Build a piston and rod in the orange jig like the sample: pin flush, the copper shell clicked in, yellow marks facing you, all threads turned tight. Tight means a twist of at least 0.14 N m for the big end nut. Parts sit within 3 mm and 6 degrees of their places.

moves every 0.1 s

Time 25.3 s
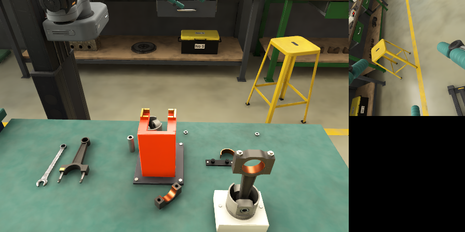C539 R520565515578554530533504406128e413493497

hold
B500500498
B501500492
B501500483
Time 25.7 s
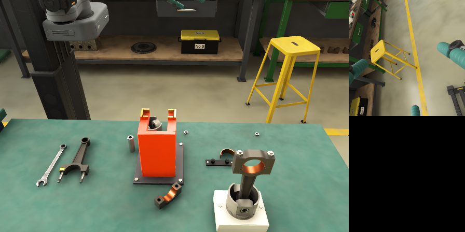C539 R520565513579554528532504405128e413493496

B502500474
B503500466
B504500458
B504500451
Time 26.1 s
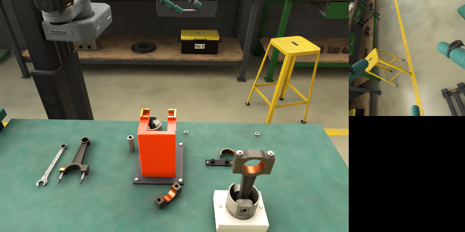C539 R517565498582554520521504402128e410493493

B504501445
B505501438
B505501432
B505501428
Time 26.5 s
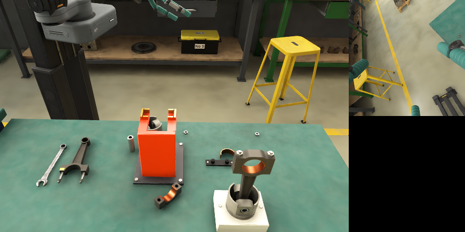C539 R511565476584554506505504400128e403493489

B505501424
B506502422
B506503419
B505503419
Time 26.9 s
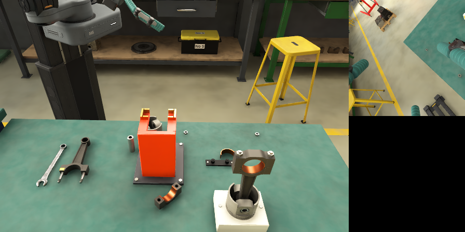C539 R493565444582554484478504403128e394493485

B504503417
B504503418
B504503420
B503503422
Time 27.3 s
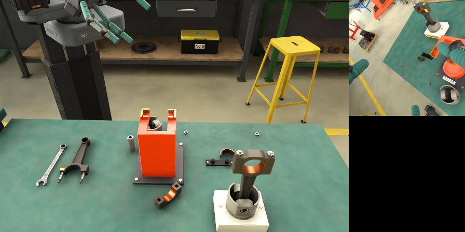C539 R469565421576554464455504411128e383493485

B503503426
B503502430
B502502435
B501502440
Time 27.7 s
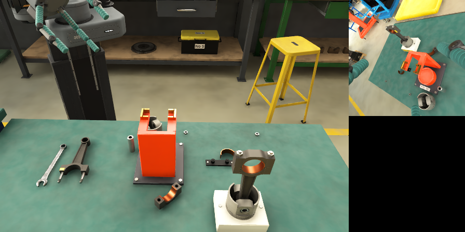C539 R445565407567554449437504422128e374493487

B501502446
B501502453
B501501460
B500501468
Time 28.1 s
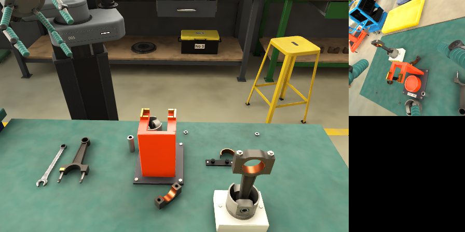C539 R429565401560554441428504431128e368493490

B500501477
B501500486
B500500494
hold
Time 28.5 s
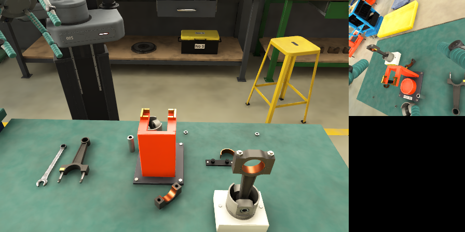C539 R422565399557554438425504434128e365493492

hold
hold
hold
R511505505505505499500
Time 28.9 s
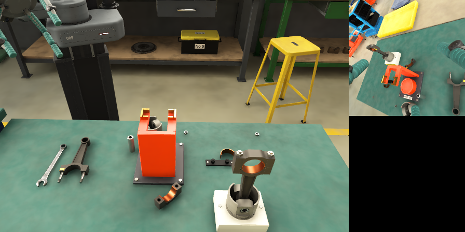C539 R423566399556555438424504435128e366493492

R523510511510510498500
R534516515514516497500
R540522518518520497493
R542527520519523498500
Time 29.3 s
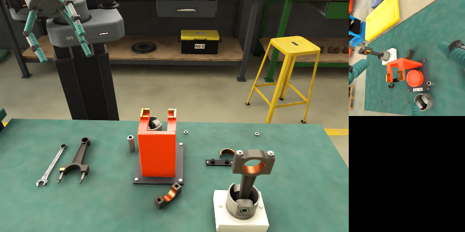C539 R435571405546565439413519455128e372493490

R542531519519526498489
R540534518518528498500
R538537518516529498495
R536539516514530499500
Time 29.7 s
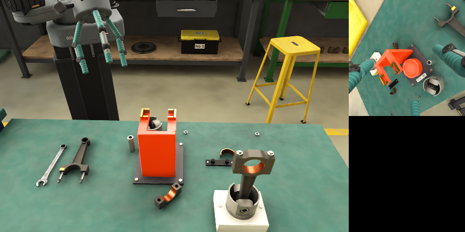C539 R455588414520581445404528507112e393497481

R535540515512532499495
R533540514510533499500
R532542515508533499495
R530543515506533500500
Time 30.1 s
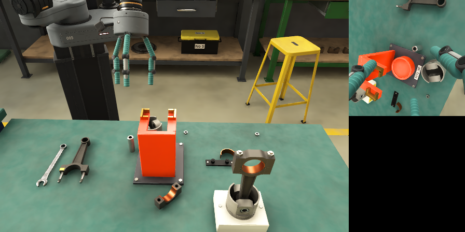C539 R469606421495589454421525556104e422509472

R528544514504534500497
R527545513502534500500
R525546513501534500500
R523545512500533501500
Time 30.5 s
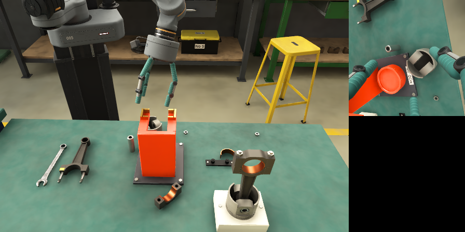C539 R480623426475590464455522587103e450528467

R520542510499530502500
R515535508498524502500
R510525506498517501500e521531496
R504513503499509500500
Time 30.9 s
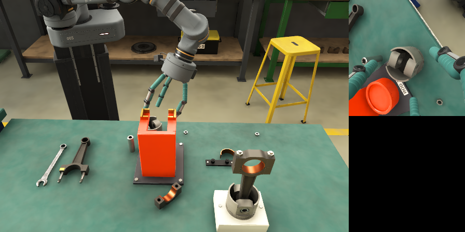C539 R487639430459588475492523597103e467545464

R501504500500502499500
hold
hold
R496508494
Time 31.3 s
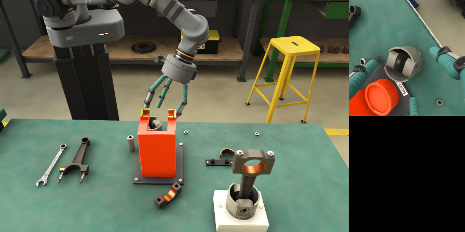C539 R487639430460588476493523597103e468547464

R492516489499499499500
R489521489
R490521493
R491520495
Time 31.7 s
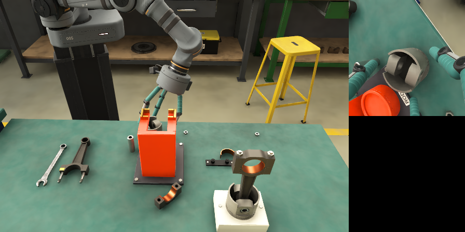C539 R483648426460588475492524597103e466551461

R493517495
R495510497
R498503499
hold
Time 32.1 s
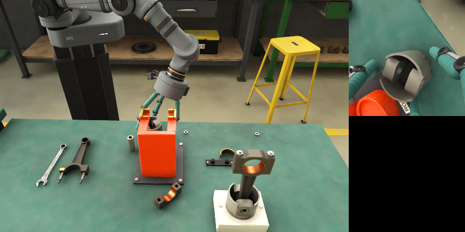C539 R481652424461588475492524597103e465554460

R500500500500500500469
hold
hold
hold
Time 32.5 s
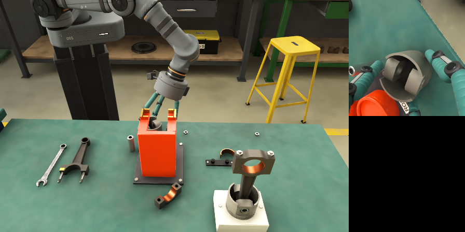C539 R481652424461588475492524597087e465554460

hold
hold
hold
hold
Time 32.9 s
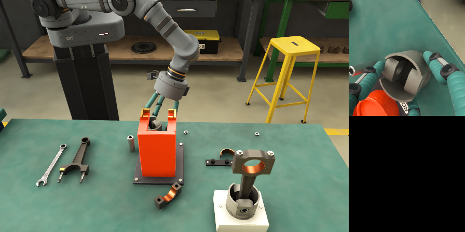C539 R481652424461588475492524597078e465554460

R500500500500500500490
hold
R500498500
R500488500
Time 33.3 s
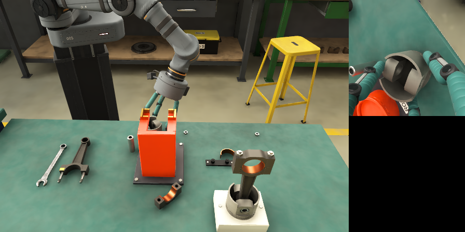C539 R481651424461588475492524597078e465554460

R501477500
R501472500
R500475500
R500484500
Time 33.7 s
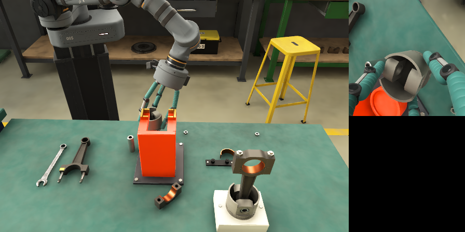C539 R481642424461589475492524597078e463546460

hold
hold
hold
R504497499500493498500
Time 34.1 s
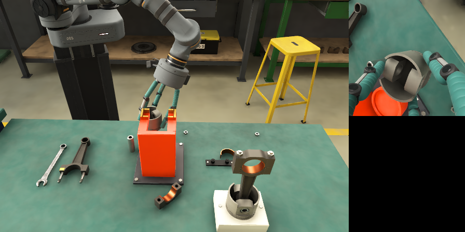C539 R481641424461588475492524597078e463546461

R508495497500485497500
R511492496501478496500
R512491494502472497500e482488507
R511490488502467499500
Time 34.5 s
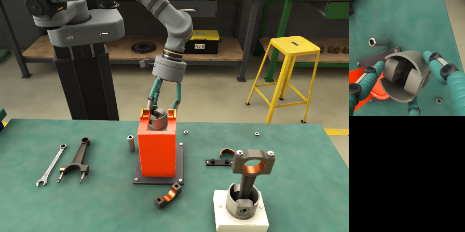C539 R486638422477590464457523587078e457541463

R510491481500466500500
R508495475499467501500
R505498472498470502500
R501502475498477502500
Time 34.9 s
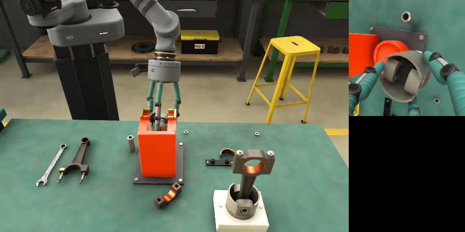C539 R489636411494590456421523557078e450537462

R499504482498483501500
R500503491498491501500
hold
R501499500500500500500
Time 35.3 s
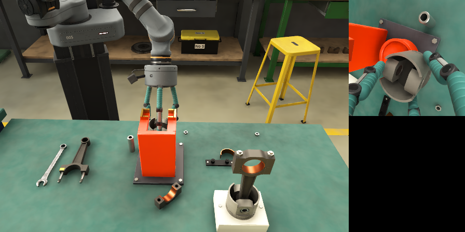C539 R489638407498589454415523547078e447537460

hold
hold
R499499489
R499499478499500500500
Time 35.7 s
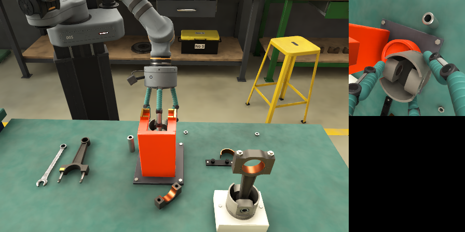C539 R489638406498589454415523547078e447537459

R500502472
R501504474499500499500
R500507484
R499509494
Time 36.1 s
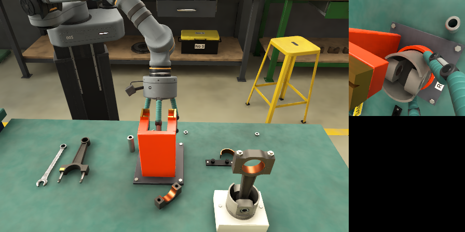C539 R489640395499589454415523547078e448541452

R500506499
hold
hold
R500500500500500500516
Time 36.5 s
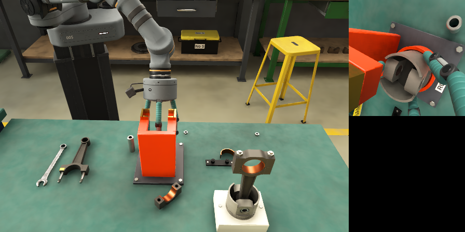C539 R489642395499588453415524547078e449542452

hold
hold
hold
hold
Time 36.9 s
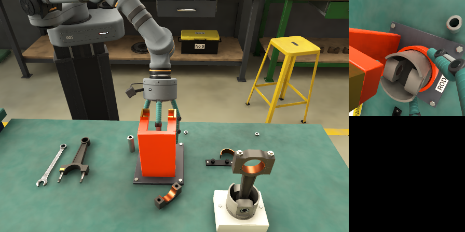C539 R489642395499588453415524547094e449542452

hold
R500496503500500500503
R501487507
R501478513
R501474518
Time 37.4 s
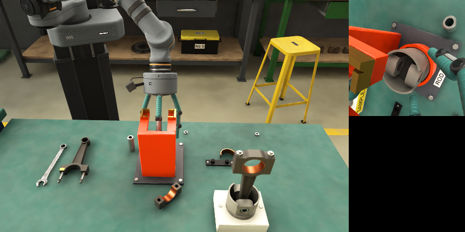C539 R489638397499588453415524547097e448538455

R501476519e493484514
R501482517
R500489511
R500496505
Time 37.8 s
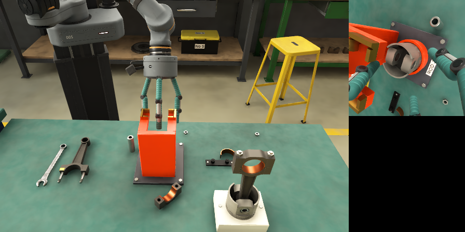C539 R489628405499588453415524547097e445532460

hold
R500500500
hold
R500500506
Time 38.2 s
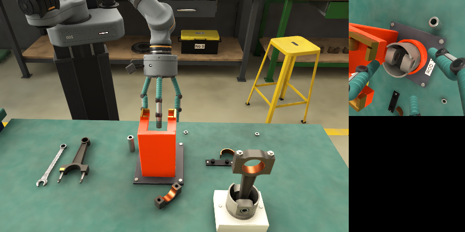C539 R489628405499588453415524547097e445532460

R501501517500499499500
R500502529499497497500
R497502539499496496500
R487500540503496496503
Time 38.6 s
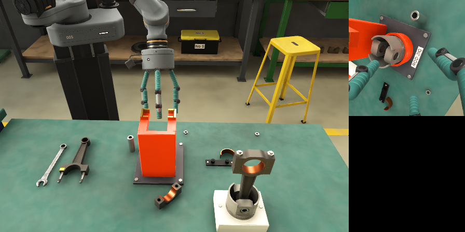C539 R488629419505588453414528543097e442529467

R472496531508496496500
R460495513513497497506
R454495494515498498500
R455499478515500499503
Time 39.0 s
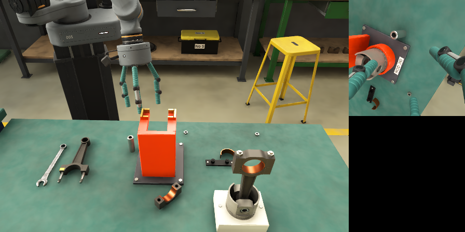C539 R471627422510594468413524544104e427519466

R460503470514502501500e478495465
R464507466512503502503
R466510463510504503500
R468514462508504503503
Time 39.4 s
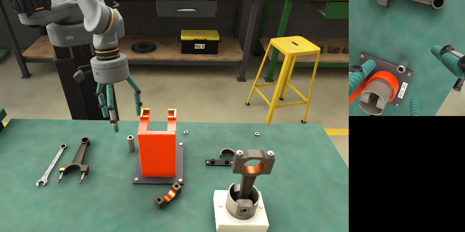C539 R457630409506598483415514550109e420519451

R470517461507504503500
R471517461506503503500
R471517462504502503500
R469516463503501502500
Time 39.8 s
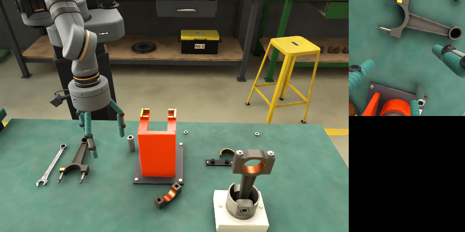C539 R443638391501600494417504555113e417528436

R466514464503500501500
R465511466502498501500
R466508469501497501500
R470505475501498500500
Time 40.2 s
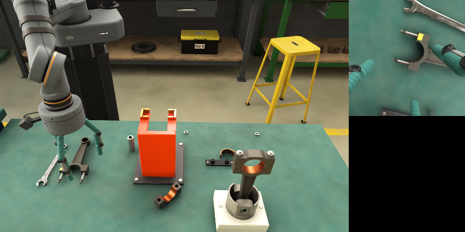C539 R429643376500600498415501553112e411537425

R476504481501498500500
R485502488
R494501495
hold
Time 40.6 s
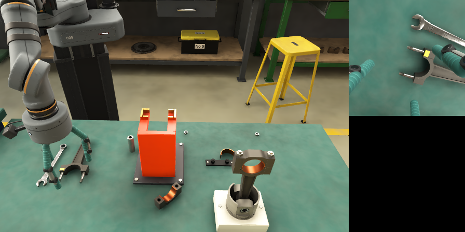C539 R423643372500600500414500552112e407541421

hold
hold
R499509501
R499518502
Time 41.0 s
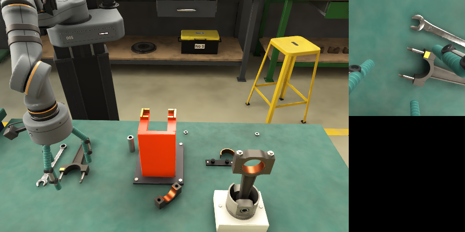C539 R423645372500600499415500552112e407541421

R499522502
R500522501
R500520500500500500500
R500517499
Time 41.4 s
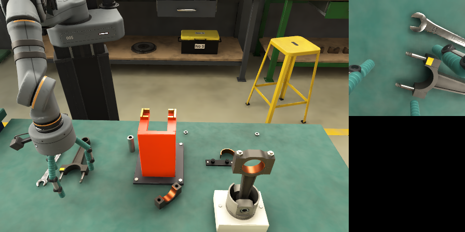C539 R423655373500600499414500552112e408547419

R500512500
R499508500
hold
hold
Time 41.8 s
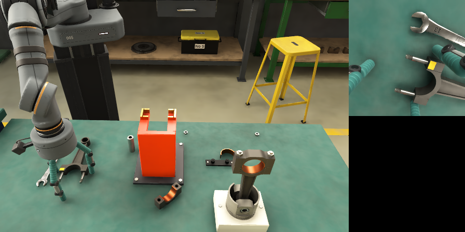C539 R423658373500600499414500552113e408550418

R500500500
R500500500500500500472
hold
R500500500
hold
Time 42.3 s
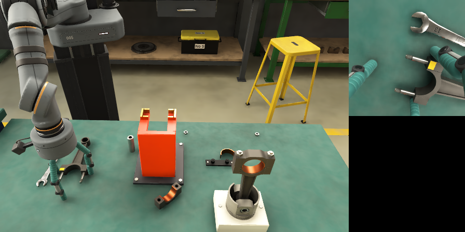C539 R423658373500600499414500552101e408550418

hold
hold
hold
hold
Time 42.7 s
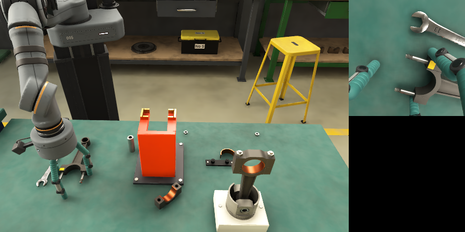C539 R423658373500600499414500552096e408550418

hold
hold
R500499500
R500489500
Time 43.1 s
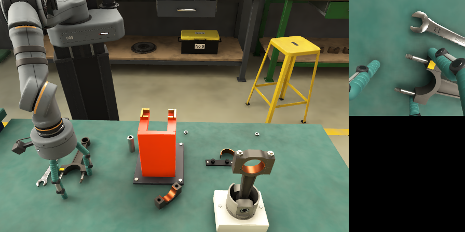C539 R423658373500600499415500552096e408550419

R500477500
R500470501e496484506
R501472501
R500483500
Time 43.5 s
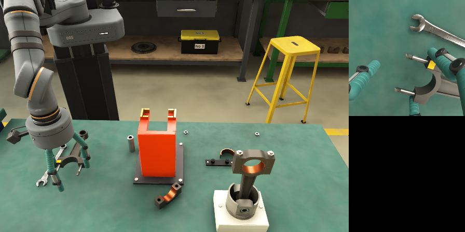C539 R423649373499600498414501552096e407543421

hold
R500499501
hold
R501496502
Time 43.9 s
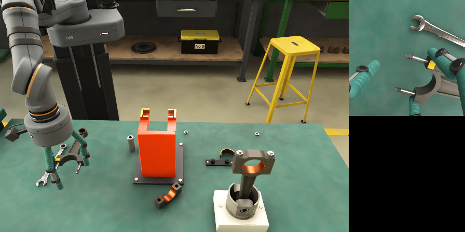C539 R423646373500600498414501552096e407543421

R506488503498500500500
R512479505495499500500
R517468509491499500500
R521460511488499500500
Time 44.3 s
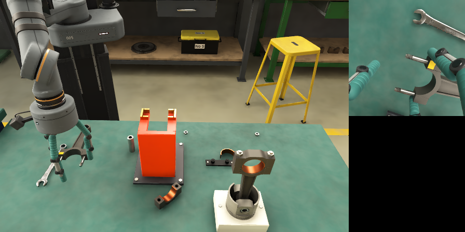C539 R427639374500599488414506551096e407534428

R525456511486499499500
R526456511486500499500
R527457510486500499500
R527459510485500499500
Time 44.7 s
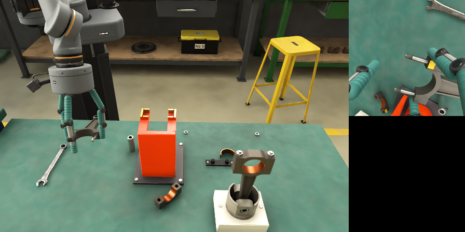C539 R439620379503593464414520546096e409518444

R528461511484501499500
R528464513484502499500e503495535
R529467514484502499500e506499534
R530469516484501500500
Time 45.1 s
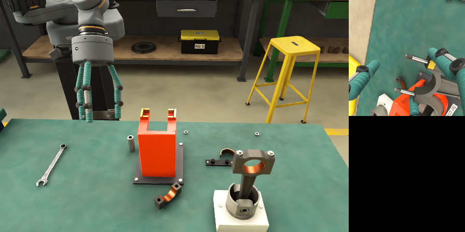C539 R449606383503582444415532542096e411515460

R532473518484500501500
R532477519483500502500
R530482520483501503500
R529486520483501503500
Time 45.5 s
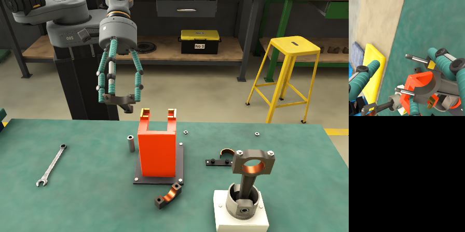C539 R464594392502562422415542531096e419517471

R528490519483500502500
R526493518483500502500
R524495517483500503500
R523497516483501502500e531533514
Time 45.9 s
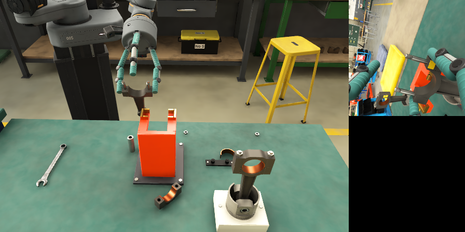C539 R476591399500539408414546520096e432526478

R522499515482501501500e530536513
R520500514482501501500
R518500512483501501500
R515501510485501501500
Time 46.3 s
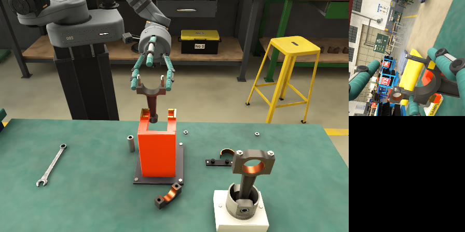C539 R484591405498516401413549510096e445542483

R512501508488501501500
R508500506491500500500
R504500503495500500500
hold
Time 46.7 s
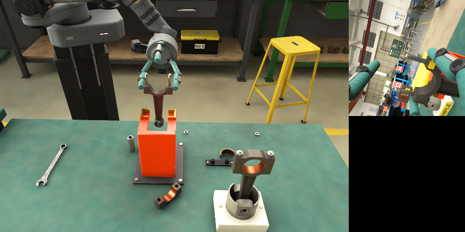C539 R489591408497500400413550502096e451551485

hold
hold
R500499488
R500499474500499499500
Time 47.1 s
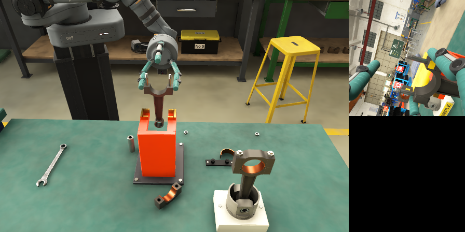C539 R490591407497499400413550502096e451551483

R499501467501499499500
R499503470
R500506482e497509489
R501511494
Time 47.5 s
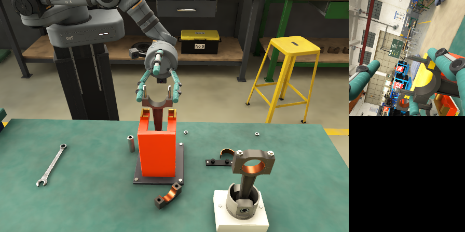C539 R489593394497500400414551502096e450553476

R500513501
R500514501
R500515500
R500514500
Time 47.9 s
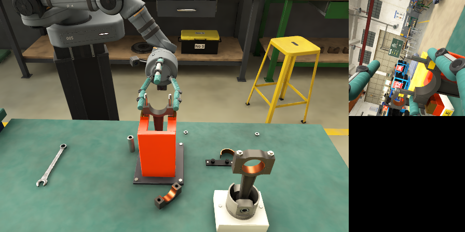C539 R490600394498500400414551502096e451558476

R499508501
hold
hold
hold
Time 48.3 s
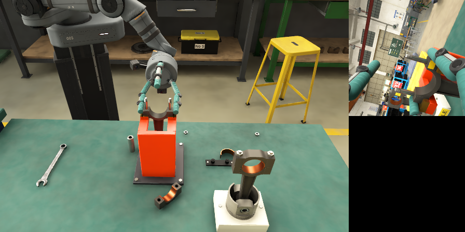C539 R490602394498500400414551502096e452560475

hold
R500500500499501500510
R500499500499500500507
R500500500500500500500
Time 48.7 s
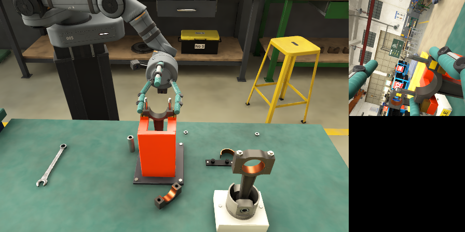C539 R490602394498499400414551502103e452560475

hold
R500501502500500500503
R500499509
R501495518
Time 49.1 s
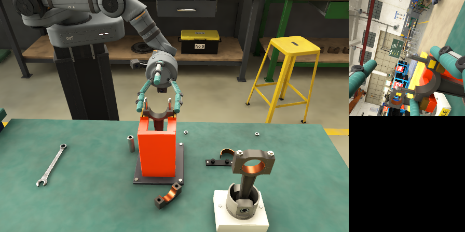C539 R490601397498499400414551502106e452560476

R501492526
R501491528
R501491524
R501492518
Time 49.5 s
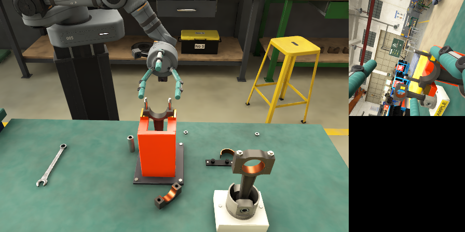C539 R490598408498500400414551502106e452555483

R500496510
hold
hold
hold
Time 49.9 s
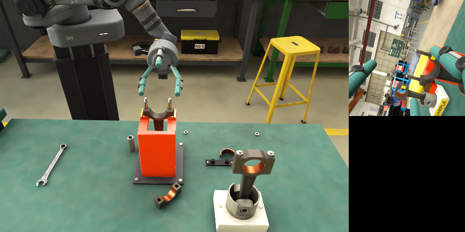C539 R490597409497500400414551502106e453554485

R499500499504500499500
R497501498509500499500e489487500
R495501497513500498500
R494501497515500497500
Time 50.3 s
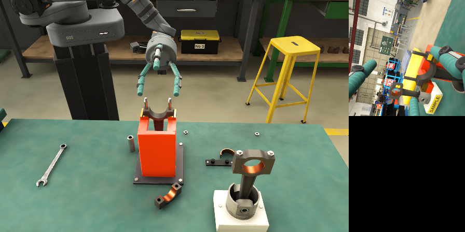C539 R489597408497511401415552508106e449549485

R494503497517500497500
R494503497518501497496
R493503497519501495500
R492503498519501494487
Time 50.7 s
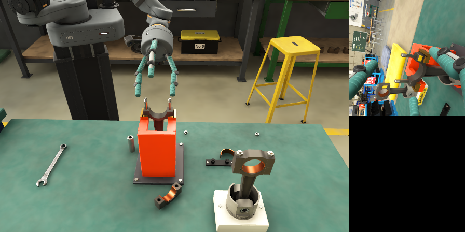C539 R485599407498539408418552524101e442537482

R490503499518500494500
R488504499518500493486
R487506499518500492500
R485507500518501492478
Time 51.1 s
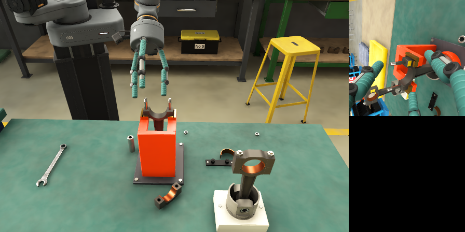C539 R481601407502559420423552536084e431526478

R482509501518499492500
R481512501517498493468
R481515500517497497500
R484519500518495501475
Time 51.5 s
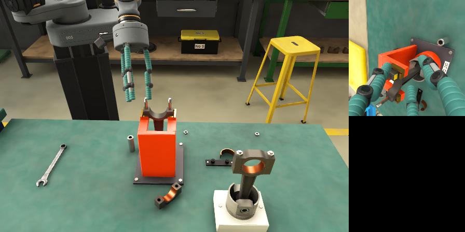C539 R472607407510579440425546548052e421518473

R488523499518494504500
R491526499518495506500
R493529499518495507500e511508470
R494532499517496506500
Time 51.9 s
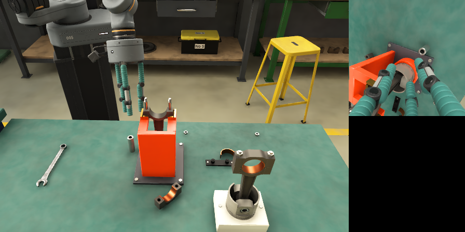C539 R468619406505593463418525551040e422518461

R495534499516497505500
R496534500515497504500
R498530500512498503500
R498523500509498502500
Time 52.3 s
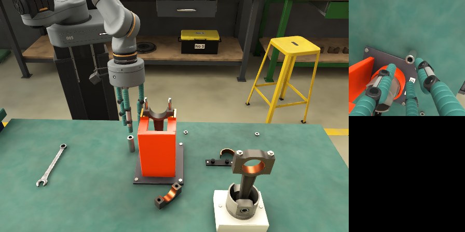C539 R466633406500599483415509552040e429526450

R498512500
R499503500501500500500
hold
hold
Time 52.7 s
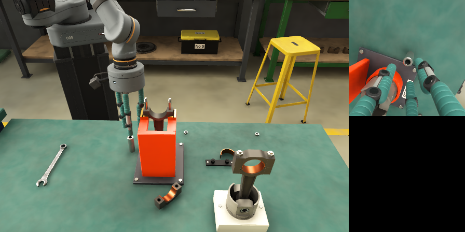C539 R466634406500599486415507552040e430528447

R496507499
R493515499
R494519498
R498518498499500500500
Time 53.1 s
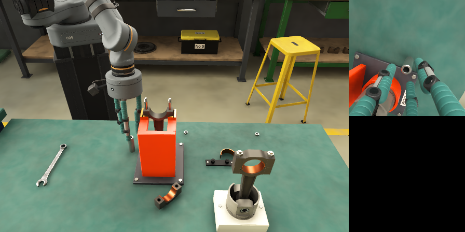C539 R464640406500599486415507552040e430530446

R500517498
R500514498
R500508498
hold
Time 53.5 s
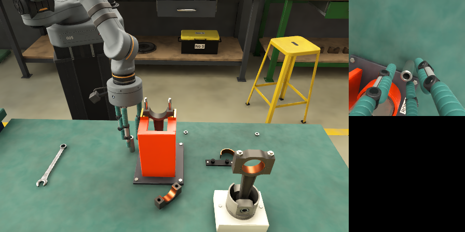C539 R464646405499599485415507552040e431534444

R500500500
R500500500500500500470
hold
R500500500
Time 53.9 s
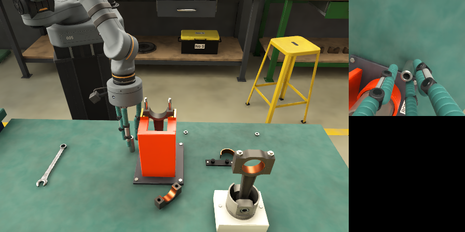C539 R464646405499599485415507552030e431534444

hold
hold
hold
hold
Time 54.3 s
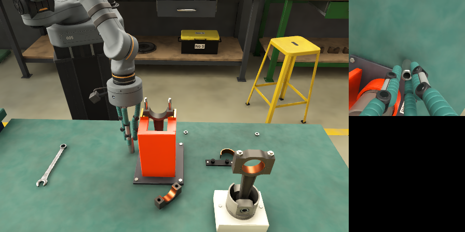C539 R464646405499599485415507552020e431534444

hold
hold
hold
R500498500
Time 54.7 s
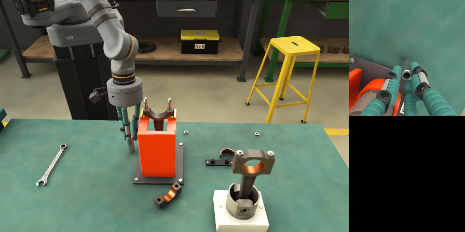C539 R464646405499599485415507552019e431534444

R500488500
R500478500
R500474501
R500476501
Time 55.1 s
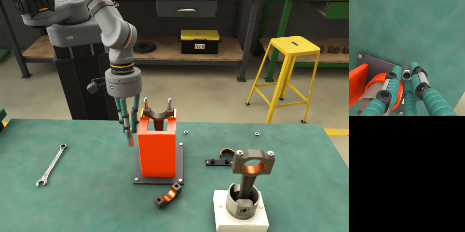C539 R464637405500599485415508552019e429529446

R500486500
hold
R500500499
hold
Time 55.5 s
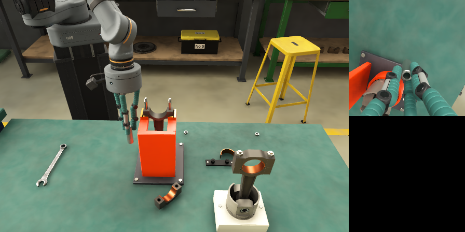C539 R464634405499599485415507552019e429527447

R501500501499499500500
R505501505496493501500e501502509
R508501510491486503500
R511502514486479505500
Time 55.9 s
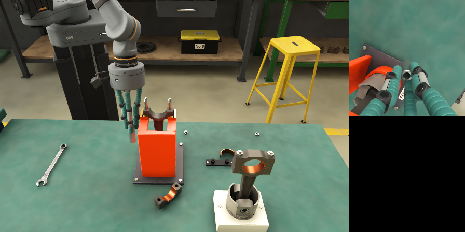C539 R466635407500597476408509538019e429527451

R513503516483474508500
R513504516482471511500
R512504515482470514500
R511504514481470516500
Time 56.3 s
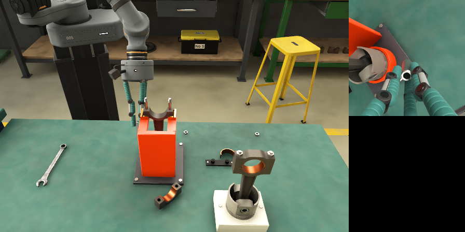C539 R472636414500587450400497494019e434529464

R510504512481471518500e513520532
R509504510480473520500
R509504510480475521500
R510504509480478522500
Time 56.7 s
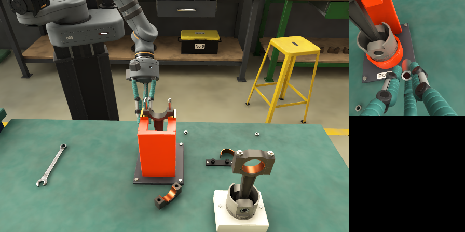C539 R476638419502569428415462462019e441538477

R510504508480480523500
R510504507480482524500
R510504506480485524500
R510503505480488524500
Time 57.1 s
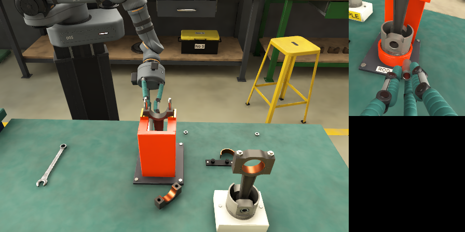C539 R481640422502548412441430460019e454552487

R510503503480490524500
R510503502480492524500
R509503500481494522500
R509503498482497521500
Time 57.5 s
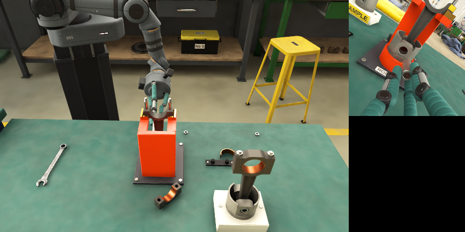C539 R486641423501517402478404483019e466571493

R508503496483498520500
R507502497486499516500
R504501498490499511500e501528500
R502500499495499506500
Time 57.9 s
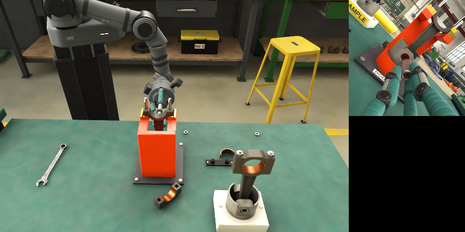C539 R489642422500499400499400501019e472587494

hold
R500500500
hold
hold
hold
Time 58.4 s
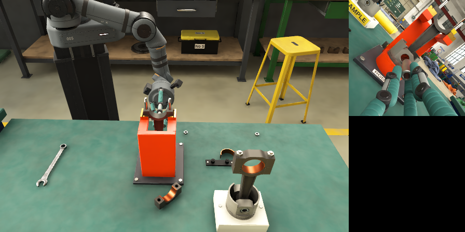C539 R489642421501498400500400502019e472588494

R504500494499501500500
R509500489
R507501489
R502500491
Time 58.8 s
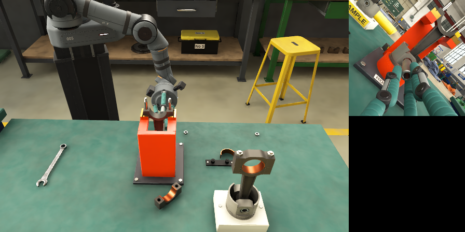C539 R491643418499497400500400503019e473589491

R499499491
R499500489
R500500488
R500500487
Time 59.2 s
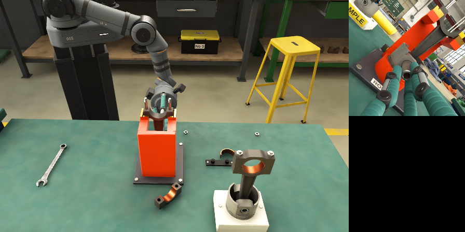C539 R491642413499497400500400503019e473589487

R500500487
R500500488
R501500492
R501500497
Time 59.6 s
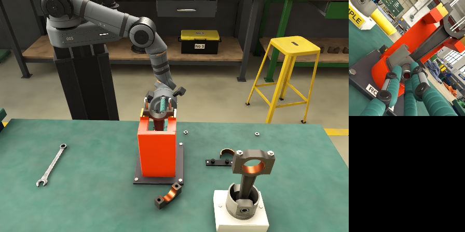C539 R491642408499497400500400503019e472589483

hold
hold
R501500500501499500510
R501500500501499500509
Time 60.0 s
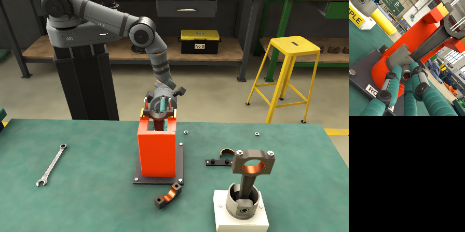C539 R491642408500498400500400502021e472589483

R501500500500500500500
hold
hold
hold
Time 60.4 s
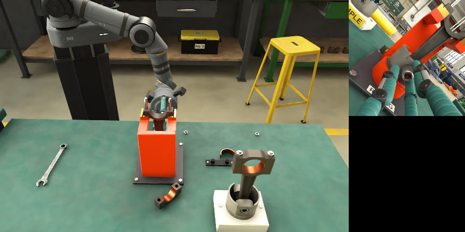C539 R491642408499498400500400502028e472589483

R499500503
R500500509
R501500513501501500500
R501500513
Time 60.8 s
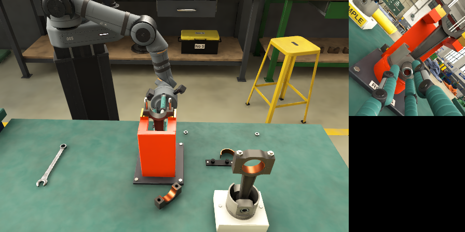C539 R491642412499499400500400501028e473589486

R501500509
R500500504
hold
R500500500
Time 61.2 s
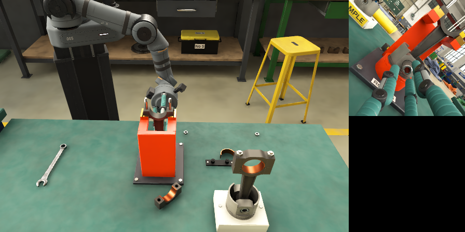C539 R491642414498499400500400501028e473588488

R500500500500501500472e498501500
Re498501500
hold
hold
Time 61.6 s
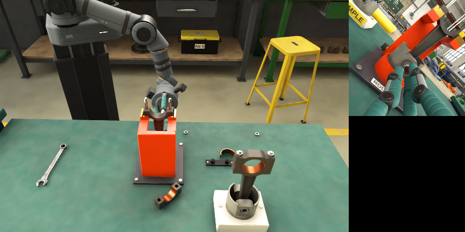C539 R491642414497499400500400501013e473589488

hold
hold
R500500496
R500500489
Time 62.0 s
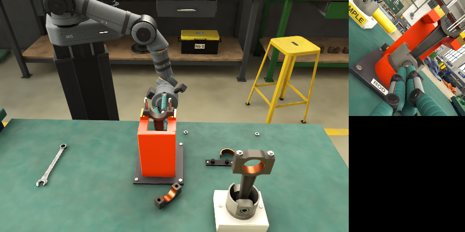C539 R491642414498499400500400501003e473589487

R499500484
R499500484
R500500486
R500499488500499500500
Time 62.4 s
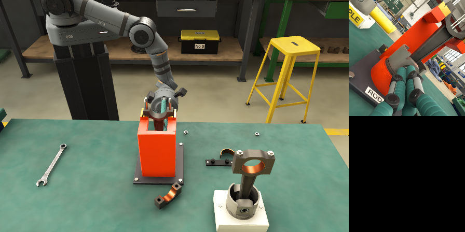C539 R491642406497499400500400501002e472589482

R500500492
hold
hold
hold
hold
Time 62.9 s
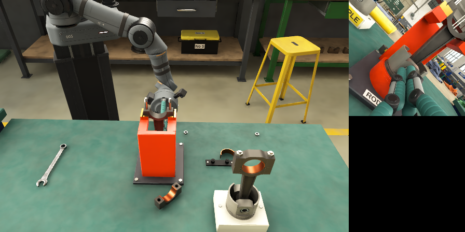C539 R491642405498499400500400501002e472589481

R500500507500500500510
R501500515500500500511
R502500522
R501500524500500500528
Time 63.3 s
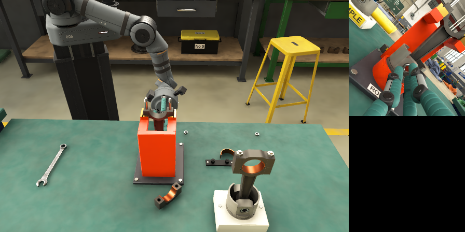C539 R491642411498499400500400501013e473588485

R501500521
R501500516
R500500509
hold
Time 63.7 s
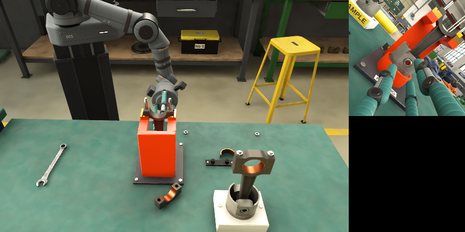C539 R492642418499499400500400501037e474588491

hold
hold
R500493500
R500485500
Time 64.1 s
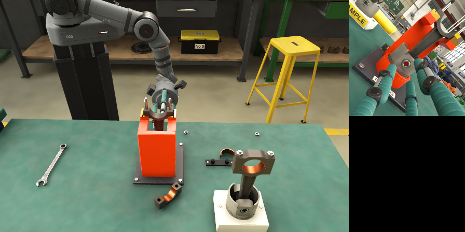C539 R492640418498499400500400501039e475587491

R500482500
R499484500e496486499
R500491500e498493500
Re499499499
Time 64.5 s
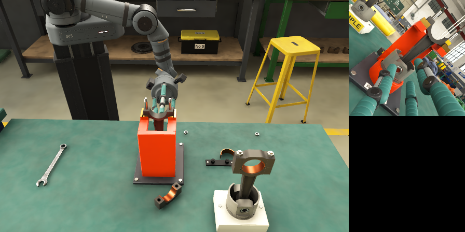C539 R491635418498499400500400501039e474580491

hold
hold
hold
hold
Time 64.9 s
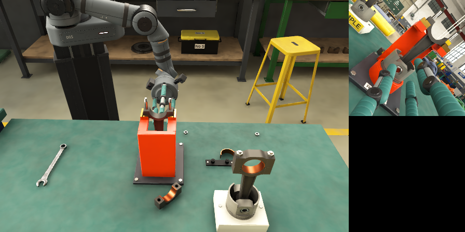C539 R491635418498499400500400501039e474581491

B501503500
B504510500
B509521500
R502501500 B513533500
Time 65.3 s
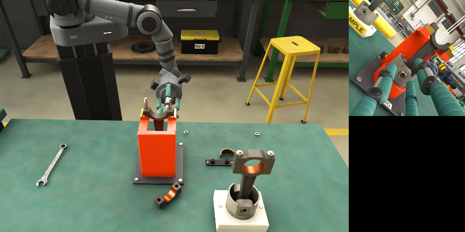C539 R497635418498499400499400501039e478581490

B517544500
B520551500
B522556500
B523559500
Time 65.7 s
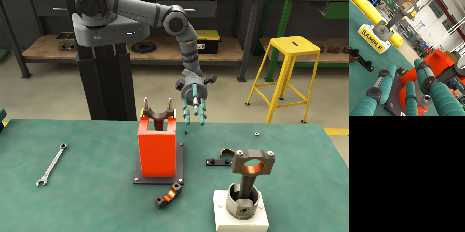C539 R519635417498499400500400501039e501581490

B523560500
B523558500
B522554500
B519548500
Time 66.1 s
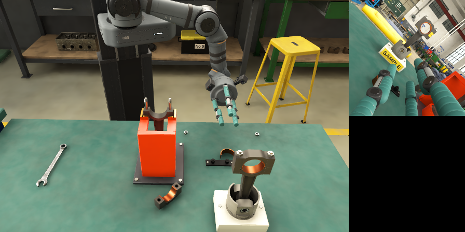C539 R546635416498499400500400501039e528581489

B515540500
B512531500
B508520500
hold
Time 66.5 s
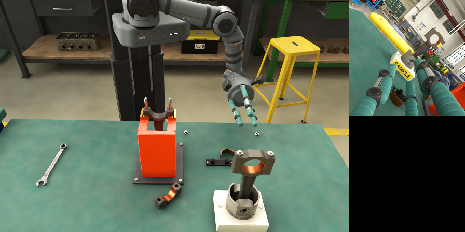C539 R562635416498499400500400501039e544581489

hold
hold
hold
hold
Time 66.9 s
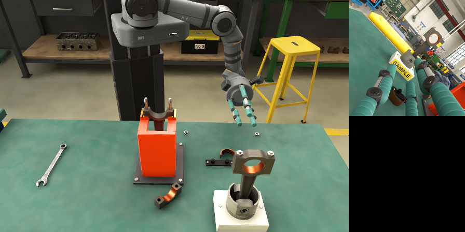C539 R561635416498499400500400501039e543581489

hold
hold
R498500498504500496500
R496502495509501491500
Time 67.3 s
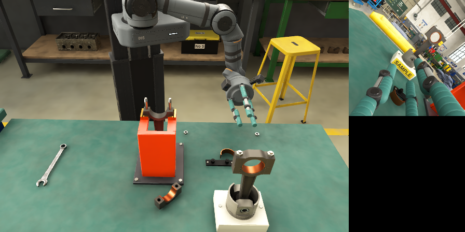C539 R561635416498503400496400497039e543579489

R494502492513502486500
R493502490516503483497
R492502490518504481500
R492502490519505480490
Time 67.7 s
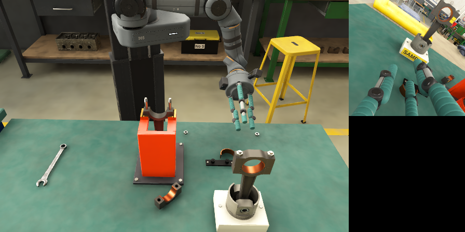C539 R558636412497524403474406477036e536565484

R493501490519507480500
R494501489519508480491e471467480
R495501490518510479500e472469480
R494501491518511479494e473471480
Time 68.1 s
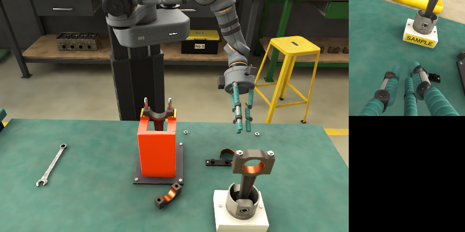C539 R555636407498554416440432458022e525550475

R495501492519513480500
R495501493519514482490
R495502494519516483500
R495503495520517484493
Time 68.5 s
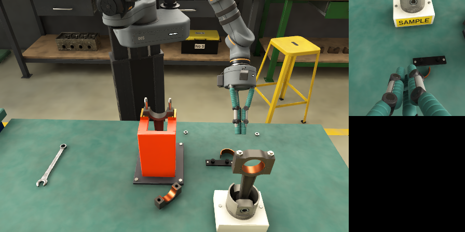C539 R552637404499576435416463459006e516539466

R496503495519518485500
R496503495519519487495
R495504496519520489500
R495505496519520490500
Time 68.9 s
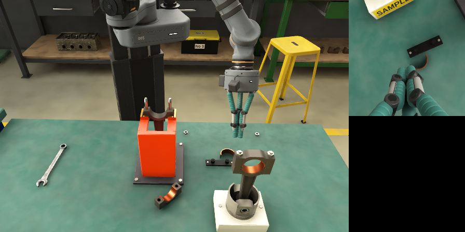C539 R549639402498591459403489480003e513533454

R494506495519521491500
R494506494519521493500e495505470
R494508494519520494500
R495508495517518495500
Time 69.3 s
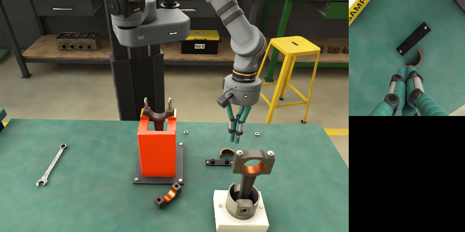C539 R547642399499599486400500509002e512534442

R496507495514514496500
R497505497510510498500
R498502498505506499500
hold
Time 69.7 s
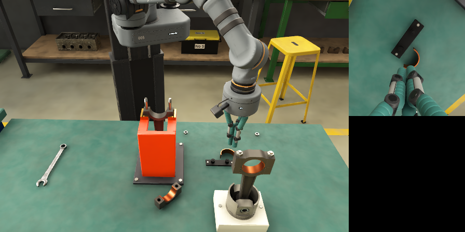C539 R546643398501600499402501522002e511538434

R499500501
hold
R499502500500501500500
R496510499501508501500
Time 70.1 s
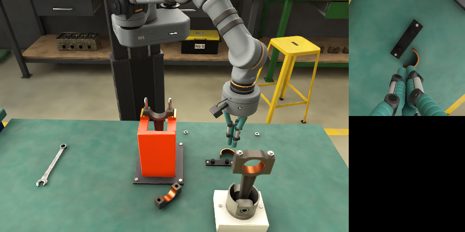C539 R545644398501600499403501524002e511538434

R492518499501514501500
R493521499500512501500
R495519499499507500500
R498515500
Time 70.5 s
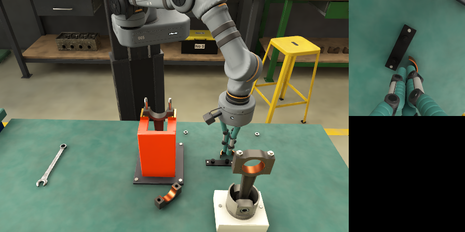C539 R543653398500600499408500539002e511543432

R499511501500501500500
R500508501
R500506503
R500505504
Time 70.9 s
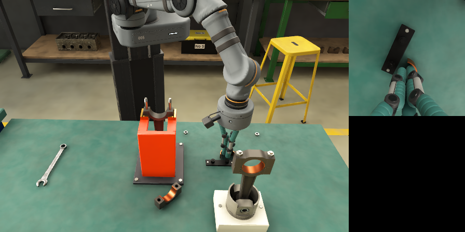C539 R543656398499600499408500539002e511546432

R499505505
R499504508
R498502510
R499499511
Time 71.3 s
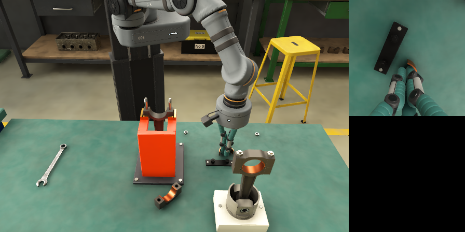C539 R542657402500600499408500539002e511545433

R499499510
R500500501
R500501492
R501501492
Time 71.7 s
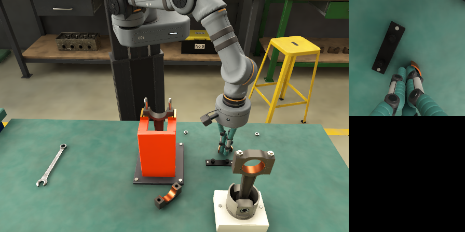C539 R542657402500600499408500539002e511545434

R501500497
hold
hold
R500499500
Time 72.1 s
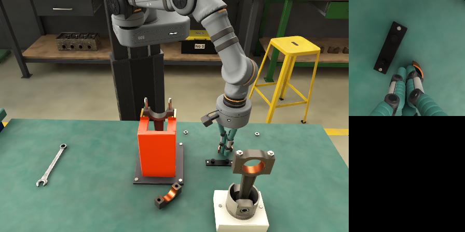C539 R542657401500600499408500539002e512545433

R501499499500500501518
hold
hold
hold
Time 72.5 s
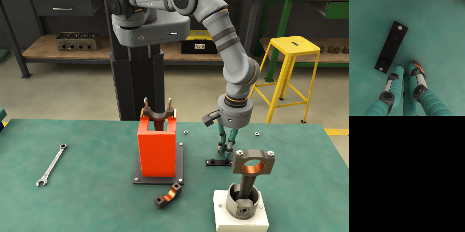C539 R543657401499600499408499539016e512545433

hold
hold
R500498500
R500490500
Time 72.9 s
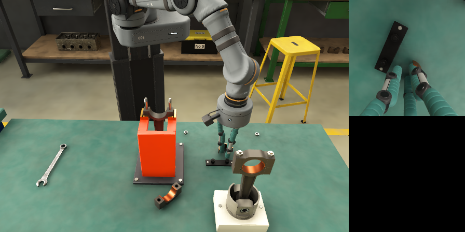C539 R543656401499600499408499539019e512545433

R500480500
R500476500
R500479501
R500488501
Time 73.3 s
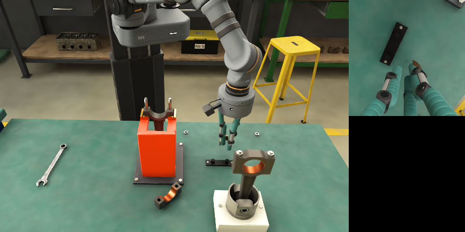C539 R543648401499600499408500539019e510538435

hold
hold
hold
R500498500
R498489500496500500500
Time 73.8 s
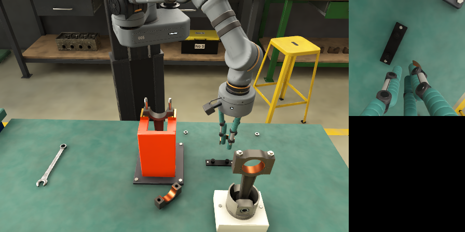C539 R543646402499600499408499539019e510538435

R496478501492501501500
R492466503488501502500
R490458503485502502500e486466530
R488455502483502502500e481468534
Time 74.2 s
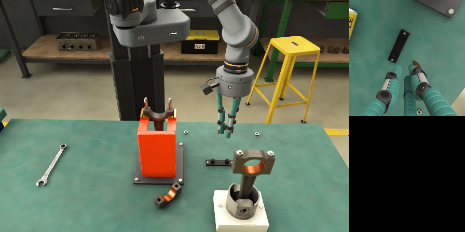C539 R540633402498598482409505540019e505525445

R485454502482503503500
R483455503482503503500
R483458503483503503500
R481462503483504504500
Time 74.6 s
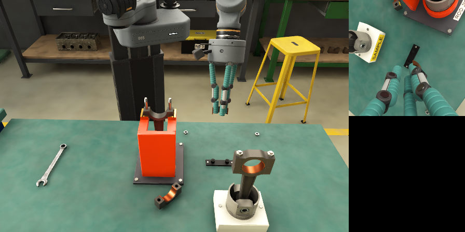C539 R533614403495590456410514541019e496513459

R480465503482504505500
R479468503482503505500
R478472504482503505500
R477476504482503505500
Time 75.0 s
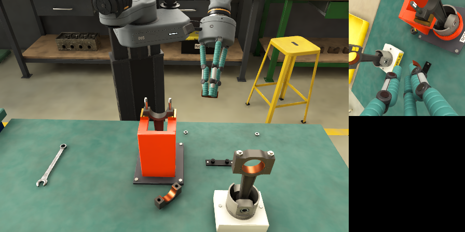C539 R524599405488575435411521540019e491508470

R478480504482503505500
R477484505482502505500
R477488505481501504500
R476493504481501503500
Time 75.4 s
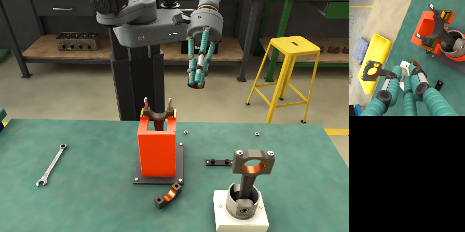C539 R514592407484554417410527535019e490508477

R475497503482500503500
R475502502482498501500
R475506501481497499500
R474510500481497498500e529535501
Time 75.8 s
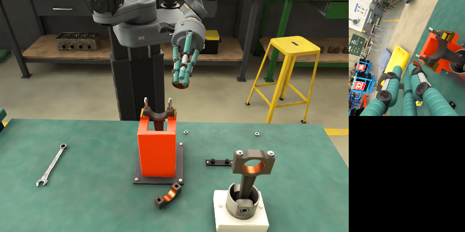C539 R504593408486529405410536524019e495516482

R475513499482496496500
R477517497483495494500
R476519497485495493500
R480516498488496493500
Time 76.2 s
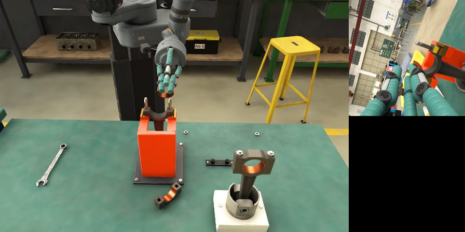C539 R494600407495506400412547507019e506538479

R486513498491497495500
R493508498496498497500
hold
hold
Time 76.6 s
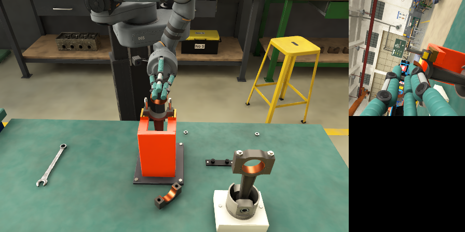C539 R490603406499498400415553500019e508549476

hold
hold
R499500492497500501500
R499500483495500501500
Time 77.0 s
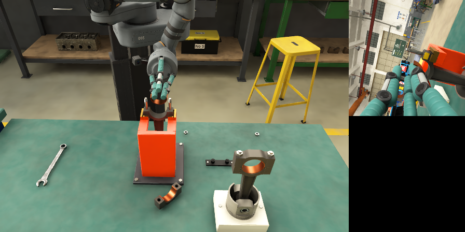C539 R490603405498497400415552500019e508550475

R500501479495500500500
R501502481495500500500
R500505488
R499507495498500500500
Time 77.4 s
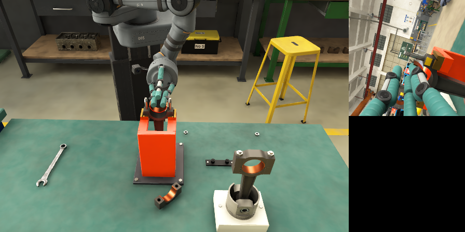C539 R490604397498490400415552497019e508556465

R500508499
R500508500
R500505500
hold
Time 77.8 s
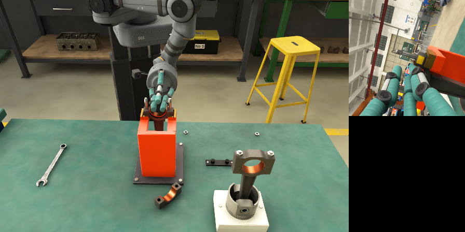C539 R490607397498489401415552496019e508560464

hold
R500500500501500500490
R500500500500500500490
R500500501500500500491
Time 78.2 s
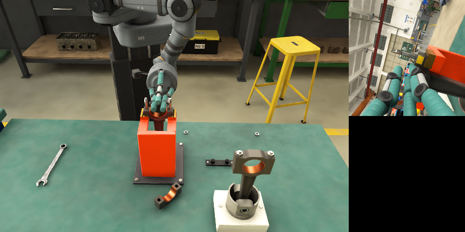C539 R490607397498490401415552497016e508560464

R500501500500500500487
R500500500
hold
hold
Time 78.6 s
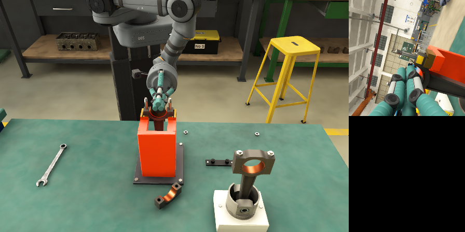C539 R490607397498490401415552496003e508560464

hold
hold
R500501499501500500500
R500502499502500501500
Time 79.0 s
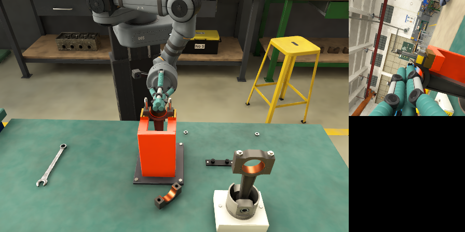C539 R490608397498490401415552497002e508560464

R500502499502500501500
R500501499502500500500
R500501499503500500500
R500502499
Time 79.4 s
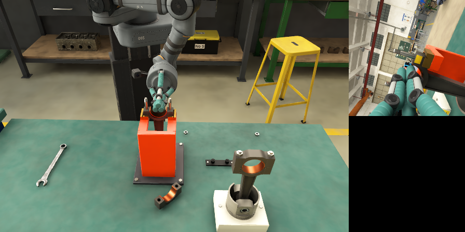C539 R490608396498493400415552498002e508557464

R500502499502500501500
R500502499502500501500
R500502499503500500500
R500503499503500500500
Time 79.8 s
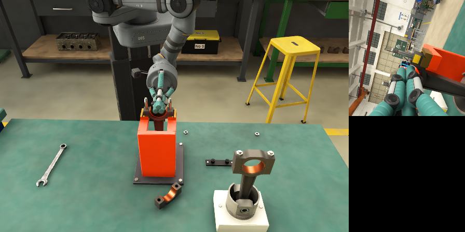C539 R490609396498497400414551500002e507556464

R500504500
R500505500501500500500
R500506499501500500500
R500506499
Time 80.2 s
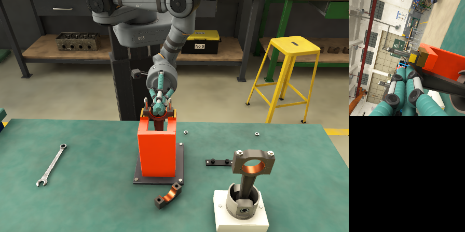C539 R490611396498498400414551501002e507556463

hold
hold
R500501500e497497502
R500496502
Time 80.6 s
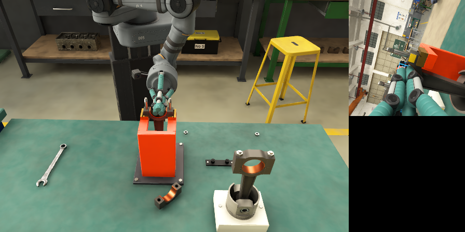C539 R490611396498499400414551501002e507556464

R500492503
R500490503500500500518
R500494501
hold
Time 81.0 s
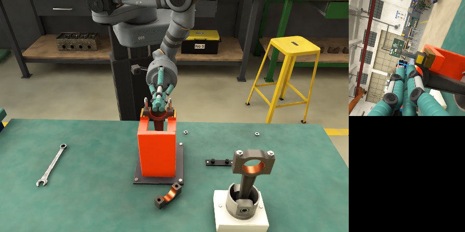C539 R490608397498499400414551501009e507552465

hold
hold
hold
R500499500
R500495500
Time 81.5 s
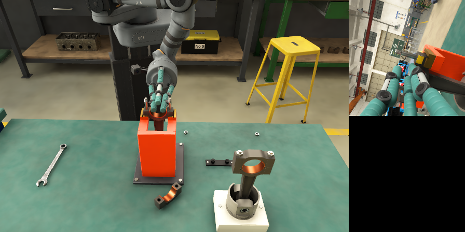C539 R490607397498499400414551501019e507552465

R500490500
R500488500
R500489500
R500493500
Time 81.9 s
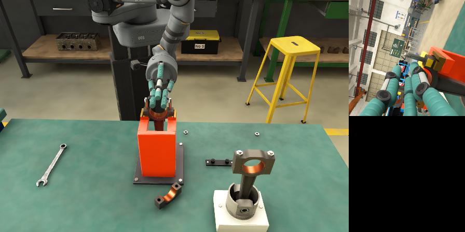C539 R490603397498499400414551501020e506547465

hold
hold
R501498507500500500508
R501495515500500500519
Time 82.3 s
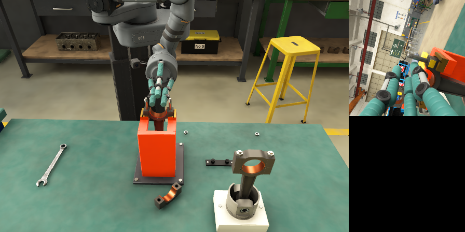C539 R490602398498499400414551501022e506546467

R501493522
R501493523500501500518
R501495520e500494527
R501496515e499495520
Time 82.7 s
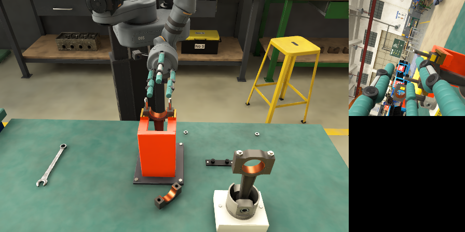C539 R490600407498500400414551502046e508544478

R500497508
hold
R500501500
hold
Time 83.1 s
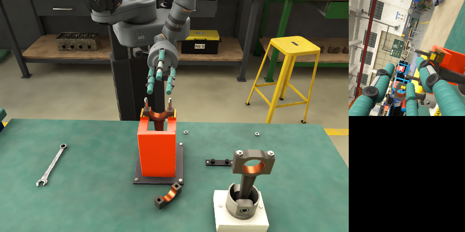C539 R490599409497500400414551502046e508543481

R500499500500500499500
R501495497503500494500
R502490493508502487500
R503486489512504479500
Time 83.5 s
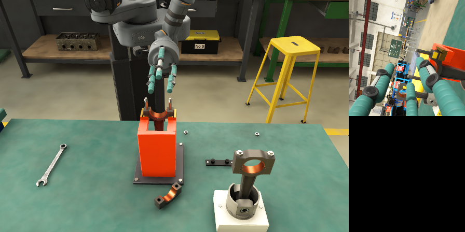C539 R491597408497503400417556504046e504535480

R503485486514505474500
R502486482515507470500
R500488478516509468500
R499491474515511468500
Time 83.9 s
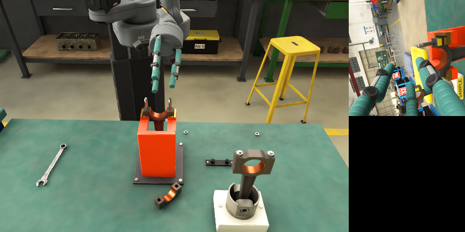C539 R492591402494527404447581526046e484512476

R498494472514514469500e455475494
R498497470513516470500e465484492
R497499469512517470500
R498503467511519470500
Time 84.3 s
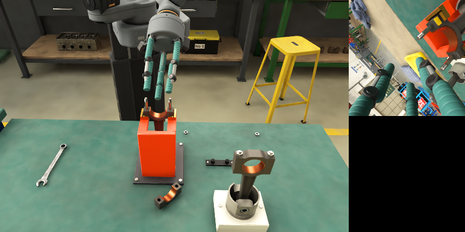C539 R490588387490552415502585552046e469504471

R498506466510521471503
R499509465510522472500
R500512466510523474500
R500515467509525476500
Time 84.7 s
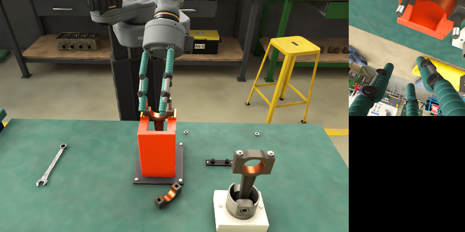C539 R489592372489570429554564555049e468505459

R501520469509526477500
R502526471509528478500
R502532473510529480500
R503540478511529483500
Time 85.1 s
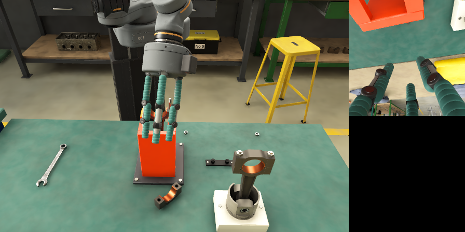C539 R490601360488582444586537535049e474512442

R503546482511530485500
R502551487510529489500
R501553492510527492500
R500552498509523494500
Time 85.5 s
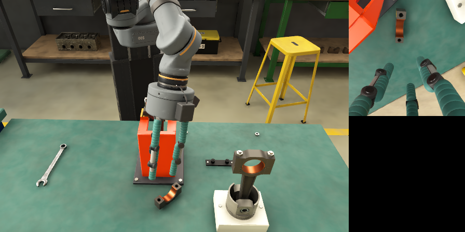C539 R491623352484593467599514493049e482530425

R500548501508519497500
R499539502506515498500
R500528501504510499500
R499514501502505500500
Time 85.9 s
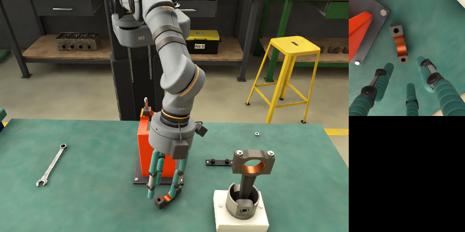C539 R491640352482597481595512471049e486545417

R500504501
hold
hold
R497508500
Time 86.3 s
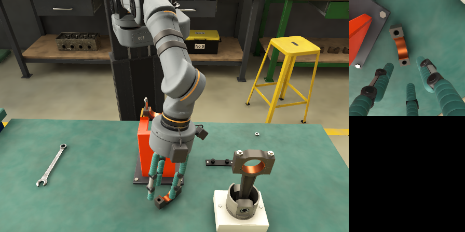C539 R491641352481597482595513470049e487547416

R494516500500501500500
R493520498
R494519497500500500500
R496518497
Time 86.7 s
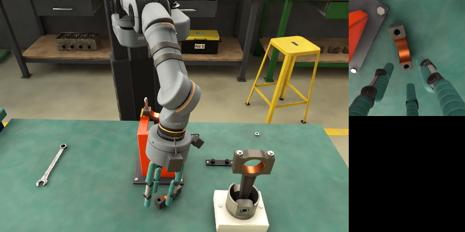C539 R488649352481597482594513469049e486552415

R498515497
R499509498
hold
hold
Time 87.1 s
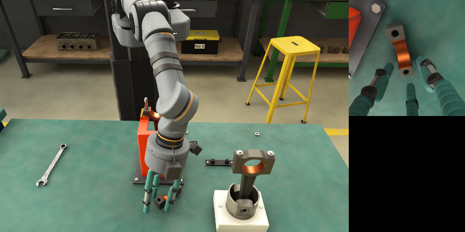C539 R488653351481597482594513470049e486556414

R500500501500500500469
hold
R500500500
hold
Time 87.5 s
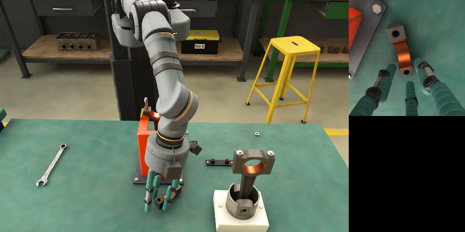C539 R488653351481597482594513470040e486556414

hold
hold
hold
hold
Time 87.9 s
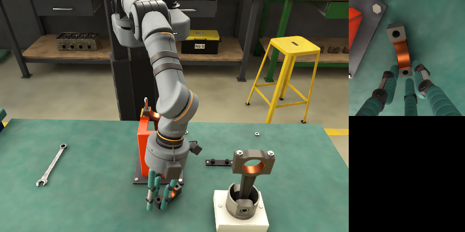C539 R488653351481597482594513470027e486556414

hold
hold
R500498500
R501489501
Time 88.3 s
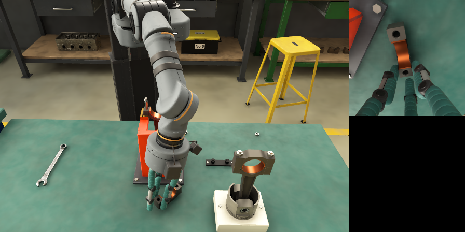C539 R488653351481597482594513469027e486555414

R502478501
R502474502
R502476503e497486505
R502485502e498493503
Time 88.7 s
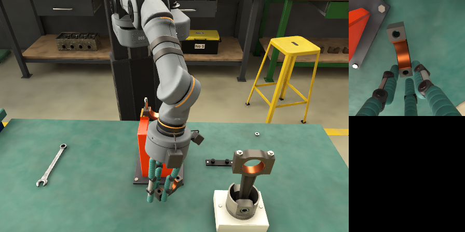C539 R488644352481596482594513470027e485548416

hold
hold
hold
R512496503501495500500
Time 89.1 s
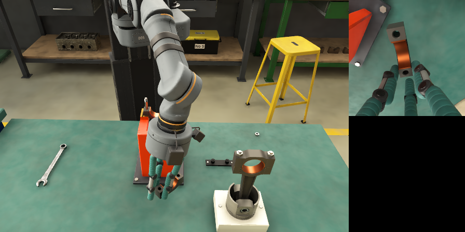C539 R489643352481597482594513469027e485548416

R525493508503490500500
R538490513504485500500
R545489517505480500500
R546490524506473499500
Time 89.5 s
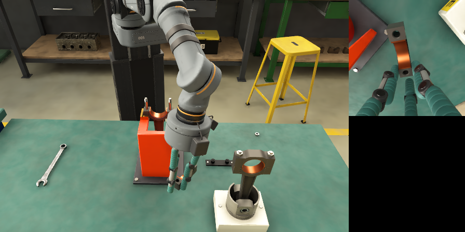C539 R500640356484597483598514487027e493545419

R544493531506467497500
R538498536504464495500
R534502539502464494500
R531506542500464495500
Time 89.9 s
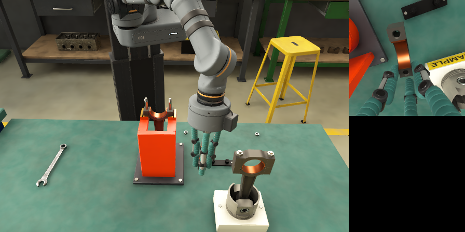C539 R520638372497599483590510543027e496536426

R532508544499464496500
R533510543497467497500
R534511542496469497500
R534511543496471498500e511499522
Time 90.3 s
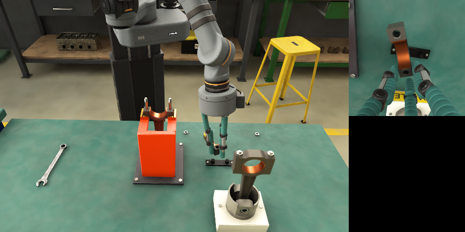C539 R535643391511597480558510581027e498531437

R532510542497473500500e513503521
R529511542498474500500e514503518
R526511540499476500500
R519509533500481500500
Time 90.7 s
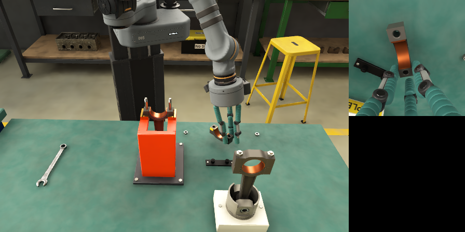C539 R548648409519596482523514596027e504532445

R512506525501486500500
R505503514501493500500
R501500505501498500500
hold
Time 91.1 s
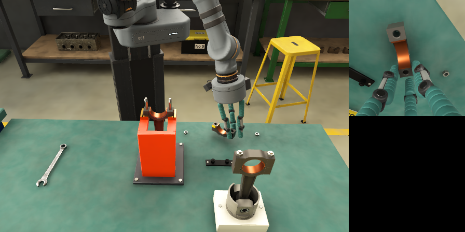C539 R551650416521596485510513599027e506532448

hold
hold
hold
R500503500
R500506500
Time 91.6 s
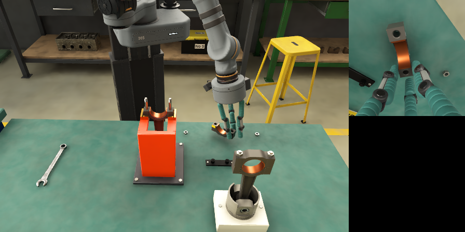C539 R551650416521597485510513599027e506533447

R500507500
R500506500501500501500
R500506500
R499506501
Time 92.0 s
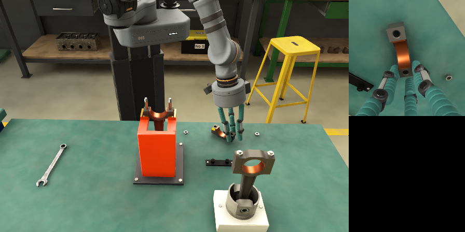C539 R551653416521597486510512599027e507535446

hold
hold
R500502501500500500523
hold
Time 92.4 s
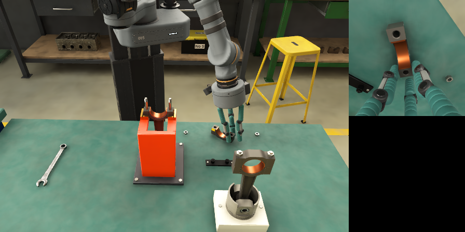C539 R551654416521597486510512599028e507536446

R500502500
hold
hold
hold
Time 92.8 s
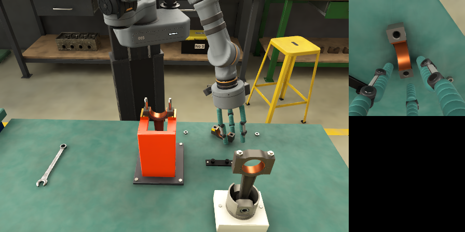C539 R551654416521597486510512599050e508536446

R500498500
R498488501
R497478503
R496474503
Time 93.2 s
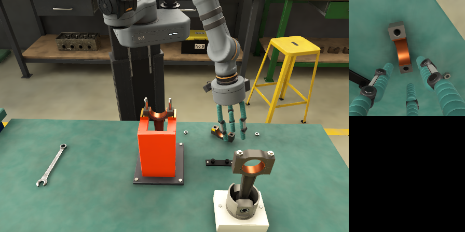C539 R550649416521597486510512599050e506532448

R497477502
R498487501
hold
R500500500
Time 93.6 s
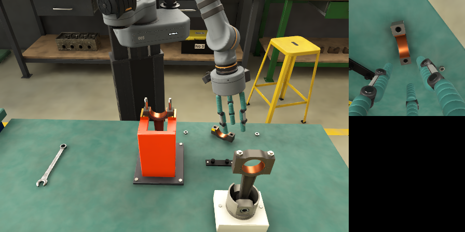C539 R549643417521597486510513599050e503527449

hold
R499500500500499501504
R494500499502494502500
R490499497504489504538
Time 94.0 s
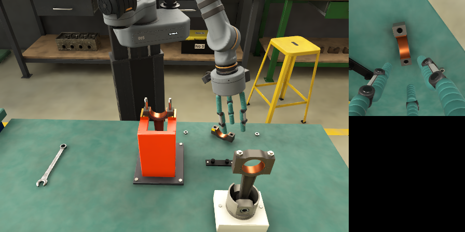C539 R548643417520597487506512599054e503527448

R485498495507483506500
R482498494508479506540
R482498494509478504540
R482498494509479503540
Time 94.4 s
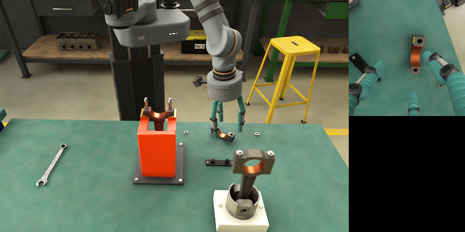C539 R541642414513599503477500597082e501529441

R485499496508484502533
R489499498506488501500
R494500499503493500500
hold
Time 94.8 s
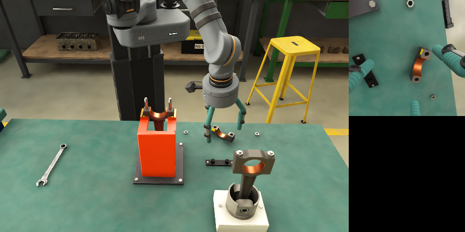C539 R536641413509599514459491591115e499531436

hold
hold
R500509501
R500519502
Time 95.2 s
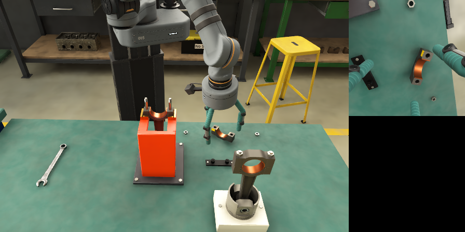C539 R536644413509599514459491591115e500532435

R501523502
R502522503
R502520503
R502518503
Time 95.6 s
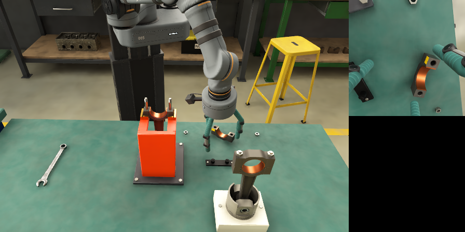C539 R537653414509599515459490591115e502539434

R501510501
R500503500
hold
R500500500499500500474
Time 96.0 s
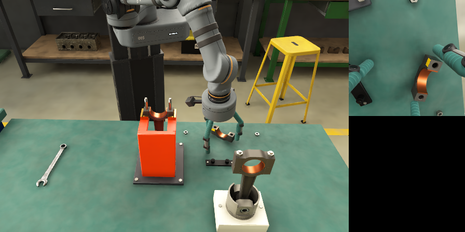C539 R537655414509599514459491591115e503540434

R500500500
R500500500500500500500
hold
hold
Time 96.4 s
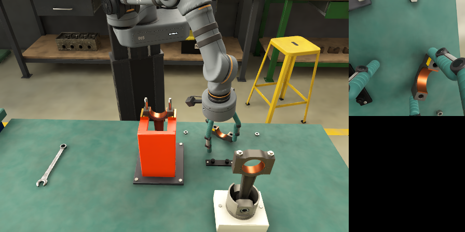C539 R537655414510599514459491591097e503540434

hold
hold
hold
R500500500500500500490
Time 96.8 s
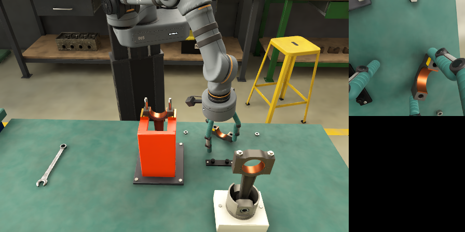C539 R537655414510599514459491591096e503540434

hold
R500499500
R500491500
R500483500
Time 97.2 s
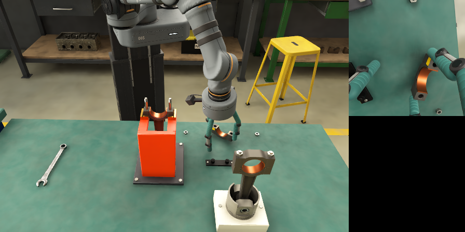C539 R537653414510599513459492591096e502539434

R500479500
R500480501
R500488500
R500496500
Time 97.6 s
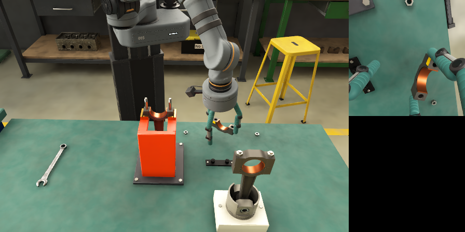C539 R537646415509599514460491591096e501534436

hold
hold
R500499501496499502500
R500499501492499504500
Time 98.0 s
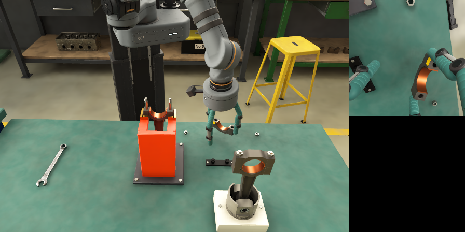C539 R537647414507599510459494591096e502533436

R500499502488498506500
R500498502485497507500
R501498502484497508500e515493525
R501498503484497509500
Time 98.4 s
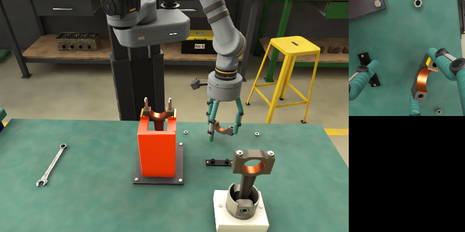C539 R537646415499600490456508589096e507529446

R501498503483497509500
R501497503483497509500
R500497504483498509500
R501497504483498509500
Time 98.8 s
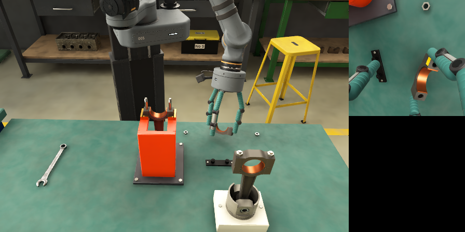C539 R538645416486592462450526582096e514531457

R501498504482498510500
R502498504482499510500
R503498504483499510500
R503498505483499511500
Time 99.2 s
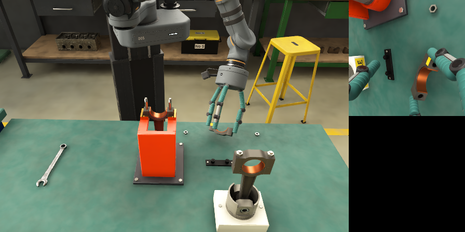C539 R539644418475576440444539573096e523539468

R502499505483499511500
R503499505484500511500
R503499505484500511500
R504500506484500512500
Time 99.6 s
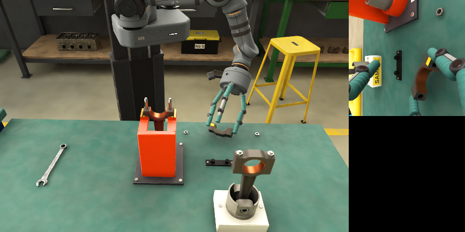C539 R540644420465555424437546563096e535552477

R504501506484500512500
R504501506484500512500
R504501506485500511500
R504502506487500511500
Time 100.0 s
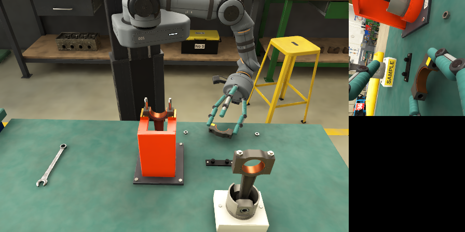C539 R542645423456529415430548552096e547569485

R504502505489500509500
R503501504492500506500
R501500503496499503500e500514505
hold
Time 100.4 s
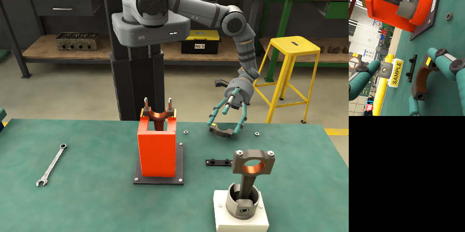C539 R544645424454517413426547548096e552580488

hold
hold
R500503500
R499507500
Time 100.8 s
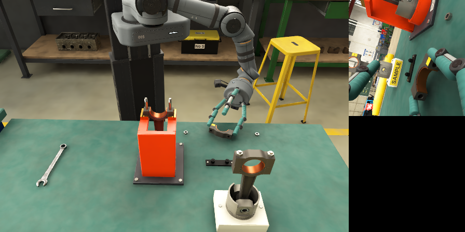C539 R543647424455517412426547548096e551581488

R499508500
R501507500500500499500
R500504500
hold
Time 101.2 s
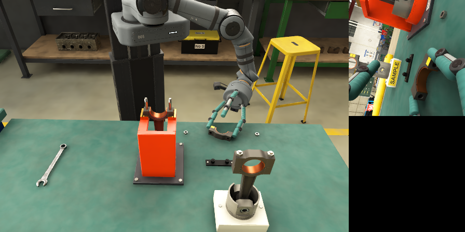C539 R543649424455517412427549547096e551584488

hold
R501502500501500501510
R501502500501500501508
hold
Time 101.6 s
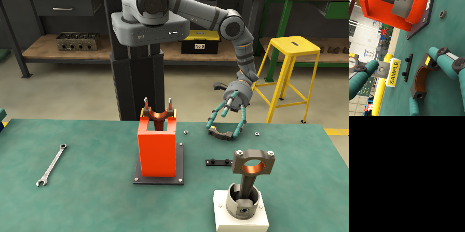C539 R543649424455517412426548547104e551584488

R500501500
R499499499502500499505
R499497498505500497500
R499497497510500495508
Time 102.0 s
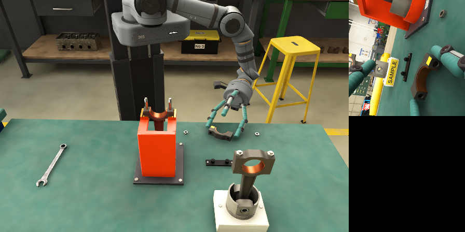C539 R543648424456523413427547550110e550581488

R498499497513500493500
R498500497515500492500
R498501496516501491500
R498502496517501491500
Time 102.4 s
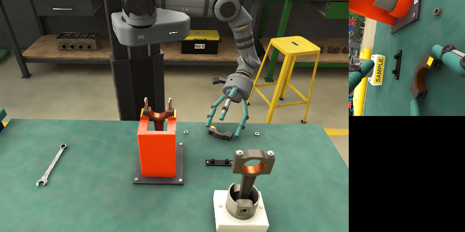C539 R542649422460547421433543560113e544566482

R498502496517501491500
R499502496517501491500
R499502496517501490500
R499503496517500490500
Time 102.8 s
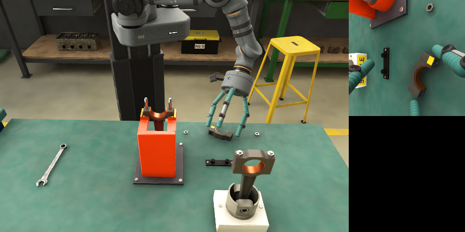C539 R541650420467570436438535570113e534551473

R499503496517500491500
R498503496517501491500
R498504496517501491500
R499504496517500491500
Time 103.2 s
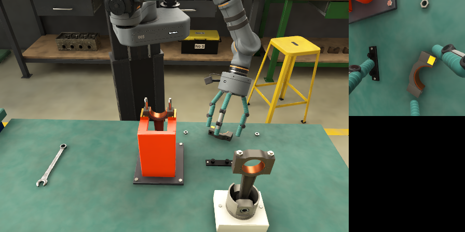C539 R541651419477587456442524578113e525542464

R499504497517500490500
R499504497517501490500
R499504497518501491500e482492471
R499505497517500491500
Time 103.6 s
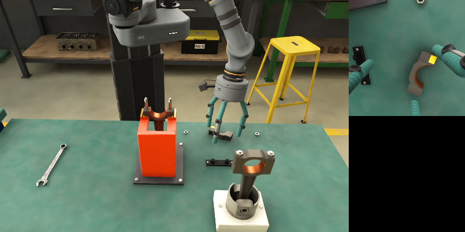C539 R540653418489597480445511583113e517536452

R499505497516500491500
R499504498514500493500
R500503499511500494500
R500502500507500496500
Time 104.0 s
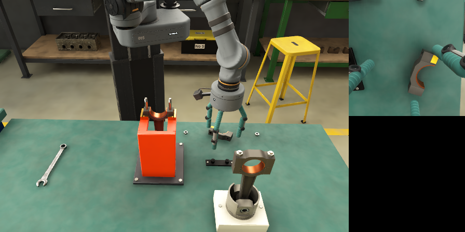C539 R540655417498600497445501584113e511536442

hold
hold
hold
R497505501500501500494
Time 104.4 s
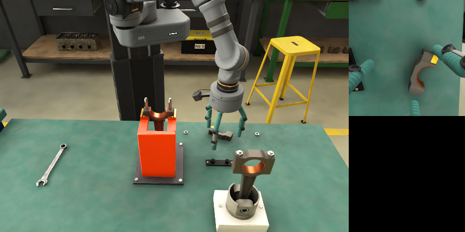C539 R540655417500600500445500584113e511536441

R494508502500502500476
R495506501
hold
hold
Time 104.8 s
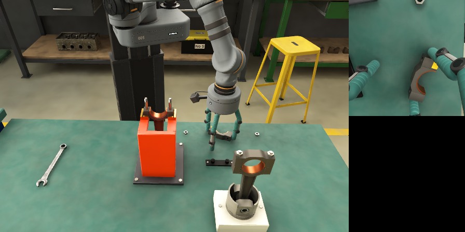C539 R538657417500600500447500585097e510538441

hold
hold
R500500500
hold
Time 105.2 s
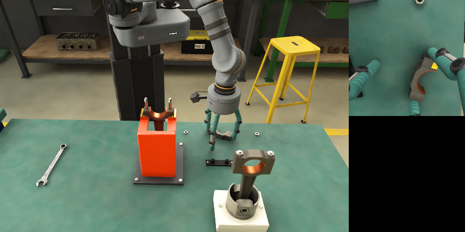C539 R538657417500600500447500585097e510537441

R500498500
R500490500
R500480500
R500476501
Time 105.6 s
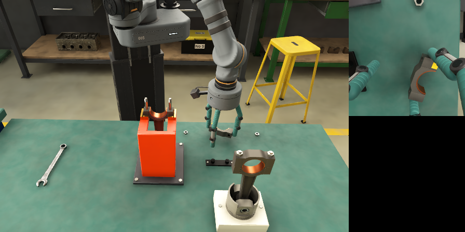C539 R538653417500600499447500585096e509534442

R500478501
R500486500
hold
hold
hold
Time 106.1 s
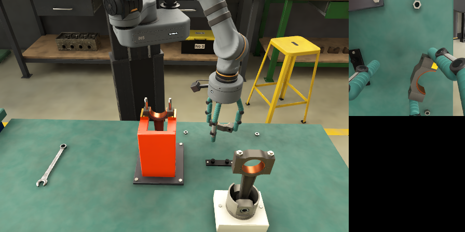C539 R538647417500600500447500585096e508530443

R495488500496498501500
R490476499491497501500
R484464498487496502490
R479458498484495503500
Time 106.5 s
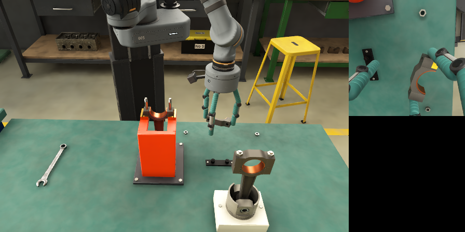C539 R534638417499599487443510582096e503521449

R477454495482496503500
R477453494482496503500
R476453492482497504500
R477455491481498505500
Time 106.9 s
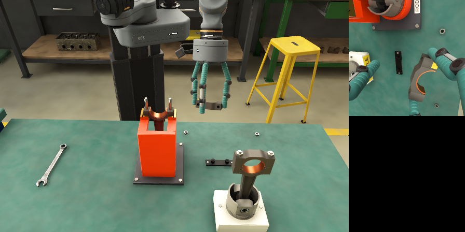C539 R525620414498593464438527574096e490508463

R479457490481498505500
R480460490481498505500
R482464490481499506500
R484469491481499507500
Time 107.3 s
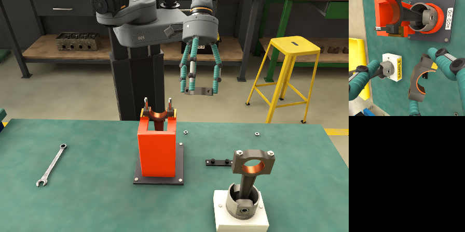C539 R516602410495579439434543561096e482503473

R486474493481499507500e500503516
R486478494481498508500
R485482496481498508500
R485486496481497507500
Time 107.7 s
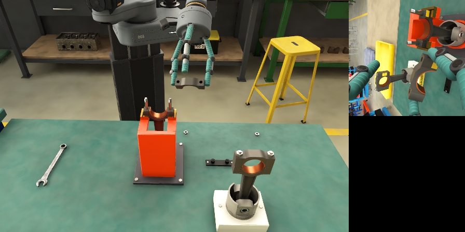C539 R510591407490558419427551546096e483505479

R484489496481497507500
R481491497482497508500
R479493497482496507500e520519500
R478496497481495507500
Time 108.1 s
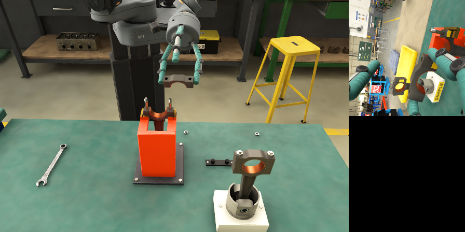C539 R501587405491529405420554524096e489511481

R477498496482496506500
R476499497484496505500
R480499498487497504500
R485500499490498503500
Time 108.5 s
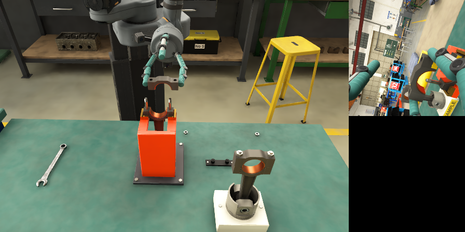C539 R492587404496505400415552506096e497525478

R492500499495499502500
R497500500498500501500
hold
hold
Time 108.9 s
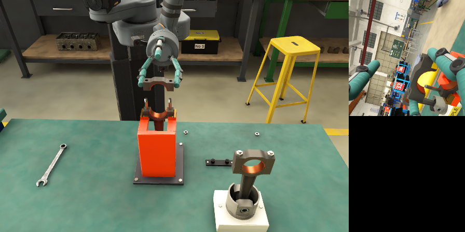C539 R490587404497500400414551503096e499529476

R499500490
R498502481
R498506481
R499509488
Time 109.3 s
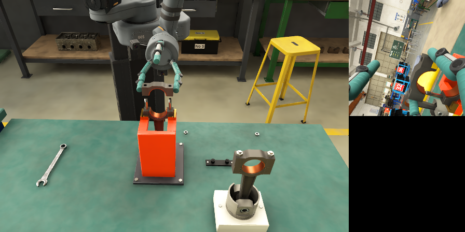C539 R490588399497500400414551503096e498530470

R500510495500500500500
R500511499
R500514501
R500515501
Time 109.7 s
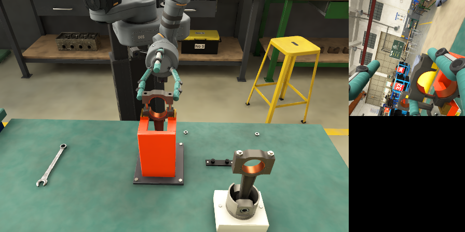C539 R490593396497500400414551503096e500536467

R500515501
R499514501e502513499
R499508501e498508501
hold
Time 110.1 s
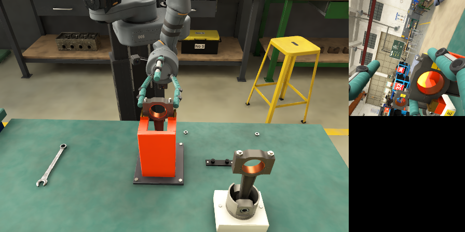C539 R490599396497499400414552502096e501542467

R500501501
hold
R500501501501500500510
R500501501501500500508
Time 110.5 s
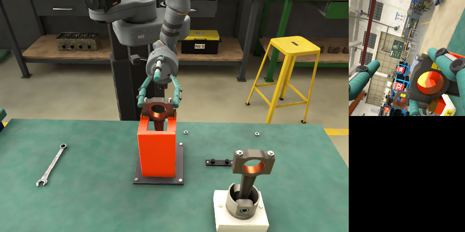C539 R490599396497500400414552502097e501541467

hold
hold
R500499501500501500504
R500497508
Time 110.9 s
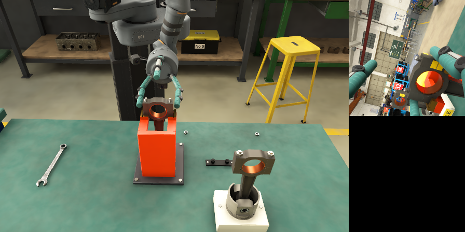C539 R490599397496500400414552503105e501541467

R501495516
R502491522
R502489523
R501488519
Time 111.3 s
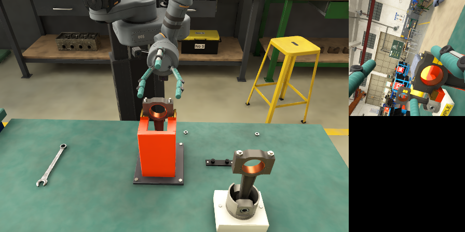C539 R490595405497500400414552503108e503538477

R500490514
R500494507
hold
hold
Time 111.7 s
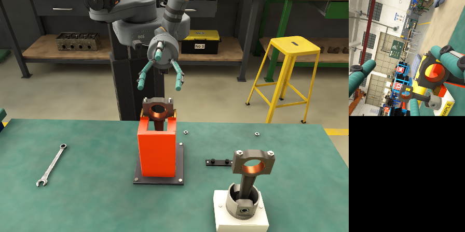C539 R490593409496500400414551503108e503535481

R500500500
hold
R502500499504500497500
R504501497509500494500
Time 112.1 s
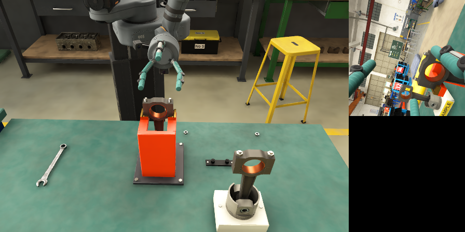C539 R491593409496503400415553505108e502533481

R505502496513500490500
R506502496516501488496
R507503498519502486500
R508504500520503484487
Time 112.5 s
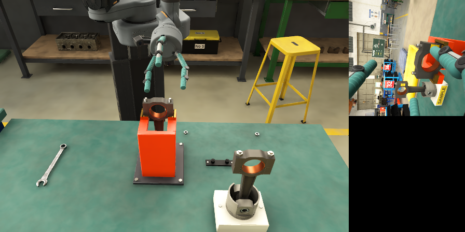C539 R493593407497526403425564519104e490516481

R508505503519504483500
R508506505519505483483
R508508508519507482500
R509510510520509481484
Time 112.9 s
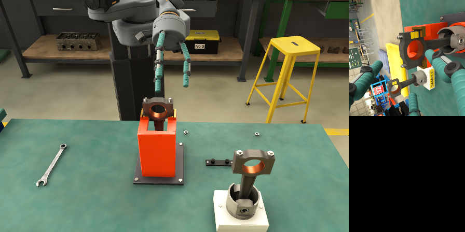C539 R496596409500552415445571544084e476503481

R511511513520512480500
R513512516520514479474
R515515518520517479500
R515518518520521480463
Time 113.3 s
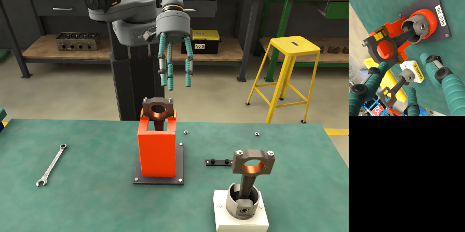C539 R501601416503575434480565573063e469498480

R517523516520524482500
R518527514520525484472
R516532511520526488500e521511475
R514538509520527490500e525516470
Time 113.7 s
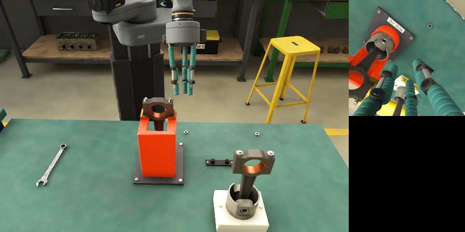C539 R507611422502589455519544588033e475501472

R510545507520526492500
R506549506520524494500
R502551506518522495500
R500549506515519496500
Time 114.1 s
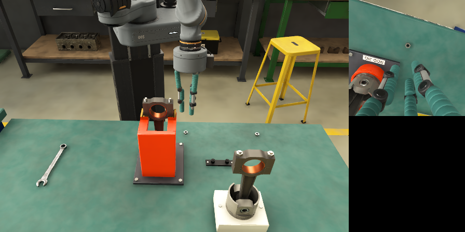C539 R511633425499599486558512580027e488511455

R497540506512515497500
R497529505509510498500
R498516503505505499500
hold
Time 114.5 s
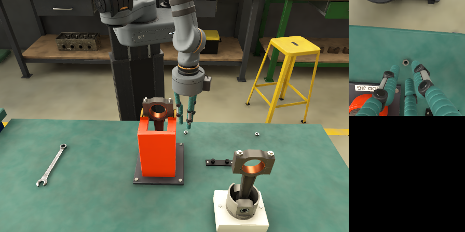C539 R511646427501600499571500571027e492520445

hold
hold
hold
hold
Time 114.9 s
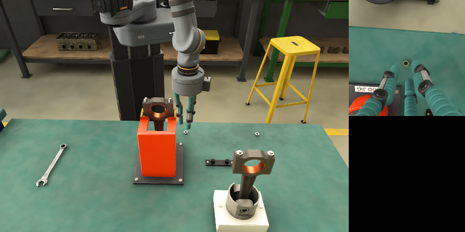C539 R511647427501600500571500570027e492520445

R498509501
R497518502
R498522502
R500520501
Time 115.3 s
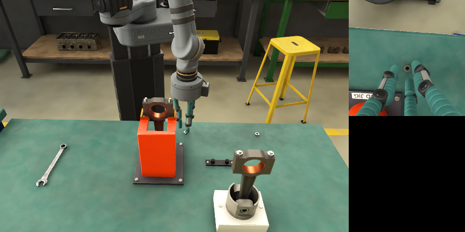C539 R510652427501600500571500571027e494525443

R500514500
R500508500
R500504500
hold
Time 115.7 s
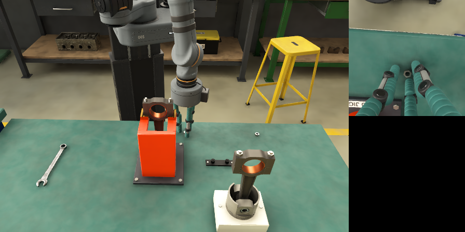C539 R510657428501600500571500570027e495529442

hold
R500500500500500500482
hold
hold
hold
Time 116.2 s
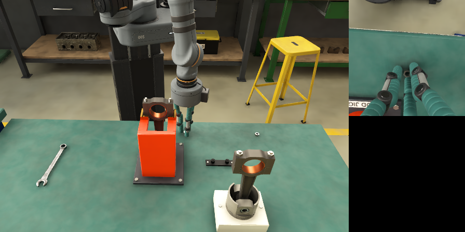C539 R510657428501600500571500570014e495529442

hold
hold
R500500499500500500495
hold
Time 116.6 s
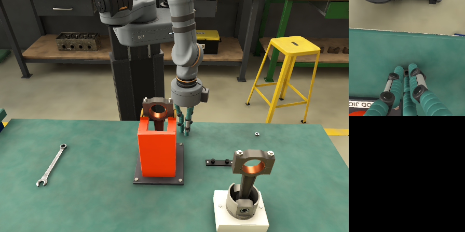C539 R510657427501600500571500570012e495529442

R500498500
R500490501
R500481501
R500477500
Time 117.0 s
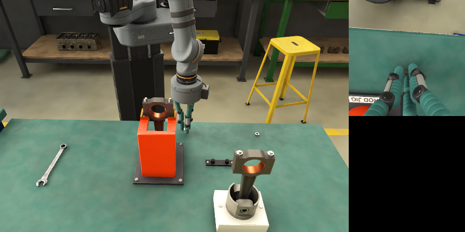C539 R510653427501600500571500570012e494525443

R500479500
R500488500
hold
hold
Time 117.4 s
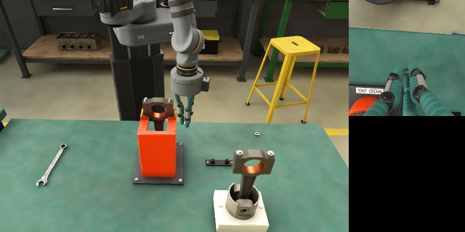C539 R510647427501600500571500570012e492521445

R495490496499493500500
R490479492498486500500
R485468489498479499500
R483462486498475499500
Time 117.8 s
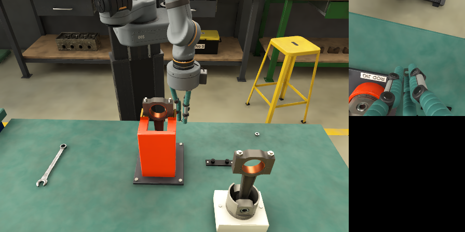C539 R506639424502600497556501583012e486514447

R483458483498472499500
R484455482498469499500
R484454481499468499500
R485454481499468500500
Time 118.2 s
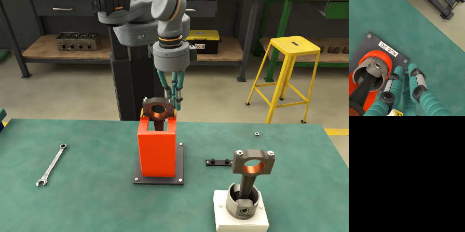C539 R500622418505600496520503598012e472504453

R486455480499467500500
R485456479499465501500
R483460477499464502500
R481466476500464502500
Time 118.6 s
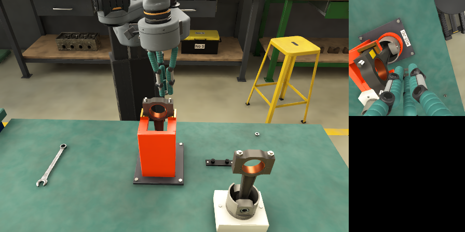C539 R493603409506600497470505595012e464499455

R478476475500466503500
R476487474500469504500
R478497477500475504500
R483503482500482504500
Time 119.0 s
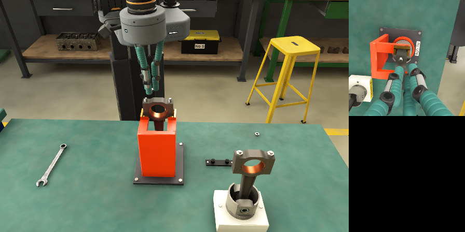C539 R482593398502600501426501568012e462502449

R490503490
R497501497499498501500
hold
hold
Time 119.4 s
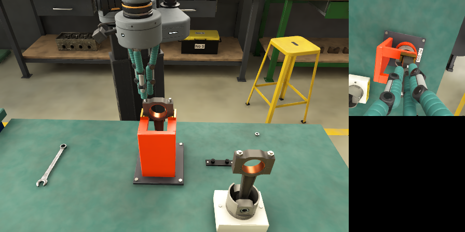C539 R480594395500600500421500562012e462503448

R500503501
R501506501501500500500
R501506501
R501504500
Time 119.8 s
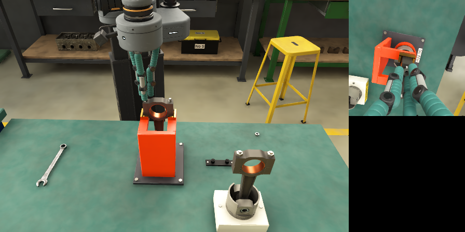C539 R480596396500600501421499562012e462503447

R500504500
R500504500
R500504500
R500504500
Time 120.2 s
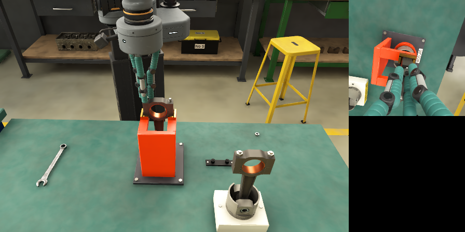C539 R480598396500600501421499562012e462504446

hold
hold
R500502500500522500500
R500502500500545501500e499502500
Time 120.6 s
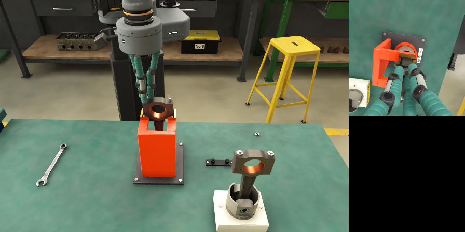C539 R480598396500600500430500571012e462504447

R500502500501554501500
R500502500501555500500
R501502500500555500500
R501502500500555501500
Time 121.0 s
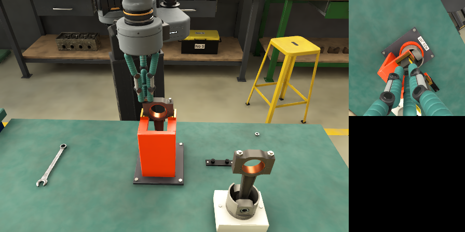C539 R480598396499600500503500600012e462504447

R500502500501555500500
R500502500501554500500
R500502500501555500500
R500502500500555501500
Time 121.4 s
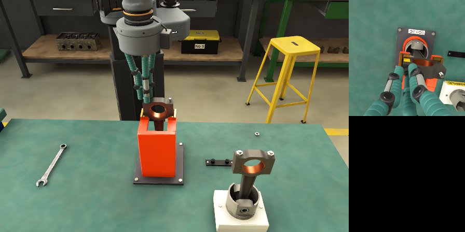C539 R480598396500600500575500566012e463503446

R500502500500555501500
R500502500501555500500
R500501500501555500500
R500501500501555501500e500501500
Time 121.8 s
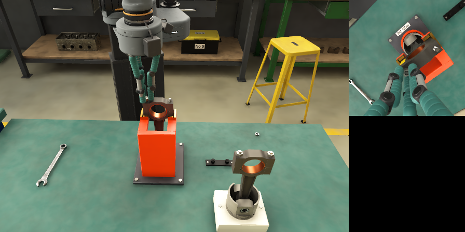C539 R480598396500600501600500490012e464502446

R500501500500555501500
R500501500500555500500
R500501500500555500500
R500501500500554501500
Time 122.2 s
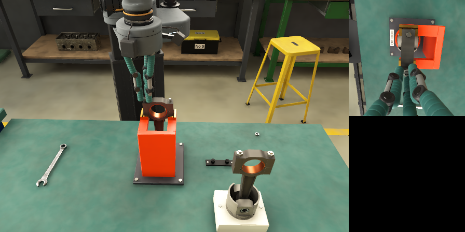C539 R480598396500600500560500420012e465502447

R500501500501554501500
R500501500501554501500
R500501500500554501500
R500501500500555501500
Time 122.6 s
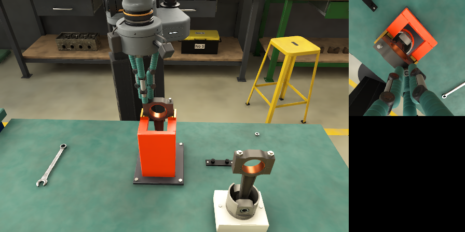C539 R480598396500600500483500401012e466501447

R500501500500555501500
R500501500501554501500e501500499
R500501500501554501500
R500501500500550500500
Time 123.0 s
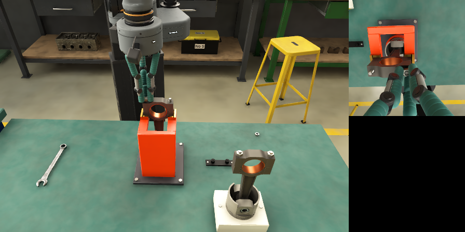C539 R480598396499600501416500445012e467500446

R500501500500531500500
R500501500500511500500
hold
hold
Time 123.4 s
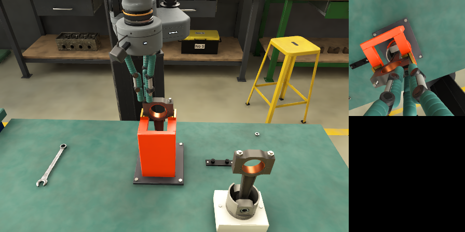C539 R480598396500600500404500471012e468500447

R500501500501500500510
R500500500501500500507
hold
hold
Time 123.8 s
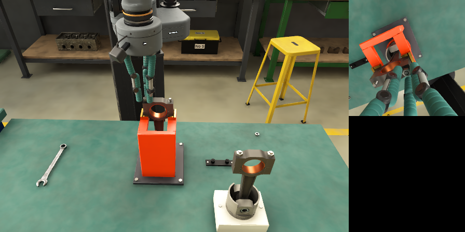C539 R480598396500600501404500471019e468500446

hold
hold
R501500500500496500500
R501500500499477499500
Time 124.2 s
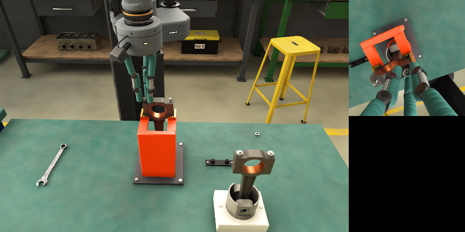C539 R480598396500600501406500465019e468500446

R500500500499457499500
R499500500499448498500
R499500500499447498500
R499500499498447498500
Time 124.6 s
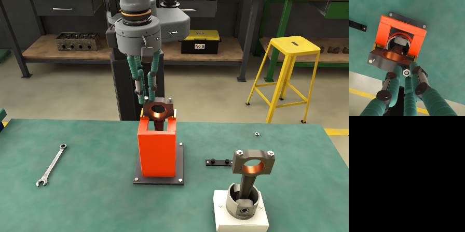C539 R480598396502600500457501410019e466500447

R500500499498447497500
R500500500498447497500
R500500500497447498500
R500500500497446498500
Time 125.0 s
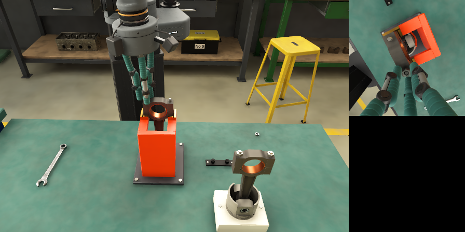C539 R480598396505600500535498406019e463501447

R500500501497446498500
R500500500496447498500e491503501
R500500500496447497500
R499500500496447497500
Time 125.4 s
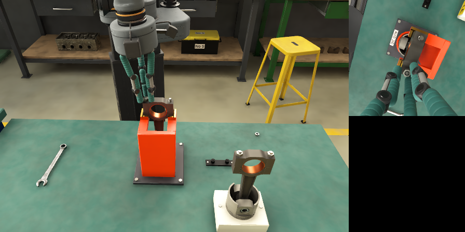C539 R480598396507600500587494452019e460502447

R500500499495447498500
R501500500494447498500
R500500501494447498500
R498500500494447498500
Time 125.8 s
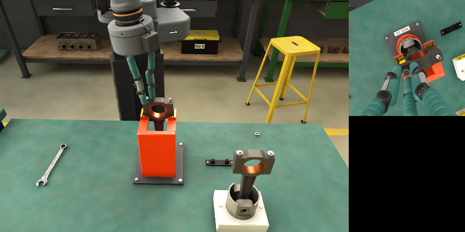C539 R480598396510599499595491530019e458502448

R499500500494447498500
R500500500494447498500
R501500500493447499500
R500500500492447499500
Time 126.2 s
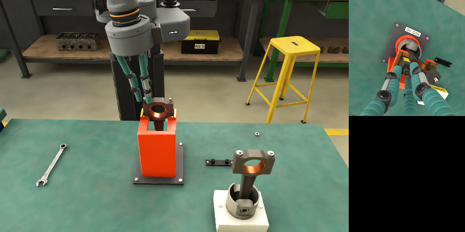C539 R480598396513599500544494589019e456503448

R500500500492447498500
R499500500492447498500
R500500500492447498500
R500500500491447498500e493505502
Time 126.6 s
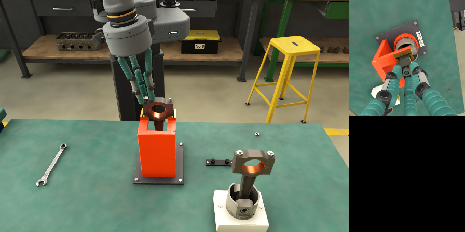C539 R480598396516599500467505594019e454504448

R500500500491451499491
R499500500494470499500
hold
R501500500500499500495
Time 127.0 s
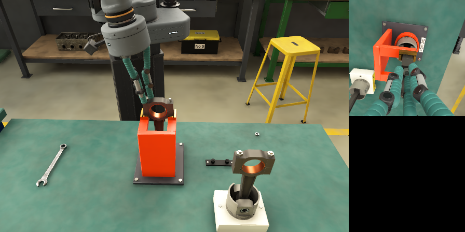C539 R480598396518598499428513568013e453505449

hold
R501500500500500500500
hold
hold
R500501500501504500500
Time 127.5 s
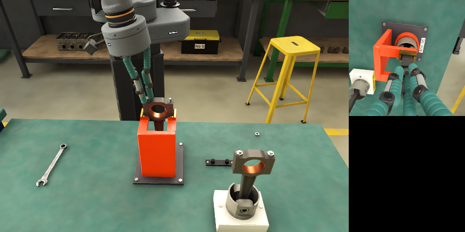C539 R480598396517599500428513568012e453505449

R500501500504522500500
R500501500508541500500
R500500500510551499500
R500500500510553499500
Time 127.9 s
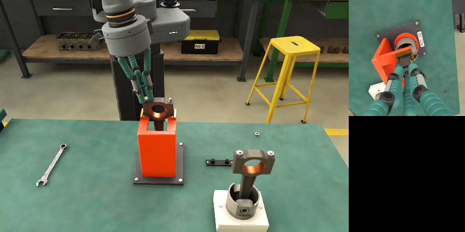C539 R480598396517599499462507592012e454504448

R500501500510553499500
R500501500510552499500
R500501500510553499500
R501501500510553500500
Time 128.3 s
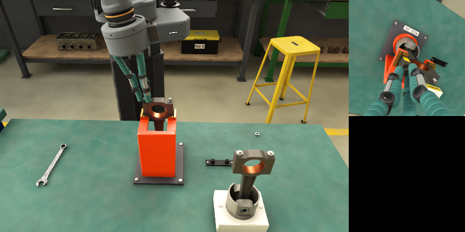C539 R480598396517598499549492587012e454503448

R501500500510552500500
R500500500510552499500e499501499
R500500499510553499500
R500500500509553499500
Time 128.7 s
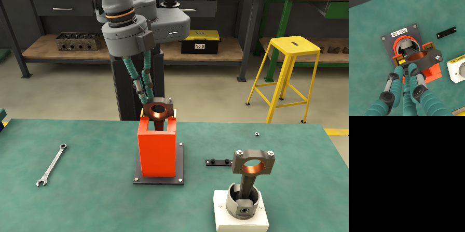C539 R480598396517599500592484535012e455503448

R500500500509553499500
R500500499510553499500
R500500499510552499500
R500500500510552500500
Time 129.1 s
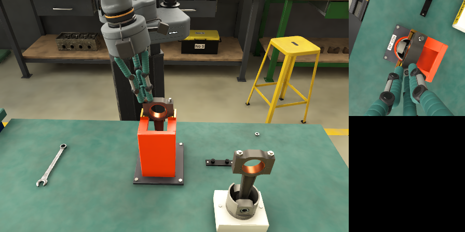C539 R480598396517598500584485447012e456501448

R500500500510552500500
R500500500510552499500
R500500500509553499500
R500500500510553500500
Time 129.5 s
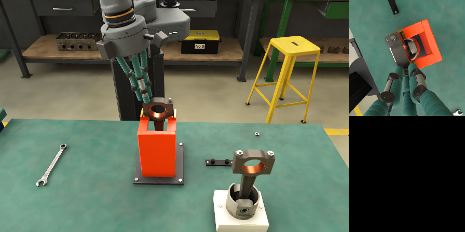C539 R480598396518598499530494405012e458500448

R500500500510552500500
R500500500510552500500e502500499
R500500500510553500500
R500500500510552499500
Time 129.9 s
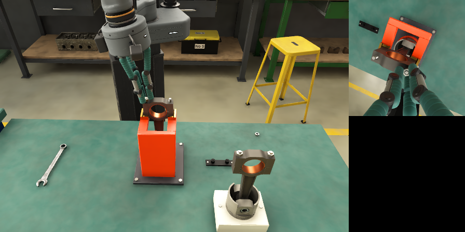C539 R480598396517599499445509417012e460500448

R500500499510553499500
R500500500509549500500
R500500500506530500500
hold
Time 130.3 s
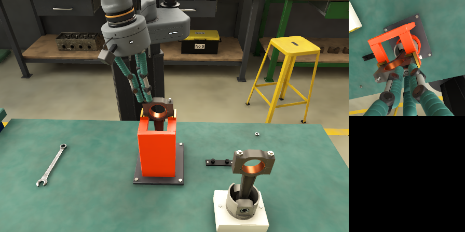C539 R480598396517599499406516469012e462499448

hold
R500500500500500500500
hold
hold
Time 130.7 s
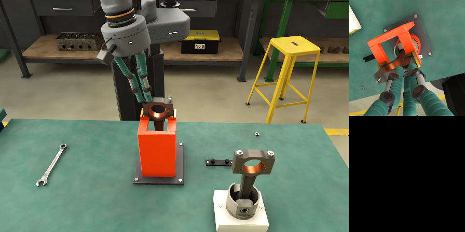C539 R480598396517599500406516471012e462499448

R500500500500500500510
R500500500500500500507
hold
hold
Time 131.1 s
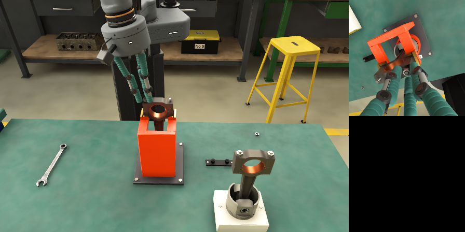C539 R480598396517599499406516471019e462499448

hold
hold
R500500500499496500500
R500500500496478500500
R500500500493459500500
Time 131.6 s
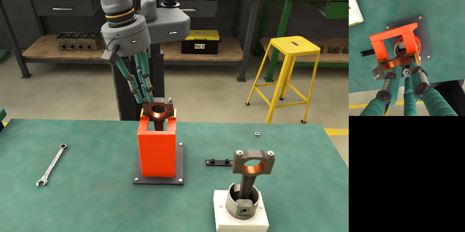C539 R480598396517598500415515450019e462499448

R500500500491449500500
R500500500490447500500
R500500500490447500500
R500500500490448500500
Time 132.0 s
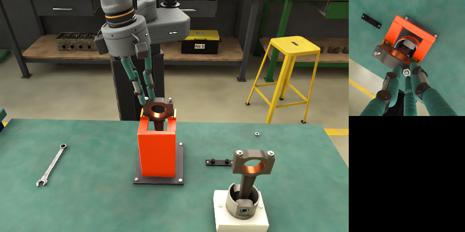C539 R480598396517598500477504403019e460500448

R500500500490447500500e492503501
R500500500490447500500
R499500500490448500500
R500500500490448500500
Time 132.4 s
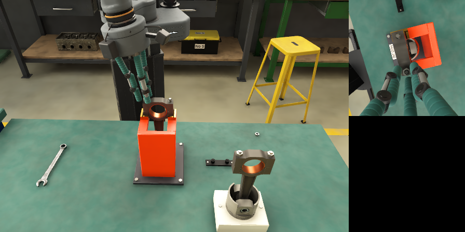C539 R480598396517599499552490415019e457501448

R501500500491448500500
R500500500491447500500
R500500500490447500500
R500500500490447500500
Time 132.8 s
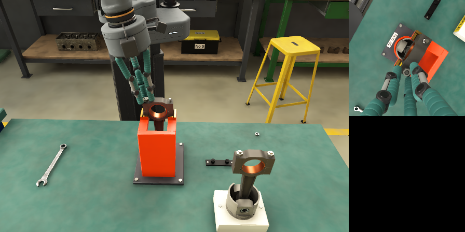C539 R480598396517598499597483480019e456502448

R500500500490448500500
R500500500491448500500
R500500500491447501500
R500500500490447501500
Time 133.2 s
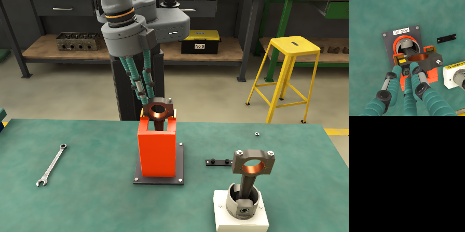C539 R480598396517599500581486557019e455502448

R500500500490448500500
R500500500491447500500
R500501500491447500500
R500501500490448500500
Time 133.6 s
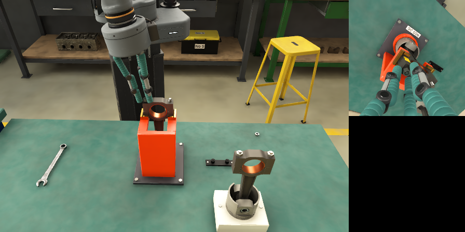C539 R480598396517598500516497599019e454503448

R500500500490447500500
R500499501490447501500
R500500500490447501500e496505501
R501501500491451500490
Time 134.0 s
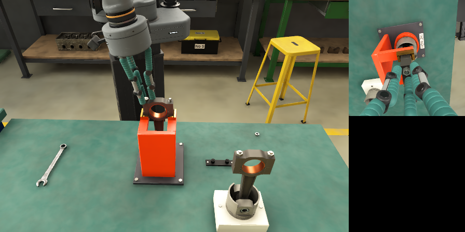C539 R480598396517599499441511580019e453504449

R499501500495470500500
R500500500498490500500
hold
hold
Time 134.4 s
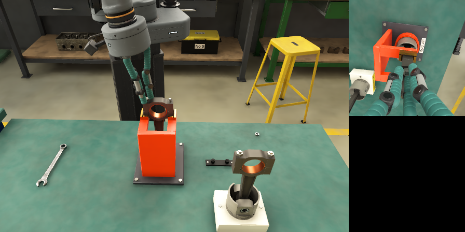C539 R480598396517599499428513568013e453505449

R500500500500500500496
hold
hold
R500500500501504500500
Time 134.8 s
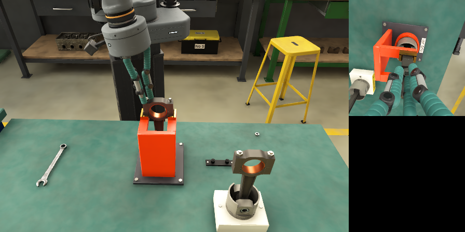C539 R480598396517599499428513568012e453505449

R501500500504522499500
R500500500508542499500
R500500500510551499500
R500500500510552500500
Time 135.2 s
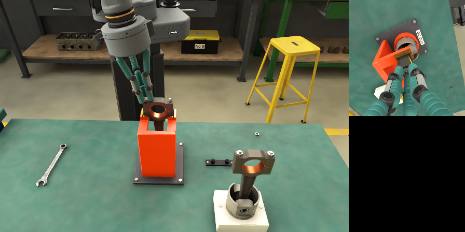C539 R480598395517599499481504598012e453504448

R500500500510552500500
R500501500510553499500
R500501500510553499500
R501501501510552499500
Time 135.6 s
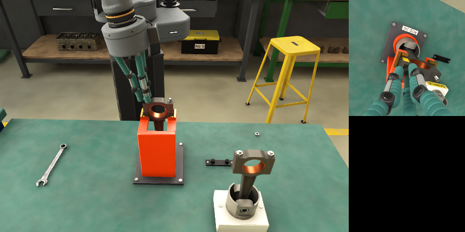C539 R480598396517599499557491582012e454503448

R501500500510552499500
R500500500510553499500
R500500500510553499500
R500500500510553499500e500500500
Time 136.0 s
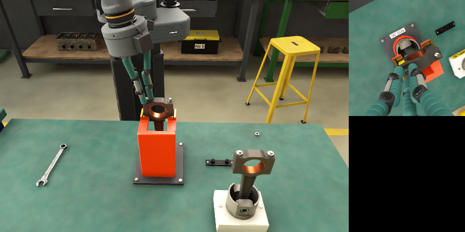C539 R480598396517598499597483515012e455502448

R500500500510552499500
R500500500510552500500
R500500500510553500500
R500500500509552500500
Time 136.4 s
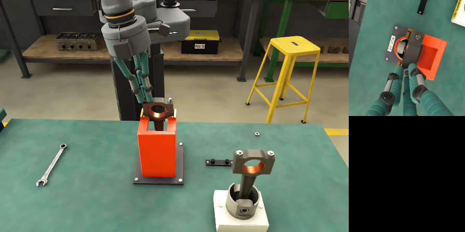C539 R480598396517599499578486439012e457501448

R500500500509553499500
R500500500510553499500
R500500500510552499500
R500500500510552500500
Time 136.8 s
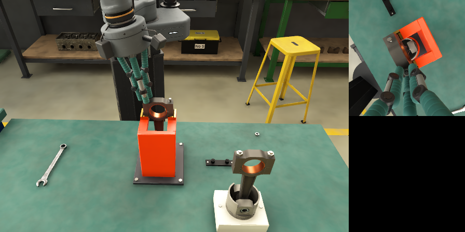C539 R480598396518598499511497401012e458500448

R500500500510552500500e502500499
R500500500510553500500
R500500500510553499500
R500500500510553499500
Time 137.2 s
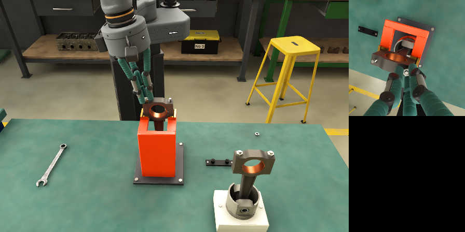C539 R480598396518598499437511423012e460500448

R500500500510552500500
R500500500509549500500
R500500500506530500500
R500500500502510500500
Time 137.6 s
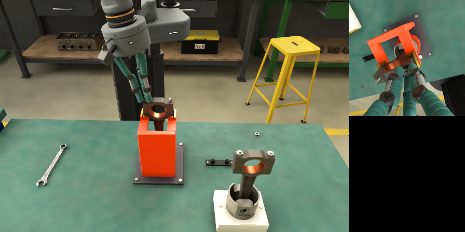C539 R480598396517599499406516470012e462499448

hold
R500500500500500500500
hold
R500500499500500500510
R500500499500500500506
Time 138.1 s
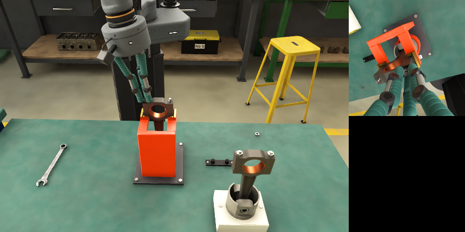C539 R480598396517599499406516471013e462499448

hold
hold
hold
hold
R500500501500496500500
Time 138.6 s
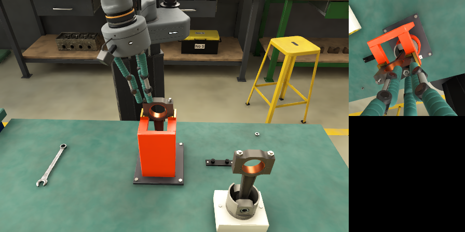C539 R480598396517599499406516471018e462499448

R500500501496478500500
R500500500492459500500
R500500500491449500500
R500500500491447500500
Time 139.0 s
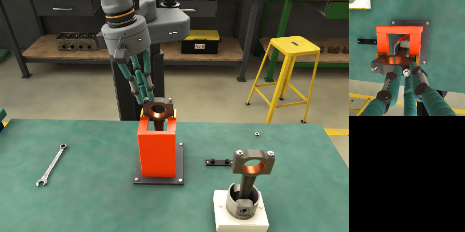C539 R480598396517599499426512434018e461499447

R500500500490448500500e492503501
R500500500490447500500
R499499501490447500500
R500500500490448500500
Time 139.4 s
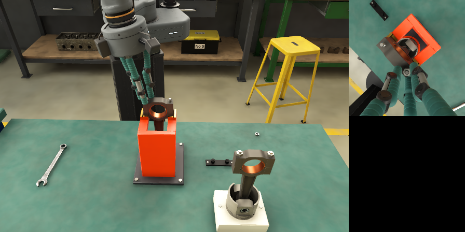C539 R480598396517599500506498400018e458501448

R501500499490448500500
R500500500491448500500
R500500500491448500500
R500500500490447500500
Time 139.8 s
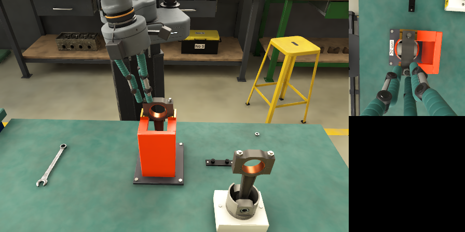C539 R480598396517598500575487435019e457501448

R500500500490447500500
R500501500491448500500
R500501500491448500500
R500500500490448500500
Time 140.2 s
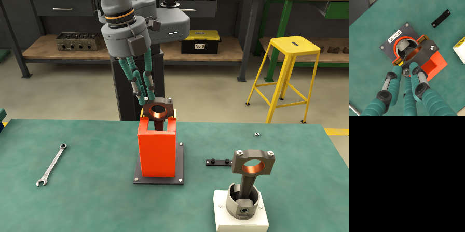C539 R480599396517598500598483510018e456502448

R500500501490447500500
R500500500490447501500
R500500500490447501500
R500500500491448500500
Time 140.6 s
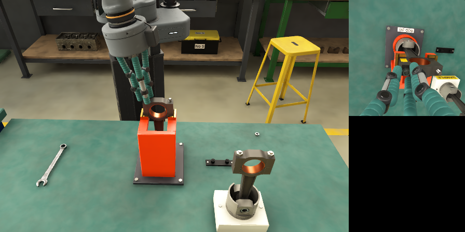C539 R480599396517599499561490579018e455503448

R500500500491448500500
R500500500490448500500e495505500
R500500500490447500500
R499500501490448500500
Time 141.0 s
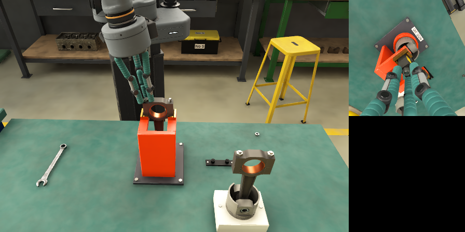C539 R480598396517598499486503599018e453504448

R500501500490447500500
R501501500491451501491
R500500500494470501500
R500500500498489500500
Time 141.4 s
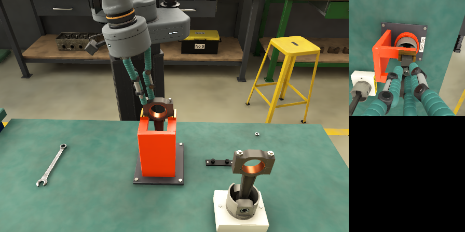C539 R480599396517599499431513571016e453505449

hold
hold
R501500500500501500496
hold
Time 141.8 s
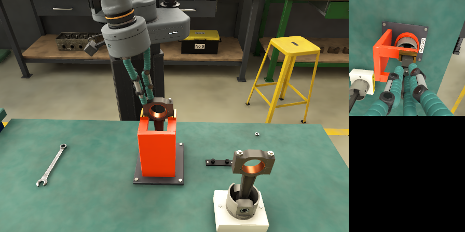C539 R480599396517598499428513568012e453505448

R500500500500500500500
R500500500501503500500
R500500500504522500500
R500500500508542499500
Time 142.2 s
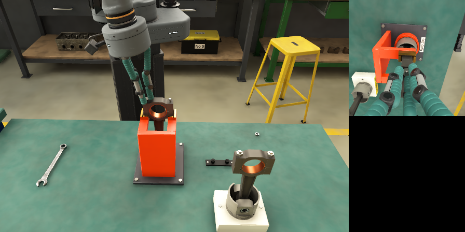C539 R480599396517599499432512572012e453505448

R500500500510551499500
R500500500510553499500
R500500500510553500500
R500500500510552499500
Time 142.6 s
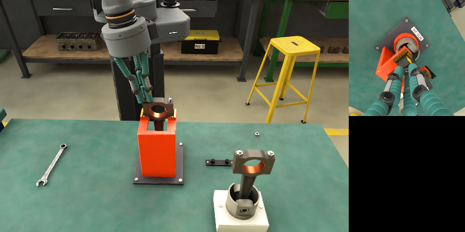C539 R480599396517599499511499599012e454504448

R500500500510552499500
R501500500510553499500e499501500
R501500500510553499500
R500500500510553499500
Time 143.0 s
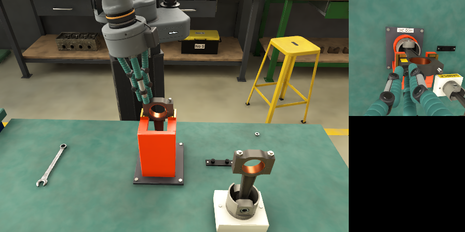C539 R480599396517599499572488569012e454503448

R500500500510552499500
R500500500510552500500
R500500500509552500500
R500500500509553499500
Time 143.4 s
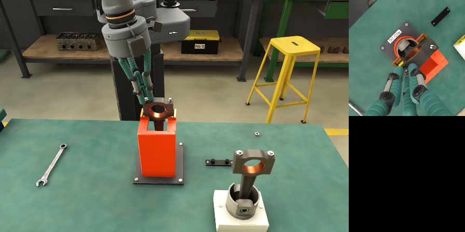C539 R480599396517599499598483486012e456502448

R500500500510553499500
R500500500510553499500
R500500500510552500500
R500500500510553500500
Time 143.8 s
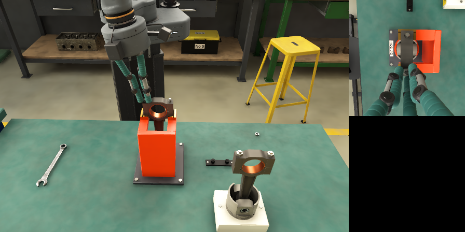C539 R480599396517598499565488425012e457501448

R500500500510553499500
R500500500509552499500e501499500
R500500500510552500500
R500500500510552500500
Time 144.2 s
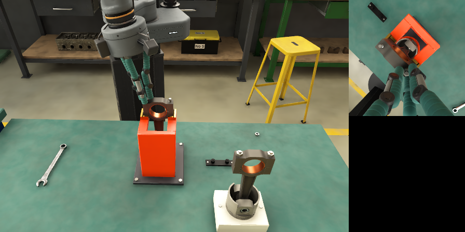C539 R480599396517598499482503402012e459500448

R500500500510553500500
R500500500510553499500
R500500499510553499500
R500500499509549500500
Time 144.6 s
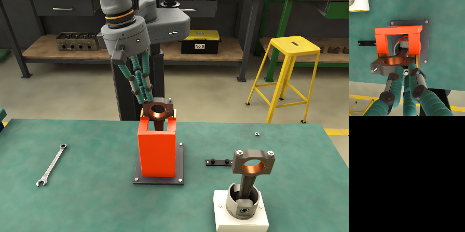C539 R480599396518598499417515446012e461499447

R500500500506530500500
R500500500502511500500
hold
hold
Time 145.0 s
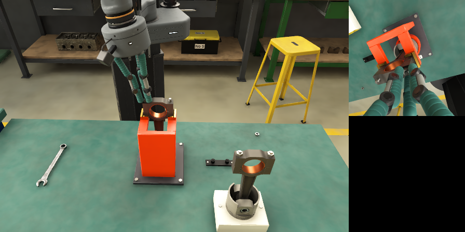C539 R480599396517598499406516471012e462499448

R500500499500500500510
R500500499500500500506
R500500500
hold
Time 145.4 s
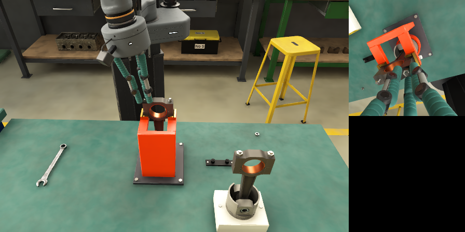C539 R480599396517599499406516471019e462499448

hold
hold
R500500500500496500500
R500500500496478500500
R500500500492458500500e492502500
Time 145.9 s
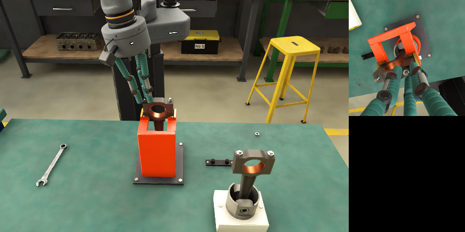C539 R480599396517598499411515458018e462499447

R500499500491449500500
R499499500491448500500
R500500500490448500500
R501501501490447500500
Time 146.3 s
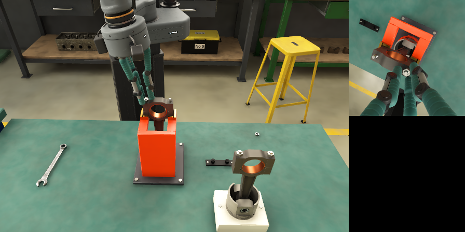C539 R480599395517598500466505406019e459500447

R500501501490447500500
R500500500490447500500
R500500499490447500500
R500500500490448500500
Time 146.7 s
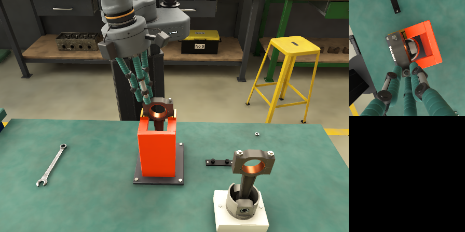C539 R480599396517598499544492411018e457501448

R500500500491448500500
R500500500491448501500
R500500500490447501500
R500500500490447500500
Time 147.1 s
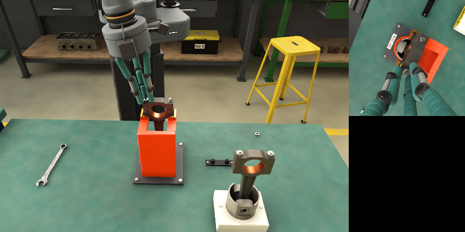C539 R480599396517599499594484470019e456501448

R500500500491448500500e494505501
R500500500491448500500
R500500501491447500500
R500500500490447500500
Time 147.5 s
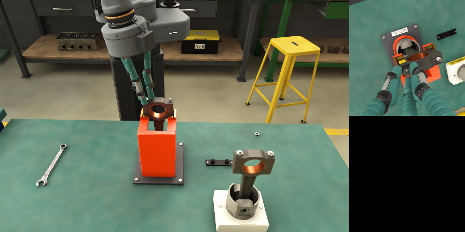C539 R480599396517599500586485548019e455503448

R500501500490448500500
R500500500491448500500
R500500500491448500500
R500500500490447500500
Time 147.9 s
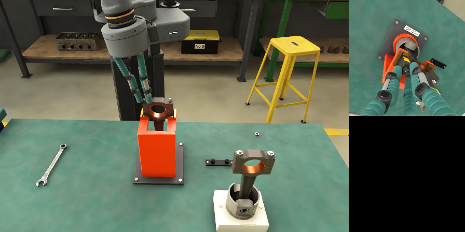C539 R480599396518598500526496597019e454504448

R500500500490447500500
R500500500490447501500
R500501500490448501500
R500500500491451500490
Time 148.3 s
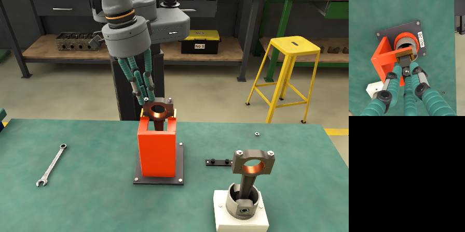C539 R480599396517598499449510586018e453504448

R500500500495469500500
hold
hold
hold
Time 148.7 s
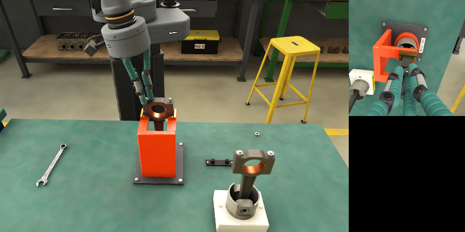C539 R480599396517598500428513568013e453505448

hold
R501500500500500500490
hold
hold
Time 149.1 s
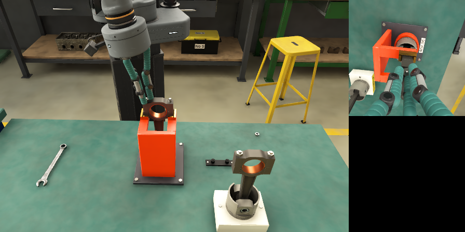C539 R480599396517599500428513568012e453505448

hold
R501501500500503500500
R501501500504521500500
R501501500507541499500
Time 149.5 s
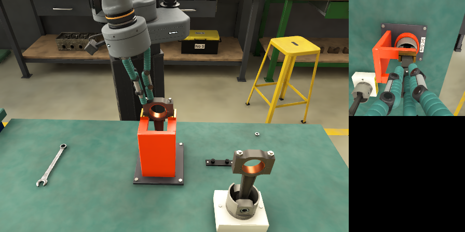C539 R480599396517599499432512572012e453505448

R501501500509550499500
R500501500510552499500e499502498
R500501500511552499500
R500501500510552498500
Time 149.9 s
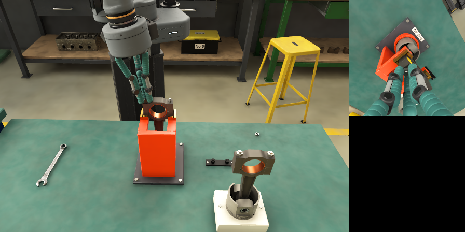C539 R480599396516599499509500600012e454504448

R501501500510552498500
R501501500510552499500
R501501500510551499500
R500501500510551499500
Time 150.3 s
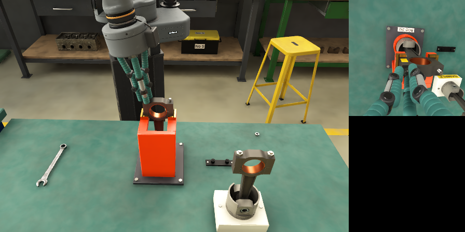C539 R480599396517599499576488563012e455503448

R500500500510552499500
R500500500510552499500
R500500500510552499500
R500500500510552499500
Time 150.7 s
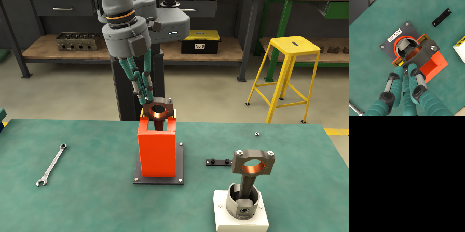C539 R480599396517599499599483499012e456502448

R500500500510552499500
R500500500509551499500e500500500
R500500500509551499500
R500500500510552499500
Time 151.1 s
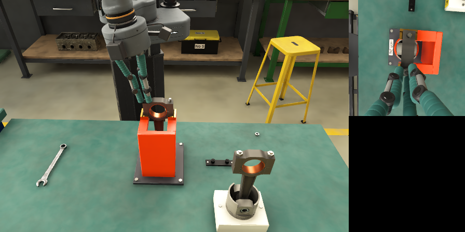C539 R480599396517599499562488422012e457501448

R500500500510552499500
R500500500510551500500
R500500500510551499500
R500500500510552499500
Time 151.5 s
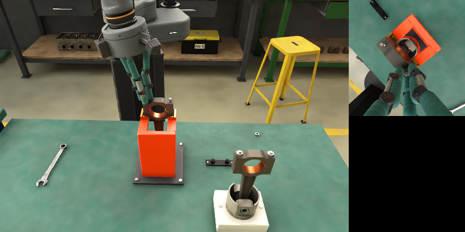C539 R480599396517599499489501401012e459500448

R500500500510552499500
R500500500510552500500e502500499
R500500499510553500500
R500500499509549499500
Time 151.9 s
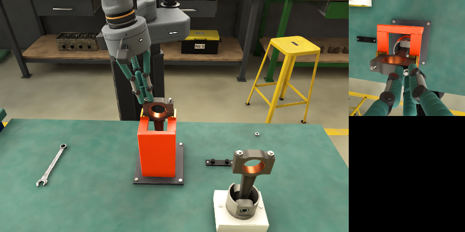C539 R480599396517599499429512430012e460500447

R500500499506532499500
hold
R500500499501504500500
hold
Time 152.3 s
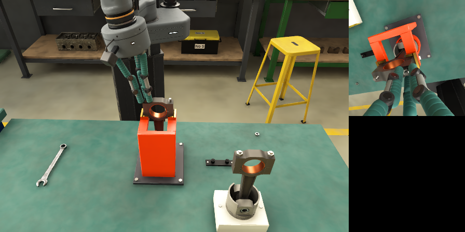C539 R480599396517598500409516461013e461500447

hold
R500500499503519500500
R500500499506533500500
R500500499505526500500
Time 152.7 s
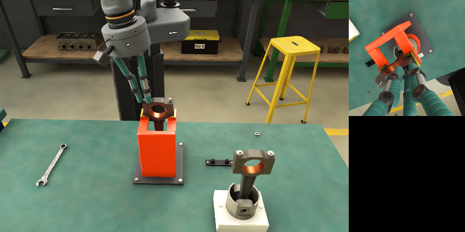C539 R480599396517599500403517483014e462499447

hold
hold
hold
R500500499499501499510
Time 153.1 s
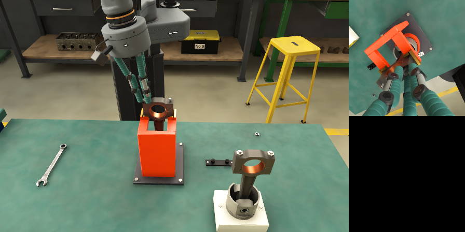C539 R480599396517599500402517492014e462499447

R500500499499501499507
R500500499500501500500
hold
hold
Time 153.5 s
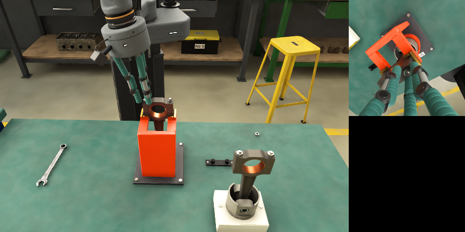C539 R480599395517599499402517493021e462499447

hold
R500497501500498500503
R499492501499496500500
R498490500498491500505
R498492500497484500500
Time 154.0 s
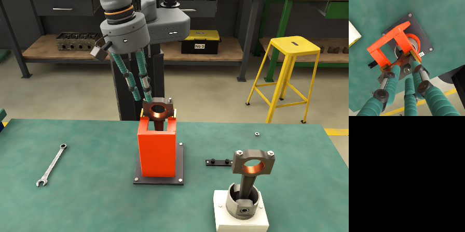C539 R479596396517599499402517486027e461499449

R499493500496477500500
R499493499495471500500
R499493500495469500503
R499494501495471500500
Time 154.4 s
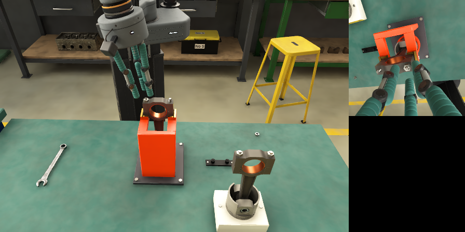C539 R479593396517598500416515448030e460498449

R499495500495476500500
R499496500496481500500
R500497500498488500500
hold
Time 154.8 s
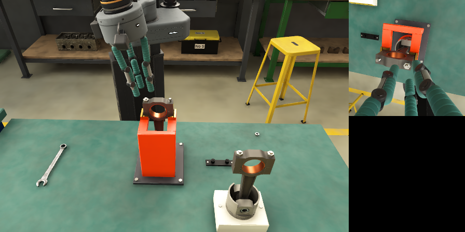C539 R479591396517598499435511425029e459498450

R500500500500499500500
hold
hold
hold
R512498501495493501500
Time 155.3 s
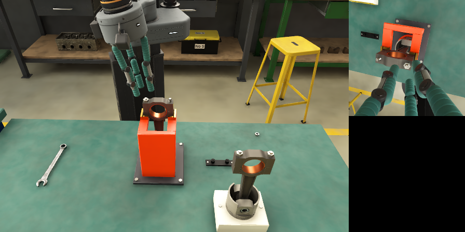C539 R479591396517598499436511424029e459498450

R526496503490484502500
R540497506486476503500
R548501508485471503500e515493519
R551507509486467504500e517497512
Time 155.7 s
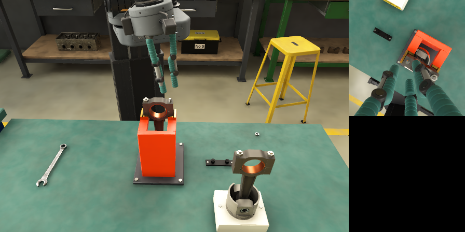C539 R497591398516598485470491405029e465495458

R551513509488466505500e522500504
R551519511491466506500e526503498
R551523512492467506500
R548526512494468506500
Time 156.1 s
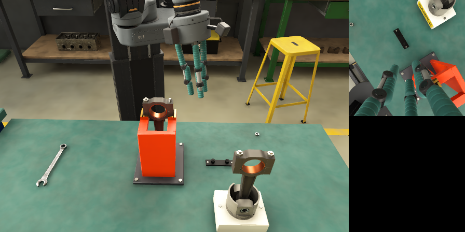C539 R519600403517597480521477405029e476496458

R546527513495468507497
R545529514496468507497
R545530514497469507500
R544531515498469507500
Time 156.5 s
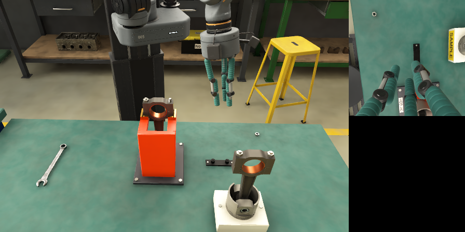C539 R536611409515597482561477424026e493502454

R543532515499469507500
R542532515500469507500
R542533515501468508500
R540535515502469507500
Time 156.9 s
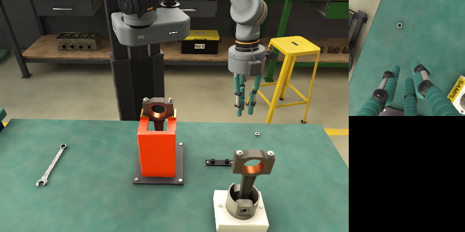C539 R557627416508599490594489467026e513513450

R539536515503469506500
R536535514504470505500
R533534512504472505500
R526529509504478504500
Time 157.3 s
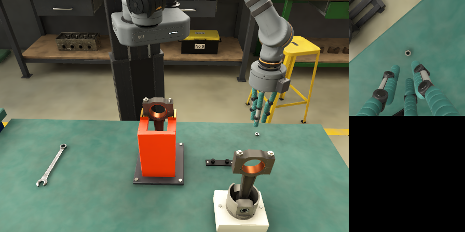C539 R572642422501600498600499509026e531529449

R518521506503484502500
R509510503501491500500
hold
R500499500
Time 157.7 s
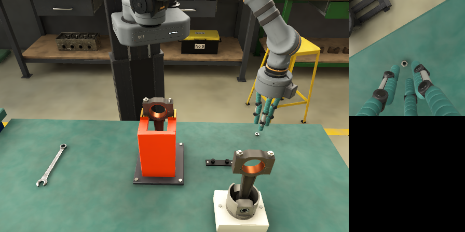C539 R575646424500600500598500520026e537536448

R500500500
R500502500
R498510502
R495518504
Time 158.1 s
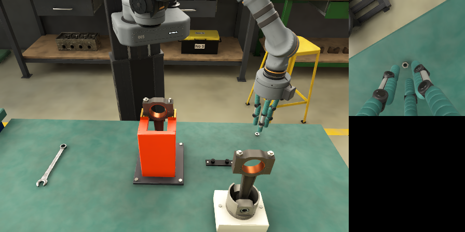C539 R575649424500600500598500519026e537537448

R496521503500499500500
R499520501
R501515499
R500510500
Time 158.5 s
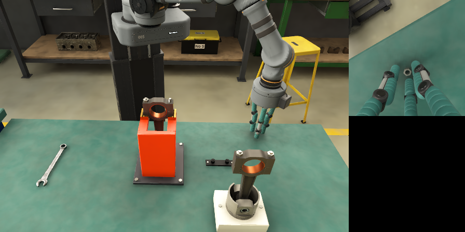C539 R574656424500600500598500520026e538542447

R500504500
hold
hold
R500500500499500500483
hold
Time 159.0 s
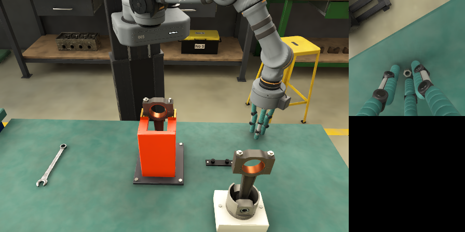C539 R574657425500600500598500520026e538543447

R500500500500500500500
hold
hold
hold
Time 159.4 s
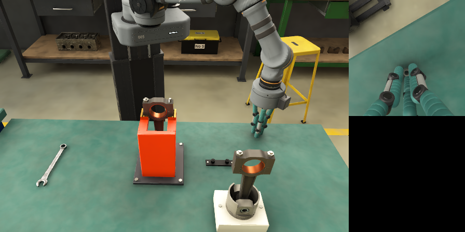C539 R574657425500600500598500520013e538543447

R500500500500500500495
R500500500500500500495
hold
hold
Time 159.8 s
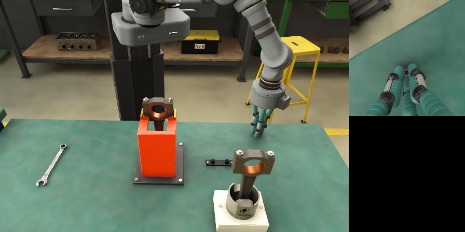C539 R574657425500600500598500520012e538543447

R500494500
R500484500
R500478500
R499478500
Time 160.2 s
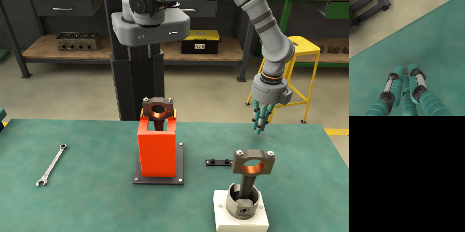C539 R574651425501600500598499520012e537538448

R500484500
R500492500
hold
hold
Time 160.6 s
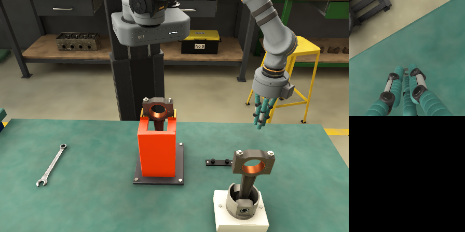C539 R574647425500600500598500520012e536535449

R492493495499492500500
R482484490498482500500
R473474487497474500500
R468468486497469500500
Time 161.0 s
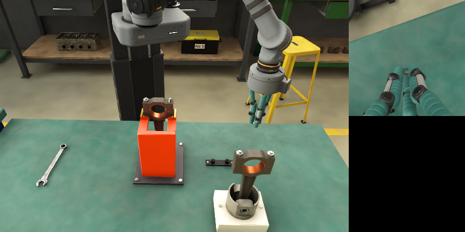C539 R569642422501600498593500537012e530529448

R467464487498466500500
R466462488498465500500
R465461489498465500500
R465461489499465501500
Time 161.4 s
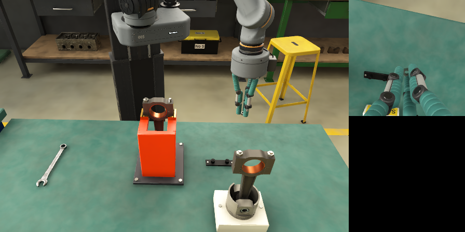C539 R554626416504600494562502578012e513515449

R465462489500465501500
R464463488500465501500
R462464487500465501500
R460466486500464502500
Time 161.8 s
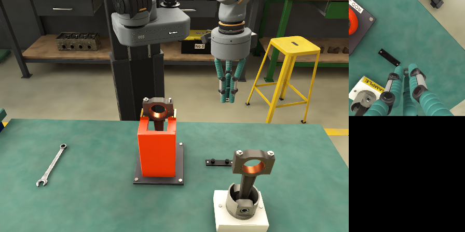C539 R537608410507600495508504600012e496506450

R459470484500464502500
R457474483500464502500
R454479482500463503500
R453484481500463503500
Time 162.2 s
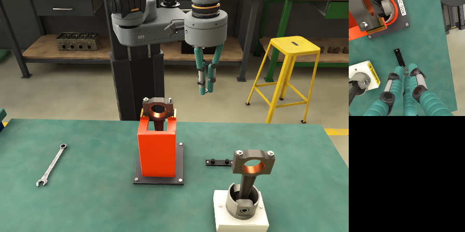C539 R518596403505600498454504589012e483502449

R454490482500464503500
R457496485500467503500
R466500489500474503500
R475501492499481503500
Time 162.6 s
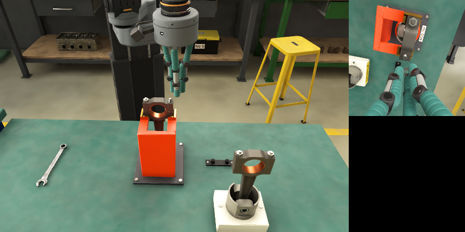C539 R500594396502600501419501558012e475503446

R487501496499490502500
R496500499
R500500500500499500500
hold
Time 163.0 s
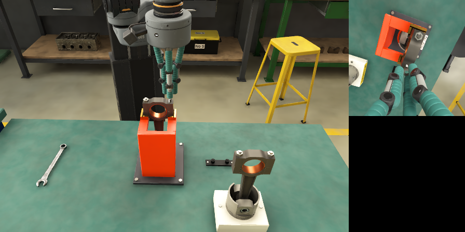C539 R496594395500600500414500550012e473503446

hold
R500503500
R501507500500500501500
R501507500
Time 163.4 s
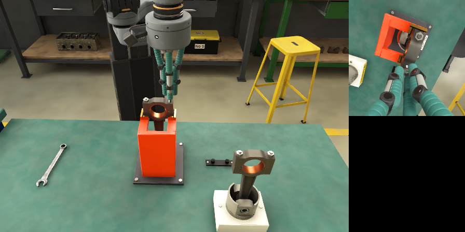C539 R496595395500600500413500550012e474503445

R501505499
R500504500
R499504500
R500506500
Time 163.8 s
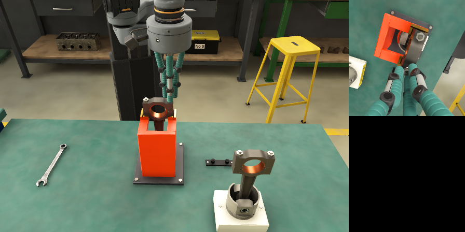C539 R496597395499600500413499550012e474504445

R501505500
hold
hold
R501503500501523500500
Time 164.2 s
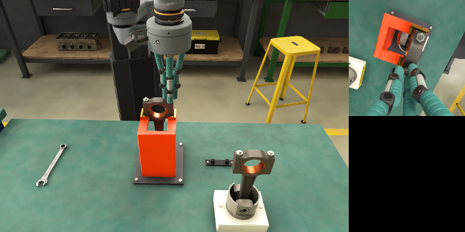C539 R496598395499600500413499550012e474504444

R501503500501546500500e499502499
R501503500500555500500
R501503500500556500500
R501503500501555500500
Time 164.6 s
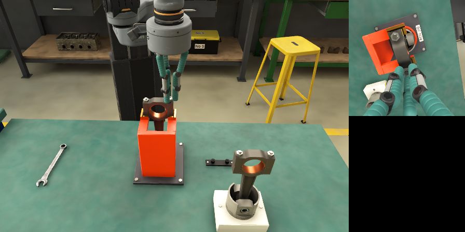C539 R496598395499600500470500595012e474504445

R501503500501555500500
R501503500501556500500
R501503500501555500500
R501503500501556500500
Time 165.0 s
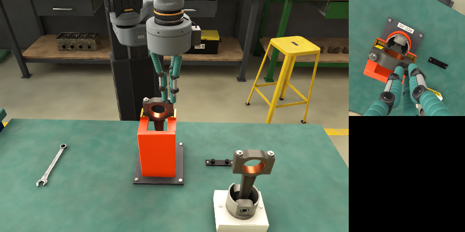C539 R496598395500600500550500587012e475503445

R501503500501556500500
R501503500501555501500
R501503500501555501500
R501503500500555500500
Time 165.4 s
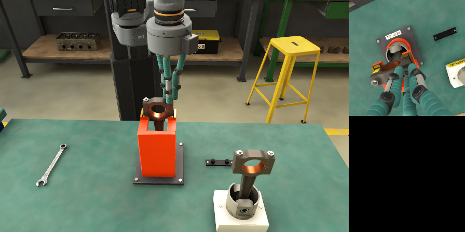C539 R496598395499600500597501523012e477502445

R501502500500556500500
R501502500501556500500e501500499
R501502500500556500500
R501502500500555501500
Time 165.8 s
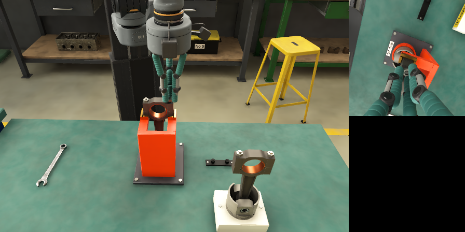C539 R496598395500600500582500443012e478502445

R501502500501555501500
R501502500501555500500
R501502500500556500500
R501502500500556501500
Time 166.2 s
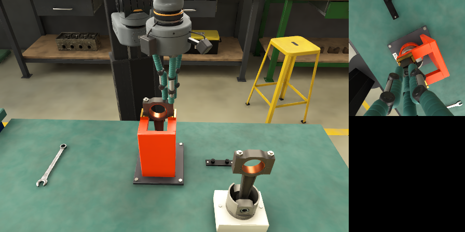C539 R496598395500600500514500401012e480501445

R501502500500555501500
R501502499500555500500
R501502499501555500500
R501502499501556501500
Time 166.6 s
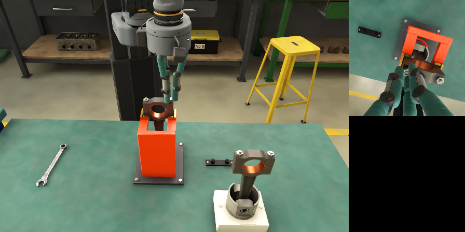C539 R496598395500600500437500422012e482501446

R501502499500552501500e503500500
R501502500500533500500
hold
hold
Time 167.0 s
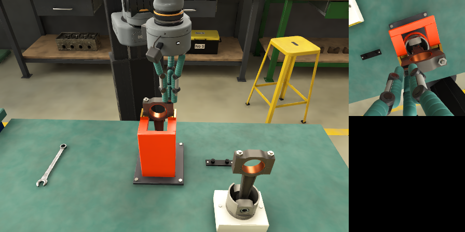C539 R496598395500600500408500462012e483500446

hold
R501502499500501500510
R501501499500501500507
hold
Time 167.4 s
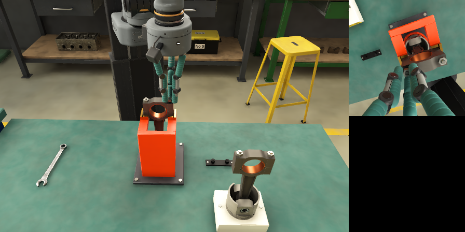C539 R497598395499600500407500463015e483500446

hold
R499501499
hold
R499501499500488500500
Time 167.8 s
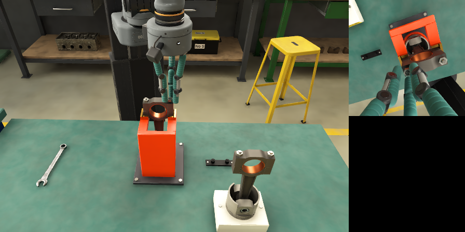C539 R497598395499600500407500463019e483500446

R499501499500466501500
R500501499501451501500
R501501499501447501500
R500500500501446501500
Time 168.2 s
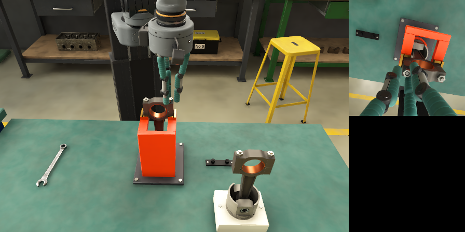C539 R497598395497600501447499415019e483501445

R500500501501447501500
R500500500502447501500
R500500499502446501500
R500500500503446501500
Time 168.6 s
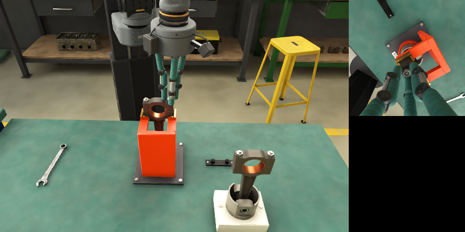C539 R497598395495600500525502403019e482502445

R500500501503447501500
R500500500503447501500
R501500500504446501500
R500500500504447501500
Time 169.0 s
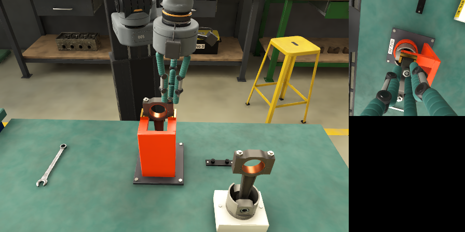C539 R497598395492600500587507451019e482502444

R500501500504447501500
R500500500505447501500
R500500500506447501500
R500500500506447501500
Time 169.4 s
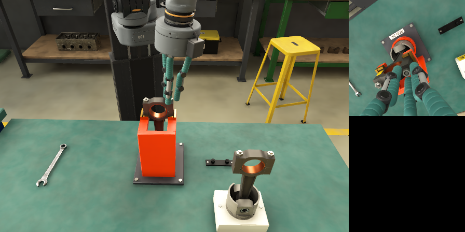C539 R497598395489599501595510528019e482503444

R500500500506447501500
R500500500506447500500
R500501501506447500500
R500501500507447501500
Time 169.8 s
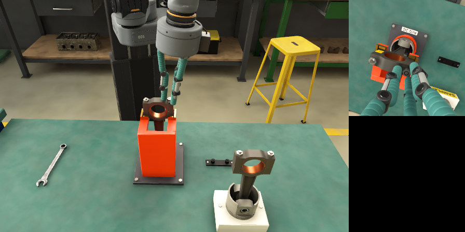C539 R497598395488599501554506584019e482504443

R500500500507447501500
R501500500507447501500
R500500500507448501500
R500500500508447501500
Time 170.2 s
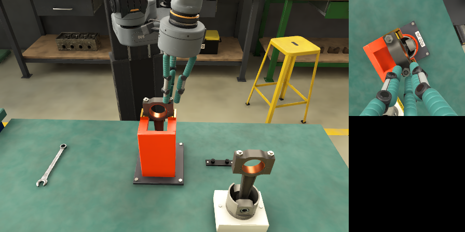C539 R497598395485599501477496597019e483505443

R500500500509447501500
R501500500507459501491
R501500500503480501500
hold
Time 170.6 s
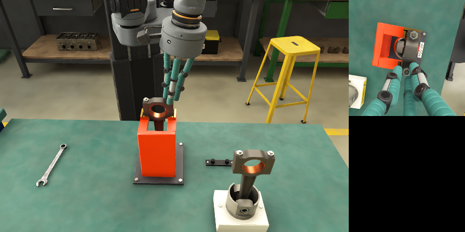C539 R497598395482598501422486561015e484506442

hold
R500501501500501499495
hold
R500501501500500500500
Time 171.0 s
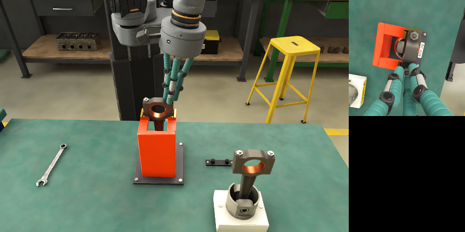C539 R497598395483599500422486561012e484505443

hold
R501501500499512500500
R501501500495533501500e499503499
R501501500492548501500
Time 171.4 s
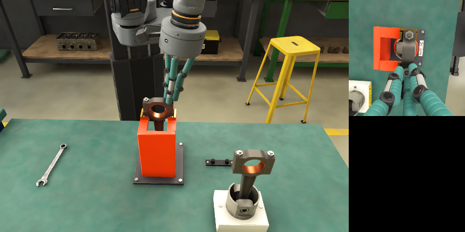C539 R497598395483598501438488577012e484506442

R500501500491553501500
R500501500491553501500
R501500500491553501500
R501500500491553501500
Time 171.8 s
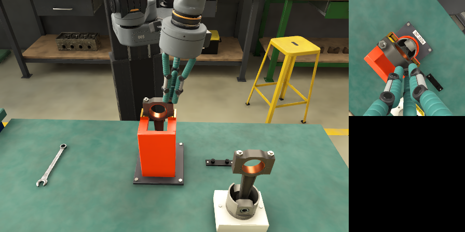C539 R497598395483598501502500600012e484506442

R501500500491553501500
R501500500491553501500
R501500500491553501500
R501500500491552501500
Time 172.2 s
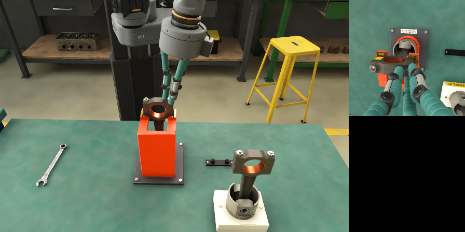C539 R497598395483598501573512568012e485505442

R501500500491552501500
R501500500490553501500
R501500500491553501500
R501500500491553501500
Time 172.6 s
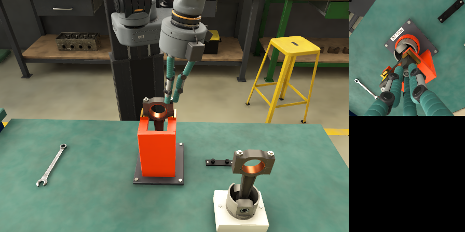C539 R497598395483599501597517484012e486505443

R501500500491552501500
R501499500490553501500e500500501
R501499500491553501500
R501499500491552501500
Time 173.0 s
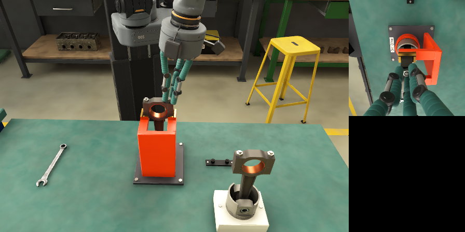C539 R497599395483599501556511418012e486505443

R501499500491552502500
R501499500491553502500
R501499500491553501500
R501499500491552501500
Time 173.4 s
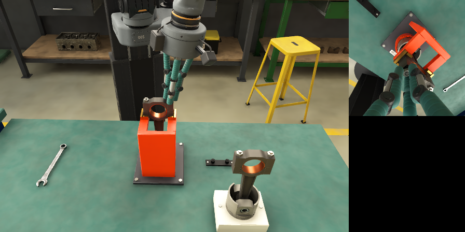C539 R497599395483599501489500401012e487504443

R501499500491552502500
R501499500491553502500
R501499500491553502500
R501499500493540501500
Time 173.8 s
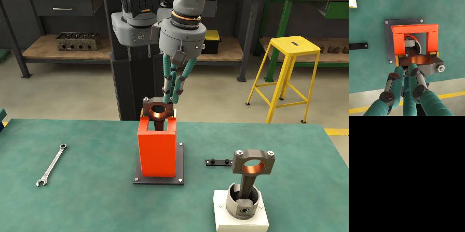C539 R497599395483599501422487439012e489503444

R501499500496519501500
hold
hold
R501499500500500500510
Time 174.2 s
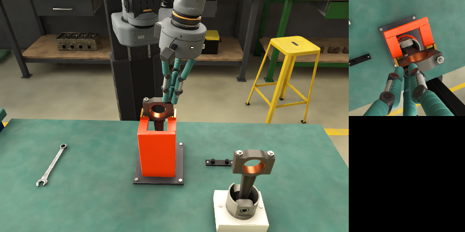C539 R497599395483598501409484463012e490503444

R501499500500500500506
R500499500
hold
hold
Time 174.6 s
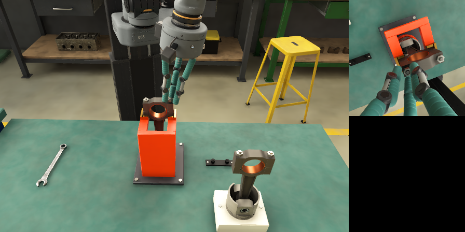C539 R497598395483598501409484463019e490503444

hold
R500500500500496500500
R500499500503477500500
R500499500507458499500
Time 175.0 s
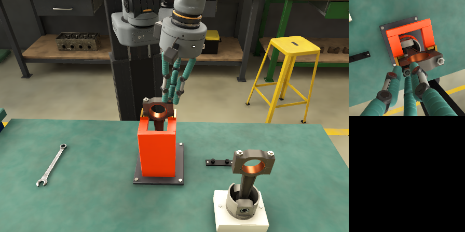C539 R497598395482598500415485450019e490503444

R500500500509449499500
R500501500509448499500
R500500500509447499500
R500500500509447499500
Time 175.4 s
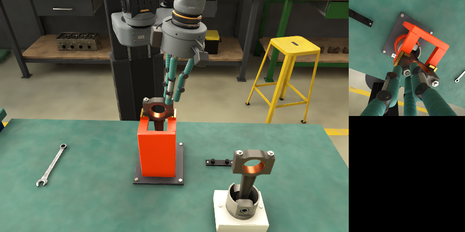C539 R497598395483598501475496403019e488504444

R500500500509447499500e494502498
R500500500509448499500
R499500500509447499500
R500501500509447499500
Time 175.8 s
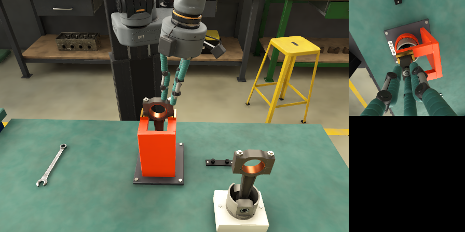C539 R497598395482598501543508410019e487504443

R501501500509447499500
R500500500509448499500
R499500500509448499500
R500500500509447499500
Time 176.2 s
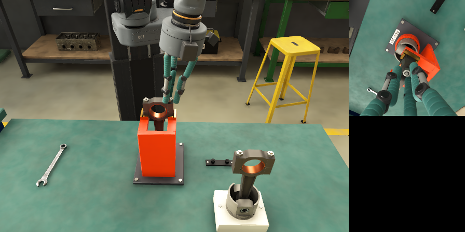C539 R497598395482598501596517479019e486505443

R501500500509447499500
R500500500509448499500
R500500500509448499500
R500500500509447499500
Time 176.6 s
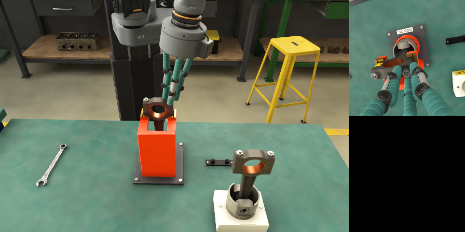C539 R497598395483598501587515547019e485505443

R500500500509447499500
R500500500509448499500
R500500500509448499500
R500501500509447499500
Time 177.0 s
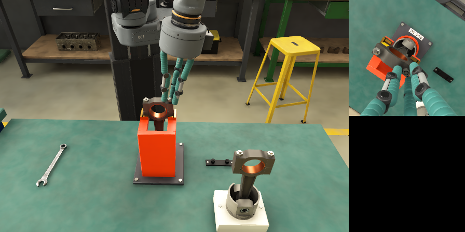C539 R497598395483599501527504596019e484505443

R500501500509447500500
R500500500508447500500
R500500500509447499500
R500500500508451499491
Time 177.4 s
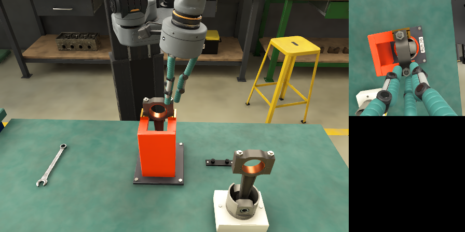C539 R497598395483598501442489581019e484506442

R500500500505469499500
hold
hold
hold
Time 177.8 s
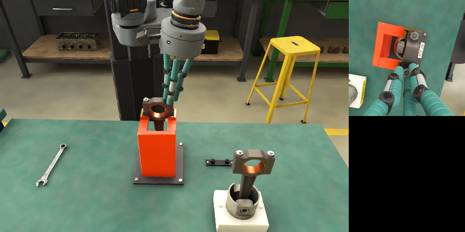C539 R497599395483599501422486561013e484506443

hold
R501500501500500500496
hold
R501500500500504500500
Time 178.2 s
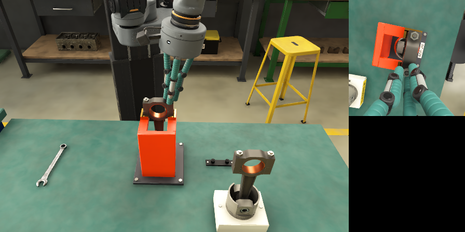C539 R497599395483599500423486562012e484506443

R501500500497522501500
R501500500493542501500e499502500
R501500501491551501500
R501500501491552501500
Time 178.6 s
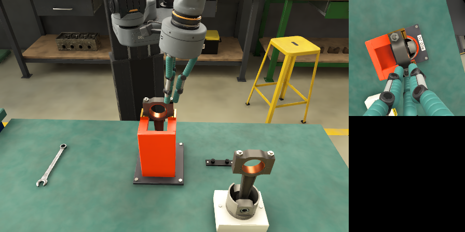C539 R497599395483598501473494596012e484506442

R501500500491552501500
R501500500491553501500
R501500500491553501500
R501500500491553501500
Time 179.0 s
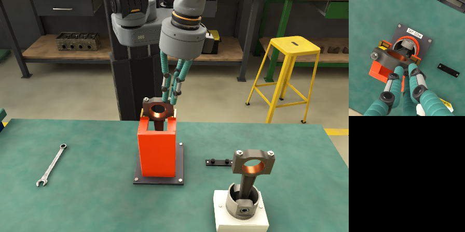C539 R497599395482598501549508587012e484506442

R501500500491553501500
R501500500490552501500
R501500500490552501500
R501500500491553501500
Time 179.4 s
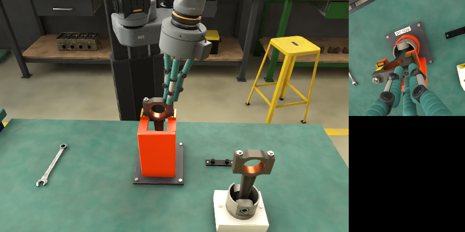C539 R497599395483598501596517524012e485505443

R501500500491553501500
R501500500491553501500
R501499500491553501500
R501499500491552501500e499499500
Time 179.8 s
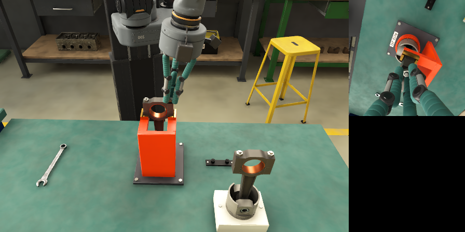C539 R497599395483598501588516455012e486505443

R501499500490552501500
R501499500490552501500
R501499500491553501500
R501499500491553501500
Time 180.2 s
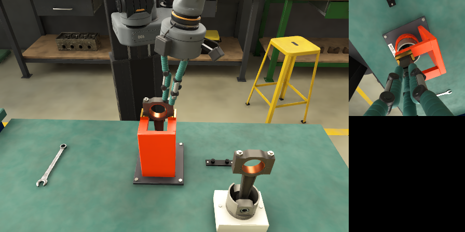C539 R497599395483599501519504402012e486504443

R501499500491552501500
R501499500491552501500
R501499500491553502500
R501499500491553502500
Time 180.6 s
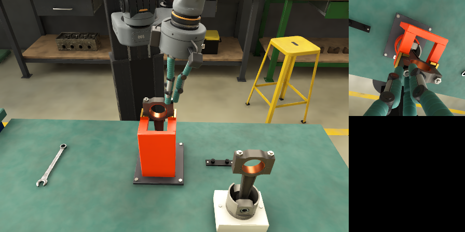C539 R497599395483599501444491418012e488503443

R501499500491553501500
R501499500491550501500
R501499500495531501500
R501499500498511501500
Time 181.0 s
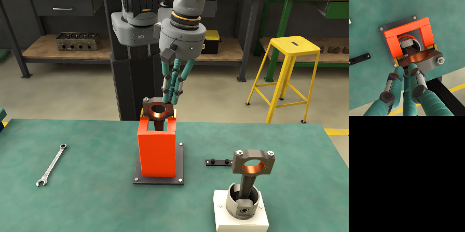C539 R497599395483599501409485462012e489503444

hold
hold
R501499500500499500510
R501499500500499500506
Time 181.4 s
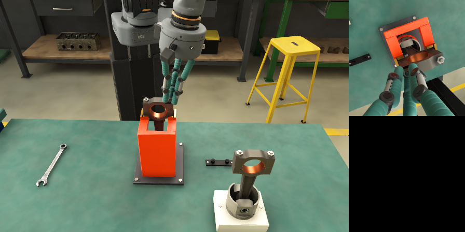C539 R497599395483599501409485463015e489503444

hold
hold
hold
hold
R499499500501497500500
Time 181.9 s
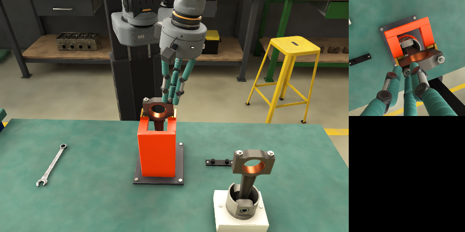C539 R497599395483599501409484462019e490503444

R500499500504478500500
R500500499507458499500
R500500500508449499500
R499500500508448499500
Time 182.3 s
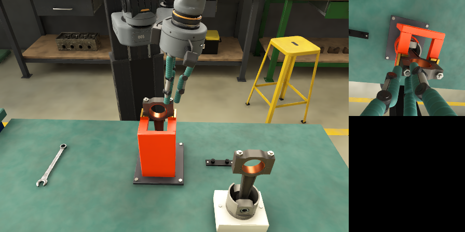C539 R497598395483598501448491415019e489503444

R500500500509447499500
R500500500509448499500
R500501500509447499500e494503499
R499501500509447499500
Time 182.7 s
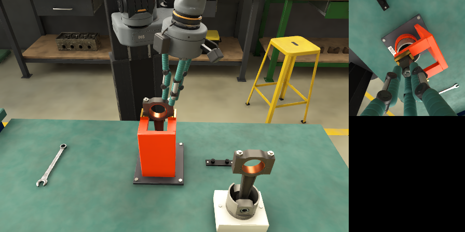C539 R497599395482598501525505403019e487504443

R499500500509448499500
R500500500509448499500
R501500500509447499500
R500500500509447499500
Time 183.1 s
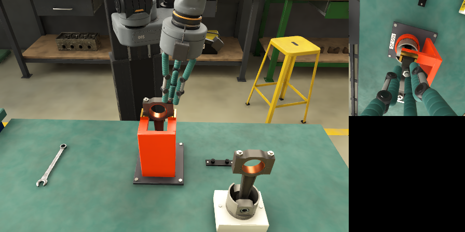C539 R497599395482598501586516451019e486505443

R500500500509447499500
R500500500509448499500
R500500500509447499500
R500500500509447499500
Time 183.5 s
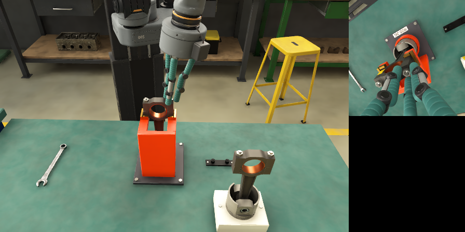C539 R497599395483598501597517519019e485505443

R500500500509447499500
R500500500509448499500
R500500501509447499500
R500501500509447499500
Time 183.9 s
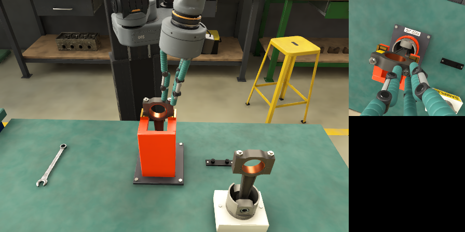C539 R497599395483599501554509584019e484505443

R500501500509447499500
R500500500509448500500
R500500500508448500500
R500500500509448499500
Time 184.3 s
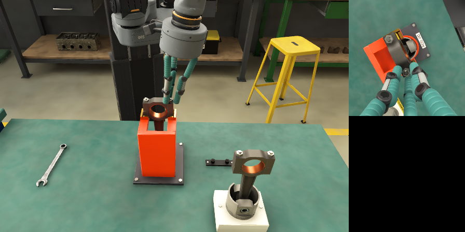C539 R497599395483598500468494595019e484506443

R500500500509447499500
R500500500508451499491
R500500500505469500500
R500500500502489500500
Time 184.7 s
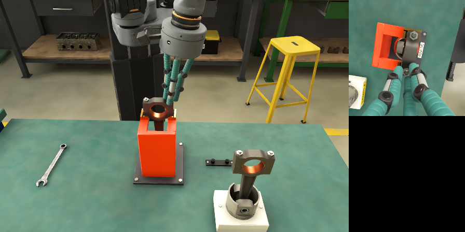C539 R497599395482598501422486561014e484506442

hold
hold
hold
R501500500500501500496
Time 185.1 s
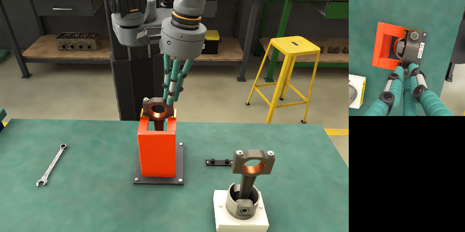C539 R497599395483598501422486561013e484506442

hold
R501501500499504500500
R501501500496522500500
R501501500493541501500
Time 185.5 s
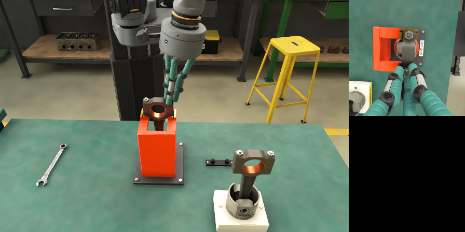C539 R497599395483599501432488572012e484506442

R501501500492551501500e499501499
R501500500491552501500
R501500500491552500500
R501500500491553501500
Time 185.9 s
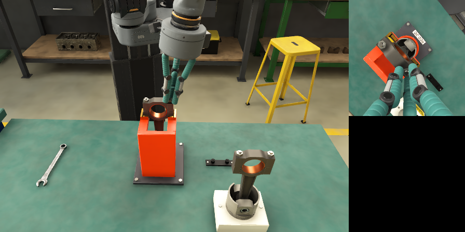C539 R497599395483599501512501599012e484506442

R501500500491553501500
R501500500491552501500
R501500500491553501500
R501500500491553501500
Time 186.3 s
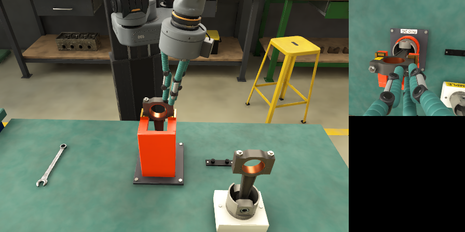C539 R497599395483598501579513560013e485505442

R501500500491552501500
R501500500491553501500
R501500500491553501500
R501500500491553501500
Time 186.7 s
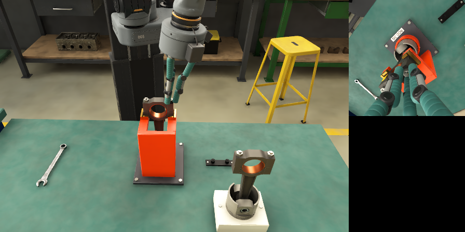C539 R497599395483599501597517484012e486505442

R501500500490552501500e499500501
R501500500491553502500
R501500500491553501500
R501500500491553500500
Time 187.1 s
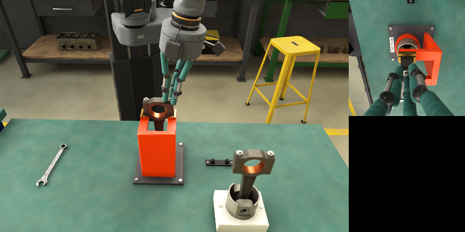C539 R497599395483598501556511418012e486505442

R501500500491553501500
R501500500491553501500
R501500500491553501500
R501500500491553501500
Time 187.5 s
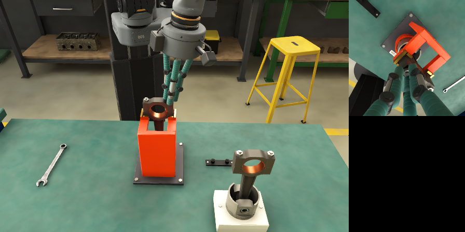C539 R497599395483599501480498402012e487504443

R501500500491553502500
R501500500491553502500
R501500500491552501500
R501500500491549501500
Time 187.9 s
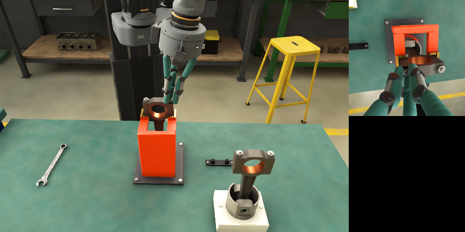C539 R497599395483599501417486446012e488503443

R501500500495531501500
hold
hold
hold
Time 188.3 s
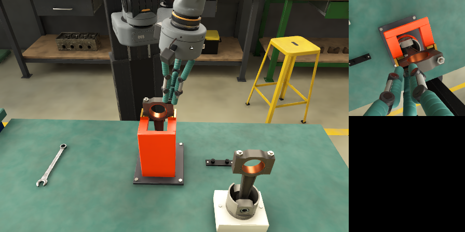C539 R497599395483598501409484463012e489503443

R501500500499500500510
R501500500500500500506
hold
hold
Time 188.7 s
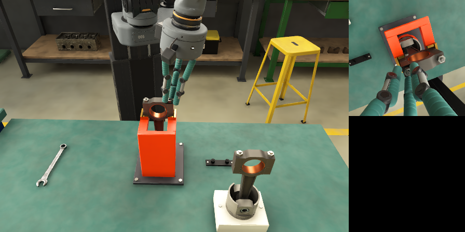C539 R497599395483598501409484463019e489503443

hold
R499499500
R499499500501488500500
R499500500505467500500
R500500500508452499500
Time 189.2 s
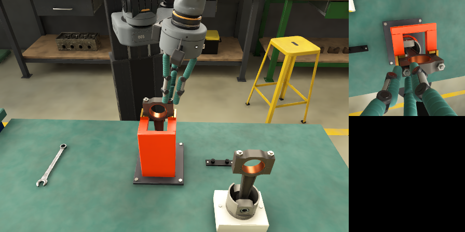C539 R497599395482598501425487435019e489503444

R501500500509447499500
R500500500509447499500
R500500500509447499500
R500500500509448499500
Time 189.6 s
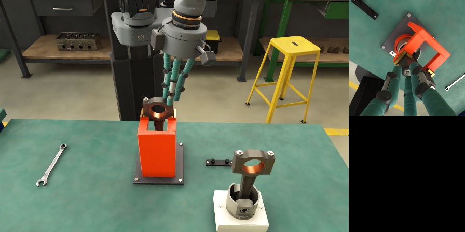C539 R497599395483598501485498401019e488504443

R500501500509447499500
R500501500509447499500
R500500500509447499500
R500500500509448499500e494503499
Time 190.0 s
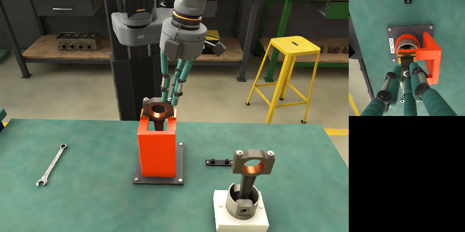C539 R497599395482598501560511421019e487504443

R500500500509448499500
R499500500509447499500
R500500500509447499500
R501500500509447499500
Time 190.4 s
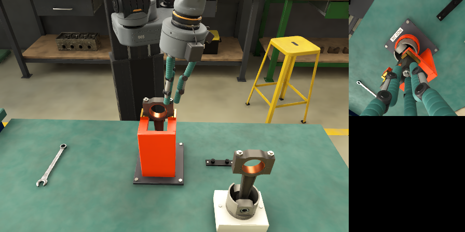C539 R497599395482598500598518499019e485505443

R500500500509448499500
R499500500509448499500
R500500500509447499500
R500501500509447499500
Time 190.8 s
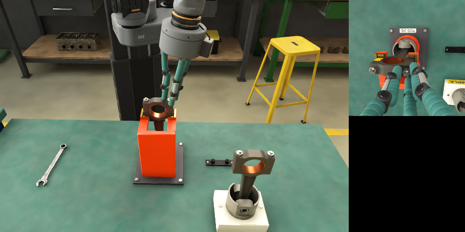C539 R497599395483599500569512571019e484505443

R500501500509447499500
R500500500509447499500
R500500500509448499500
R500500500509447500500
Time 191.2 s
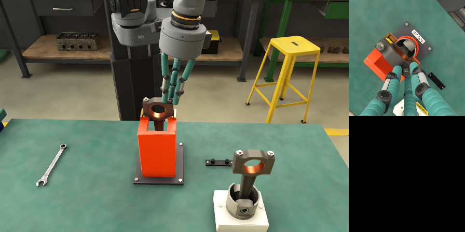C539 R497599395483599501498499600019e484506442

R501501500509447499500
R501501500509447499500
R500500499508447499500
R500500500506460499490
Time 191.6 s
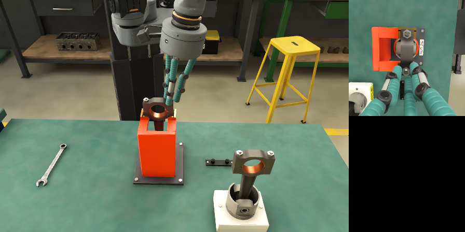C539 R497599395483599500428487569019e484506442

R499500500503480500500
hold
hold
hold
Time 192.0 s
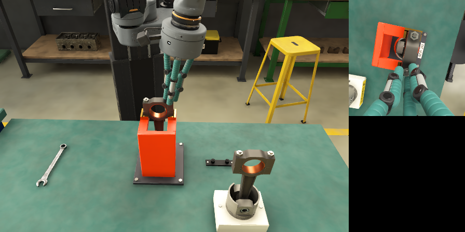C539 R497599395483598500422486561013e484506443

hold
hold
R501500500500500500490
hold
R501501500
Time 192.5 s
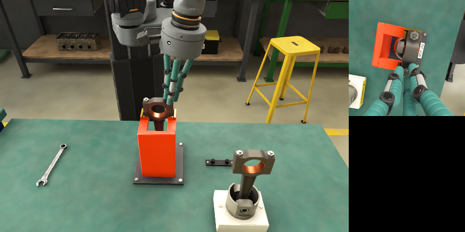C539 R497599395483598500422486561012e484506442

R501501500498512500500
R501501500495532500500
R501501500493547501500
R501501500491552501500
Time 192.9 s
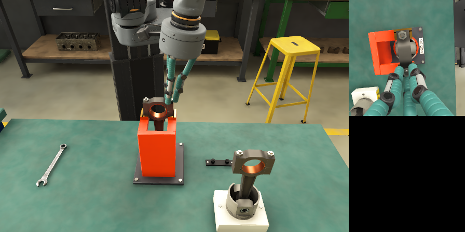C539 R497599395483599501444490582012e484506442

R501501500491552501500e499500501
R500501500491552501500
R501501501492553501500
R501501500492552501500
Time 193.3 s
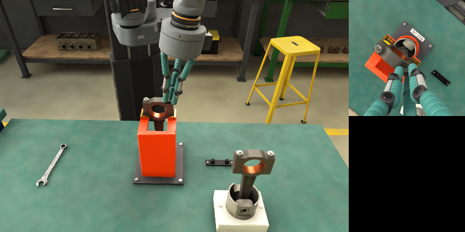C539 R497599395483599501518503598012e484506442

R501501500491552501500
R501501500491552501500
R501501500491552501500
R501501500491552502500
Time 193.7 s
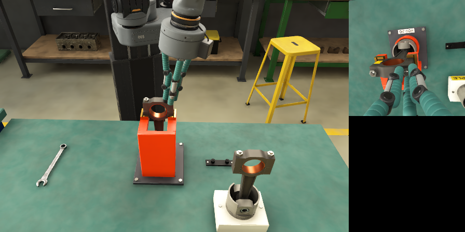C539 R497599395483599501587514547012e485505442

R501501500491551502500
R501501500491551501500e499500500
R501501500491552501500
R500501500491552501500
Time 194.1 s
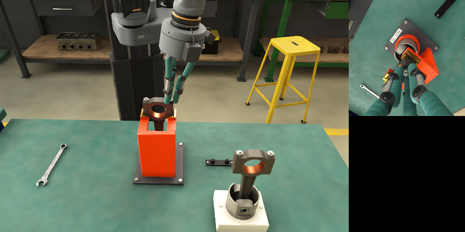C539 R497599395483599501594517472012e485505442

R501501500491551501500
R501501500491551501500
R501501500491552501500
R501501500491551501500
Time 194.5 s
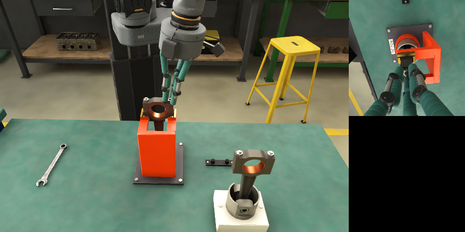C539 R497599395483599501547509412012e486504443

R501501500491552501500
R501501500491551502500
R501501500492551502500
R501501500491551501500
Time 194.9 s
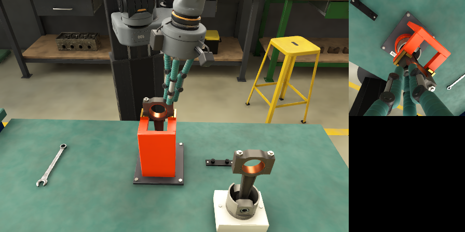C539 R497599395483599501473496404012e487504443

R501501500491552501500
R501501500491553501500
R501501500494542501500
R500501500497521501500
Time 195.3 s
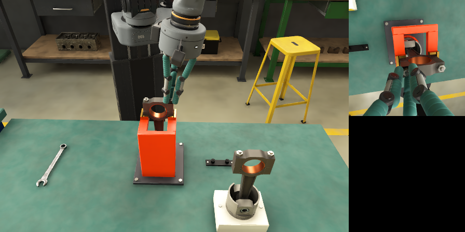C539 R497599395483599500418486444013e489503444

hold
hold
R501501500500503501510
R501500500500502501508
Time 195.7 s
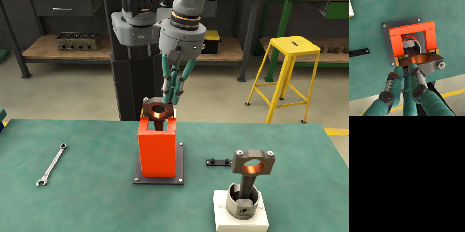C539 R497599395483599501415486449015e489503444

hold
hold
hold
hold
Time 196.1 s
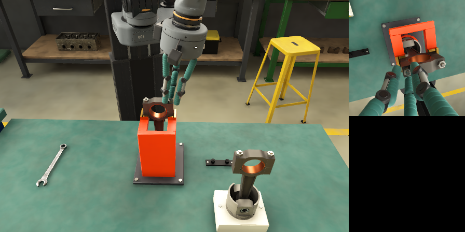C539 R497599395482598501415485450021e489503444

R500499500500500500513
R501492500
R503483502500500499529
R505477511
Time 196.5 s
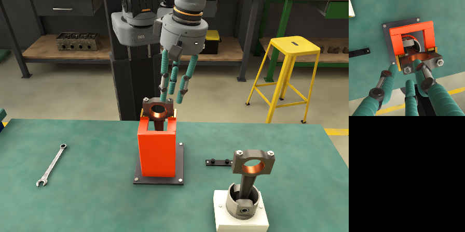C539 R498595395483599501415486450038e489502445

R506475520500500500533
R505478523e496490520
R504484520e495492516
R501493512
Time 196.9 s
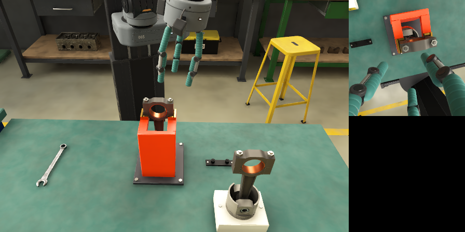C539 R500586404483599500415485450071e487497454

hold
hold
hold
R500500500
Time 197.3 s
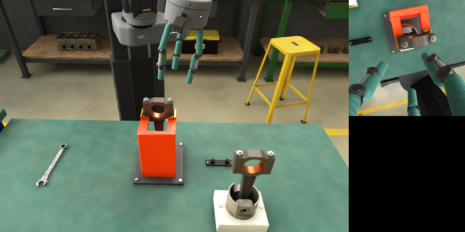C539 R500586405483599500415485450071e487497454

hold
hold
hold
hold
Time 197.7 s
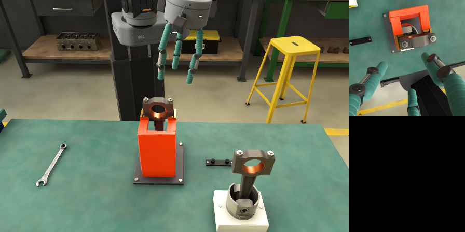C539 R500586405483599500415485450071e487497454

hold
hold
hold
hold
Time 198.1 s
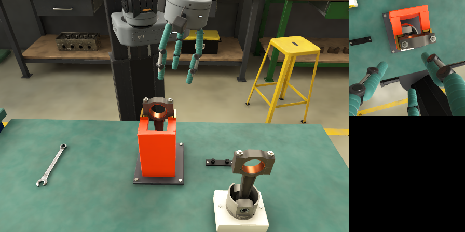C539 R500586405483599500415485450071e487497454

done
